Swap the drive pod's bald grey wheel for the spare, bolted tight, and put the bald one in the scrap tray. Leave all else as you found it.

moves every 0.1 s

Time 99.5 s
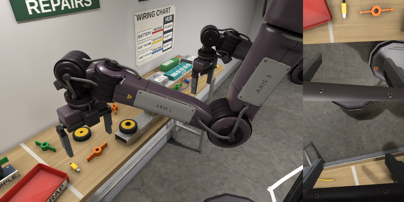C533 R552602438500600500431500428110e638573422 L457597351500600500569500572110e543570341

R501499500 L502499500
L501499500
L500498501499501501500
R502500500 L497495503499503502500
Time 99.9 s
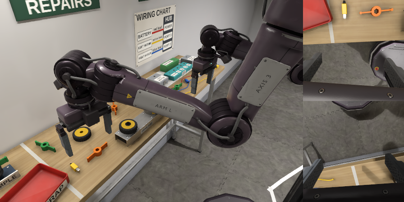C533 R552602438500600500431500428110e638573422 L457597352500600499570501571110e542570341

L495493505498504503500
L493492507497505505500
L491490509496507506500
L489488511495509507500
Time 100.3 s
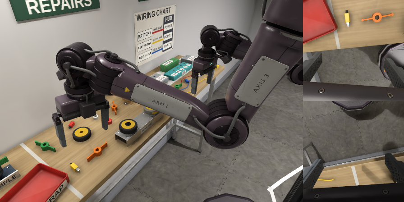C533 R552602438500600500431500428110e638573422 L452593355492599494576510564110e540570339

L488486514495511508500
L488485517494512509500e488495489
L488485520493514509500
L489486521492515510500
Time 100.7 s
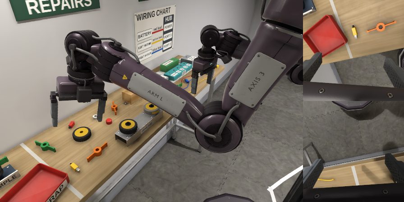C533 R552602438500600500431500428110e638573422 L446587363477596487585527545110e536568335

L490486524491517510500
L492488526490518510500
L495490528490520511500e485490484
L498493529489521510500
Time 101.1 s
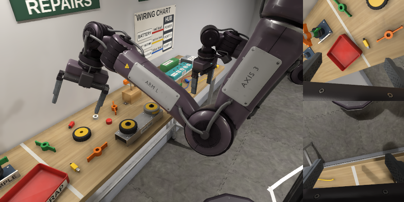C533 R552602438500600500431500428110e638573422 L442583375457589482588545514110e530564329

L501496530488521510500
L503499531488522511500
L505502531490522511500
L505505531493520512500
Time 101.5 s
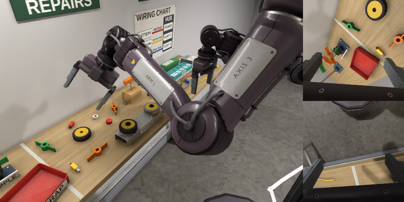C533 R552602438500600500431500428110e638573422 L443584389438577484578558477110e523558321

L503506530498517513500
L502506526504512511500e478476487
L501505521508508508500e479476490
L501505516511505504500e482478493
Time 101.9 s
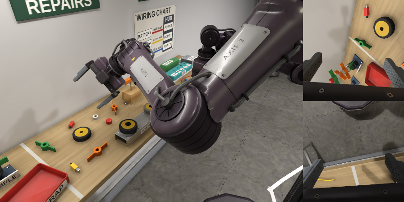C533 R552602438500600500431500428110e638573422 L443587400425566500563571468110e513547315

L502505514514502500500e484480495
L502506511515500498500e486480497
L503507508514499495500e486480497
L504508505514498492500e486480499
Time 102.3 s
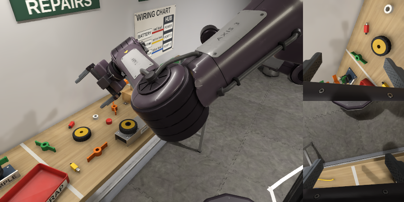C533 R552602438500600500431500428110e638573422 L444590404428568514566573485110e506538312

L505508502514496490500e487479499
L506508500513494489500e488478501
L506508498512492487500e487477502
L506507494512490485500e488476502
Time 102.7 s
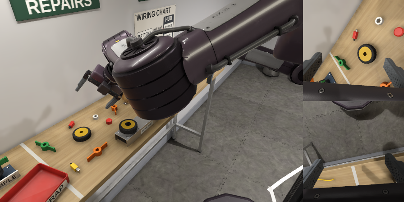C533 R552602438500600500431500428110e638573422 L446595404439576522579561506110e501527312

L505506488511488484500e491477501
L505506483509485484500e492478500
L505506478507483483500e494481500
L504504474505481483500e495481499
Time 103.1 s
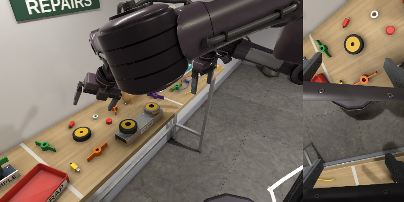C533 R552602438500600500431500428110e638573422 L447598395455587520587537533110e497517311

L505503471504479484500e496481498
L506502468503478485500e498483496
L507501467502477485500e499485495
L508499468502477486500e499486498
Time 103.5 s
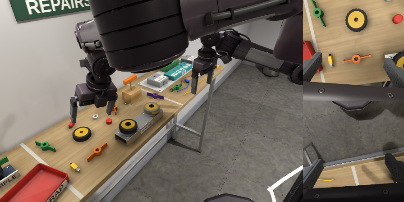C533 R552602438500600500431500428110e638573422 L450599381471595511576516563110e497509309

L508498469501477488500e500487496
L509497470500477488500e500490498
L510497472499478489500e501491496
L510497476499480490500e501494497
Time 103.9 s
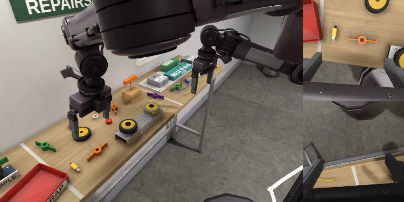C533 R552602438500600500431500428110e638573422 L453598368486599504552504585110e497504306

L509497478499482491500e501495497
L509497481499484493500e500493498
L509496484499486494500e501496498
L508496487499488495500e500498499
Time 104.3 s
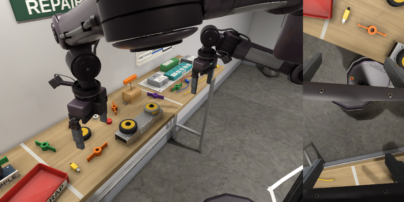C533 R552602438500600500431500428110e638573422 L457597360496600501530501595110e499501303

L507498489499490496500e500497499
L505498493499493497500
L504498496500496498500
hold
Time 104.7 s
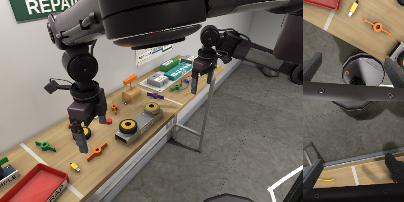C533 R552602438500600500431500428110e638573422 L458597358500600500521500598110e499501302

L502499499
hold
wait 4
L503498500
hold
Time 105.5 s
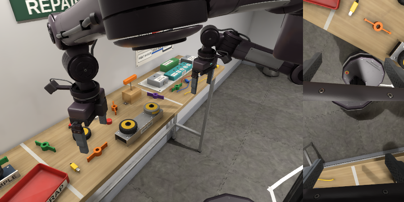C533 R552602438500600500431500428110e638573422 L459597357500600500521500598110e499501302

hold
hold
R501499500
R499499501501500502500
R495499502502500503500
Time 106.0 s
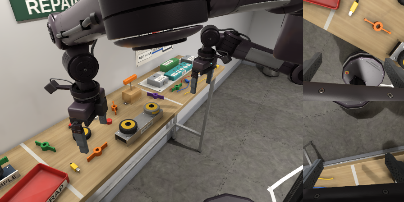C533 R551602438498600501431500428110e638573423 L459597357500600500521500598110e499500302

R491498504503500505500
R487497505505500507500
R483496505506499509500
R479495506506499512500
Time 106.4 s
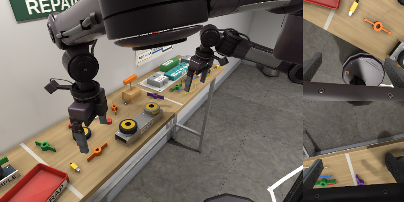C533 R545601440489599508431498428110e638573427 L459597357500600500521500598110e499501302

R476493505506499514500
R472491504507498516500
R470489502506497517500
R469487499505497519500
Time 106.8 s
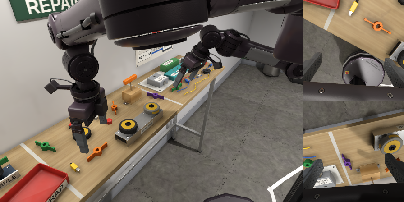C533 R531597442463591517435488425110e638572433 L459597357500600500521500598110e499501302

R468484494504496520500e500496520
R468482490503494521500e500495523
R470482485501492522500e501494523
R473482479499490522500e502493523
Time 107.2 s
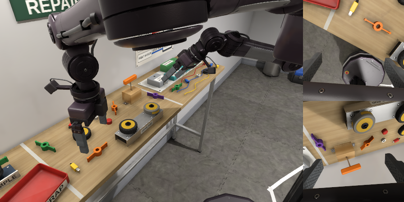C533 R516590436435574514450472418110e639570443 L459597357500600500521500598110e499501302

R478482473497488521500e502491524
R483483468494486520500e502490525
R489485463491484518500e502489526
R497489459489482515500e501487527
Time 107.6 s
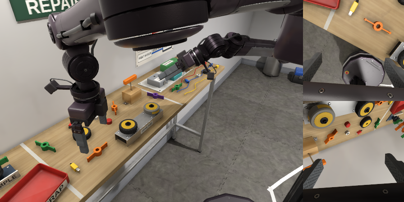C533 R509583421416553491479452415110e640566455 L459597357500600500521500598110e499501302

R505493456487479512500e499484528
R512499454486477507500e494481529
R519509456486476500500e486477530
R521519464488476493500e478474530
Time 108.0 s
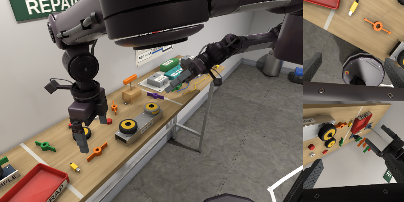C533 R515585402423542453510435425110e638557468 L459596357500600500521500598110e499500302

R519526478493479488500e471473526
R516531493499484485500e467472522
R513532506504487483500e464470519
R511530519507490481500e464468515
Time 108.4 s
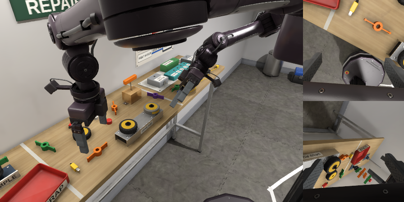C533 R520599401447558438511432427110e625545478 L459597357500600500521500598110e499501302

R510527529509494481500e466466512
R510524538511497481500e468464510
R510520547512499481500e471464508
R508513553512502482500e473463506
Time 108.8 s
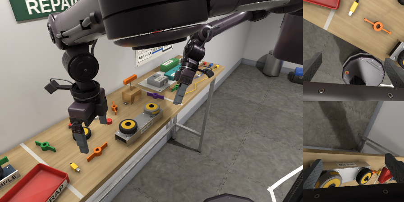C533 R524609419469580448495444417110e612530483 L459597357500600500521500598110e499500302

R507506558513505483500e476462504
R507499560514507484500e479463502
R507493561513508485500e480465499
R506488560513509487500e482467497
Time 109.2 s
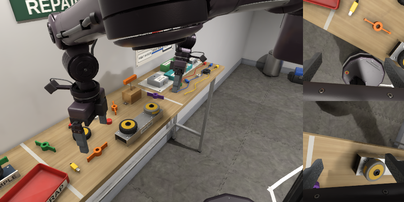C533 R526608447485594468474465410110e604514484 L459596357500600500521500598110e500500302

R505483557513510489500e486467496
R505480553512511491500e488470496
R505478549511511492500e491475494
R506477543510510493500e490478495
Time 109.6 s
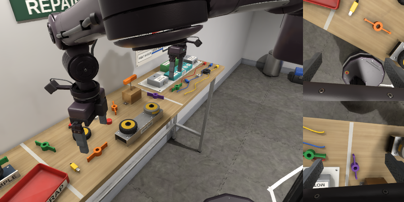C533 R527599470495599487455486412110e600500484 L459597357500600500521500598110e500501301

R505477538509509495500e492480494
R504479532507508496500e493483495
R504482525506507497500e493487494
R504485519505506498500e496490496
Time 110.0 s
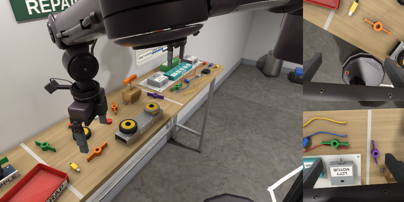C533 R528590483499600498444498417110e598492482 L459597357500600500521500598110e500500301

R504490514503504499500e497494497
R503494508502502499500
hold
R502499499500500500500
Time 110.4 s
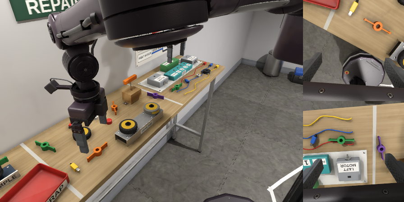C533 R529588486501600500442500419110e598490482 L459597357500600500521500598110e500501301

hold
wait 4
R504499500
hold
hold
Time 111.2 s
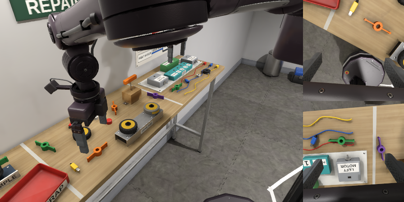C533 R529588486501600500442500419110e599489482 L459597357500600500521500598110e500501301

hold
B502502501
B508510506
B517522513
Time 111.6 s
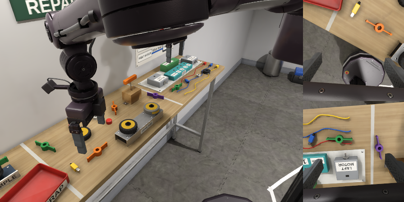C533 R526588485500600500443500418110e595489482 L456596355499600500520500598110e498501300

B526533519
L494504498500500499500 B531541523
B534544525
R500499497 B534544525
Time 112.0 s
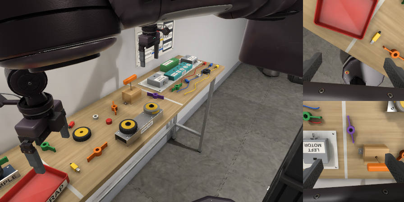C533 R492589474501600500449500414110e566490476 L433597340501600500512500599110e481501290

B530539523
B523531518
B515520512
B507509505
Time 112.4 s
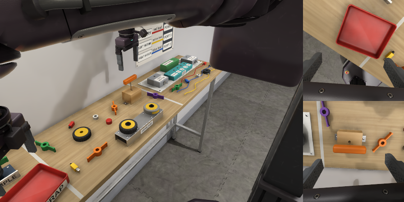C533 R473588465501600500453501412110e544489472 L420597328500600500508500600110e469500278

hold
hold
hold
hold
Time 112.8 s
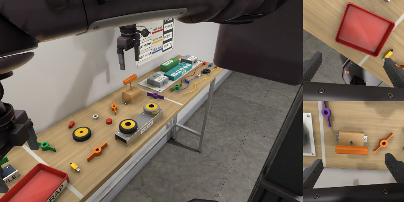C533 R474588466500600500453500412110e543489471 L421596329500600500508500600110e468501279

hold
hold
hold
hold
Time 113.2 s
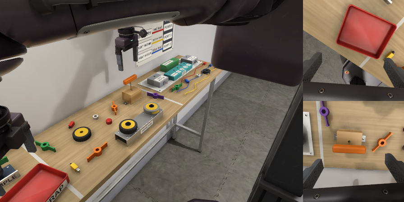C533 R473588465501600500453500412110e542489471 L420597329500600500508500600110e468501279

R504516504500504499500 L503498501
R503535506501508498500
R501544506501509498500
R501542506501509499500
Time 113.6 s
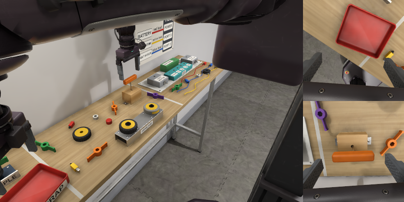C533 R473603468504600501444503418110e539498468 L420597329500600500508500600110e468501279

R503534504501505499500
R504523501
R503511500
hold
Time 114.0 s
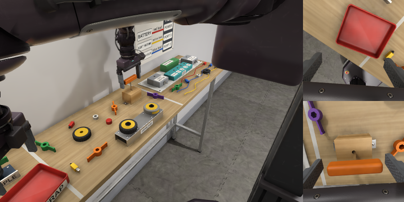C533 R474612468504600501441504419110e537506465 L420597329500600500508500600110e468501279

R502499500
hold
R501499500500500500460
R502499500500500500460
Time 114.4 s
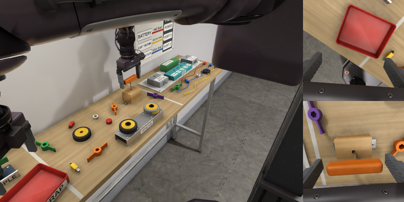C533 R474612468504600501441504419110e537506465 L420597329500600500508500600110e468501279

R503499500500500501460
R502499500
R502499500500500500460
R502499500500500500460
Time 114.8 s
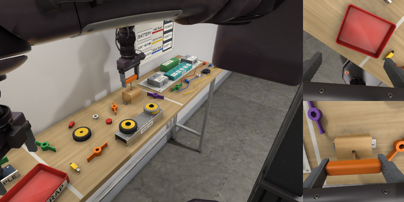C533 R474612469504600501441503419084e537506465 L420597329500600500508500600110e468501279

R502498499500500500490
R501488499500500500490e497493498
R501477500500500500490e498484500
R501468500
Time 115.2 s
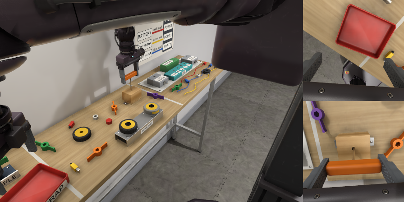C533 R473606468504600502441504419084e537502466 L420597329500600500508500600110e468501279

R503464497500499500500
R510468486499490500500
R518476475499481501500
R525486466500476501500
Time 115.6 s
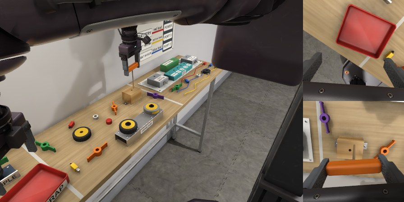C533 R477594462503600502454503411084e542492471 L420597329500600500508500600110e468501279

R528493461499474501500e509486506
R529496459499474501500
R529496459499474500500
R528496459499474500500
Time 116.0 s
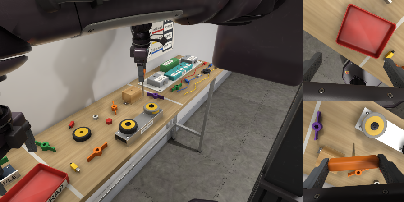C533 R491591442501600502498502400084e547487474 L420597329500600500508500600110e468501279

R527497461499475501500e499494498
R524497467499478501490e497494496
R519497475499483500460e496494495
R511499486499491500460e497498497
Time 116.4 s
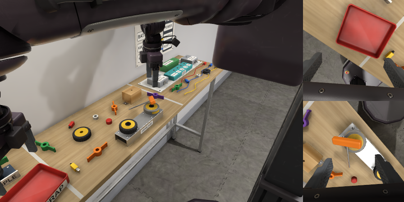C533 R500590429499600501528501404074e547484473 L420597329500600500508500600110e468501279

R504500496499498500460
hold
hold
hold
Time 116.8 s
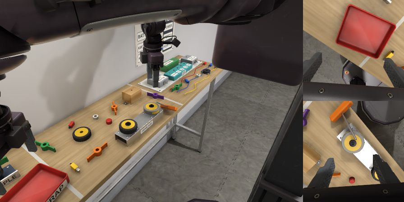C533 R500591429499600500528500404060e547484473 L420597329500600500508500600110e468501279

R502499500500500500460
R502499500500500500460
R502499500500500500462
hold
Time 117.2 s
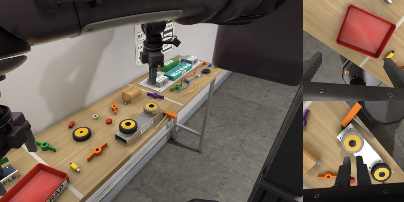C533 R500590428500600500528500404002e547484473 L420597329500600500508500600110e468501279

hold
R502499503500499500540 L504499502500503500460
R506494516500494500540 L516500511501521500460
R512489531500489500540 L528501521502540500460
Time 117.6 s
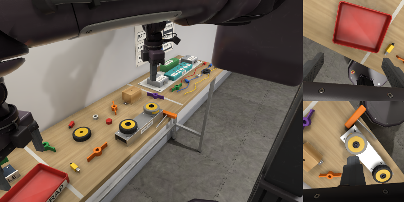C533 R501589433500600500535500406000e549483475 L424597332501600501530499595096e468501279

R515486540500487501540 L535500525502548499460
R516485542500486500540e529486513 L536500526502549499460
R515485542500485500540e529484510 L535501526502549499460
R514486541500485500540 L534502524501549498460
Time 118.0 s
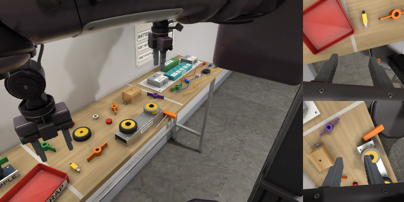C533 R507582452499600500555500416043e563476482 L440598344504600502587496548047e467501280

R513486541501485500540e529496510 L534502524501550497460
R514485542501486500540e529502510 L534501524501550497473e486499521
R515485542500486500540e528501508 L534501524500549498500e484498525
R515486542500485500530e526504507 L534501524499549498500
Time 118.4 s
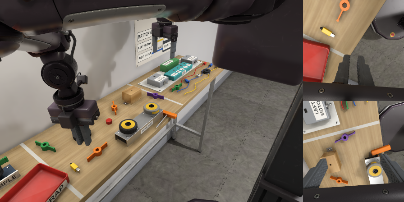C533 R513576471499600500572500430101e578475486 L454599354508600498596492474013e462501288

R513487538501487500500e521504505 L535501524499549498500
R511489532501489500500 L534501524499549498500
R509491524500491500500 L533501523499549498500e485499542
R507493516500494500500e503500500 L532502522498549499500e486492550
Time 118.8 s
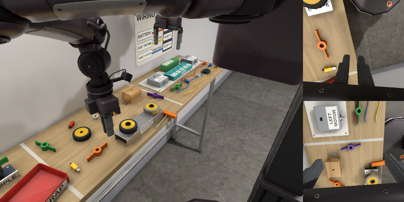C533 R517572484499600499582500443109e587476488 L469600365506599490550488414013e455501304

R504496508501497499500e499498499 L532502522498549499500e489492554
L532501523498549499500e493494556
R501499499500500500500 L532501524498549500500e498489560
L531501524498549501500e504489563
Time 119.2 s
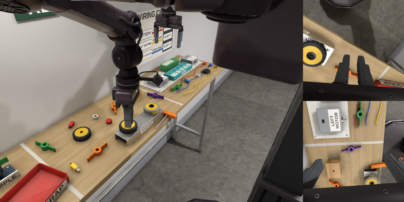C533 R517571485500600500583500444109e587475488 L483601376496599485477485404013e452497329

L531502524498549501500
L531503525498549501500
L530504526498549502500
L529506526499549502500
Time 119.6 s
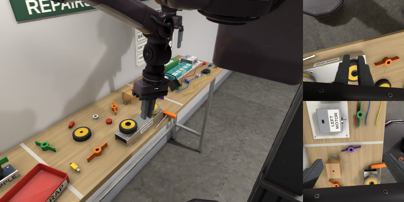C533 R518571486500600500583500444109e587475488 L496603388483598490417480448013e457496355

L528508528499549502500e523500544
L526510530500549502500e524500540
L523514531500550502500e519507529
L519519530500547502500e516511521
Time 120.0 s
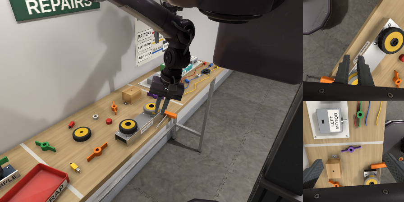C533 R518571486500600500583500444109e587475488 L507608402477597504405477520013e468498372

L514524529501536501500
L508527527501524501500
L504524522501512500500
L503518516
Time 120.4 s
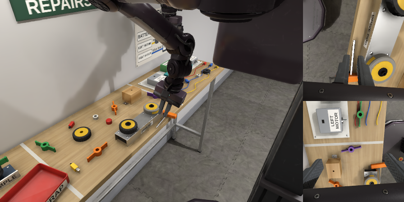C533 R518571486500600500583500444109e587475488 L510620414479597511416476548013e474504379

L501510507
L501502501
hold
R500499498 L500499498
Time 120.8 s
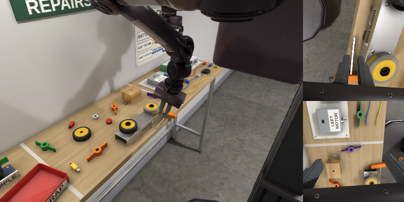C533 R518571486500600500583500444109e587475488 L511621415479597512415476547013e475506380

hold
hold
R500499498
R499499497 L499500497
hold
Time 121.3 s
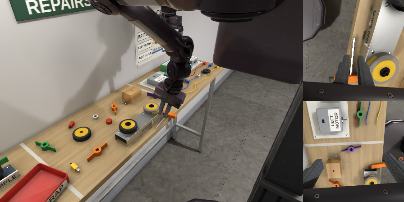C533 R517571485500600500583500444109e587475488 L510621415479597512415476547013e475506380

hold
hold
hold
L497512501e497517494
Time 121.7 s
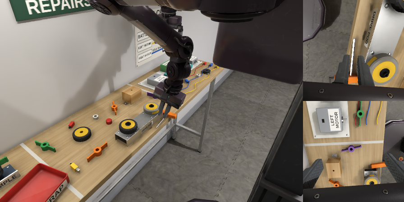C533 R517571485500600500583500444109e587475488 L510622415479597512415476547013e475506380

L495525502e497527492
L494526501e499527492
L495521501e499524491
L497516500
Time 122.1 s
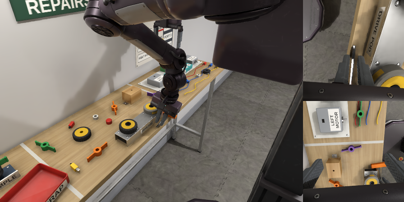C533 R517571485500600500583500444109e587475488 L507633416479597511415476547013e474517376

L498511500
L499506500
hold
hold
hold
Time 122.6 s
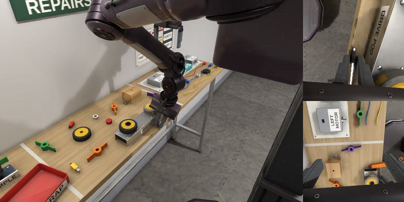C533 R517571485500600500583500444109e587475488 L507635417479597512415476547013e474520375

L500499498500500500487
hold
hold
hold
hold
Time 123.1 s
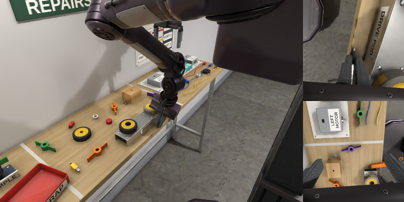C533 R517571485500600500583500444109e587475488 L507635416479597512415476547005e474519375

hold
L501499499
L502497500
L503494501
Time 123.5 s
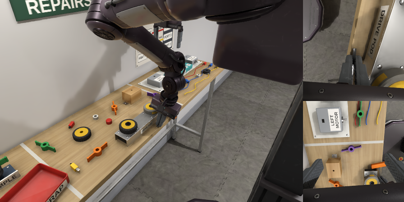C533 R517571485500600500583500444109e587475488 L507635417479597512415476547004e475519376

L505487501
L507480501
L507472501
L506465501
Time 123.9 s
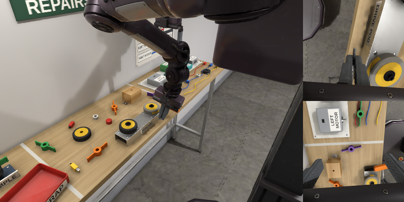C533 R517571485500600500583500444109e587475488 L510624418479597512415476547004e474515376

L500461502
L493462505
L485469511
L481477514
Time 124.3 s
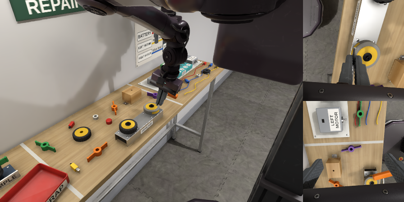C533 R517571485500600500583500444109e587475488 L507611421479597512415476547004e471506375

L488488509
L497496502
hold
R501499498
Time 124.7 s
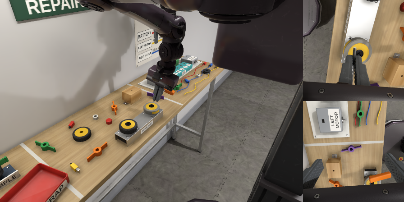C533 R517571485500600500583500444109e587475488 L504608424479597511415476547004e470503374

hold
L500499498501500500500
L499497501506500498500
L498492506515499493500
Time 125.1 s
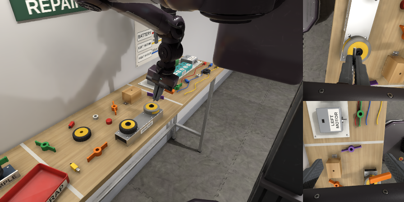C533 R517571485500600500583500444109e587475488 L504607425481597518415475546004e468503373

L497488508523498489500
L497487508527498487500
L498488508527498487500
L497489509527498487500
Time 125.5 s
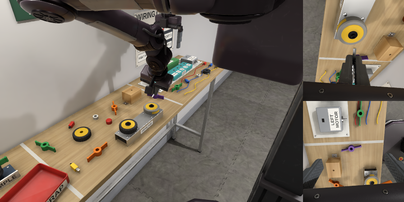C533 R517571485500600500583500444109e587475488 L502602429497585553409476533004e456504349

R498495491500497500500 L497488511528498487500e489520442
R490487477500492500500 L496487511529498487500e497535440
R484482465501488500500 L494488509529498487500e505541448
R481482458501486500500 L491489507528497488500
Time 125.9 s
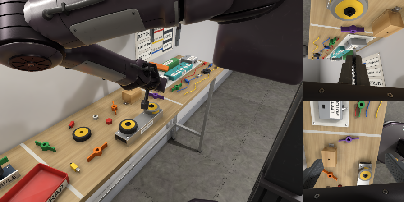C533 R512566474500600500590501456109e583472486 L500597434509555583404484521004e454517325

R480486456500486500500 L491489507528497488500
R480491456500486500500 L492490508529498487500
R480495457500486500500 L492491508528498488500
R480498457500486500500e465494484 L493491508528498488500
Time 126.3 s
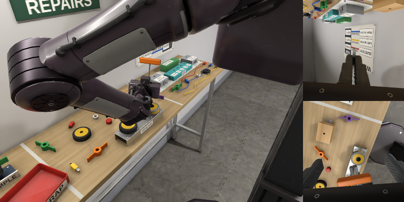C533 R502562454500600501597500477109e570469481 L495593437512514598401495512004e459531320

R482500458499488500500e467495483 L496493504522498491500
R483501461499491500500e470497483 L499497500510499496500
R487501468500494500500e474500485
R490500476
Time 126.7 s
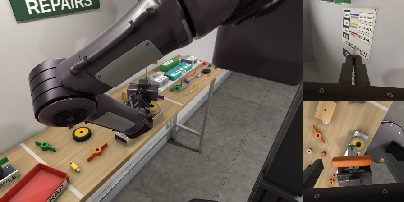C533 R495563439500600501599500489109e557467474 L494592438511499599401499511004e464539321

R494499486 L502499500500500500500
R499500495
hold
hold
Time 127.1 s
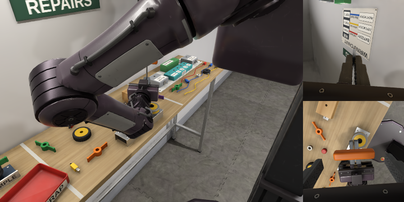C533 R494563436500600500599500489109e554467472 L494592438511499599401500511004e464539321

hold
hold
hold
R502499500 L502499501
R502499501
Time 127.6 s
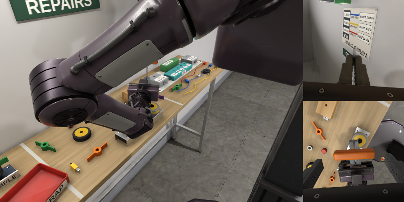C533 R494563436500600500599500489109e554467472 L494592438511499599401500511004e464539321

hold
hold
hold
R502515499500501501500
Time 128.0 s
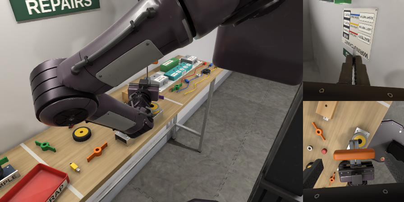C533 R494563437500600500599500489109e554467472 L495592439511499599401500511004e464539321

R503529499499503501500
R502529500
R501521501
R501511500
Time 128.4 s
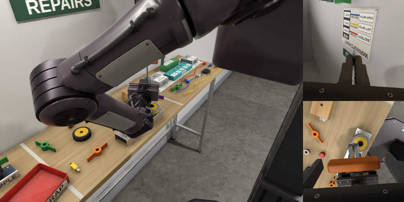C533 R494575437499600499599501486109e552474474 L495592439511500599401500511004e464539321

R502503499
hold
hold
R501499499500500500460
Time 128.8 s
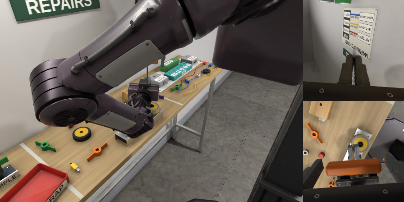C533 R495576437499600499599501486109e551474474 L495591438511499599401500511004e464539321

R501499500500500500460
R501499500500500500460
hold
R502499499501500500460
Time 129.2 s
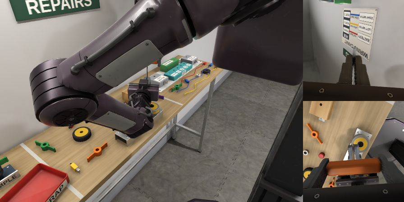C533 R494575437499600500599500486084e551474474 L495592438511499599401500511004e464539321

R502499499501500500460
R501500500500500500490
R501500500500500500490
R501500500500500500490
hold
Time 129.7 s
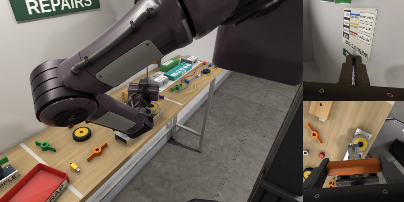C533 R494576437500600500599500486084e551474474 L495592438511499599401500511004e464539321

hold
hold
hold
hold
L501499500500500500517
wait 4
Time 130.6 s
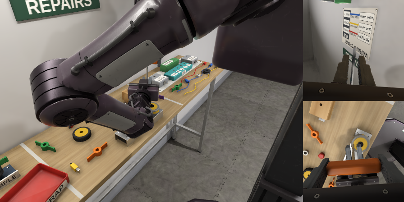C533 R494576437500600500599500486084e551474474 L495591439511499599401500511021e464539321

L501500499
L501500494
L500500486
L498499474498500500500
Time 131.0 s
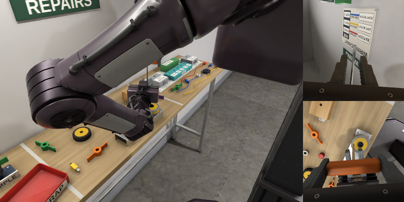C533 R494576437500600500599500486084e551474474 L494592434511500599401500511021e464539319

L496498459495500501500e496483463
L491499452488500502500e495470451
L487502452477500503500e496455445
L483504455471500503500e501450448
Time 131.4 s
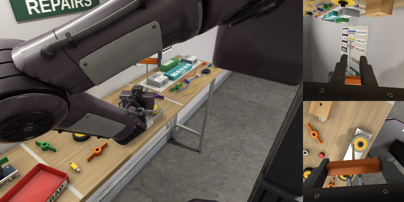C533 R494576436500600500599500486084e551474474 L489592414510526596401500510021e462525299

L480505457469501503500e506451456
R502499501 L476505458469501504500e510457464
L473505458468500504500
L472506457468500503500
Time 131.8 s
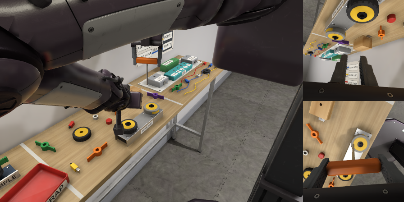C533 R494576436500600500599500486084e551475474 L478594395508567574401500511021e467507281

L471505456468500504500
R503505497 L470504455468500504500
R506515492500502500500e493506498 L469503455467500504500
R509523489500503500500 L470502457468500504500
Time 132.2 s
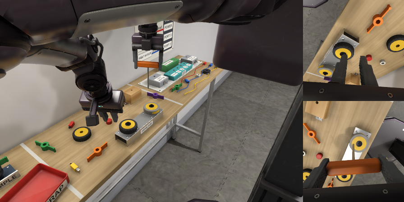C533 R496580434500600500599500485084e550476473 L465596374504594535401500511021e467501281

R510526487500503500500 L472500460471500504500
R509524487500503500500 L476499465475500503500
R508518490500503501500 L482498474481500503500e486492527
R506511494 L490498484488500502500e490493519
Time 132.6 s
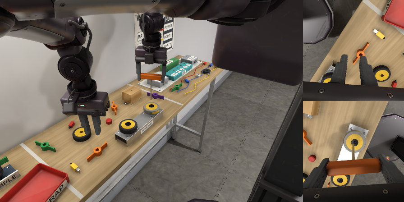C533 R499590429499600500598501480084e546482473 L456596361500600503401500512021e461497290

R504504497500501500500
L500499499498499501500
hold
hold
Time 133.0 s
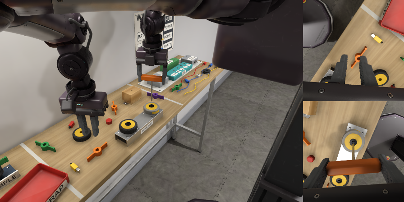C533 R499591429500600500598500480084e546483473 L455596360500600500401500511021e459497292

hold
hold
R502499501 L502499501
hold
L502500501
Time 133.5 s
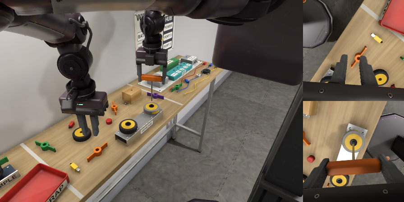C533 R499591429500600500598500480084e546483473 L455596360500600500401500511021e459497293

hold
hold
R501504500
R501508500
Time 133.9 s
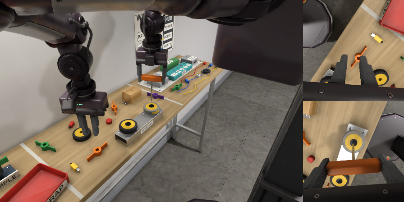C533 R499591429500600500598500480084e546484473 L455597360500600500401500511021e459497293

R501509501
R501507501
R502503500
hold
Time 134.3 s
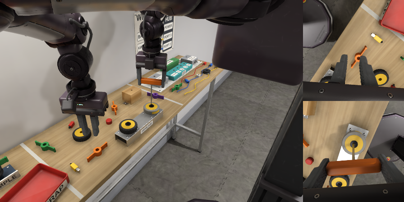C533 R499595429500600500598500480084e545486472 L455597360500600500401500511021e459497293

hold
hold
R502501500498499500500
R502502500497499501500
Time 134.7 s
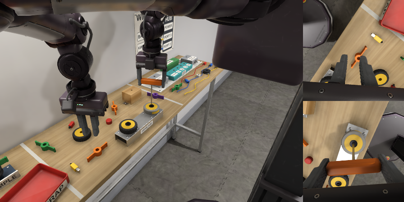C533 R499595429500600498598500481084e545486473 L455597360500600500401500511021e459497293

R502502500
R502503500
R501504500500497500500
R501505500500494500500
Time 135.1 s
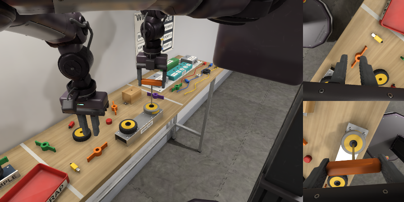C533 R499596429499600498599500484084e546486473 L455597360500600500401500511021e459497293

R501505500500491500500
R502503500499489500500e498498498
R502503500499493501500
hold
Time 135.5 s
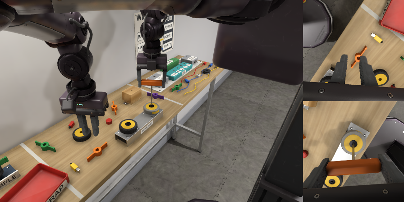C533 R499596429500600497600500495084e545485473 L455597360500600500401500511021e459497293

R502503500500499500500
hold
hold
R501501500
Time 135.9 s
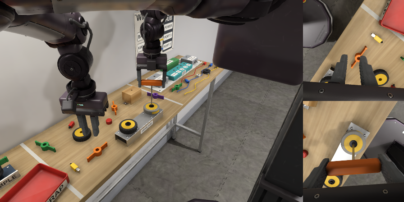C533 R499596429500600498600500495084e545485473 L455597360500600500401500511021e459497293

R501499499
R502500499
R502501499
R502502499499503501500
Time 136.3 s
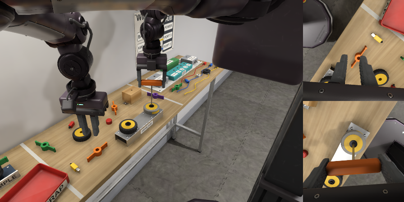C533 R499596429500600498600500495084e545485472 L455597360500600500401500511021e459497293

R501503499499506500500
R501503499499509500500 L501499500
R501503499499511500500
R501503499499508500500
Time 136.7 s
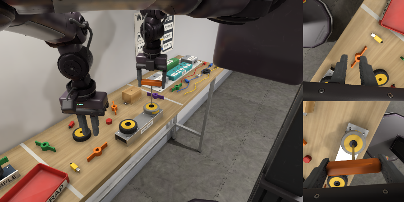C533 R499596429500600498598500482084e545486473 L455596360500600500401500511021e459497293

hold
hold
R502501499
R502499499
hold
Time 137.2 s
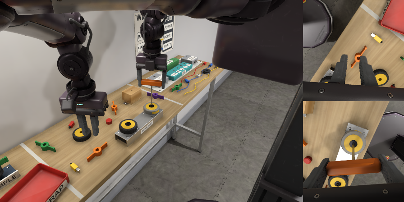C533 R499596429500600498598500481084e546487473 L455597360500600500401500511021e459497293

R501501499499500501500
R501502498499497501500
R501503499499494501500
R501503499499491500500
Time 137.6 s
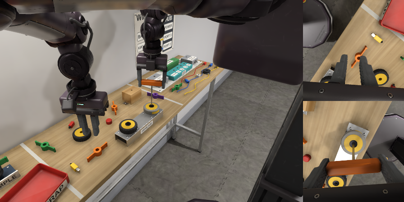C533 R499596429499600498599500487084e545486473 L455596360500600500401500511021e459497293

R501503499499490500500e497496496
R501503499499493500500
hold
hold
hold
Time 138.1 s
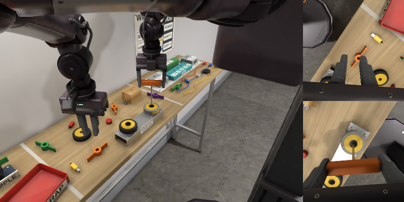C533 R499596429500600498600500495084e545485472 L455596360500600500401500511021e459497293

R502501499
R502499498
R501500498
R501501498
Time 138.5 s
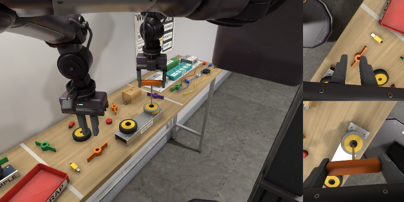C533 R499596429500600498600500495084e545484472 L455597360500600500401500511021e459497293

R501502498499503501500
R502503498499506501500
R501503499499509501500
R501503499498510501500
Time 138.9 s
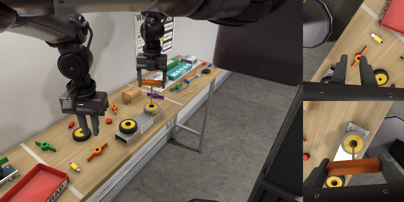C533 R499596429499600499599500487084e545485472 L455596360500600500401500511021e459497293

R501503499498507500500
hold
hold
R501500498
R501499498
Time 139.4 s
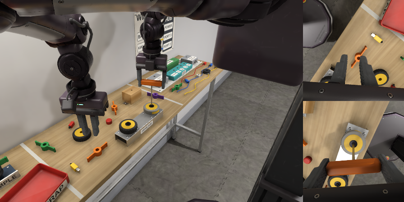C533 R499596429500600498598500481084e545486472 L455597360500600500401500511021e459497293

hold
R501501498499497501500
R501502498499479501500
R501503498499464501500
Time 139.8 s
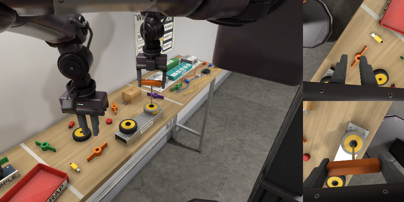C533 R499596429500600499600500495084e545485472 L455596360500600500401500511021e459497293

R501503499498473500500
hold
hold
hold
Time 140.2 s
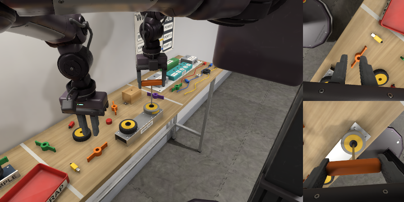C533 R499596429501600498599500517084e544484471 L455596360500600500401500511021e459497293

R501501498
R501499498
hold
R502501498499494501500
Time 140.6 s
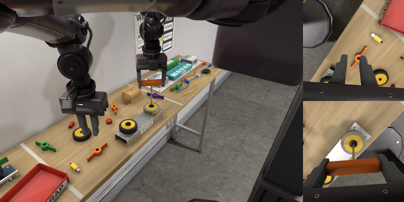C533 R499596429501600498598500518084e544484471 L455597360500600500401500511021e459497293

R502502498499477501500e495492493
R502503498499461500500
R502503498500471500500
R502503498499489500500
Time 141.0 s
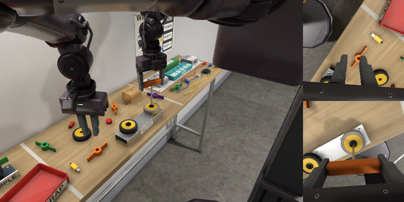C533 R499596429501600499585499553084e542480468 L455596360500600500401500511021e459497293

hold
hold
R502501499
R503499499
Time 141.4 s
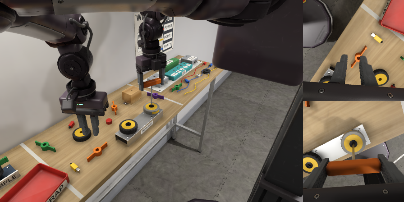C533 R499596429501600498584500554084e542480468 L455597360500600500401500511021e459497293

hold
R502501499499496500500
R502502499499478500500
R502503499500463500500
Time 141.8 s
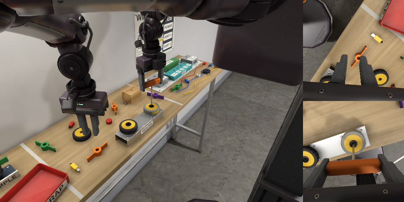C533 R499596429502600498570500571084e542479468 L455596360500600500401500511021e459497293

R502503499500473500500
R502503499499490500500
hold
hold
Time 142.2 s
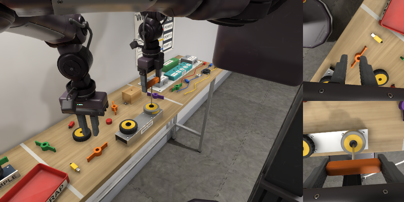C533 R499596429502600499558500582084e541477466 L455597360500600500401500511021e459497293

R503501499
R503499499
hold
R503501499499496499500
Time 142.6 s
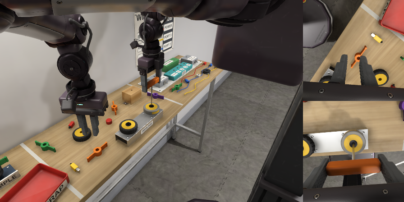C533 R499596429502600499557500582084e542477466 L455597360500600500401500511021e459497293

R503502499499479499500e497504499
R503503499499464499500
R503503500499473500500
R503503500499489500500
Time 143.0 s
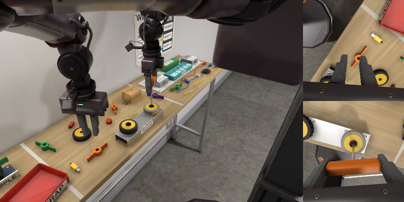C533 R499596429502600500524500597084e541476465 L455596360500600500401500511021e459497293

hold
hold
R503501500
R503499500
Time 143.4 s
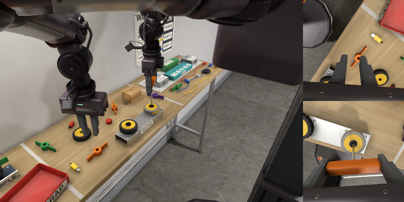C533 R499596429502600500523500597084e541476465 L455597360500600500401500511021e459497293

hold
R503501499500497499500
R503502500500479499500e498507501
R503503500500463499500
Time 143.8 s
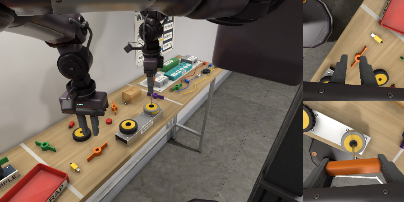C533 R499596429502600500501499600084e541476465 L455596360500600500401500511021e459497293

R503503500499473499500
R503503500499490499500
hold
hold
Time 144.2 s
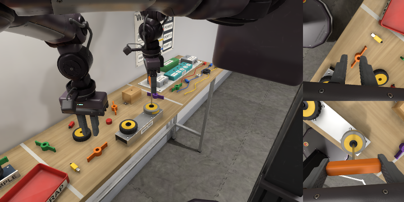C533 R499596429502600501485500599084e540475464 L455596360500600500401500511021e459497293

R504501500
R504499500
hold
R503501501500497499500e499506502
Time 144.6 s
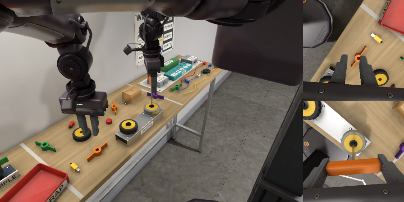C533 R499596429502600500485500599084e541475464 L455597360500600500401500511021e459497293

R503502501500479499500e499508503
R503503501500463499500
R503503501500473499500
R503503501500490499500
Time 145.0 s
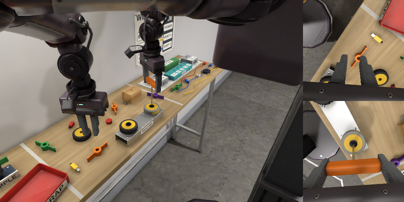C533 R499596429502600501449500586084e540475464 L455596360500600500401500511021e459497293

hold
hold
R502497501500503500500 L502499501500501500494
R501489502500505500500 L503499503500502500500
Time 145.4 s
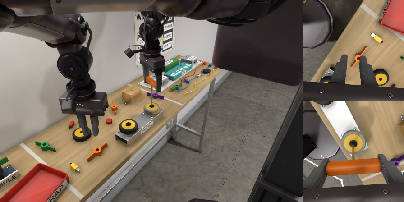C533 R499595429502600501451500587084e541475464 L455597360500600500401500512021e459497293

R501477511501504500500e511490507 L512501516500510500500
R502471522e521490516 L522503530500519500500
R504480536e526502524 L527504539500523500500
R504492547499500500500e527510526 L528505542500525500500
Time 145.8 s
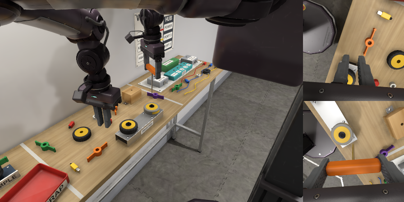C533 R500586441502600501453500588084e549472471 L464598374500600500408500539015e454497306

R504500551e525515524 L528505542500525500500
R503502551e523518521 L528505540500525500500
R504502549e521516517 L528505539500525500500
R504501548500500501500e520514514 L528504539501525500500
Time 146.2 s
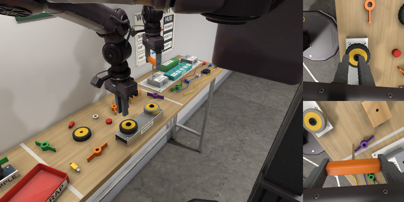C533 R501587464502600500453501588084e561479481 L476601393500600500430500572015e452498329

R504502548e517513511 L528504539501525500500
R505502549e513511508 L528505540500525500500
R503502550501500501500e509511506 L528505541500525500500
R503502549e505510504 L527505540501525500500
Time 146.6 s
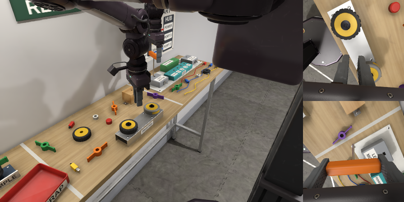C533 R502588486500600500453500588084e568484486 L488603411500600500463500593015e456499351

R504502548e500510502 L527506539501525500500
R503501546500500501500e499513502 L526508537500524500500
R502501538e495511500 L522514531500522500500
R502500529e492507498 L516519523501520500500
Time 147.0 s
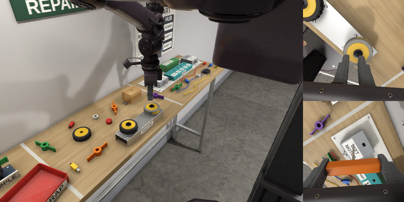C533 R503589506500600499453500588084e569488487 L499609427500600499498501600015e466502370

R501499514 L508519511501513500500
R500498502 L502517502501505500500
L500510498
hold
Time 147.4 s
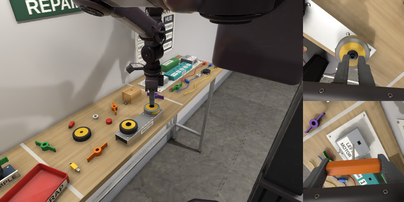C533 R503589508500600500453500588084e569489487 L500615429500600500507500600015e469506374

hold
hold
hold
L500499499
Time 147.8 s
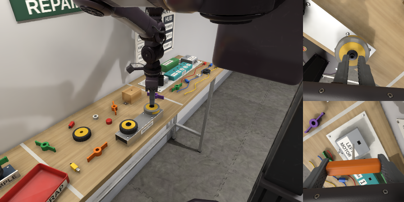C533 R503589509500600500453500588084e569489487 L500615429500600500507500600015e470506374

R500499497
R499498496
R500498496
hold
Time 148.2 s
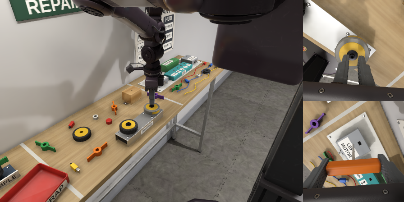C533 R503589508500600500453500588084e569489487 L500615429500600500507500600015e469506374

hold
L500504497
L500508496500501501500
L500511497
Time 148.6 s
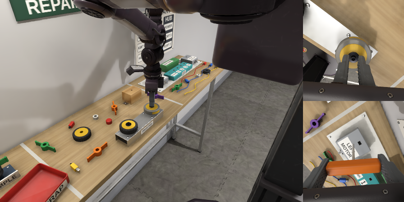C533 R503589508500600500453500588084e569489487 L500618429500600500507500600015e470507374

L500512499500496500500
L500509499500477500500
L501506499501457500500
L501506498501448500500
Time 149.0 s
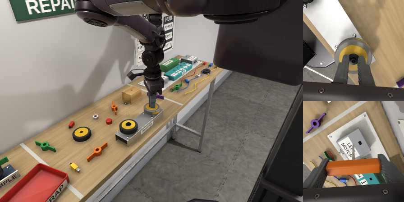C533 R503589508499600500453500588084e569489487 L500619429499600500464499593015e470511373

L501506498500446499500
L501506498500446499500
L501506498501446500500
L501506498501446500500
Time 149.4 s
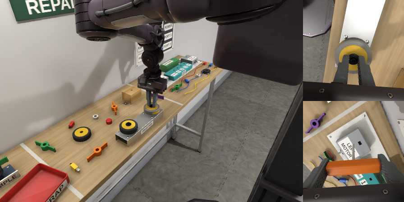C533 R503589508500600500453500588084e569489487 L499619429499600500407499537015e469519369

L501506498500446499500
L502506498500446499500
L502506498500446500500e504515495
L502506498501446500500e503508498
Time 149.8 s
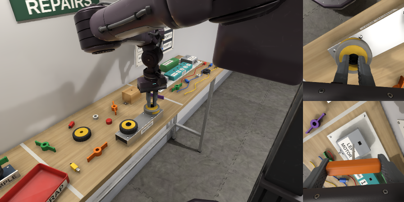C533 R503589508500600500453500588084e569489487 L499619429499600500410499457015e470525367

L502506498501446500500e501503499
L502506498500446499500e502504500
L502506498500446499500e502503501
L502506499500446500500e502503501
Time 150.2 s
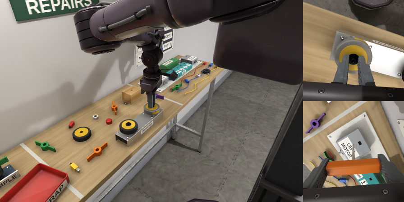C533 R503589508500600500453500588084e569489487 L499619429499600500470500405015e470526366

L502506499500446500500e502503501
R500499499 L502506499501446500500e501502500
L502506499501446500500e502504500
L502506499501446499500e502502501
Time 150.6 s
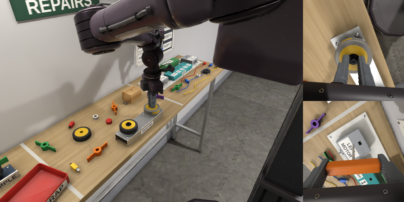C533 R503589508500600500453500588084e568489487 L499619428499600500550500413015e470526366

L502506499501446499500e502503501
L502506499500446499500e502504501
L502506499500446499500e502503501
L502506500501446500500e502504500
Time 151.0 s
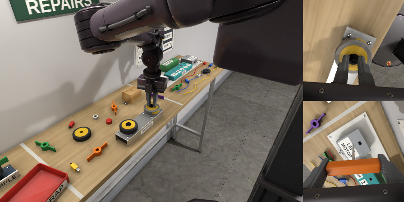C533 R503589508500600500453500588084e568489487 L499619428500600499597500477015e470526366

L501506500501446500500e502502501
L501506500501446500500e502506499
L501506500501450500500e503512496
L501506499501469499500e503510497
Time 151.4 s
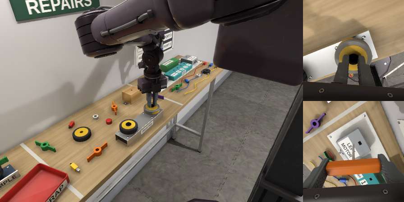C533 R503589508500600500453500588084e568489487 L500619429499600500587501550015e470527366

L501506499500489499500
hold
hold
L501502499
L501498499501503500500e497492502
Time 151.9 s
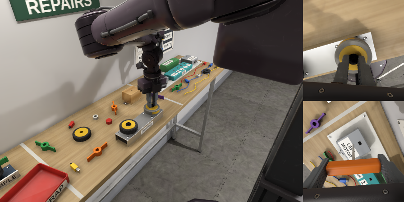C533 R503589508500600500453500588084e568489487 L500619429500600499585501553015e470528366

L501497499501523500500e496483506
L500497499500544500500
L500498498500552500500
L501499498500554500500e499483507
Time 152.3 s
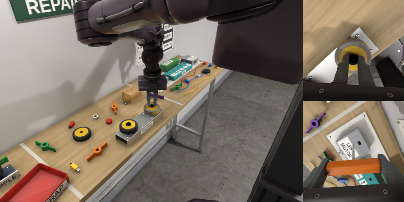C533 R503589508500600500453500588084e569489487 L500618429500600500600500501015e469521368

L501499498500554500500
L500499499500554500500
L500500499500554500500
L500499498500554500500
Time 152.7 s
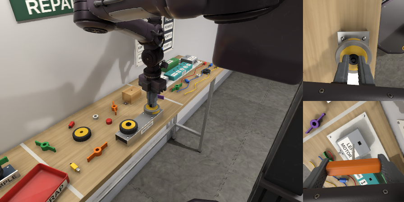C533 R503589508500600500453500588084e569489487 L500618429500600500567500426015e469514371

L500499498500554500500
L500499499500554500500
L501499499500554500500
L501499499500554500500e507483511
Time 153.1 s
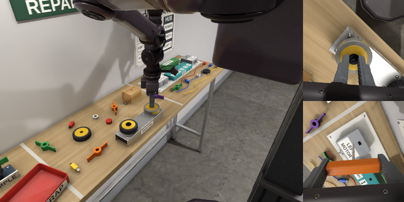C533 R503589508500600500453500588084e569489487 L500618429500600500490500400015e470507375

L500500499500554500500
L500499498500553500500e509481511
L500499498500553500500
L500499499500554500500e504495505
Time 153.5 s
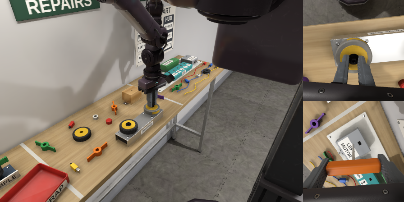C533 R503589508500600500453500588084e569489487 L500618429500600500420500440015e474498379

L501499498500554500500e499505499
L500500498500554500500e499505499
L499500498500554500500e501500502
L500499498500554500500e501499502
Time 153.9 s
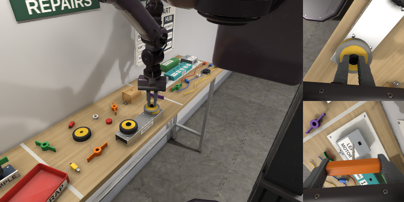C533 R503589508500600500453500588084e569489487 L500618429499600500402499519015e474499379

L501499499500554500500e501501501
L501500499500554500500e500503501
Re496501499 L500499499500554500500e500503500
L500499498500554500500e501500501
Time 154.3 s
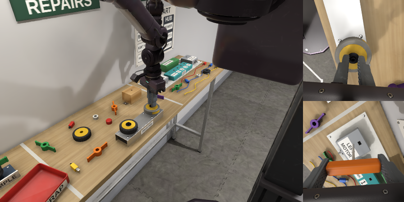C533 R503589508499600500453500588084e569489487 L500618429499600500449499586015e474499379

L501500497499554500500e503500503
L500500499499550500500
L500504499500531500500
L500507499500507500500
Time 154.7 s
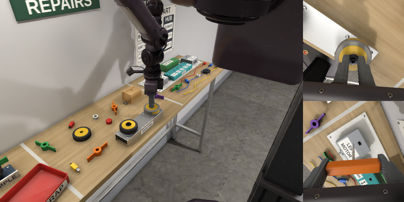C533 R503589508500600500453500588084e569489487 L499619429499600500514500599015e475497381

L501506498500478500500
L501506498501456499500
L501506498501447499500
L501506498500444499500
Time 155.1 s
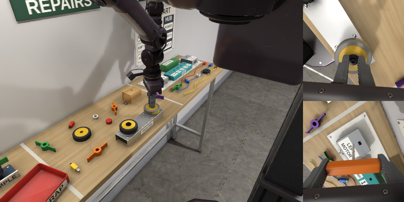C533 R503589508500600500453500588084e568489487 L499619429499600500462499593015e472502377

L501506498500444500500
L502506498500445500500
L502506498501445500500
L502506499501444499500
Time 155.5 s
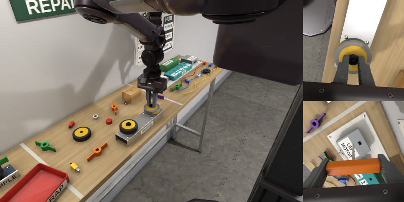C533 R503589508500600500453500588084e569489487 L499619429499600500406499534015e470511373

L502506499501444499500
L502506499501444500500
L502506499500444500500e502517495
L502506499501445499500e502515496
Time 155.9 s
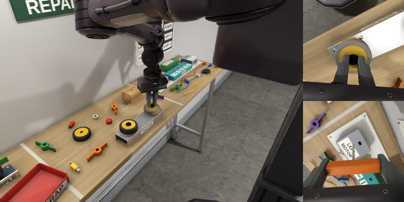C533 R503589508500600500453500588084e569489487 L499619429499600500412499452015e469518370

L502506499501445499500
L501506499501445499500
L501506499500444500500
L501506499500444500500e504510499
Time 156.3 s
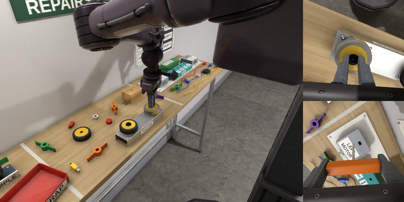C533 R503589508500600500453500588084e569489487 L499619429499600500476500403015e470525367

L501506499501444500500e502505499
L501506499501444500500e501504499
L501506499501445499500e501503500
L501506499500445499500e502504500
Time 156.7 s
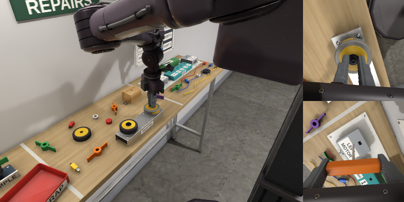C533 R503589508500600500453500588084e568489487 L500619429499600500556500417015e469525366

L501506499500444500500e502503501
L501506499500444500500e502503500
L501506499501445500500e501503499
L501506499501445500500e501502500
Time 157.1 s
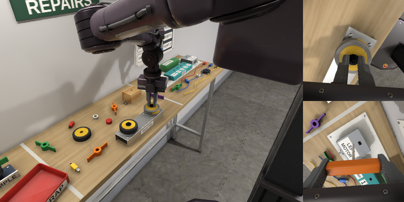C533 R503589508500600500453500588084e568489487 L500618429499600500599501486015e470525366

L501506499501444500500e502505499
L501506499500448499500e503510497
L501506498500468499500e502509497
L501506498500488500500
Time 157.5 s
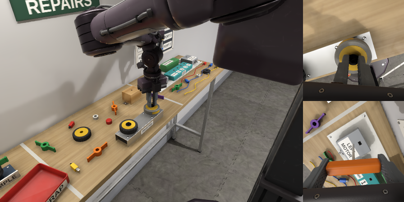C533 R503589508500600500453500588084e568489487 L500618429500600500586501551015e470527366

hold
hold
L501502499
L501498499501503499500e498493502
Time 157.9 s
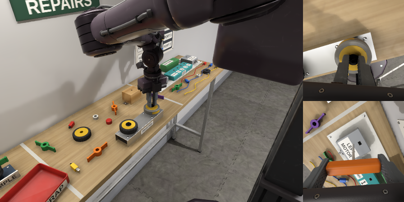C533 R503589508500600500453500588084e569489487 L500618429500600500585501552015e470527366

L501497499501522499500e496483506
L500498498500543500500
L500498497500552500500
L500499497500554500500e500483508
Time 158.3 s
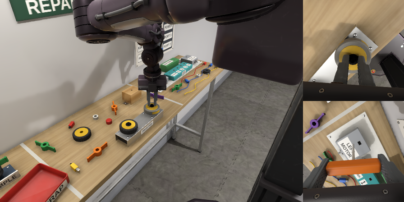C533 R503589508500600500453500588084e569489487 L500618429500600500600500490015e469520368

L500499498500554500500
L500499499500554500500
L500500499500554500500
L500499499500554500500
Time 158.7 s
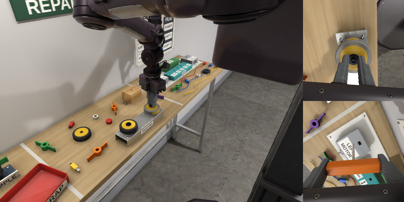C533 R503589508500600500453500588084e569489487 L500618429500600500559500419015e469513372

L501499498500554500500
L501499498500554500500
L500499499500554500500
L500499499500553500500e507483510
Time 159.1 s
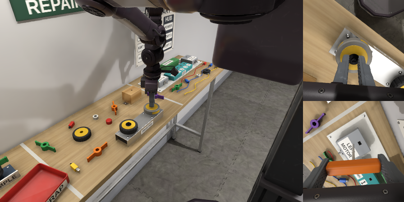C533 R503589508500600500453500588084e569489487 L500618429500600500480500402015e471506375

L500500498500553500500
L500500498500554500500
L500499498500554500500
Re496502499 L500499499500554500500e503496503
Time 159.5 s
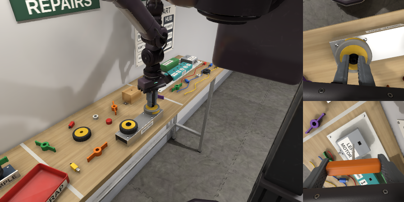C533 R503589508500600500453500588084e569489487 L500618429499600500414499449015e474498379

L500499499500554500500e499504500
Re496502499 L500500498500554500500e499503499
L500500498500554500500e500502501
Re496504499 L501499498500554499500e501500501
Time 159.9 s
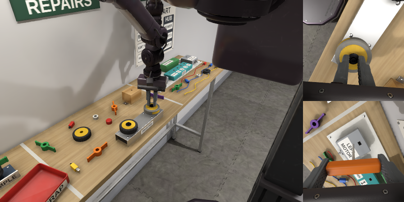C533 R503589508500600500453500588084e569489487 L500618429500600500405500530015e474499379

L501499498500554500500e500501501
L500499499500554500500e501501502
L501500499500554500500e500503501
Re494500498 L500500499500554500500e500501501
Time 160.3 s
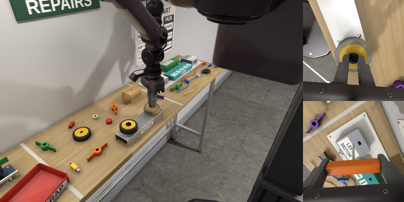C533 R503589508500600500453500588084e569490487 L500618429500600500458500591015e474499379

Re495499498 L500499498500554500500e503498503
L500499499500550500500
L500504498500531500500
L501507498500507500500
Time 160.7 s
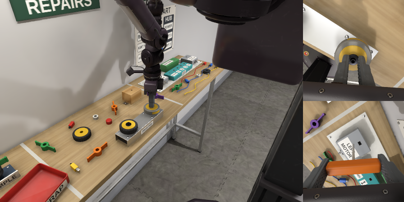C533 R503589508500600500453500588084e569489487 L500618429500600500515500599015e475496381

L501506498500478500500
L501506498500455500500
L501506498500446499500
L501506498500445499500
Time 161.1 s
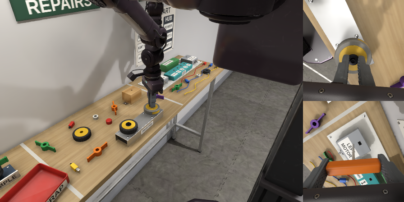C533 R503589508500600500453500588084e568489487 L499618429499600500452500588015e473502378

L501506498500445500500
L501506499501444500500
L502506499501444500500
L502506499501445499500
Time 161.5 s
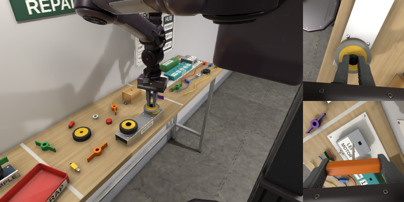C533 R503589508500600500453500588084e569489487 L499618429499600500403499524015e470510374

L502506499501445499500
L502506499501444500500
L502506499501444500500e501516495
L502506499501445499500e502515496
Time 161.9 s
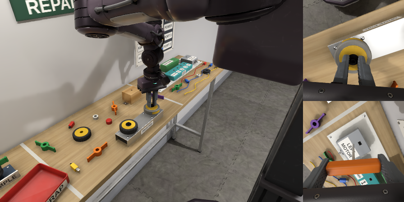C533 R503589508500600500453500588084e569489487 L499618429499600500417499444015e469517370

L502506499500444499500e502518494
L501506499500444499500
L501506499501445500500
L501506499501445500500e503513496
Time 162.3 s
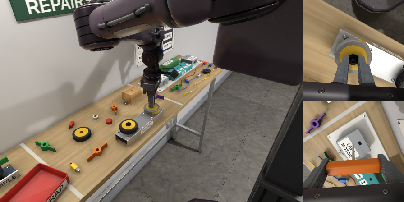C533 R503589508500600500453500588084e569489487 L499618429499600500486500401015e469524367

L501506499501444500500e503508499
L501506499500444499500e502504500
L501506499500444499500e502504500
L501506499501444500500e502503501
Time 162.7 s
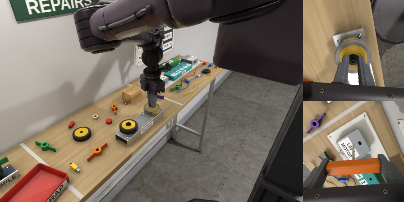C533 R503589508500600500453500588084e569489487 L500618429499600500564500423015e470525367

L501506499501444500500e502503501
L501506499500445499500e502504500
L501506499500445499500e502503501
L501506499501444500500e502504500
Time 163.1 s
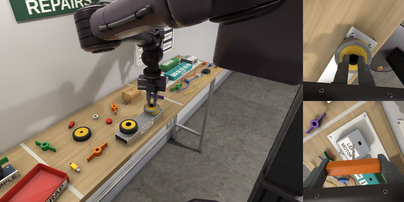C533 R503589508500600500453500588084e568489487 L500618429500600500600500496015e470525367

L501506499501444500500e501503500
L501506499501448500500e502507499
L501506499500468500500
L501506499500488499500
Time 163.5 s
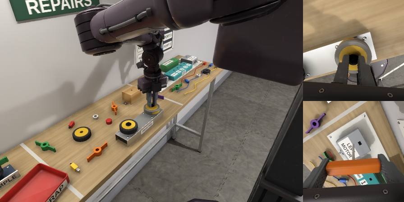C533 R503589508500600500453500588084e569489487 L500618429499600500585501552015e470526366

hold
hold
L501502499
L501498499500503500500e498490503
L501497499500522500500e497482506
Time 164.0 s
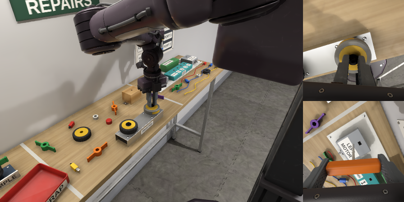C533 R503589508500600500453500588084e569489487 L500618429500600500586500551015e470525367

L500497498500543500500
L500498497500552500500
L501499497500554500500e500483508
L500500498500554500500
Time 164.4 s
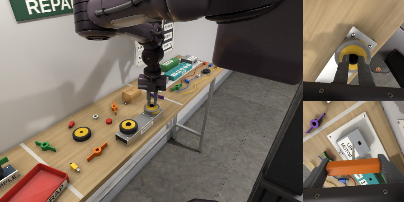C533 R503589508500600500453500588084e569489487 L500618429500600500598500480015e469517370

L499499499500554500500
L500499499500554500500
L501499499500554500500
L501499498500554500500
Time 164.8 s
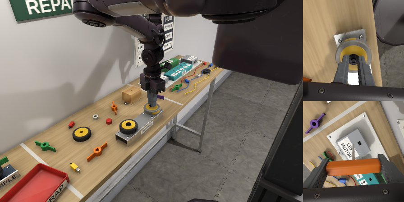C533 R503589508500600500453500588084e569489487 L500618429499600500551500414015e469510373

L500499498500554500500
L500500499500554500500
L500500499500554500500e508482511
L500499498500554500500
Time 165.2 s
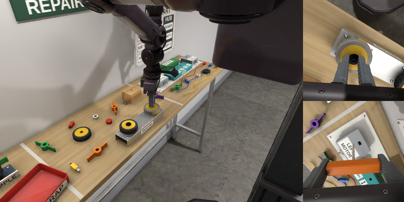C533 R503589508500600500453500588084e569489487 L500618429500600500470500405015e472503377

L500499498500553500500
L501499499500553500500e506491507
L500499499500554500500e502500502
L500500498500554500500e500503500
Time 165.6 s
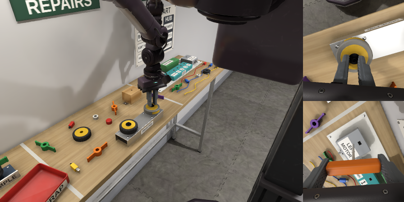C533 R503589508500600500453500588084e569489487 L500618429500600500409500458015e474498379

L500500498500554500500e501502501
L501499498500554500500e500502501
L500499499500554500500e501501501
L500500498500554500500e500502501
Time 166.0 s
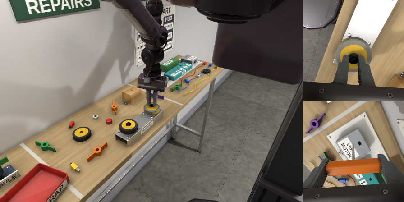C533 R503589508500600500453500588084e569489487 L500618429500600500408500539015e474498379

L501499499500554500500e500502501
Re496504499 L500499498500554500500e501501501
Re495504499 L500500498499554500500e501501501
L500499499500554500500
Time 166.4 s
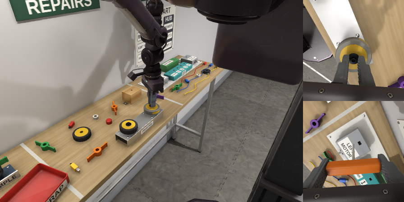C533 R503589508500600500453500588084e569489487 L499618429500600500467500595015e474498379

L501500499500550500500
L500503499500531500500
L501507498500507500500
L501506498500478500500e491525493
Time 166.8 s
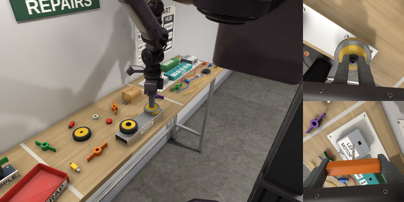C533 R503589508499600500453500588084e569489487 L500618429499600500514500599015e476495381

L500506498500456500500e486533486
L500506498501446499500
L501506498501444499500
L501506498500444499500
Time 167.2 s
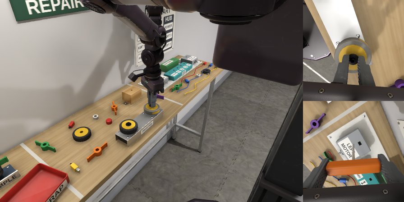C533 R503589508500600500453500588084e569490487 L499618429499600500444499583015e471505376

L501506498500445500500
L502506498500445500500
L502506498501444499500
L502506498501444499500
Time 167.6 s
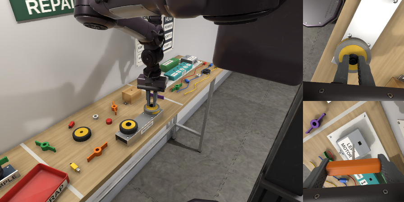C533 R503589508500600500453500588084e569490487 L499618429499600500401499513015e469514371

L502506498501444500500e501517494
L502506498500444500500e503515497
L502506499500445499500e502518494
L502506499501445499500e502520493
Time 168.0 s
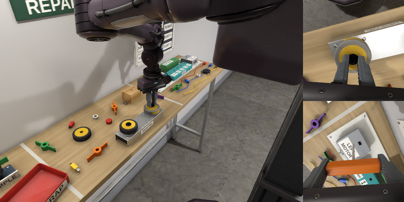C533 R503589508500600500453500588084e569490487 L499618429499600500423499436015e469520369

L502506499501444500500
L502506499501444500500e503513496
L502506499501444499500e503508499
L502506499500444499500e502504500
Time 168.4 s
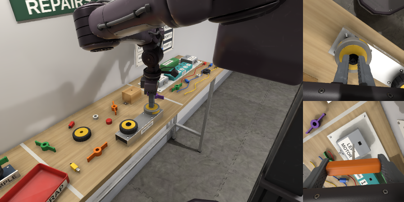C533 R503589508500600500453500588084e569489487 L499618428499600500497500400015e469524367

L502506499500445499500e502504500
L501506500501445500500e502504500
L501506500501444500500e501503500
L501506500501444499500e502504501
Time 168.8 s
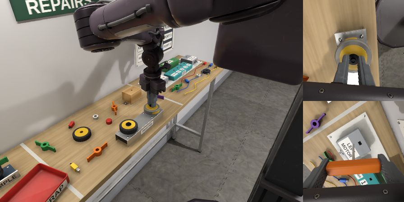C533 R503589508500600500453500588084e569490487 L499618428499600500572501430015e469524367

L501506499501444499500e501503500
L501506499501444500500e502504500
L501506499500445500500e502504500
L501506499500445499500e502503501
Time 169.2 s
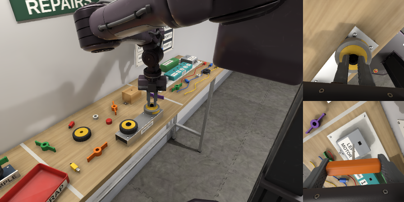C533 R503589508500600500453500588084e569490487 L500618429499600500600501507015e470525367

L501506499501448500500e501503500
L501506499501467500500
hold
hold
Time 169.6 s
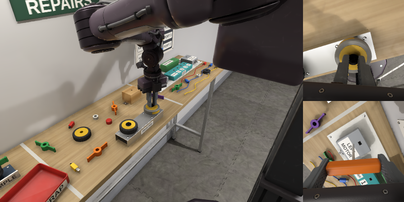C533 R503589508500600500453500588084e569490487 L500618429499600500585501553015e469525367

hold
L500502499
L500498499500503500500
L501497499500522500500
L501498498500543500500
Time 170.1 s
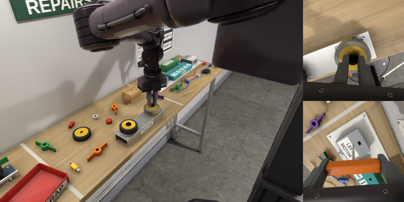C533 R503589508500600500453500588084e569490487 L500618429500600500592500539015e469524367

L500499497500552500500e499484507
L500498497500553500500
L500499498500554500500
L500500499500554500500e502484509
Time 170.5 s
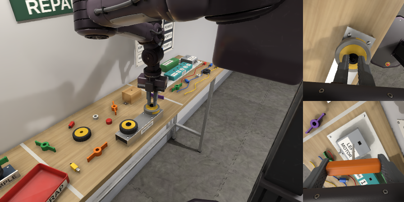C533 R503589508500600500453500588084e569489487 L500617429499600500592501460015e468517369

L500499499500554500500
L500499499500554500500
L501499498500554500500e504482510
L500499498500554500500
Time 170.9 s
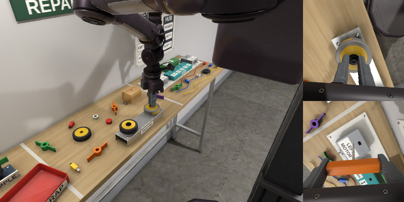C533 R503589508500600500453500588084e569489487 L500617429500600500532500405015e469509373

L500499499500554500500
L501499499500554500500
L500499498500554500500e509482513
L500499498500553500500
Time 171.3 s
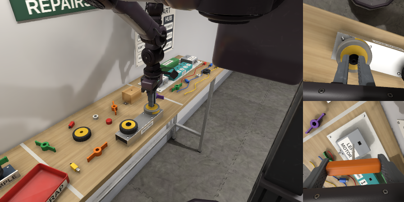C533 R503589508500600500453500588084e569489487 L500617429500600500450500413015e472501377

L500499499500553500500e506491507
L500500498500554500500e501500502
L500500498500554500500e500502501
L500499498500554500500e501501501
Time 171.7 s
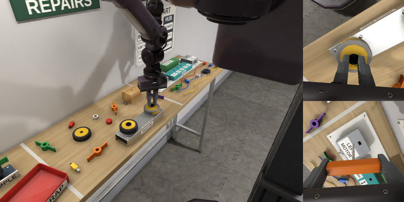C533 R503589508500600500453500588084e569490487 L500618429500600500402500478015e474498379

L500499499500554500500e501501502
L501500499500554500500e501503501
L501500498500554500500e500502501
L500499498500554500500e500501501
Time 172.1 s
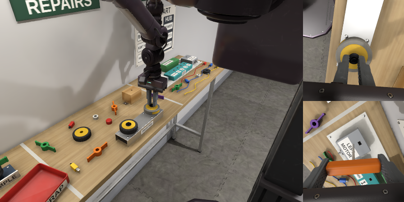C533 R503589508500600500453500588084e569489487 L500618429500600500418500558015e474498379

L500499499500554500500e501501501
L500500499500554500500e501501502
Re497502499 L500499498500554500500e501502501
L500499499500550500500
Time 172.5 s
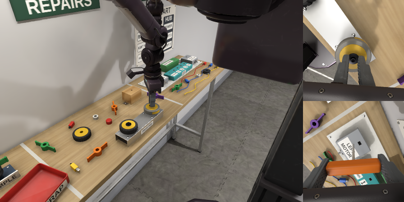C533 R503589508499600500453500588084e569489487 L500617429500600500488500599015e474498379

L501504498500531500500
L501507498500507500500
L501506498500478500500
L501506498500455499500
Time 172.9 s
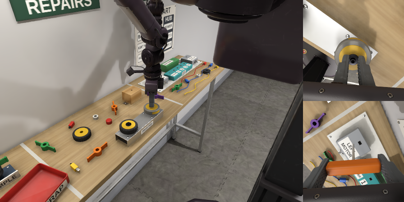C533 R503589508499600500453500588084e569489487 L500618429499600500501500600015e474498380

L501506498500447499500
L501506498500445499500
L501506498500444500500
L502506498500444500500
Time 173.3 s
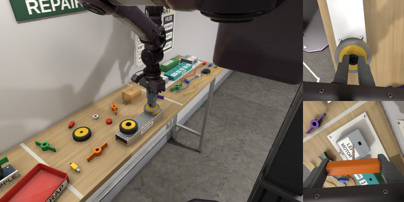C533 R503589508500600500453500588084e569490487 L499618429499600500428500569015e471506375

L502506498501445500500
L502506498501445499500
L502506499501444499500
L502506499500444500500
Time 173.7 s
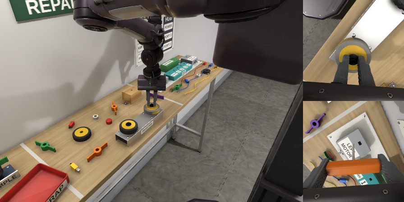C533 R503589508500600500453500588084e569489487 L499618429499600500400499492015e469515371

L502506499500445500500e501515495
L502506499501445499500
L502506499501444499500
L502506499501444500500
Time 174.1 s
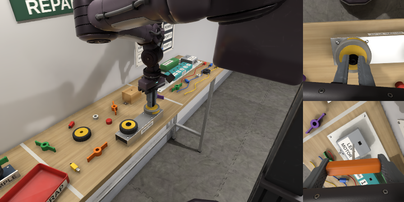C533 R503589508500600500453500588084e569490487 L499618429500600500439500421015e469521368

L502506499500445500500e504516496
L501506499500445499500e503508499
L501506499501444500500e502503501
L501506499501444500500e502505500
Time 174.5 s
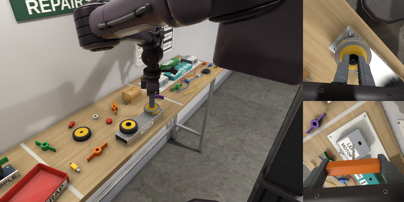C533 R503589508500600500453500588084e569490487 L499618429499600500517500402015e469524367

L501506499501444499500e501503500
L501506499501445499500e501503500
L501506499500445500500e502504500
L501506499500444500500e502503501
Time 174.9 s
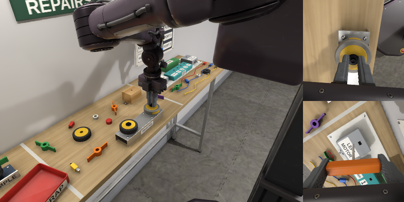C533 R503589508500600500453500588084e569490487 L500618429499600500584500446015e469524367

L501506499501444500500e502504500
L501506499501444500500e502503500
L500506499501444499500e502506499
L500506499500448499500e503512497
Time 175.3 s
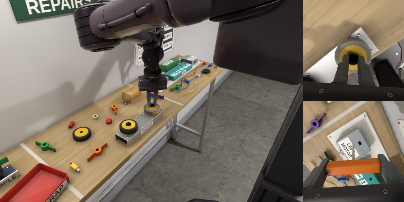C533 R503589508500600500453500588084e569490487 L500618429499600500596501527015e469525366

L500506499500468500500
L500506499500488500500
hold
hold
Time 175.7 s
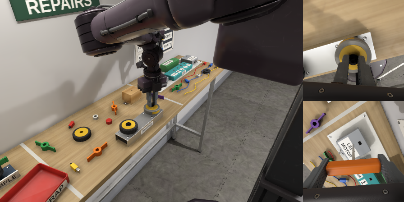C533 R503589508500600500453500588084e569490487 L500618429500600499585501553015e470527366

L501502499
L501498499501503500500e497491502
L501497499501521500500e496482506
L500498498500540500500
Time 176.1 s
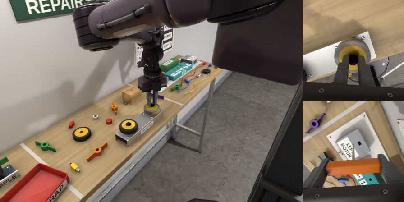C533 R503589508500600500453500588084e569490487 L500617429500600500591500540015e469523367

L500498497500548500500
L501498497500549500500
L500499498500549500500e501484508
L500500499500550500500
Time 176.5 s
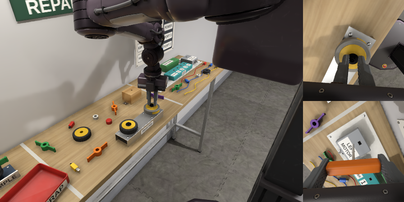C533 R503589508500600500453500588084e569489487 L500617429500600500594500467015e468516370

L500500499500550500500
L500499499500549500500
L501499499500549500500
L501499498500550500500
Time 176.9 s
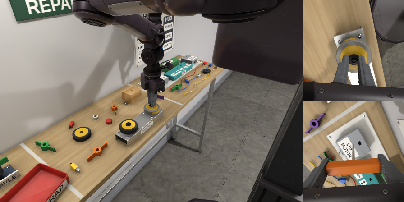C533 R503589508500600500453500588084e569490487 L500617429500600500545500411015e469510373

L500499498500550500500
L500499498500550500500
L500499498500549500500
L500499499500549500500e508484511
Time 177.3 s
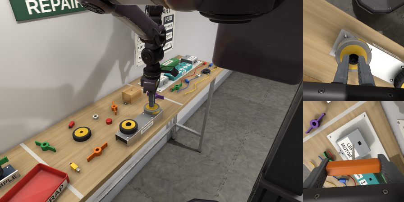C533 R503589508500600500453500588084e569489487 L500617429500600500470500405015e471504376

L500500499500550500500
L500499498500550500500
L500499498500549500500e503496504
L500500499500546500500e501503501
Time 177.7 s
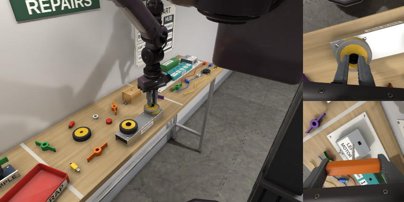C533 R503589508500600500453500588084e569489487 L500617429500600500412500452015e474498379

L500504498500529500500e500508500
Re494500498 L501508498500506500500e499513499
L500506498500479500500
L500506498501459500500
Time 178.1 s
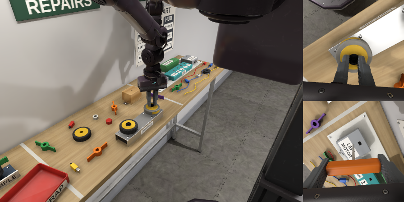C533 R503589508499600500453500588084e569489487 L500618429499600500407499463015e473501378

L500506498501451500500
L501506498500449499500
L501506498500449499500
L501506498500449500500e499520494
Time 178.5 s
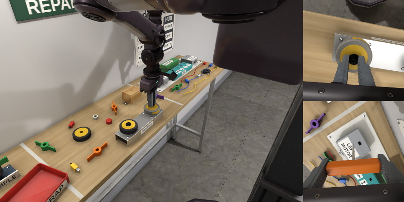C533 R503589508500600500453500588084e568489487 L499618429500600500457500410015e470510373

L501506498500448500500e500518495
L501506498500449500500
L501506498500449499500
L502506498501449499500e501514496
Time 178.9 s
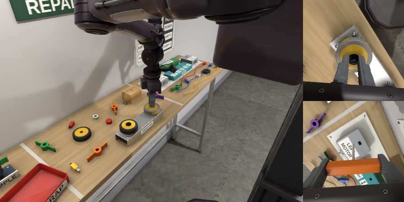C533 R503589508500600500453500588084e569489487 L499618429499600500532500405015e469516370

L502506498501449500500
L502506499500449500500
L502506499500449499500
L502506499501449499500
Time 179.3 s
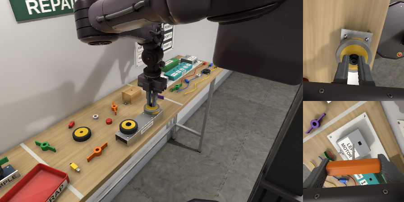C533 R503589508500600500453500588084e569489487 L499618429499600500589501454015e469522368

L502506499501449499500e502511497
L502506499501448499500e502505500
L502506499500448500500e502506498
L501506499500452500500e503509498
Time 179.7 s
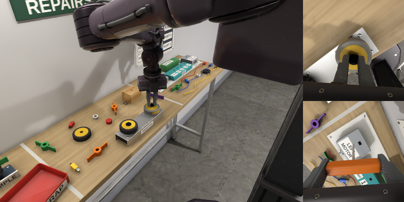C533 R503589508500600500453500588084e569489487 L499618429499600500596501530015e469525367

L501503499501470499500e501504499
L501501499501489499500
L501500499
hold
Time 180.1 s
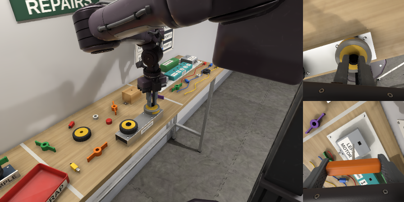C533 R503589508500600500453500588084e569489487 L499618429500600500585500553015e469525366

hold
L501500499500499500485
hold
hold
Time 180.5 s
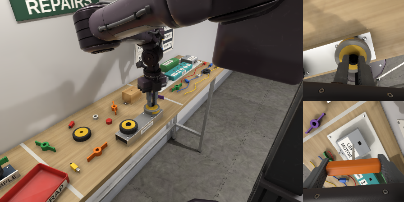C533 R503589508500600500453500588084e569489487 L500618429500600500585500553015e469525366

hold
hold
hold
hold
L501496499e499493503
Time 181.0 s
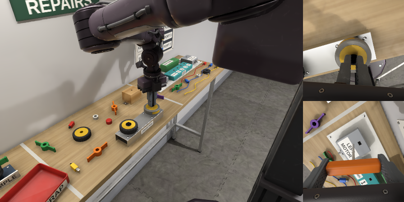C533 R503589508500600500453500588084e569489487 L500618429500600500584500554008e469525366

L501493498e498489504
L501494498
L500497498
hold
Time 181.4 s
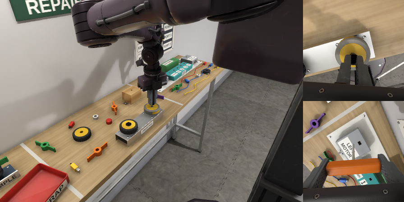C533 R503589508500600500453500588084e569489487 L500616429500600500584500554008e469522367

hold
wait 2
L500499498
L500499497
hold
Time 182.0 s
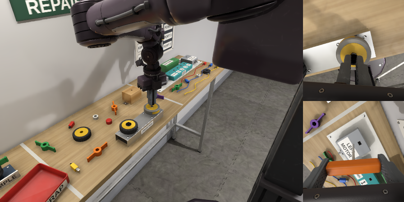C533 R503589508500600500453500588084e569489487 L500616428500600500584500554008e468522366

hold
L500500498
hold
L495499492500502500500
L485498478500507500500
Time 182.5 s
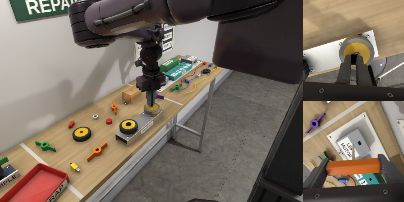C533 R503589508500600500453500588084e569489487 L498616426500600500586500551008e467522365

L477500467501510500500
L475504465501510500500
L480510472500508500500
L491517487499505500500
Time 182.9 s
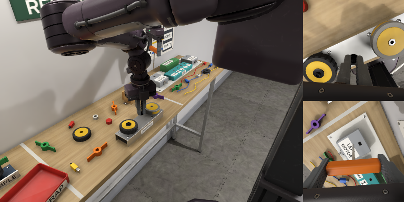C533 R502589507500600500453500588084e569489487 L488619413500600500592500539008e460521352

L499519497
L502516500500501500500
L501510500e502502503
hold
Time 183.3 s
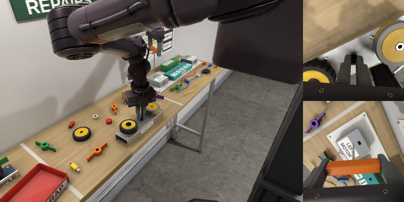C533 R503589508500600500453500588084e569489487 L488625414500600500593500538008e461524352

hold
hold
hold
L500500498500500500525
hold
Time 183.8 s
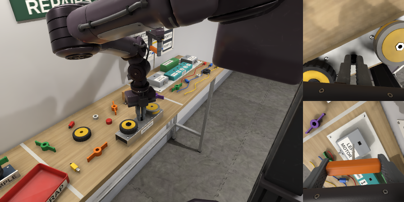C533 R503589508500600500453500588084e569489487 L488625414500600500593500538008e461523352

hold
hold
hold
hold
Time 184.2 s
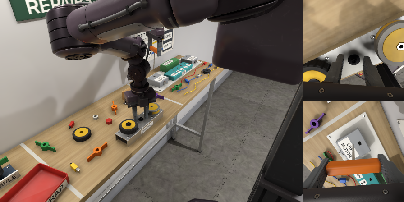C533 R503589508500600500453500588084e569489487 L488625413500600500593500538033e461523352

L501496499
L501489499
L500480498
L500472498
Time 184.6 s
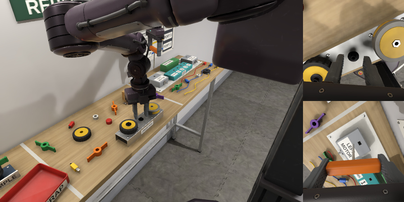C533 R503589508500600500453500588084e569489487 L488620413500600500593500538033e460521352

L500473499
L500486498
hold
hold
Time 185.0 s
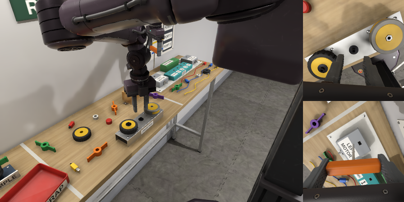C533 R503589508500600500453500588084e569489487 L488613413500600500593500538033e459518351

L506499506500501500540
L511499513500502500540
L515498518500503500540e510496525
L517498521500504501540e512490530
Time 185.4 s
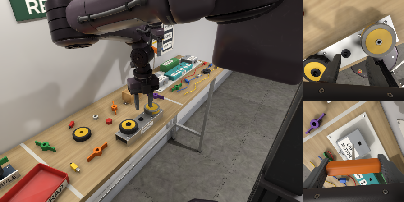C533 R503589508500600500453500588084e569489487 L492613419500600500594500535051e461518357

L517499522500504501533e515492531
L517502520500504500500e515500524
L512509514500504500500e513505517
L506516506500503500500e510508510
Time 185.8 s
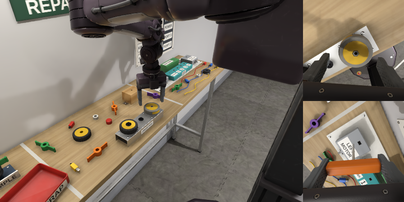C533 R503589508500600500453500588084e569489487 L499614428500600500595500530084e468517368

L502517501e507509505
L501515499e506508504
L500512498
L500509499501500500500
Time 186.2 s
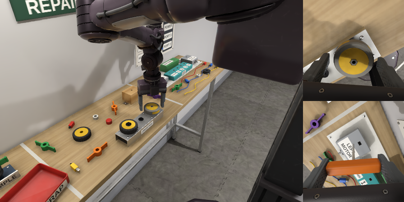C533 R503589508500600500453500588084e569489487 L499622429500600499596501528084e470520370

L501505499
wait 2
L500499498500500500460
L500499498500500500460
L500499499500500500460
hold
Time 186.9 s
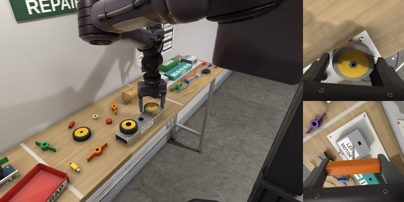C533 R503589508500600500453500588084e569489487 L499624429500600500596500528084e470521370

hold
L500499498500500500460
L500499498500500500490
L500499498500500500490
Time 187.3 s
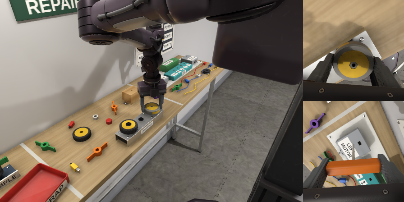C533 R503589508500600500453500588084e569489487 L499624429500600499596500528069e470521370

L500496498501500500490
L499479497
L495463493500499500500
L483466479499498500500
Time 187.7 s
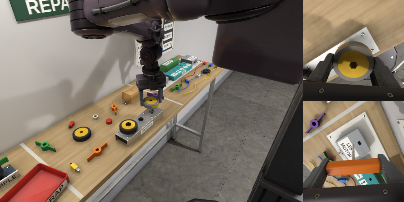C533 R503589508500600500453500588084e569489487 L498613427500600500596500529069e467517367

L472478468500497500500e477485469
L466489462500496500500e477488462
L464496460500497500500e481492460
L465500460500497500500e484493458
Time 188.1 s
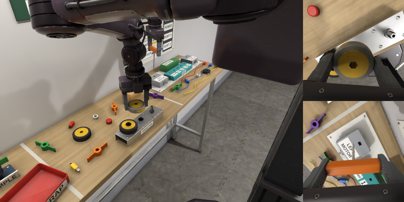C533 R502589508500600500453500588084e569489487 L482609410500600500594500534069e457512350

L465500461500497500500
L465499461500497500500
L465499460500497500500
L465500460499497500500
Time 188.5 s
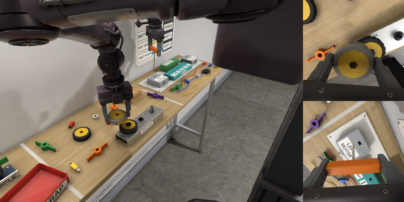C533 R503589508500600500453500588084e569489487 L466609393500600500592500538069e453509329

L464500461499496500500e499492463
L464499461500496500500e501490464
L465499461500497500500
L466500461500497500500
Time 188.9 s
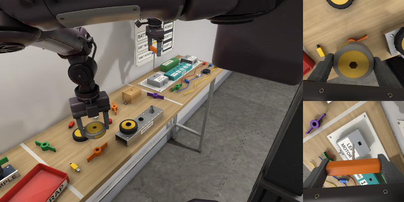C533 R503589508500600500453500588084e569489487 L450610376500600500590500543069e453506312

L465499461500497500500
L464499461500497500500
L464499462500496501500
L465499462500496501500e506496483
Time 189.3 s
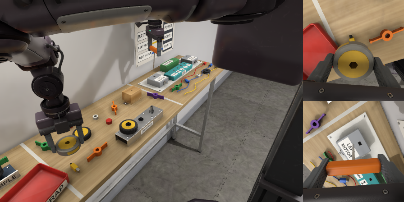C533 R503589508500600500453500588084e569489487 L434610358500600500588500548069e457504299

L466499462500497500500e505495487
L466499462500497500500e504497490
L467499463500497501500e503498493
L472499469500497501500
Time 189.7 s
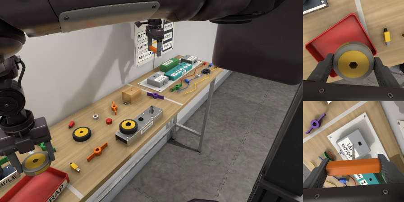C533 R502589508500600500453500588084e569489487 L418610342500600500585500552069e460502292

L479499476
L490498487
L498498497
hold
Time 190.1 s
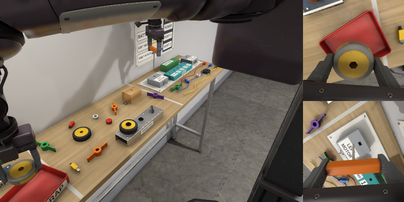C533 R502589508500600500453500588084e569489487 L414610337500600500585500553069e460502291

hold
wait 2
L502498500
L503498501
hold
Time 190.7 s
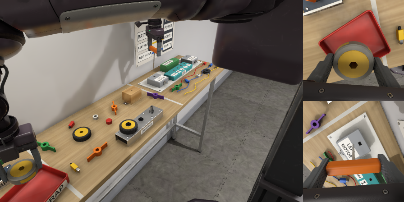C533 R502589508500600500453500588084e569489487 L414610337500600500585500553069e460502291

hold
hold
L502514500500499499500
L503530500
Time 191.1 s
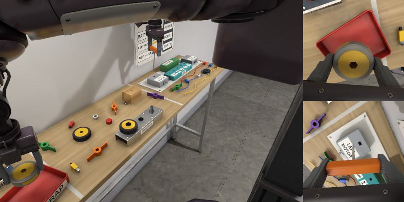C533 R503589508500600500453500588084e569489487 L415614337501600500585499553069e460503292

L503536500
L503534500
L503529500
L502522499
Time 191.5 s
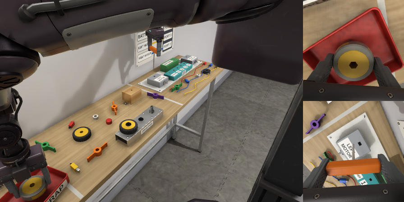C533 R502589508500600500453500588084e569489487 L415629337501600500585499553069e458510298

L502515499
L502511500
L501505501
hold
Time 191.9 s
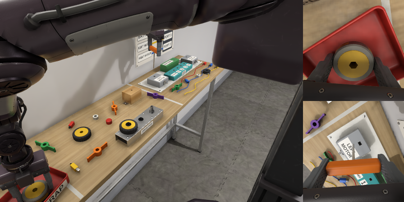C533 R503589508500600500453500588084e569489487 L415634337501600500584499553069e458513301

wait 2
L501499499500500500514
L501499499500500500513
L502499500
L502499500
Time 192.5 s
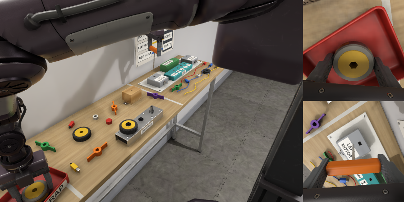C533 R503589508500600500453500588084e569489487 L415634337501600500585499553077e458513301

hold
hold
L501488500e498492501
L501469501
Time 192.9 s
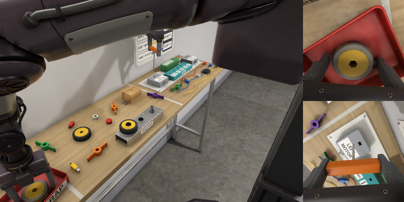C533 R502589508500600500453500588084e569489487 L415632337501600500585499553082e458512300

L504461512500499500500
L509469529
L511481543500499500500
L512492549499498500500
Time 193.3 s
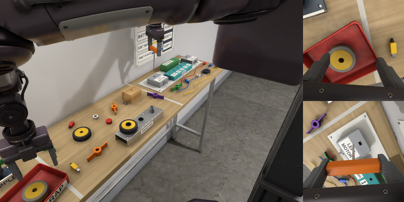C533 R503589507500600500453500588084e569489487 L418619349500600500584499554082e457507300

L513498551499498500500
L513499551500498500500e492505539
L513499549e494505540
L513499549500499500500e496507544
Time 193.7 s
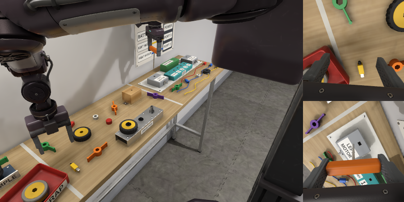C533 R502589508500600500453500588084e569489487 L423618372501600500582500557082e453509316

L514500550500498500500e499507546
L513500550
L511500545
L509500536500499500500
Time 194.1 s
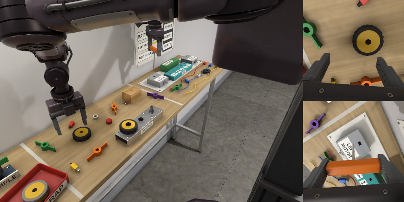C533 R503589508500600500453500588084e569489487 L428619393501600499581500558082e453512334

L507499523
L504498509
L502499500501500501500
hold
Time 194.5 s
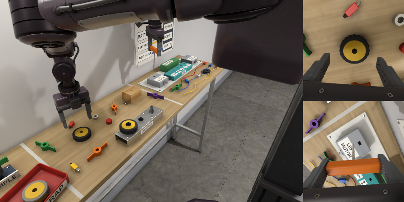C533 R503589508500600500453500588084e569489487 L429619400500600500581500559082e454513340

hold
L502518498
L504536498
L504536498
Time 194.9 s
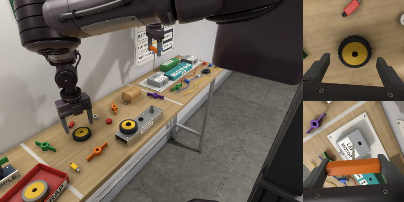C533 R503589508500600500453500588084e569489487 L430625399501600500581500559082e456518342

L502526499
L501514499
hold
hold
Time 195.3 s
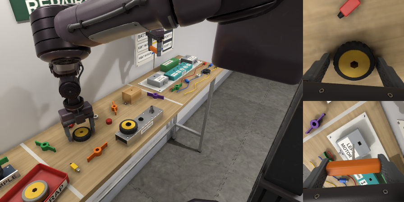C533 R503589508500600500453500588084e569489487 L430635400500600500581500559082e458522344

hold
hold
hold
L501499498
L500499497
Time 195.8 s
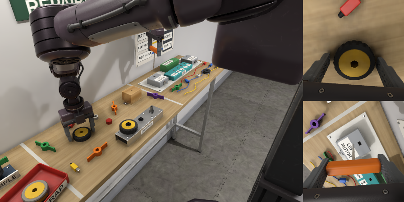C533 R503589508500600500453500588084e569489487 L430635400500600500581500559082e458522344

hold
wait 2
L501499499500500500460
L502499499500500500460
L502499499500500500460
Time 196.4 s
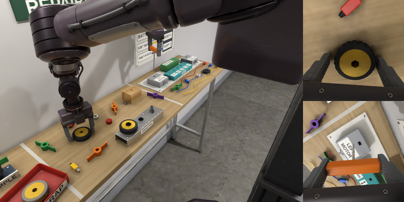C533 R503589508500600500453500588084e569489487 L430635399500600500581500559078e458522344

hold
L501499498500500500460
L501499498500500500490
L502489499500502500490
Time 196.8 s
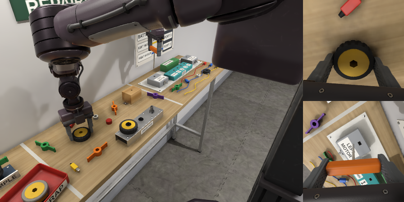C533 R503589508500600500453500588084e569489487 L430634399500600500581500559069e458522344

L503471500500504500490e493482496
L512462504501507500500e491476493
L526466510500511500500
L536474516500514500500
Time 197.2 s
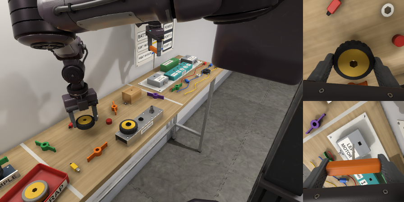C533 R503589508500600500453500588084e569489487 L438620403500600500588500547069e455514340

L542483520500514500500
L544489522500514500500
L544491521500514500500
L543491521500514500500e506495523
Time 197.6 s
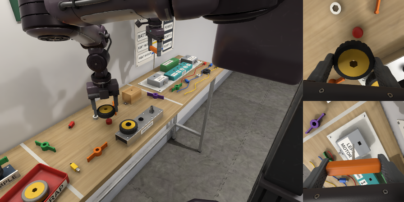C533 R503589508500600500453500588084e569489487 L457615413500600500596500527069e455512345

L543491520500514500500
L544490521500515499500
L544491520500515499500
L543491520500514500500
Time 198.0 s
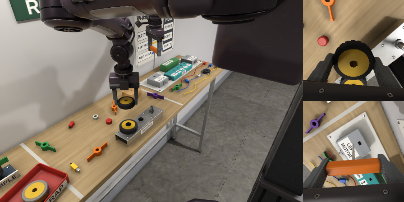C533 R503589508500600500453500588084e569489487 L476611423500600500600500504069e459510356

L544491521500514500500
L543491521500514500500
L542491520500514500500e520496531
L538491517500512500500e519495527
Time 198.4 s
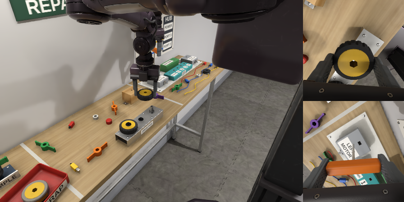C533 R503589508500600500453500588084e569489487 L495607433500600500599500483069e466510369

L531493513501510500500e517497523
L520496508501507500500e512499515
L508497503e506501507
L502499499
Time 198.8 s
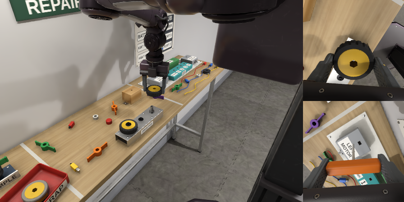C533 R503589508500600500453500588084e569489487 L502606437500600500597500475069e471509375

hold
L500499498
hold
L500500497
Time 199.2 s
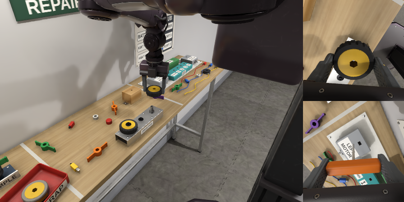C533 R503589508500600500453500588084e569489487 L502606436500600500597500475069e471509375

L497508488500501500500
L494516478500502500500
L494518479500502500500
L496516486500502500500
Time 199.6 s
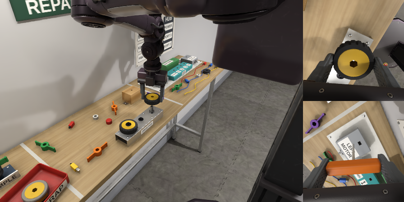C533 R503589508500600500453500588084e569489487 L500613429500600500596500472069e468512371

L498514492
L500511497
L501508499
L500505499
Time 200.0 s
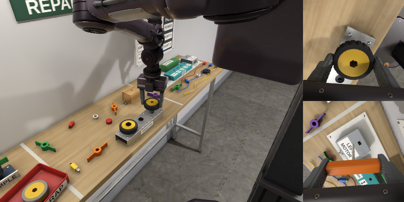C533 R503589508500600500453500588084e569489487 L500618429500600500596500472069e468515370

L500502498500496500500
L500503498500492500500
L500504498500496500500
L501502499500502500500
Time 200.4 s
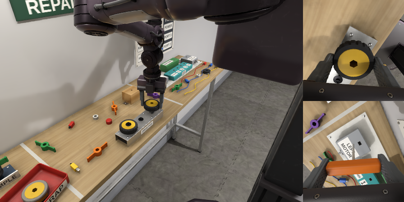C533 R503589508500600500453500588084e569489487 L499619428500600500597500477069e469516370

hold
hold
hold
hold
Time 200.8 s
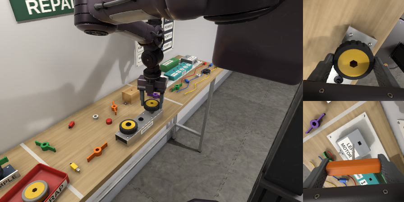C533 R503589508500600500453500588084e569489487 L499619428499600499597500476069e469516371

L500504498
L500509498
L500510499
L500508499e503502502
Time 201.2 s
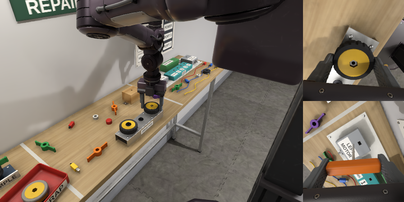C533 R503589508500600500453500588084e569489487 L499623428500600499597500476069e470518371

L500504498e502500502
L501501498
hold
hold
L501501498500500500515
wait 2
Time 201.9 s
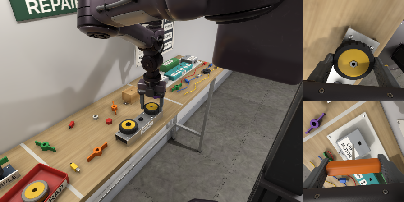C533 R503589508500600500453500588084e569489487 L499623428499600500597500476069e470518371

hold
hold
hold
L500494498
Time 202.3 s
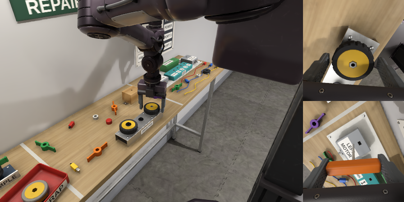C533 R503589508500600500453500588084e569489487 L500624428500600500597500476084e470518371

L500486498
L500477499
L500470499
L500475499
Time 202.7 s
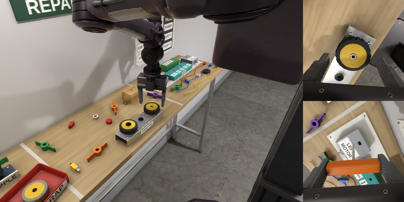C533 R503589508500600500453500588084e569489487 L500615428499600500597500476084e468513370

L500488498
hold
hold
hold
hold
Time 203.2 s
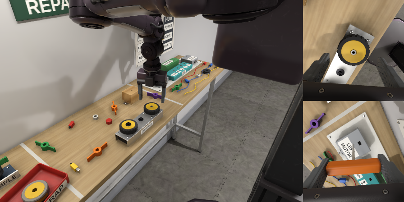C533 R503589508500600500453500588084e569489487 L499612428500600500597500476084e467512370

L494499490500490500460
L488499482500480499460e488502482
L483500476501473499460e485502476
L481501473501470500500
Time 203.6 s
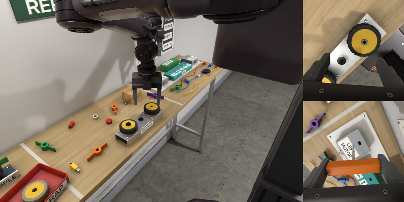C533 R503589508500600500453500588084e569489487 L493612421500600500600500508074e463513362

L483505474500470500460
L486511479500472500460
L492515488500479500469
L498517495500488500500
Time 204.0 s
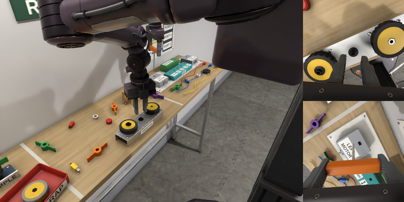C533 R503589508500600500453500588084e569489487 L488617413500600500590500544021e459517352

L501515499500495500500
L501512499
hold
L500501498
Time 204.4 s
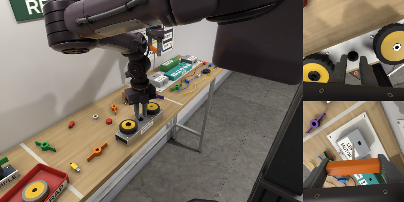C533 R503589508500600500453500588084e569489487 L489622414500600500589500546021e460521353

hold
hold
L500503499
L500506499
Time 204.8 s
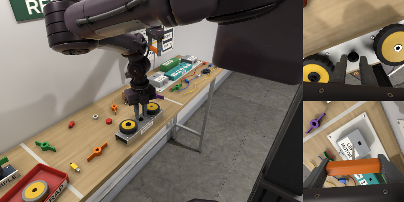C533 R503589508500600500453500588084e569489487 L488623414500600500589500546021e460521353

L500506498
L500505498
hold
hold
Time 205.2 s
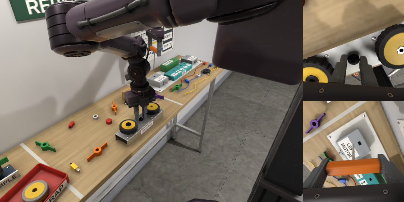C533 R503589508500600500453500588084e569489487 L488625413500600500589500546021e461522353

hold
L500499499500500500479
hold
hold
L501500498
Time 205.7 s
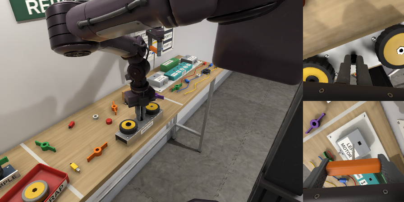C533 R503589508500600500453500588084e569489487 L488625414500600500589500546008e461522353

hold
hold
L500492498
L500477498e496487501
L506472506500497500500e499486508
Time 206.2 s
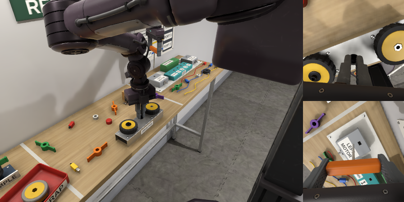C533 R503589508500600500453500588084e569489487 L488620413500600500589500546008e460519352

L515478519500492500500e508494521
L521487527500490500500
L522494528500491500500
L518501523500493501500
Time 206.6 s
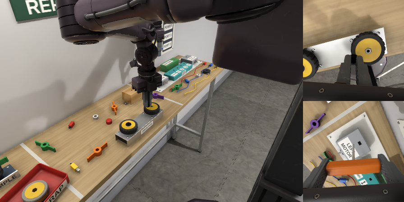C533 R503589508500600500453500588084e569489487 L496614424501600500582500557008e465519363

L512505514500495501500
L507505506
L503502501
hold
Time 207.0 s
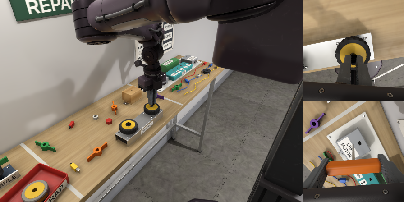C533 R503589508500600500453500588084e569489487 L500616429500600500579500561008e468521367

hold
hold
L500501499
L500502498
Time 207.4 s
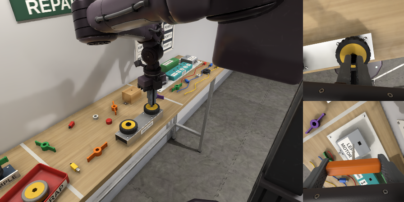C533 R503589508500600500453500588084e569489487 L500616429500600500579500561008e469521367

L500504498
L500504498
hold
L500501498
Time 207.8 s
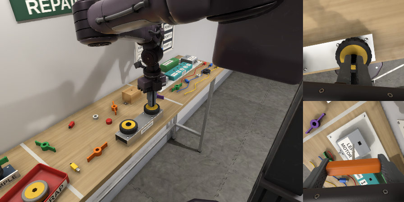C533 R503589508500600500453500588084e569489487 L499617429500600500579500561008e469522367

hold
hold
L500501498500522499500
L500501498500545499500e500486507
L500501498500553500500
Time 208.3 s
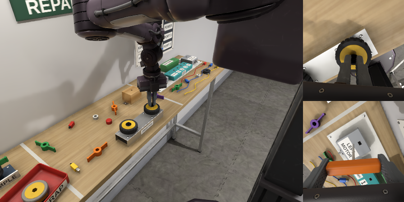C533 R503589508500600500453500588084e569489487 L499617429501600500598500521008e468519369

L500501498500554500500
L500501498500554500500e502483509
L500501498501554500500
L500501498501554500500
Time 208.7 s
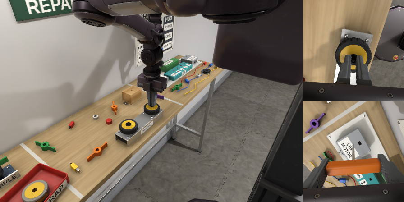C533 R503589508500600500453500588084e569489487 L500618429501600500582500442008e469511372

L500501498500554500500e506483511
L500501498500554501500
L500501498500554501500
L500501498500553500500e509483511
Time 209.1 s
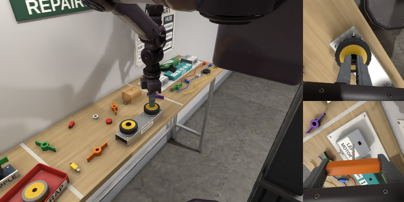C533 R503589508500600500453500588084e569489487 L500618429500600500513500401008e471503376

L500501498501553500500
Re497502499 L500501498501554500500e506492507
Re496503499 L500501499500554500500e503500503
L500501499500554500500e502503502
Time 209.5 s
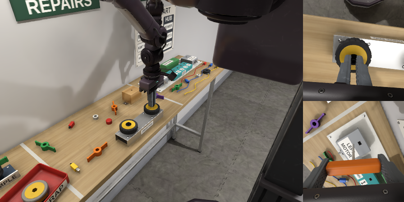C533 R503589508500600500453500588084e569489487 L500618429501600500436500423008e473498379

L500501499501553500500e500503501
L500501499501553500500e500503501
L500501499500554500500e501503502
Re496503499 L500501499500554500500e501502501
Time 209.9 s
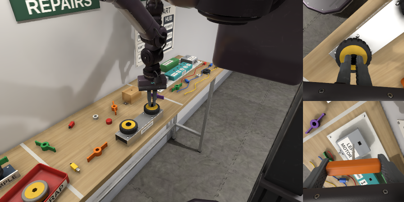C533 R503589508500600500453500588084e569489487 L500618429500600500401500485008e473498379

L500501499501553500500e500502501
L500501499501553500500e499504500
L500501499500553500500e501504501
L500501499500553500500e502502502
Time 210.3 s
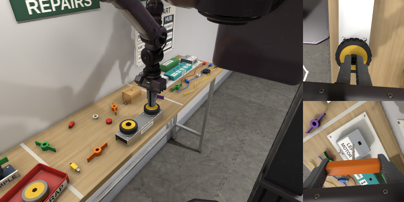C533 R503589508500600500453500588084e569490487 L499618429500600500428500570008e473499379

L500501499501553500500e500502501
Re496501499 L500501499500553500500e501502501
L500501499500550500500e502500503
L500501499500531500500
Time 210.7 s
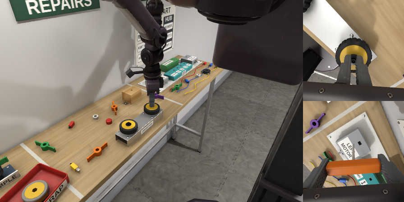C533 R503589508500600500453500588084e569490487 L499618429500600500495500600008e474498379

L500501499500510500500
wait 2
L500501499500500500514
L500501499500500500506
hold
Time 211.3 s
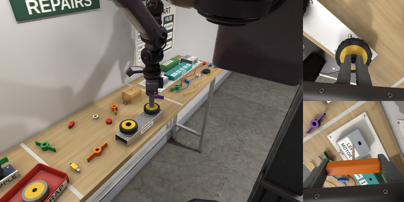C533 R503589508500600500453500588084e569490487 L499618429500600500500500600008e474498379

hold
hold
hold
L500499498
L501498498
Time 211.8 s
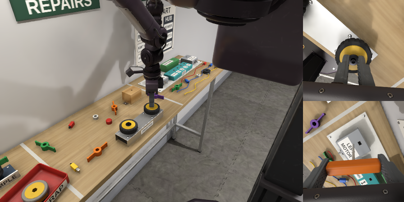C533 R503589508500600500453500588084e569490487 L499618429500600500500500600014e474498379

L501497499501487500500
L500498499501465500500
L500499498500450500500
L500499498500446500500
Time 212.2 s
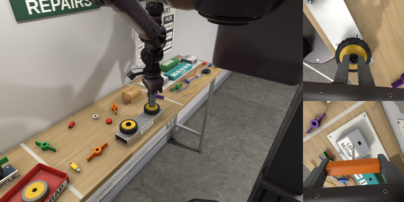C533 R503589508500600500453500588084e569490487 L499617429500600500455500589014e471502376

L501500498500446500500
L500500498500446500500
L500499499500446500500
L501499499500446500500
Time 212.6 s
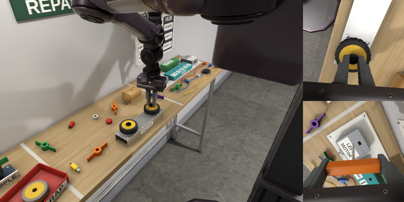C533 R503589508500600500453500588084e569490487 L499617429500600500404500526014e469510372

L501500498500446500500
L500500498500446500500
L500500499500446500500
L501499499500446500500
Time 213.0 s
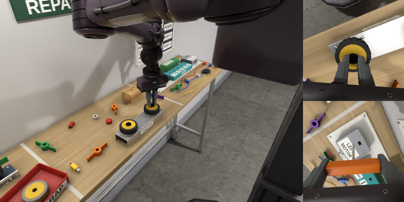C533 R503589508500600500453500588084e569490487 L499617429501600500416501446014e468519368

L501499498500447501500
L500500498500447501500e503508499
L500500498500446500500e502502501
L501499499500446500500e501498502
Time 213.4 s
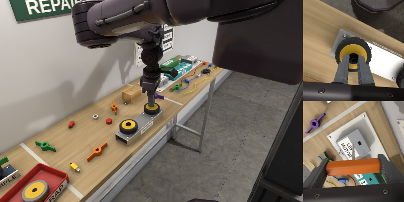C533 R503589508500600500453500588084e569489487 L499617429500600500483500401014e468523367

L500499498500446500500e501500501
L500499499500446500500e501500501
L500500498500446500500e501500502
L501499498500446500500e501500502
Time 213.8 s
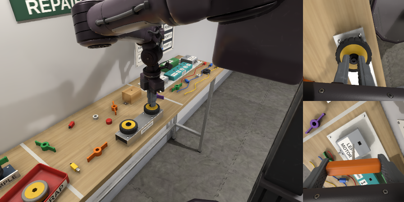C533 R503589508500600500453500588084e569490487 L499617429500600500562500421014e469522367

L501499498500446500500e501499502
L500499499500446500500e501500501
L500499499500446500500e501500501
L500500498500446500500e501500501
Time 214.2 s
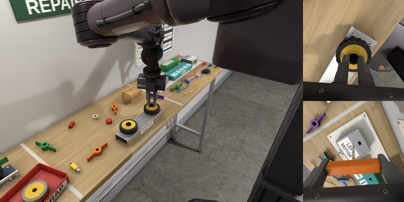C533 R503589508500600500453500588084e569489487 L499617429500600500600500493014e469522367

L501500498500446500500e501501501
L501499498500446500500
L500501499500458500500
L500506499500480500500
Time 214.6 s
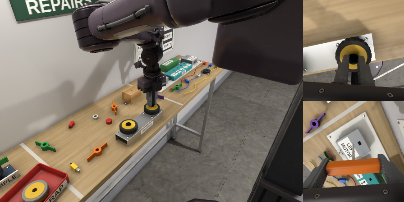C533 R503589508500600500453500588084e569490487 L499617429500600500580500560014e469525366

L501507499500508500500e502498503
L501506499501535500500e500491506
L501506499500550500500e500488507
L501506498500555500500e500486508
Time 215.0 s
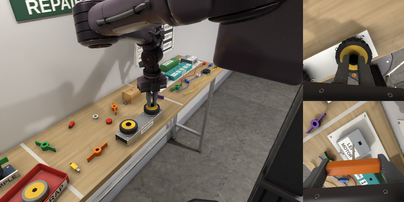C533 R503589508500600500453500588084e569490487 L499618429500600500596500529014e469521368

L501506498500556499500e501488508
L500506498500556500500e502492507
L500506498500555500500
L500506498500555500500
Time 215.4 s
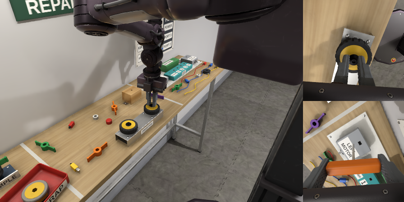C533 R503589508500600500453500588084e569490487 L499618429500600500586500448014e469515370

L500506498500556500500
L500506498500556500500e505486510
L500506498500555500500e507483512
L500506498500555500500e508484512
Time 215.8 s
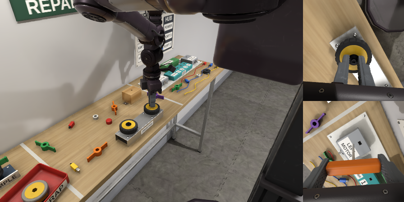C533 R503589508500600500453500588084e569489487 L500618429500600500519500402014e470508374

L500506498501556500500e507485510
L500506498501556500500e509485512
L499506498500555500500e507493508
L499506498500555500500e504500504
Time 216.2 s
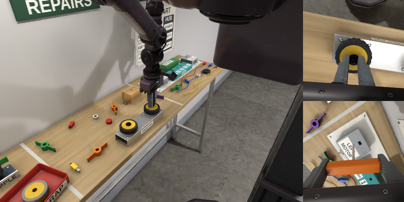C533 R503589508500600500453500588084e569490487 L500618429500600500440500420014e473500378

L499506498500556500500e504501504
L499506498501556500500e502503503
L499506499501555500500e501505501
Re497501499 L499506499500555500500e501507501
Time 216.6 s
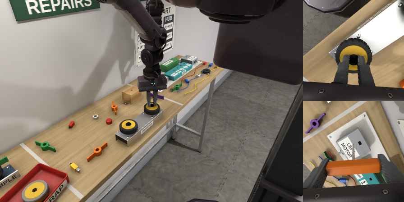C533 R503589508500600500453500588084e569490487 L500618429501600500400501491014e473499378

L499506499500556500500e502506502
L499506499501556500500e501504501
L500506499501555500500e501505501
Re496501499 L500506499500555500500e501505501
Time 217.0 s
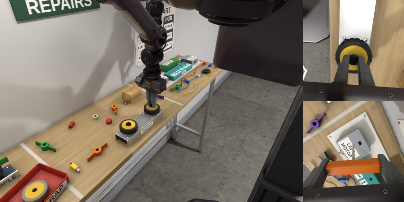C533 R503589508500600500453500588084e569490487 L500618429500600500427500568014e473500378

L500506499500556500500e503504503
L500506499501556500500e502503502
L500506499501543500500e502503503
L500506499500521500500e503503503
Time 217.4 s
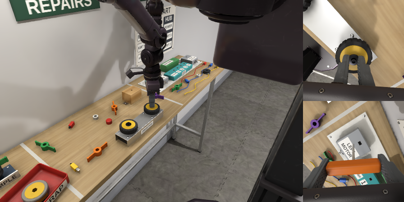C533 R503589508500600500453500588084e568489487 L499618429500600500494500600014e474499379

Le503504504
hold
hold
L501502499
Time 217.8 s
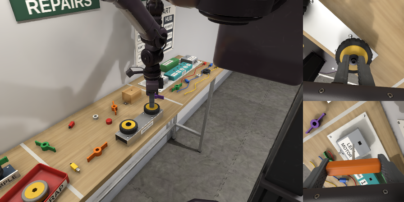C533 R503589508500600500453500588084e569489487 L499618429500600500498500600014e474499379

L501498499501497500500
L501497499501478500500
L501498498500457500500
L501499497500448500500
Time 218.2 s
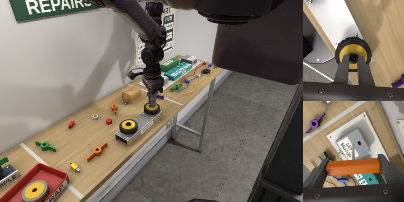C533 R503589508500600500453500588084e569489487 L500618429500600500455500589014e472501377

L500499498500446500500
L500499499500446500500
L501500499500446500500
L500500498500446500500
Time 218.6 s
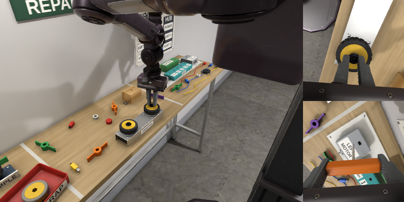C533 R503589508500600500453500588084e569489487 L500617429501600500404501526014e469510373

L500500498500446500500
L500500498500446500500
L501500498500446501500
L501499499500446501500
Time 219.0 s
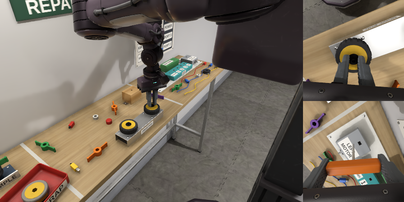C533 R503589508500600500453500588084e569489487 L500618429500600500416500446014e468518369

L501499499500446500500
L500500498500446500500e502510497
L500500498500446500500e501502500
L500499499500446500500e501499502
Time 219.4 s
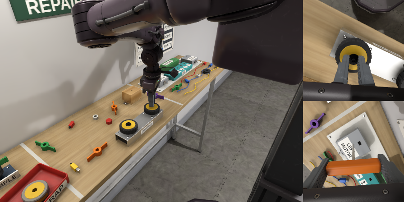C533 R503589508500600500453500588084e569489487 L500618429500600500484500401014e469522367

L500499499500446500500e501501501
L501500498500447500500e501500502
L501500498500446500500e501499502
L500499499500446500500e502500502
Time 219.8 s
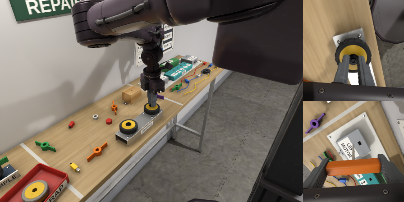C533 R503589508500600500453500588084e569489487 L500617429500600500562500422014e469522367

L500499498500446500500e502500503
L501500498500446500500e501502501
L501499499500446500500e501500502
L500499498500446500500e501500501
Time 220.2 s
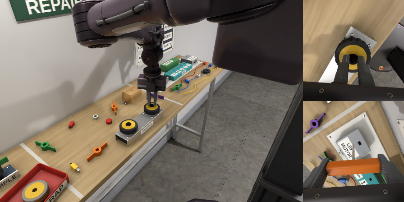C533 R503589508500600500453500588084e569489487 L500617429500600500600500494014e469522367

L500499498500446500500e501500501
L500500498500446500500
L500500499500450500500
L500504498500469500500e503508499
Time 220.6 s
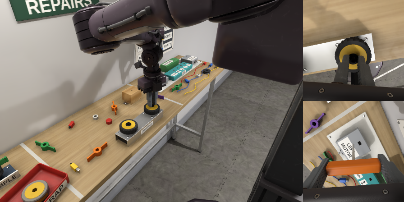C533 R503589508500600500453500588084e569489487 L500618429500600500577500564014e469526366

L500507498500493500500
L501506499500522500500
L501506499500545500500
L501506499500553499500
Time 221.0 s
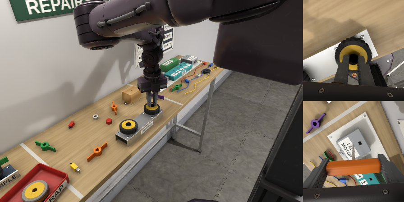C533 R503589508500600500453500588084e569489487 L500618429500600500596500529014e469523367

L501506499500555499500e500486508
L501506499500556500500
L501506499500556500500
L501506499501555500500
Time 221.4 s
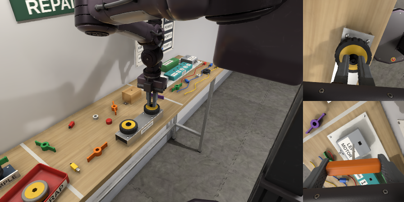C533 R503589508500600500453500588084e568489487 L500618429500600500585500448014e469516370

L501506499501555500500
L501506499500556500500
L501506499500556500500
L501506499500555500500
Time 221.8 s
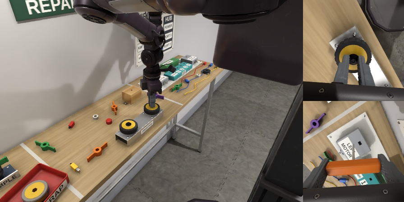C533 R503589508500600500453500588084e569489487 L499618429500600500519500402014e470510373

L501506499500555500500e508485512
L501506499500556499500e509483512
L501506499500556499500e510485512
L501506499501556500500e506494507
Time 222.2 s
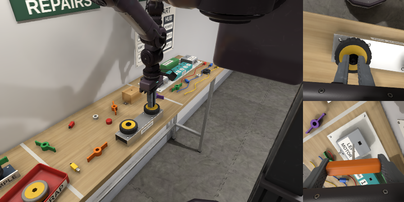C533 R503589508500600500453500588084e569489487 L499618429500600499440500420014e473501378

L501506499501555500500e503502504
L501506499500555499500e502505502
L501506499500556499500e502505502
L501506498501556500500e502503503
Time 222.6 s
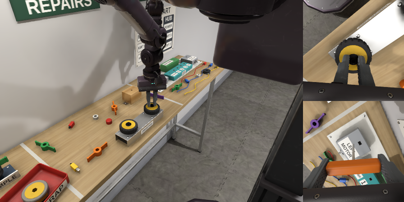C533 R503589508500600500453500588084e569489487 L499618429500600500400500491014e473500379

Re497501499 L501506498501555500500e501504501
L501506498500555500500e501507501
L501506498500556500500e502505502
L501506498500556499500e501506501
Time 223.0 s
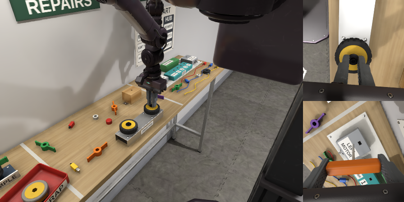C533 R503589508500600500453500588084e569489487 L500618429500600500427500568014e473500379

L501506498500555499500e501506502
L501506498500555500500e502505502
L501506498500552500500e503504503
L501506498500533499500e502503502
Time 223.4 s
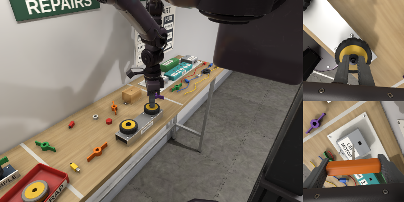C533 R503589508500600500453500588084e569489487 L500618429500600500494500600014e474500379

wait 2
L500506498500501500500
hold
L500502498
L500498498500497500500
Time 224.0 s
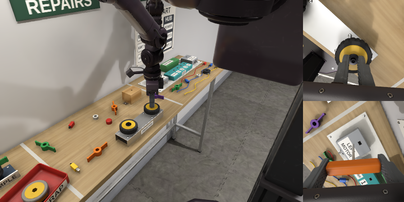C533 R503589508500600500453500588084e569489487 L500618429500600500498500600014e474499379

L501497498500478500500
L501498498500457500500
L501499498500448500500
L500499498501446500500
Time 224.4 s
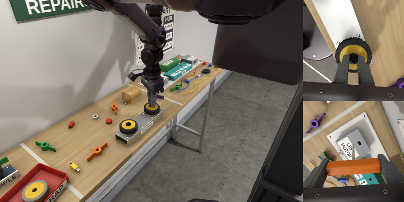C533 R503589508500600500453500588084e569489487 L500618429501600500446501584014e471504376

L500499498500446500500
L501500499500446500500
L501500499500446501500
L500500498500446501500
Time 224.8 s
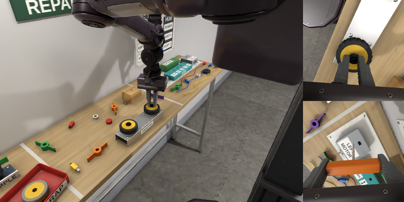C533 R503589508500600500453500588084e569489487 L500618429500600500401500516014e469513371

L500500498500446500500
L500500498500446500500
L500499498500446500500
L501499499500446500500
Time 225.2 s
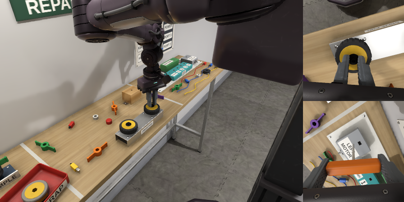C533 R503589508500600500453500588084e569489487 L500618429501600500422500437014e468521368

L500500499500446500500e503507500
L500500499500447500500e502501501
L501499499500447500500e501499502
L501500498500446500500
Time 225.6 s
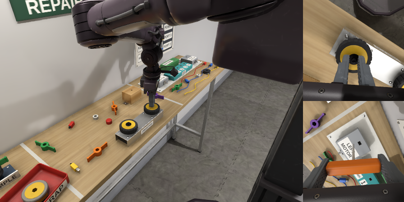C533 R503589508500600500453500588084e569489487 L500618429501600500493500400014e469522367

L500499498500446500500e501502501
L500500497500446500500e501498503
L501499499500446500500e502499503
L501499498499446500500e502500502
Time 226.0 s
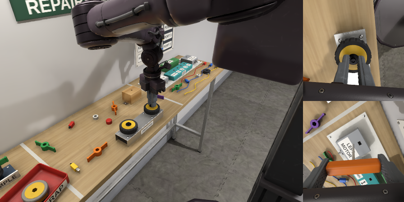C533 R503589508500600500453500588084e569489487 L500618429500600500570500428014e469523367

L500499499500446500500e502501502
L500500499500446500500e501499502
L500500498500446500500e501501501
L500499498500446500500e501500502
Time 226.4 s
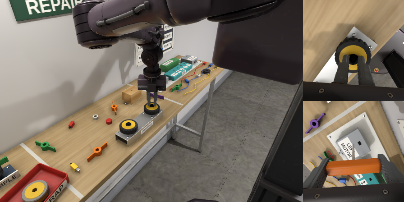C533 R503589508500600500453500588084e569489487 L500618429500600500600500504014e469523367

L500499498500446500500
L501500499500450500500
L501504498500469500500
L500507498500493500500
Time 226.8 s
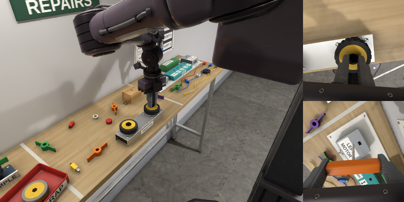C533 R503589508500600500453500588084e569489487 L500618429500600500577500564014e470527365

L500506498500522500500e501494505
L500507498500544500500e499487507
L500506499500553500500e500487508
L500506499500556500500e500486508
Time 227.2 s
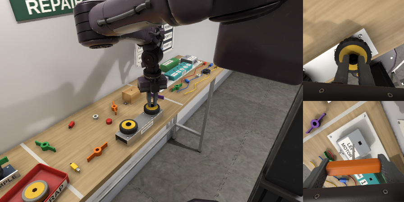C533 R503589508500600500453500588084e568489487 L500618429500600500598500519014e469522368

L500506499500556500500e501489507
L500506499500555500500e502492506
L500506499500555500500e502490507
L500506499501556500500e502487508
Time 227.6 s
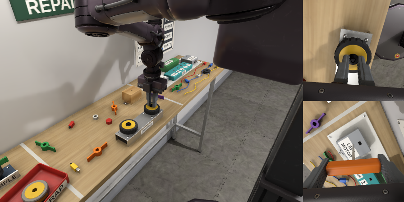C533 R503589508500600500453500588084e568489487 L500618428500600500580500440014e469516370

L501506500501556500500e504486510
L501506500500555500500e506485511
L501506500500555500500e506486510
L501506500501556500500e507485511
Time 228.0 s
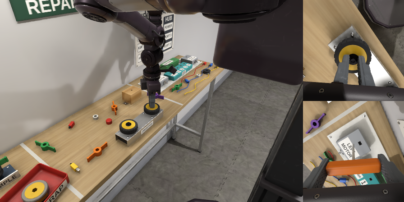C533 R503589508500600500453500588084e568489487 L499618428500600500509500400014e470508374

L501506500501556499500e508485512
L502506500500556500500
L502506499500556500500e507494507
L502506499501555499500e503500504
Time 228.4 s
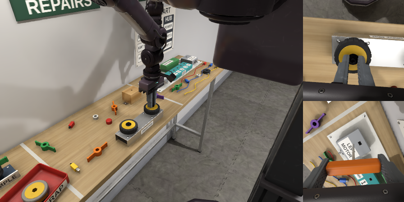C533 R503589508500600500453500588084e568489487 L499619429500600499432499427014e473501378

L502506499501555499500e502503503
L502506499500556500500e504504504
L502506499500556500500e503505503
L502506498500556499500e500508500
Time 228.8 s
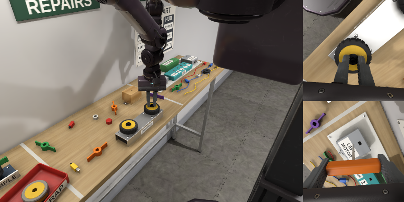C533 R503589508500600500453500588084e569489487 L499619429500600499400500501014e474500379

L502506498501556499500e499507500
L502506498501556499500e501503501
L501506498500556499500e501506501
L501506498500555500500e501507501
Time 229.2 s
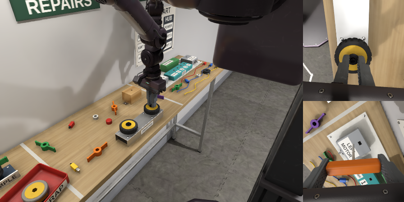C533 R503589508500600500453500588084e569489487 L500619429500600500435500576014e473500379

L501506498500555500500e503504503
L501506498500552500500e502505502
L501506498500532500500
L500506498500512499500
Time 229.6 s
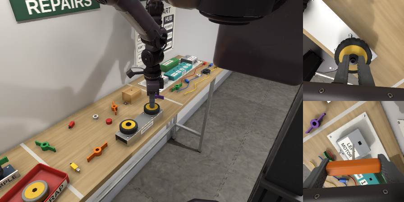C533 R503589508500600500453500588084e569489487 L500619429500600500496500600014e474500379

hold
hold
L500502498
L500498498500497500500
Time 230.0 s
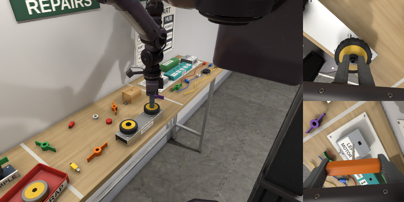C533 R503589508500600500453500588084e569489487 L500619429501600500498500600014e473500379

L500497498500477500500
L501498498500457500500
L501499497500448500500
L501499498500446501500
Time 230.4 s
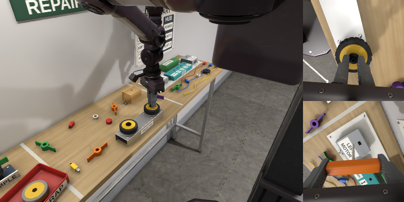C533 R503589508500600500453500588084e569489487 L500618429501600500437501578014e471505375

L500499498500446501500
L500500499500446500500
L500500499500446500500
L500500498500446500500
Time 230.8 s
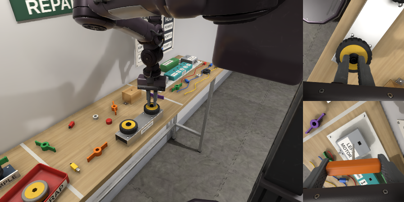C533 R503589508500600500453500588084e569489487 L500618429501600500400501506014e469513371

L501500498500446500500
L501500498500446501500
L500499499500446501500
L500499499500447500500
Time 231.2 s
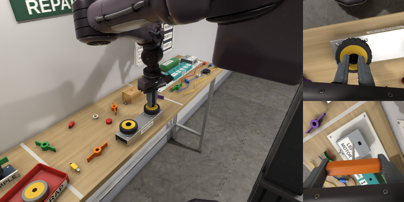C533 R503589508500600500453500588084e569489487 L500618429500600500429500430014e469521368

L501500498500446500500e502507498
L501500498500446500500e501501500
L500499499500446500500e501499502
L500500498500446500500e501501501
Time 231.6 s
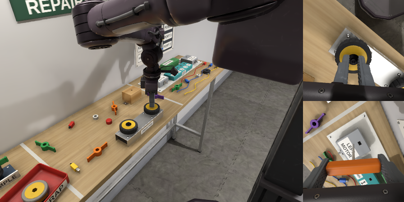C533 R503589508500600500453500588084e569489487 L500618429501600500494500400014e469523367

L500499499500446501500e501500501
L500499498500446500500e501499503
L501499498500446500500e501501501
L500500498500446500500e502500503
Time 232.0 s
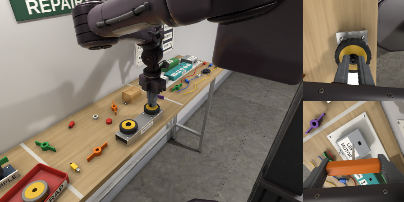C533 R503589508500600500453500588084e569489487 L500618429500600500577500436014e469523367

L500500499500446500500e502500502
L500499499500446500500e501500501
L501499498500446500500e501499502
L501499498500446500500e501502501
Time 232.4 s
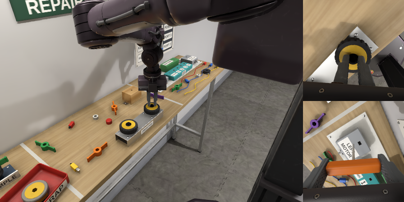C533 R503589508500600500453500588084e569489487 L500618429500600500599500515014e469523367

L500499499500446500500
L500501498500450500500
L500505498500470500500
L500507498500494500500
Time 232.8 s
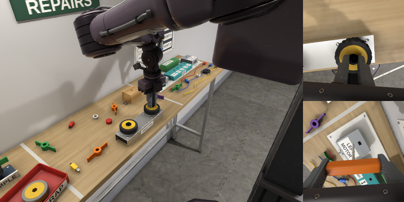C533 R503589508500600500453500588084e569489487 L500619429500600500575500566014e470527365

L501506499500521500500e501494505
L501507499500544500500e500489507
L501507499500554500500e499487506
L501506499500555499500e500486508
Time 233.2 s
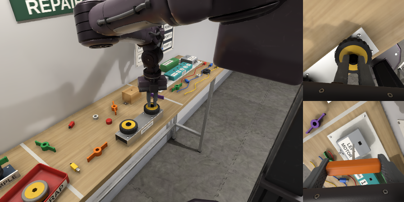C533 R503589508500600500453500588084e568489487 L500619429500600500600500508014e469523367

L501506499500555499500e500487507
L501506499500556500500e502491507
L501506499501556500500
L501506499501556500500
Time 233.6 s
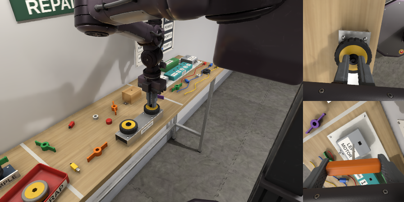C533 R503589508500600500453500588084e568489487 L499619429500600500573500432014e469516370

L501506499500556500500
L501506499500555500500e505484511
L501506499500555500500e506483511
L501506499500556500500e507485511
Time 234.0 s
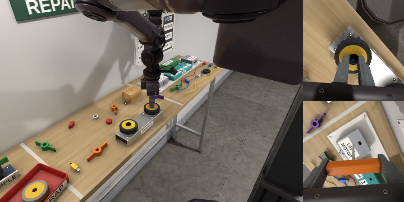C533 R503589508500600500453500588084e568489487 L499619429500600499498499400014e470508374

L501506499501556499500e507486511
L502506499501555499500e508487511
L502506499500555500500e509491510
L502506499500556500500e506498506
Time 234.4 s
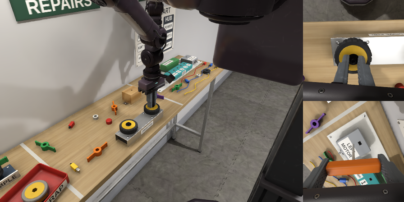C533 R503589508500600500453500588084e569489487 L499619429500600500432500427014e473501378

L501506499501556500500e502504503
L501506499501556499500e501505502
L501506498500556499500e501506501
L501506498500556500500e502505502
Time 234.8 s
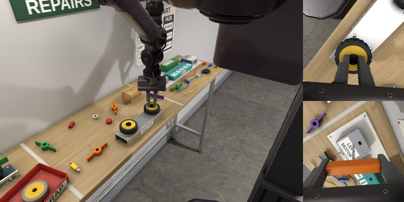C533 R503589508500600500453500588084e569489487 L499619429500600500401500512014e473501378

L501506498500555500500e503503503
L501506498500555499500e502504502
L501506498500556499500e500507499
L501506498501556500500e501506502
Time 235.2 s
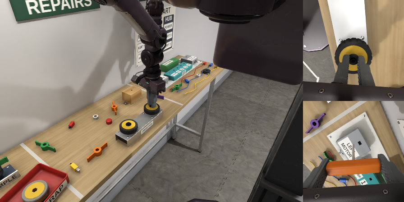C533 R503589508500600500453500588084e569489487 L500619429500600500442500582014e473500379

L501506498501556500500e503502504
L501506498500552500500e506498507
L501506498500532500500
hold
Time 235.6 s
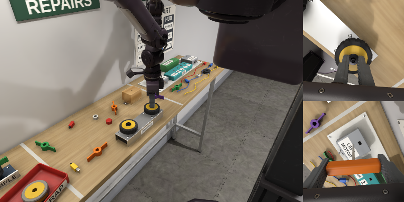C533 R503589508500600500453500588084e568489487 L500619429500600500497500600014e475498380

L500506498500503499500
hold
hold
L500502498
L501498498500497500500
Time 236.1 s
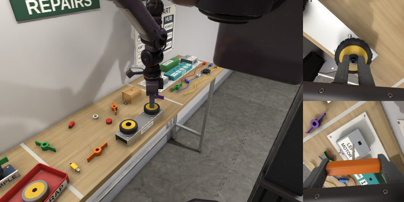C533 R503589508500600500453500588084e568489487 L500619429500600500498500600014e474498380

L501497498500479500500
L500498498500459500500
L500499498500451500500
L501499498500449500500
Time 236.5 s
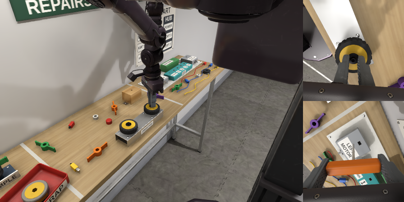C533 R503589508500600500453500588084e569489487 L500618429501600500449500586014e471503377

L501499498500449500500
L500500499500450500500
L500500499500450500500
L500500498500449501500
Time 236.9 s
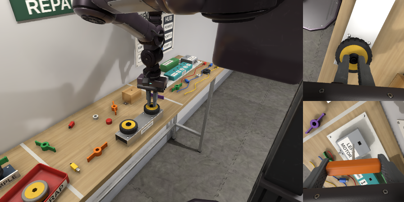C533 R503589508500600500453500588084e569489487 L500618429501600500403501524014e469511372

L500500498500449501500
L501499498500449500500
L501499498500449500500
L500500499500450500500
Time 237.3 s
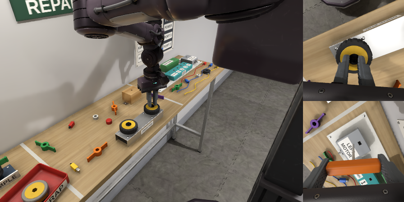C533 R503589508500600500453500588084e569489487 L500618429500600500415500448014e468518369

L500500499500450500500e502513497
L501500499500449500500
L500499499500449500500e502507499
L500499498500449500500e502503501
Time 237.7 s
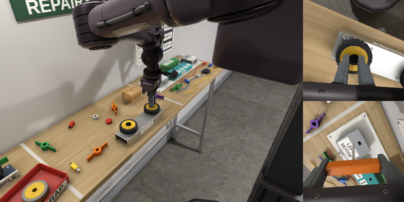C533 R503589508500600500453500588084e569489487 L500618429501600500476500403014e469523367

L500499498500449500500e501499502
L501500498500449500500e501499502
L500500499500450500500e501499502
L500500498500450500500e502502502
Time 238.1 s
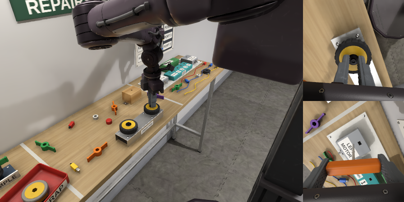C533 R503589508500600500453500588084e569489487 L500618429500600500552500414014e469523367

L500499498500449500500e501501501
L501499498500449500500e501499502
L501499499500449500500e502501502
L501499499500449500500e502501502
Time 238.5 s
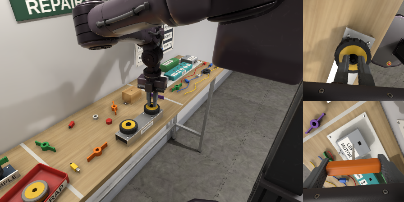C533 R503589508500600500453500588084e569489487 L500618429500600500597500476014e469523367

L500500498500449500500e501502500
L500500498500453500500
L500504498500471500500
L500508498500494500500
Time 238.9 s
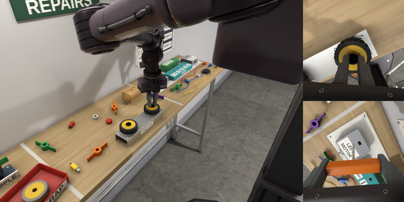C533 R503589508500600500453500588084e569489487 L500619429500600500592500539014e470526366

L500507499500520500500
L500507499500542500500
L500507499500551500500
L500506499500552500500
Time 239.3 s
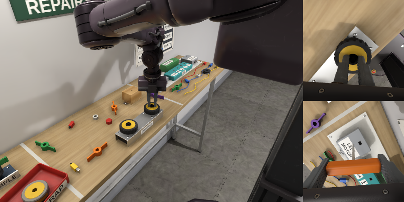C533 R503589508500600500453500588084e568489487 L500619429500600500599500490014e469523368

L500506499500552500500
L500506499500552500500
L500506499500552500500
L501506500501552500500e503485510
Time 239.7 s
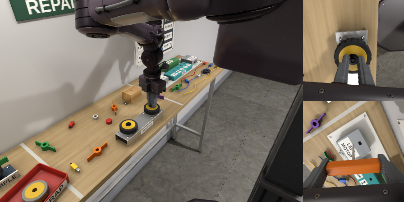C533 R503589508500600500453500588084e568489487 L500619428500600499563500423014e469517370

L501506500501552500500e504484511
L501506500500553500500e505486510
L501506500500553500500e506487510
L501506500501552499500e506485510
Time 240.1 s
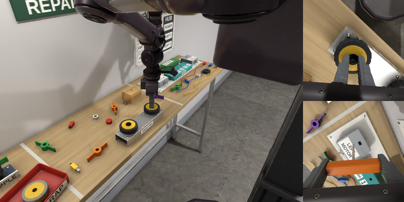C533 R503589508500600500453500588084e568489487 L499619428500600499490499401014e470508374

L502506500501552499500
L502506500501553500500
L502506499500553500500e507493507
L502506499500552500500e505499505
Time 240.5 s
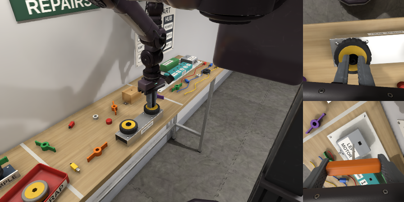C533 R503589508500600500453500588084e568489487 L499619429500600500422500437014e473501378

L502506499500552500500e503503502
L502506499501552499500e501504501
L502506499501552499500e501504501
L502506499500553499500e502506502
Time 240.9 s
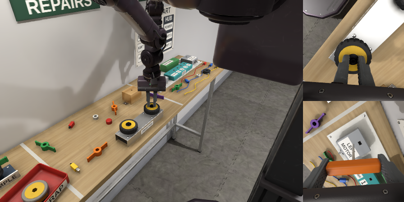C533 R503589508500600500453500588084e569489487 L499619429500600500401500510014e473501378

L502506498500553500500e502505502
L502506498500552500500e503504503
L502506498500552499500e502504502
L501507497500553499500e501506501
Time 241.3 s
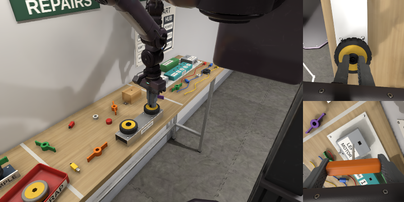C533 R503589508499600500453500588084e569489487 L500619429500600500437500578014e474500379

L501507496500553500500e501507501
L500507497500549500500e503504503
L500507497500531500500
L499507497
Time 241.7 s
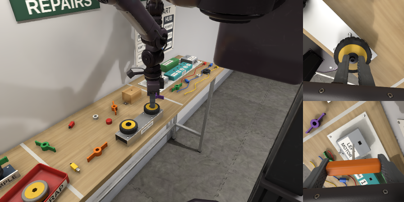C533 R503589508499600500453500588084e568489487 L500619429500600500497500600015e474500379

hold
hold
L499496497500501500540
R500499496500502500500 L497484496500500500540
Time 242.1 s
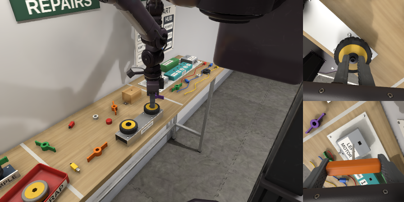C533 R503589508500600500453500588084e568489487 L500618429500600500498500600014e474499379

R500497479500514500500 L493472492500497500540
R500496461501526499500 L487468483500493500540
R499496452501531499500 L476478473500490500540
R498496450500534500500 L467491466500489500540
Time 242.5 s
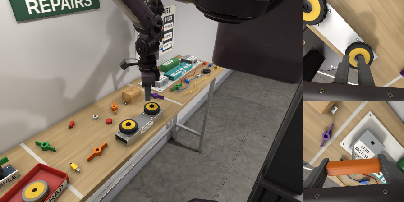C533 R502588494500600501485499599084e570490488 L493607422500600500488500599014e467490370

R497496450500535500500 L463500463500488500540
R497497450499535499500e488501496 L462503464500488500540
R498497451499535499500e485496494 L464504465500488500540e481505461
R498497451500535500500e484495493 L464503464500488500540e481512455
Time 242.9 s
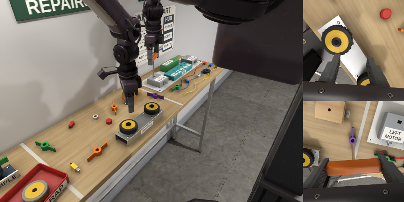C533 R501587473501600500538500593084e568490487 L476608407500600500470500595053e457490353

R499497450500534500500e482496492 L465503463500488500540e483517451
R499496450499535499500e479497491 L464503463500488500540e489519450
R498496450499535499500e479497490 L463504463500488500540e492513457
R498497450499535500500e477500488 L463504464500488500530e497505464
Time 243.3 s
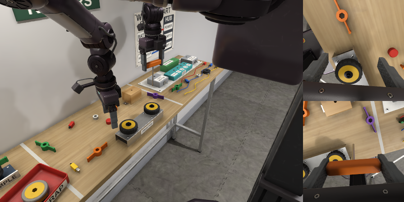C533 R500586451501600499580500560084e560488483 L460609390501600500453500588094e452496331

R498499452499535500500e476498486 L464503465500488500500e499503467
R499502455499534500500e476503486 L466502467500488500500e501508467
R500509464500529500500e480511489 L471502472500490500500e501509475
R501515475500523500500e485515492 L478502478499492501500e501504486
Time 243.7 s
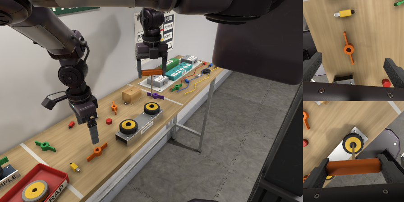C533 R499587431501600498599500515084e550490477 L445611376501600501438500578110e452498315

R501516488499514500500 L489500489
R501514498499506500500
R502508502 L502499501500500500500
L502499501
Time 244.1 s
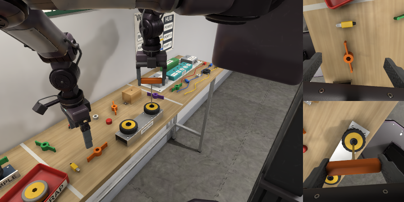C533 R499593428501600497600499501084e548495476 L442611373500600500435500576110e453498313

R502499499
hold
hold
hold
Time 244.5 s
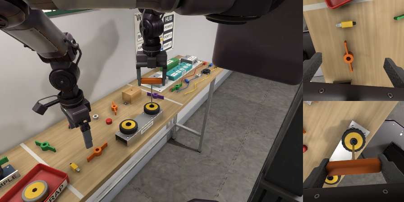C533 R499593428501600497600499502084e548495476 L442611373501600500435500576110e453498313

R502500502 L502499501
L502499502
hold
R502499501
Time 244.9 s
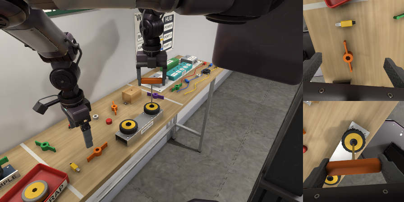C533 R499593428501600497600499502084e548495476 L442611373501600500435500576110e453498313

hold
R502499500
R502501500
R502503500500500501500
R502504500
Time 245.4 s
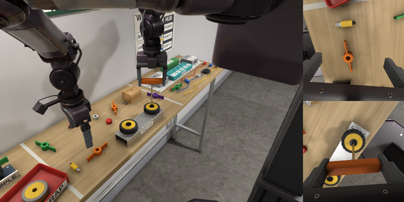C533 R499594428500600497600500502084e549495477 L442611373501600500435500576110e453498313

R502504501
R501503501501510500500
R501503500501530500500
R501503500500535500500
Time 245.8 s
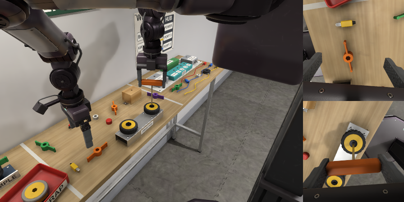C533 R499595428500600498598500482084e549498477 L442611373500600500435500576110e453498313

R502503501499521501500
hold
hold
R501503500500502500500
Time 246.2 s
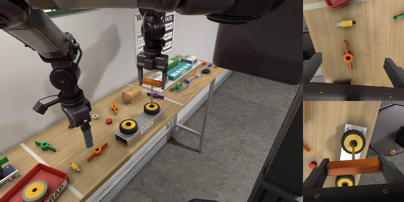C533 R499595429499600497594500466084e550499477 L442611373500600500435500576110e453498314

hold
hold
R502506500500508500500
R502508500500513500500e500505500
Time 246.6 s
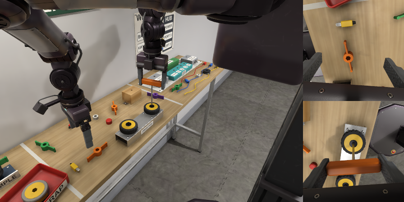C533 R499595429499600498593500462084e549499477 L442611373500600500435500576110e453498314

R502509500500511501500e499505499
hold
hold
hold
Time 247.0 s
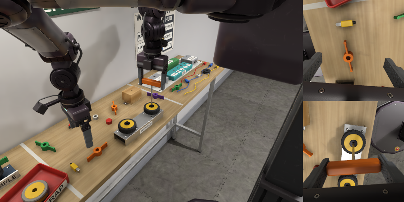C533 R499595429499600499590501457084e549499477 L442611373500600500435500576110e453498314

R502506501499497500500
R502503501499491500500
R502501501500492500500
R502499500
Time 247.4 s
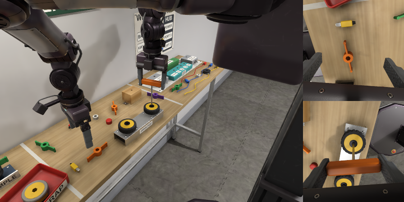C533 R499596429499600497594500465084e549499477 L442611373501600500435500576110e453498314

R502494500
R502492500
R502494500
hold
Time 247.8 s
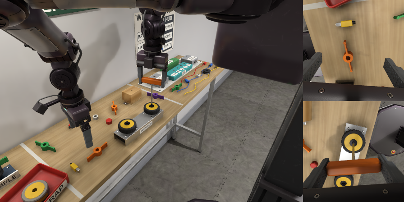C533 R499594429499600498594500465084e550498477 L442611373500600500435500576110e453498313

hold
hold
R492500516500521500500
R482499532500542500500
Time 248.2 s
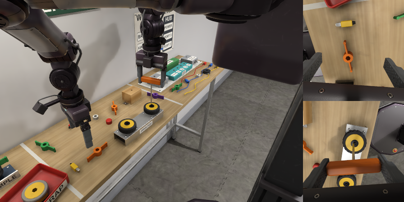C533 R497594431499600498588500453084e550498478 L442611373501600500435500576110e453498314

R478499538499549500500e504506503
R478500539500550501500e501506501
R478499538500550500500e498501498
R478499537500551500500e492492494
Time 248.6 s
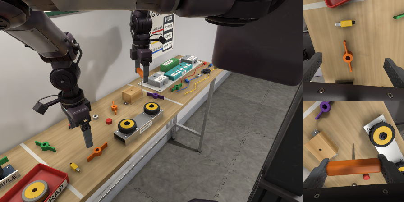C533 R487594449498600499530499405084e551500479 L442611373501600500435500576110e453498313

R477498537500551501500
R478498537501549501500e488502492
R481499533500544500500e485505490
R485499527500536500500e486508490
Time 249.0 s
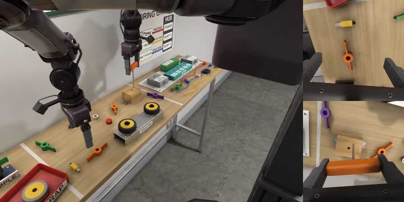C533 R476593465498600501457500410084e547500475 L442611373500600500435500576110e453498313

R493499515500521500500e491506493
Re496502496
R502499500
hold
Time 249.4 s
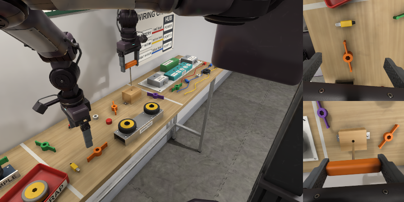C533 R474593469498600501441500419084e546501474 L442611373501600500435500576110e453498313

R502502500
R502510499501500501500
R503518499
R503514500
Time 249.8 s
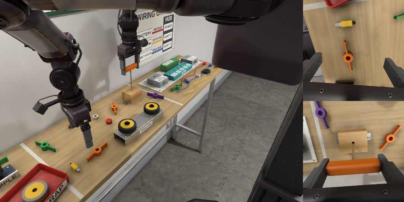C533 R474598468498600502441500419084e546503474 L442611373501600500435500576110e453498313

hold
hold
hold
hold
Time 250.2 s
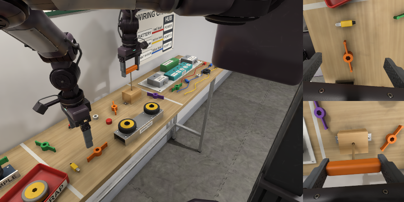C533 R474599468497600502441500419084e546504474 L442611373500600500435500576110e453498313

hold
R502501500
R502503499
R502507499
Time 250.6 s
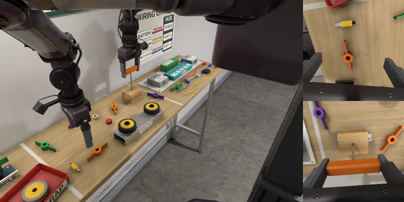C533 R474601468497600502441500419084e545505474 L442611373501600500435500576110e453498313

R502513500
R502518501
R501520500500501500500
R501519500
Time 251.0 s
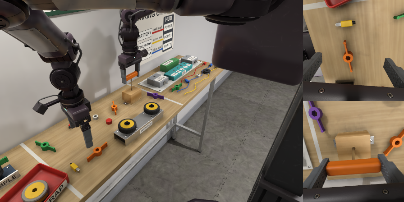C533 R474609468498600502441500419084e544509472 L442611373501600500435500576110e453498313

R502513500
R502507500
hold
hold
hold
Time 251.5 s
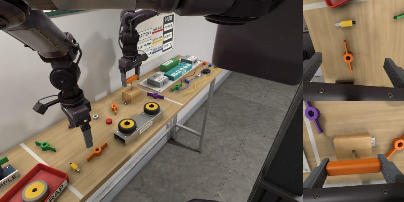C533 R474612468498600502441500419084e544511471 L442611373501600500435500576110e453498313

R502499500500500500526
hold
hold
hold
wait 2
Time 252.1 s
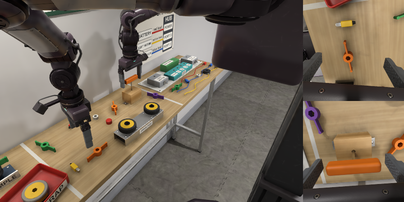C533 R474612468498600502441500419110e543511471 L442611373501600500435500576110e453498313

hold
hold
R502493500
R502483500e498489501
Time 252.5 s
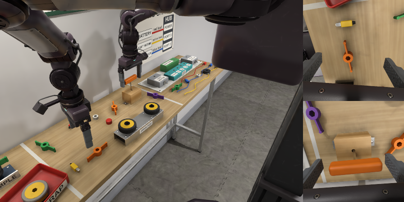C533 R474610468498600502441500420110e544511471 L442611373501600500435500576110e453498313

R502472499
R504463499
R509461495
R517465488499500499500e509475509
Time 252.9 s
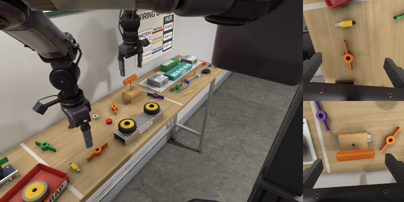C533 R476595466498600502441500419110e547503475 L442611373501600500435500576110e453498313

R525470483e512470509
R530473480e515472509
R529477479499500499500e515478508
R527481481e512481505
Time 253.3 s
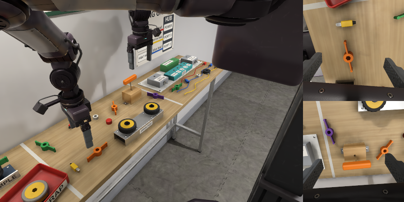C533 R488583458499600501441500419110e554490480 L442611373501600500435500576110e453498313

R519486487e507486502
R509494494
hold
R501500500500500499500
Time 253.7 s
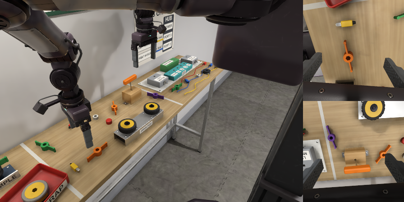C533 R492581456499600501441500420110e557486481 L442611373501600500435500576110e453498313

hold
hold
hold
hold
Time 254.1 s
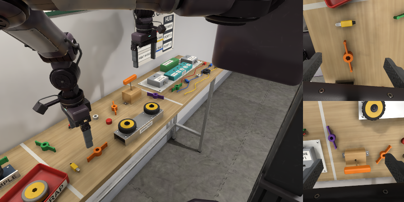C533 R492581455500600501441501419110e557486481 L442611373500600500435500576110e453498313

R502499500
hold
hold
hold
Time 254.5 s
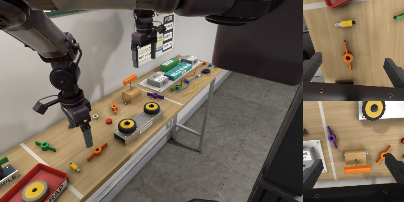C533 R492581456500600501441501419110e557486481 L442611373501600500435500576110e453498313

hold
hold
hold
hold
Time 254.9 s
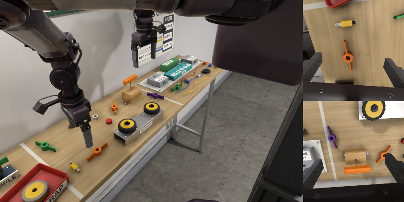C533 R492581456500600501441501419110e557486481 L442611373501600500435500576110e453498313

done
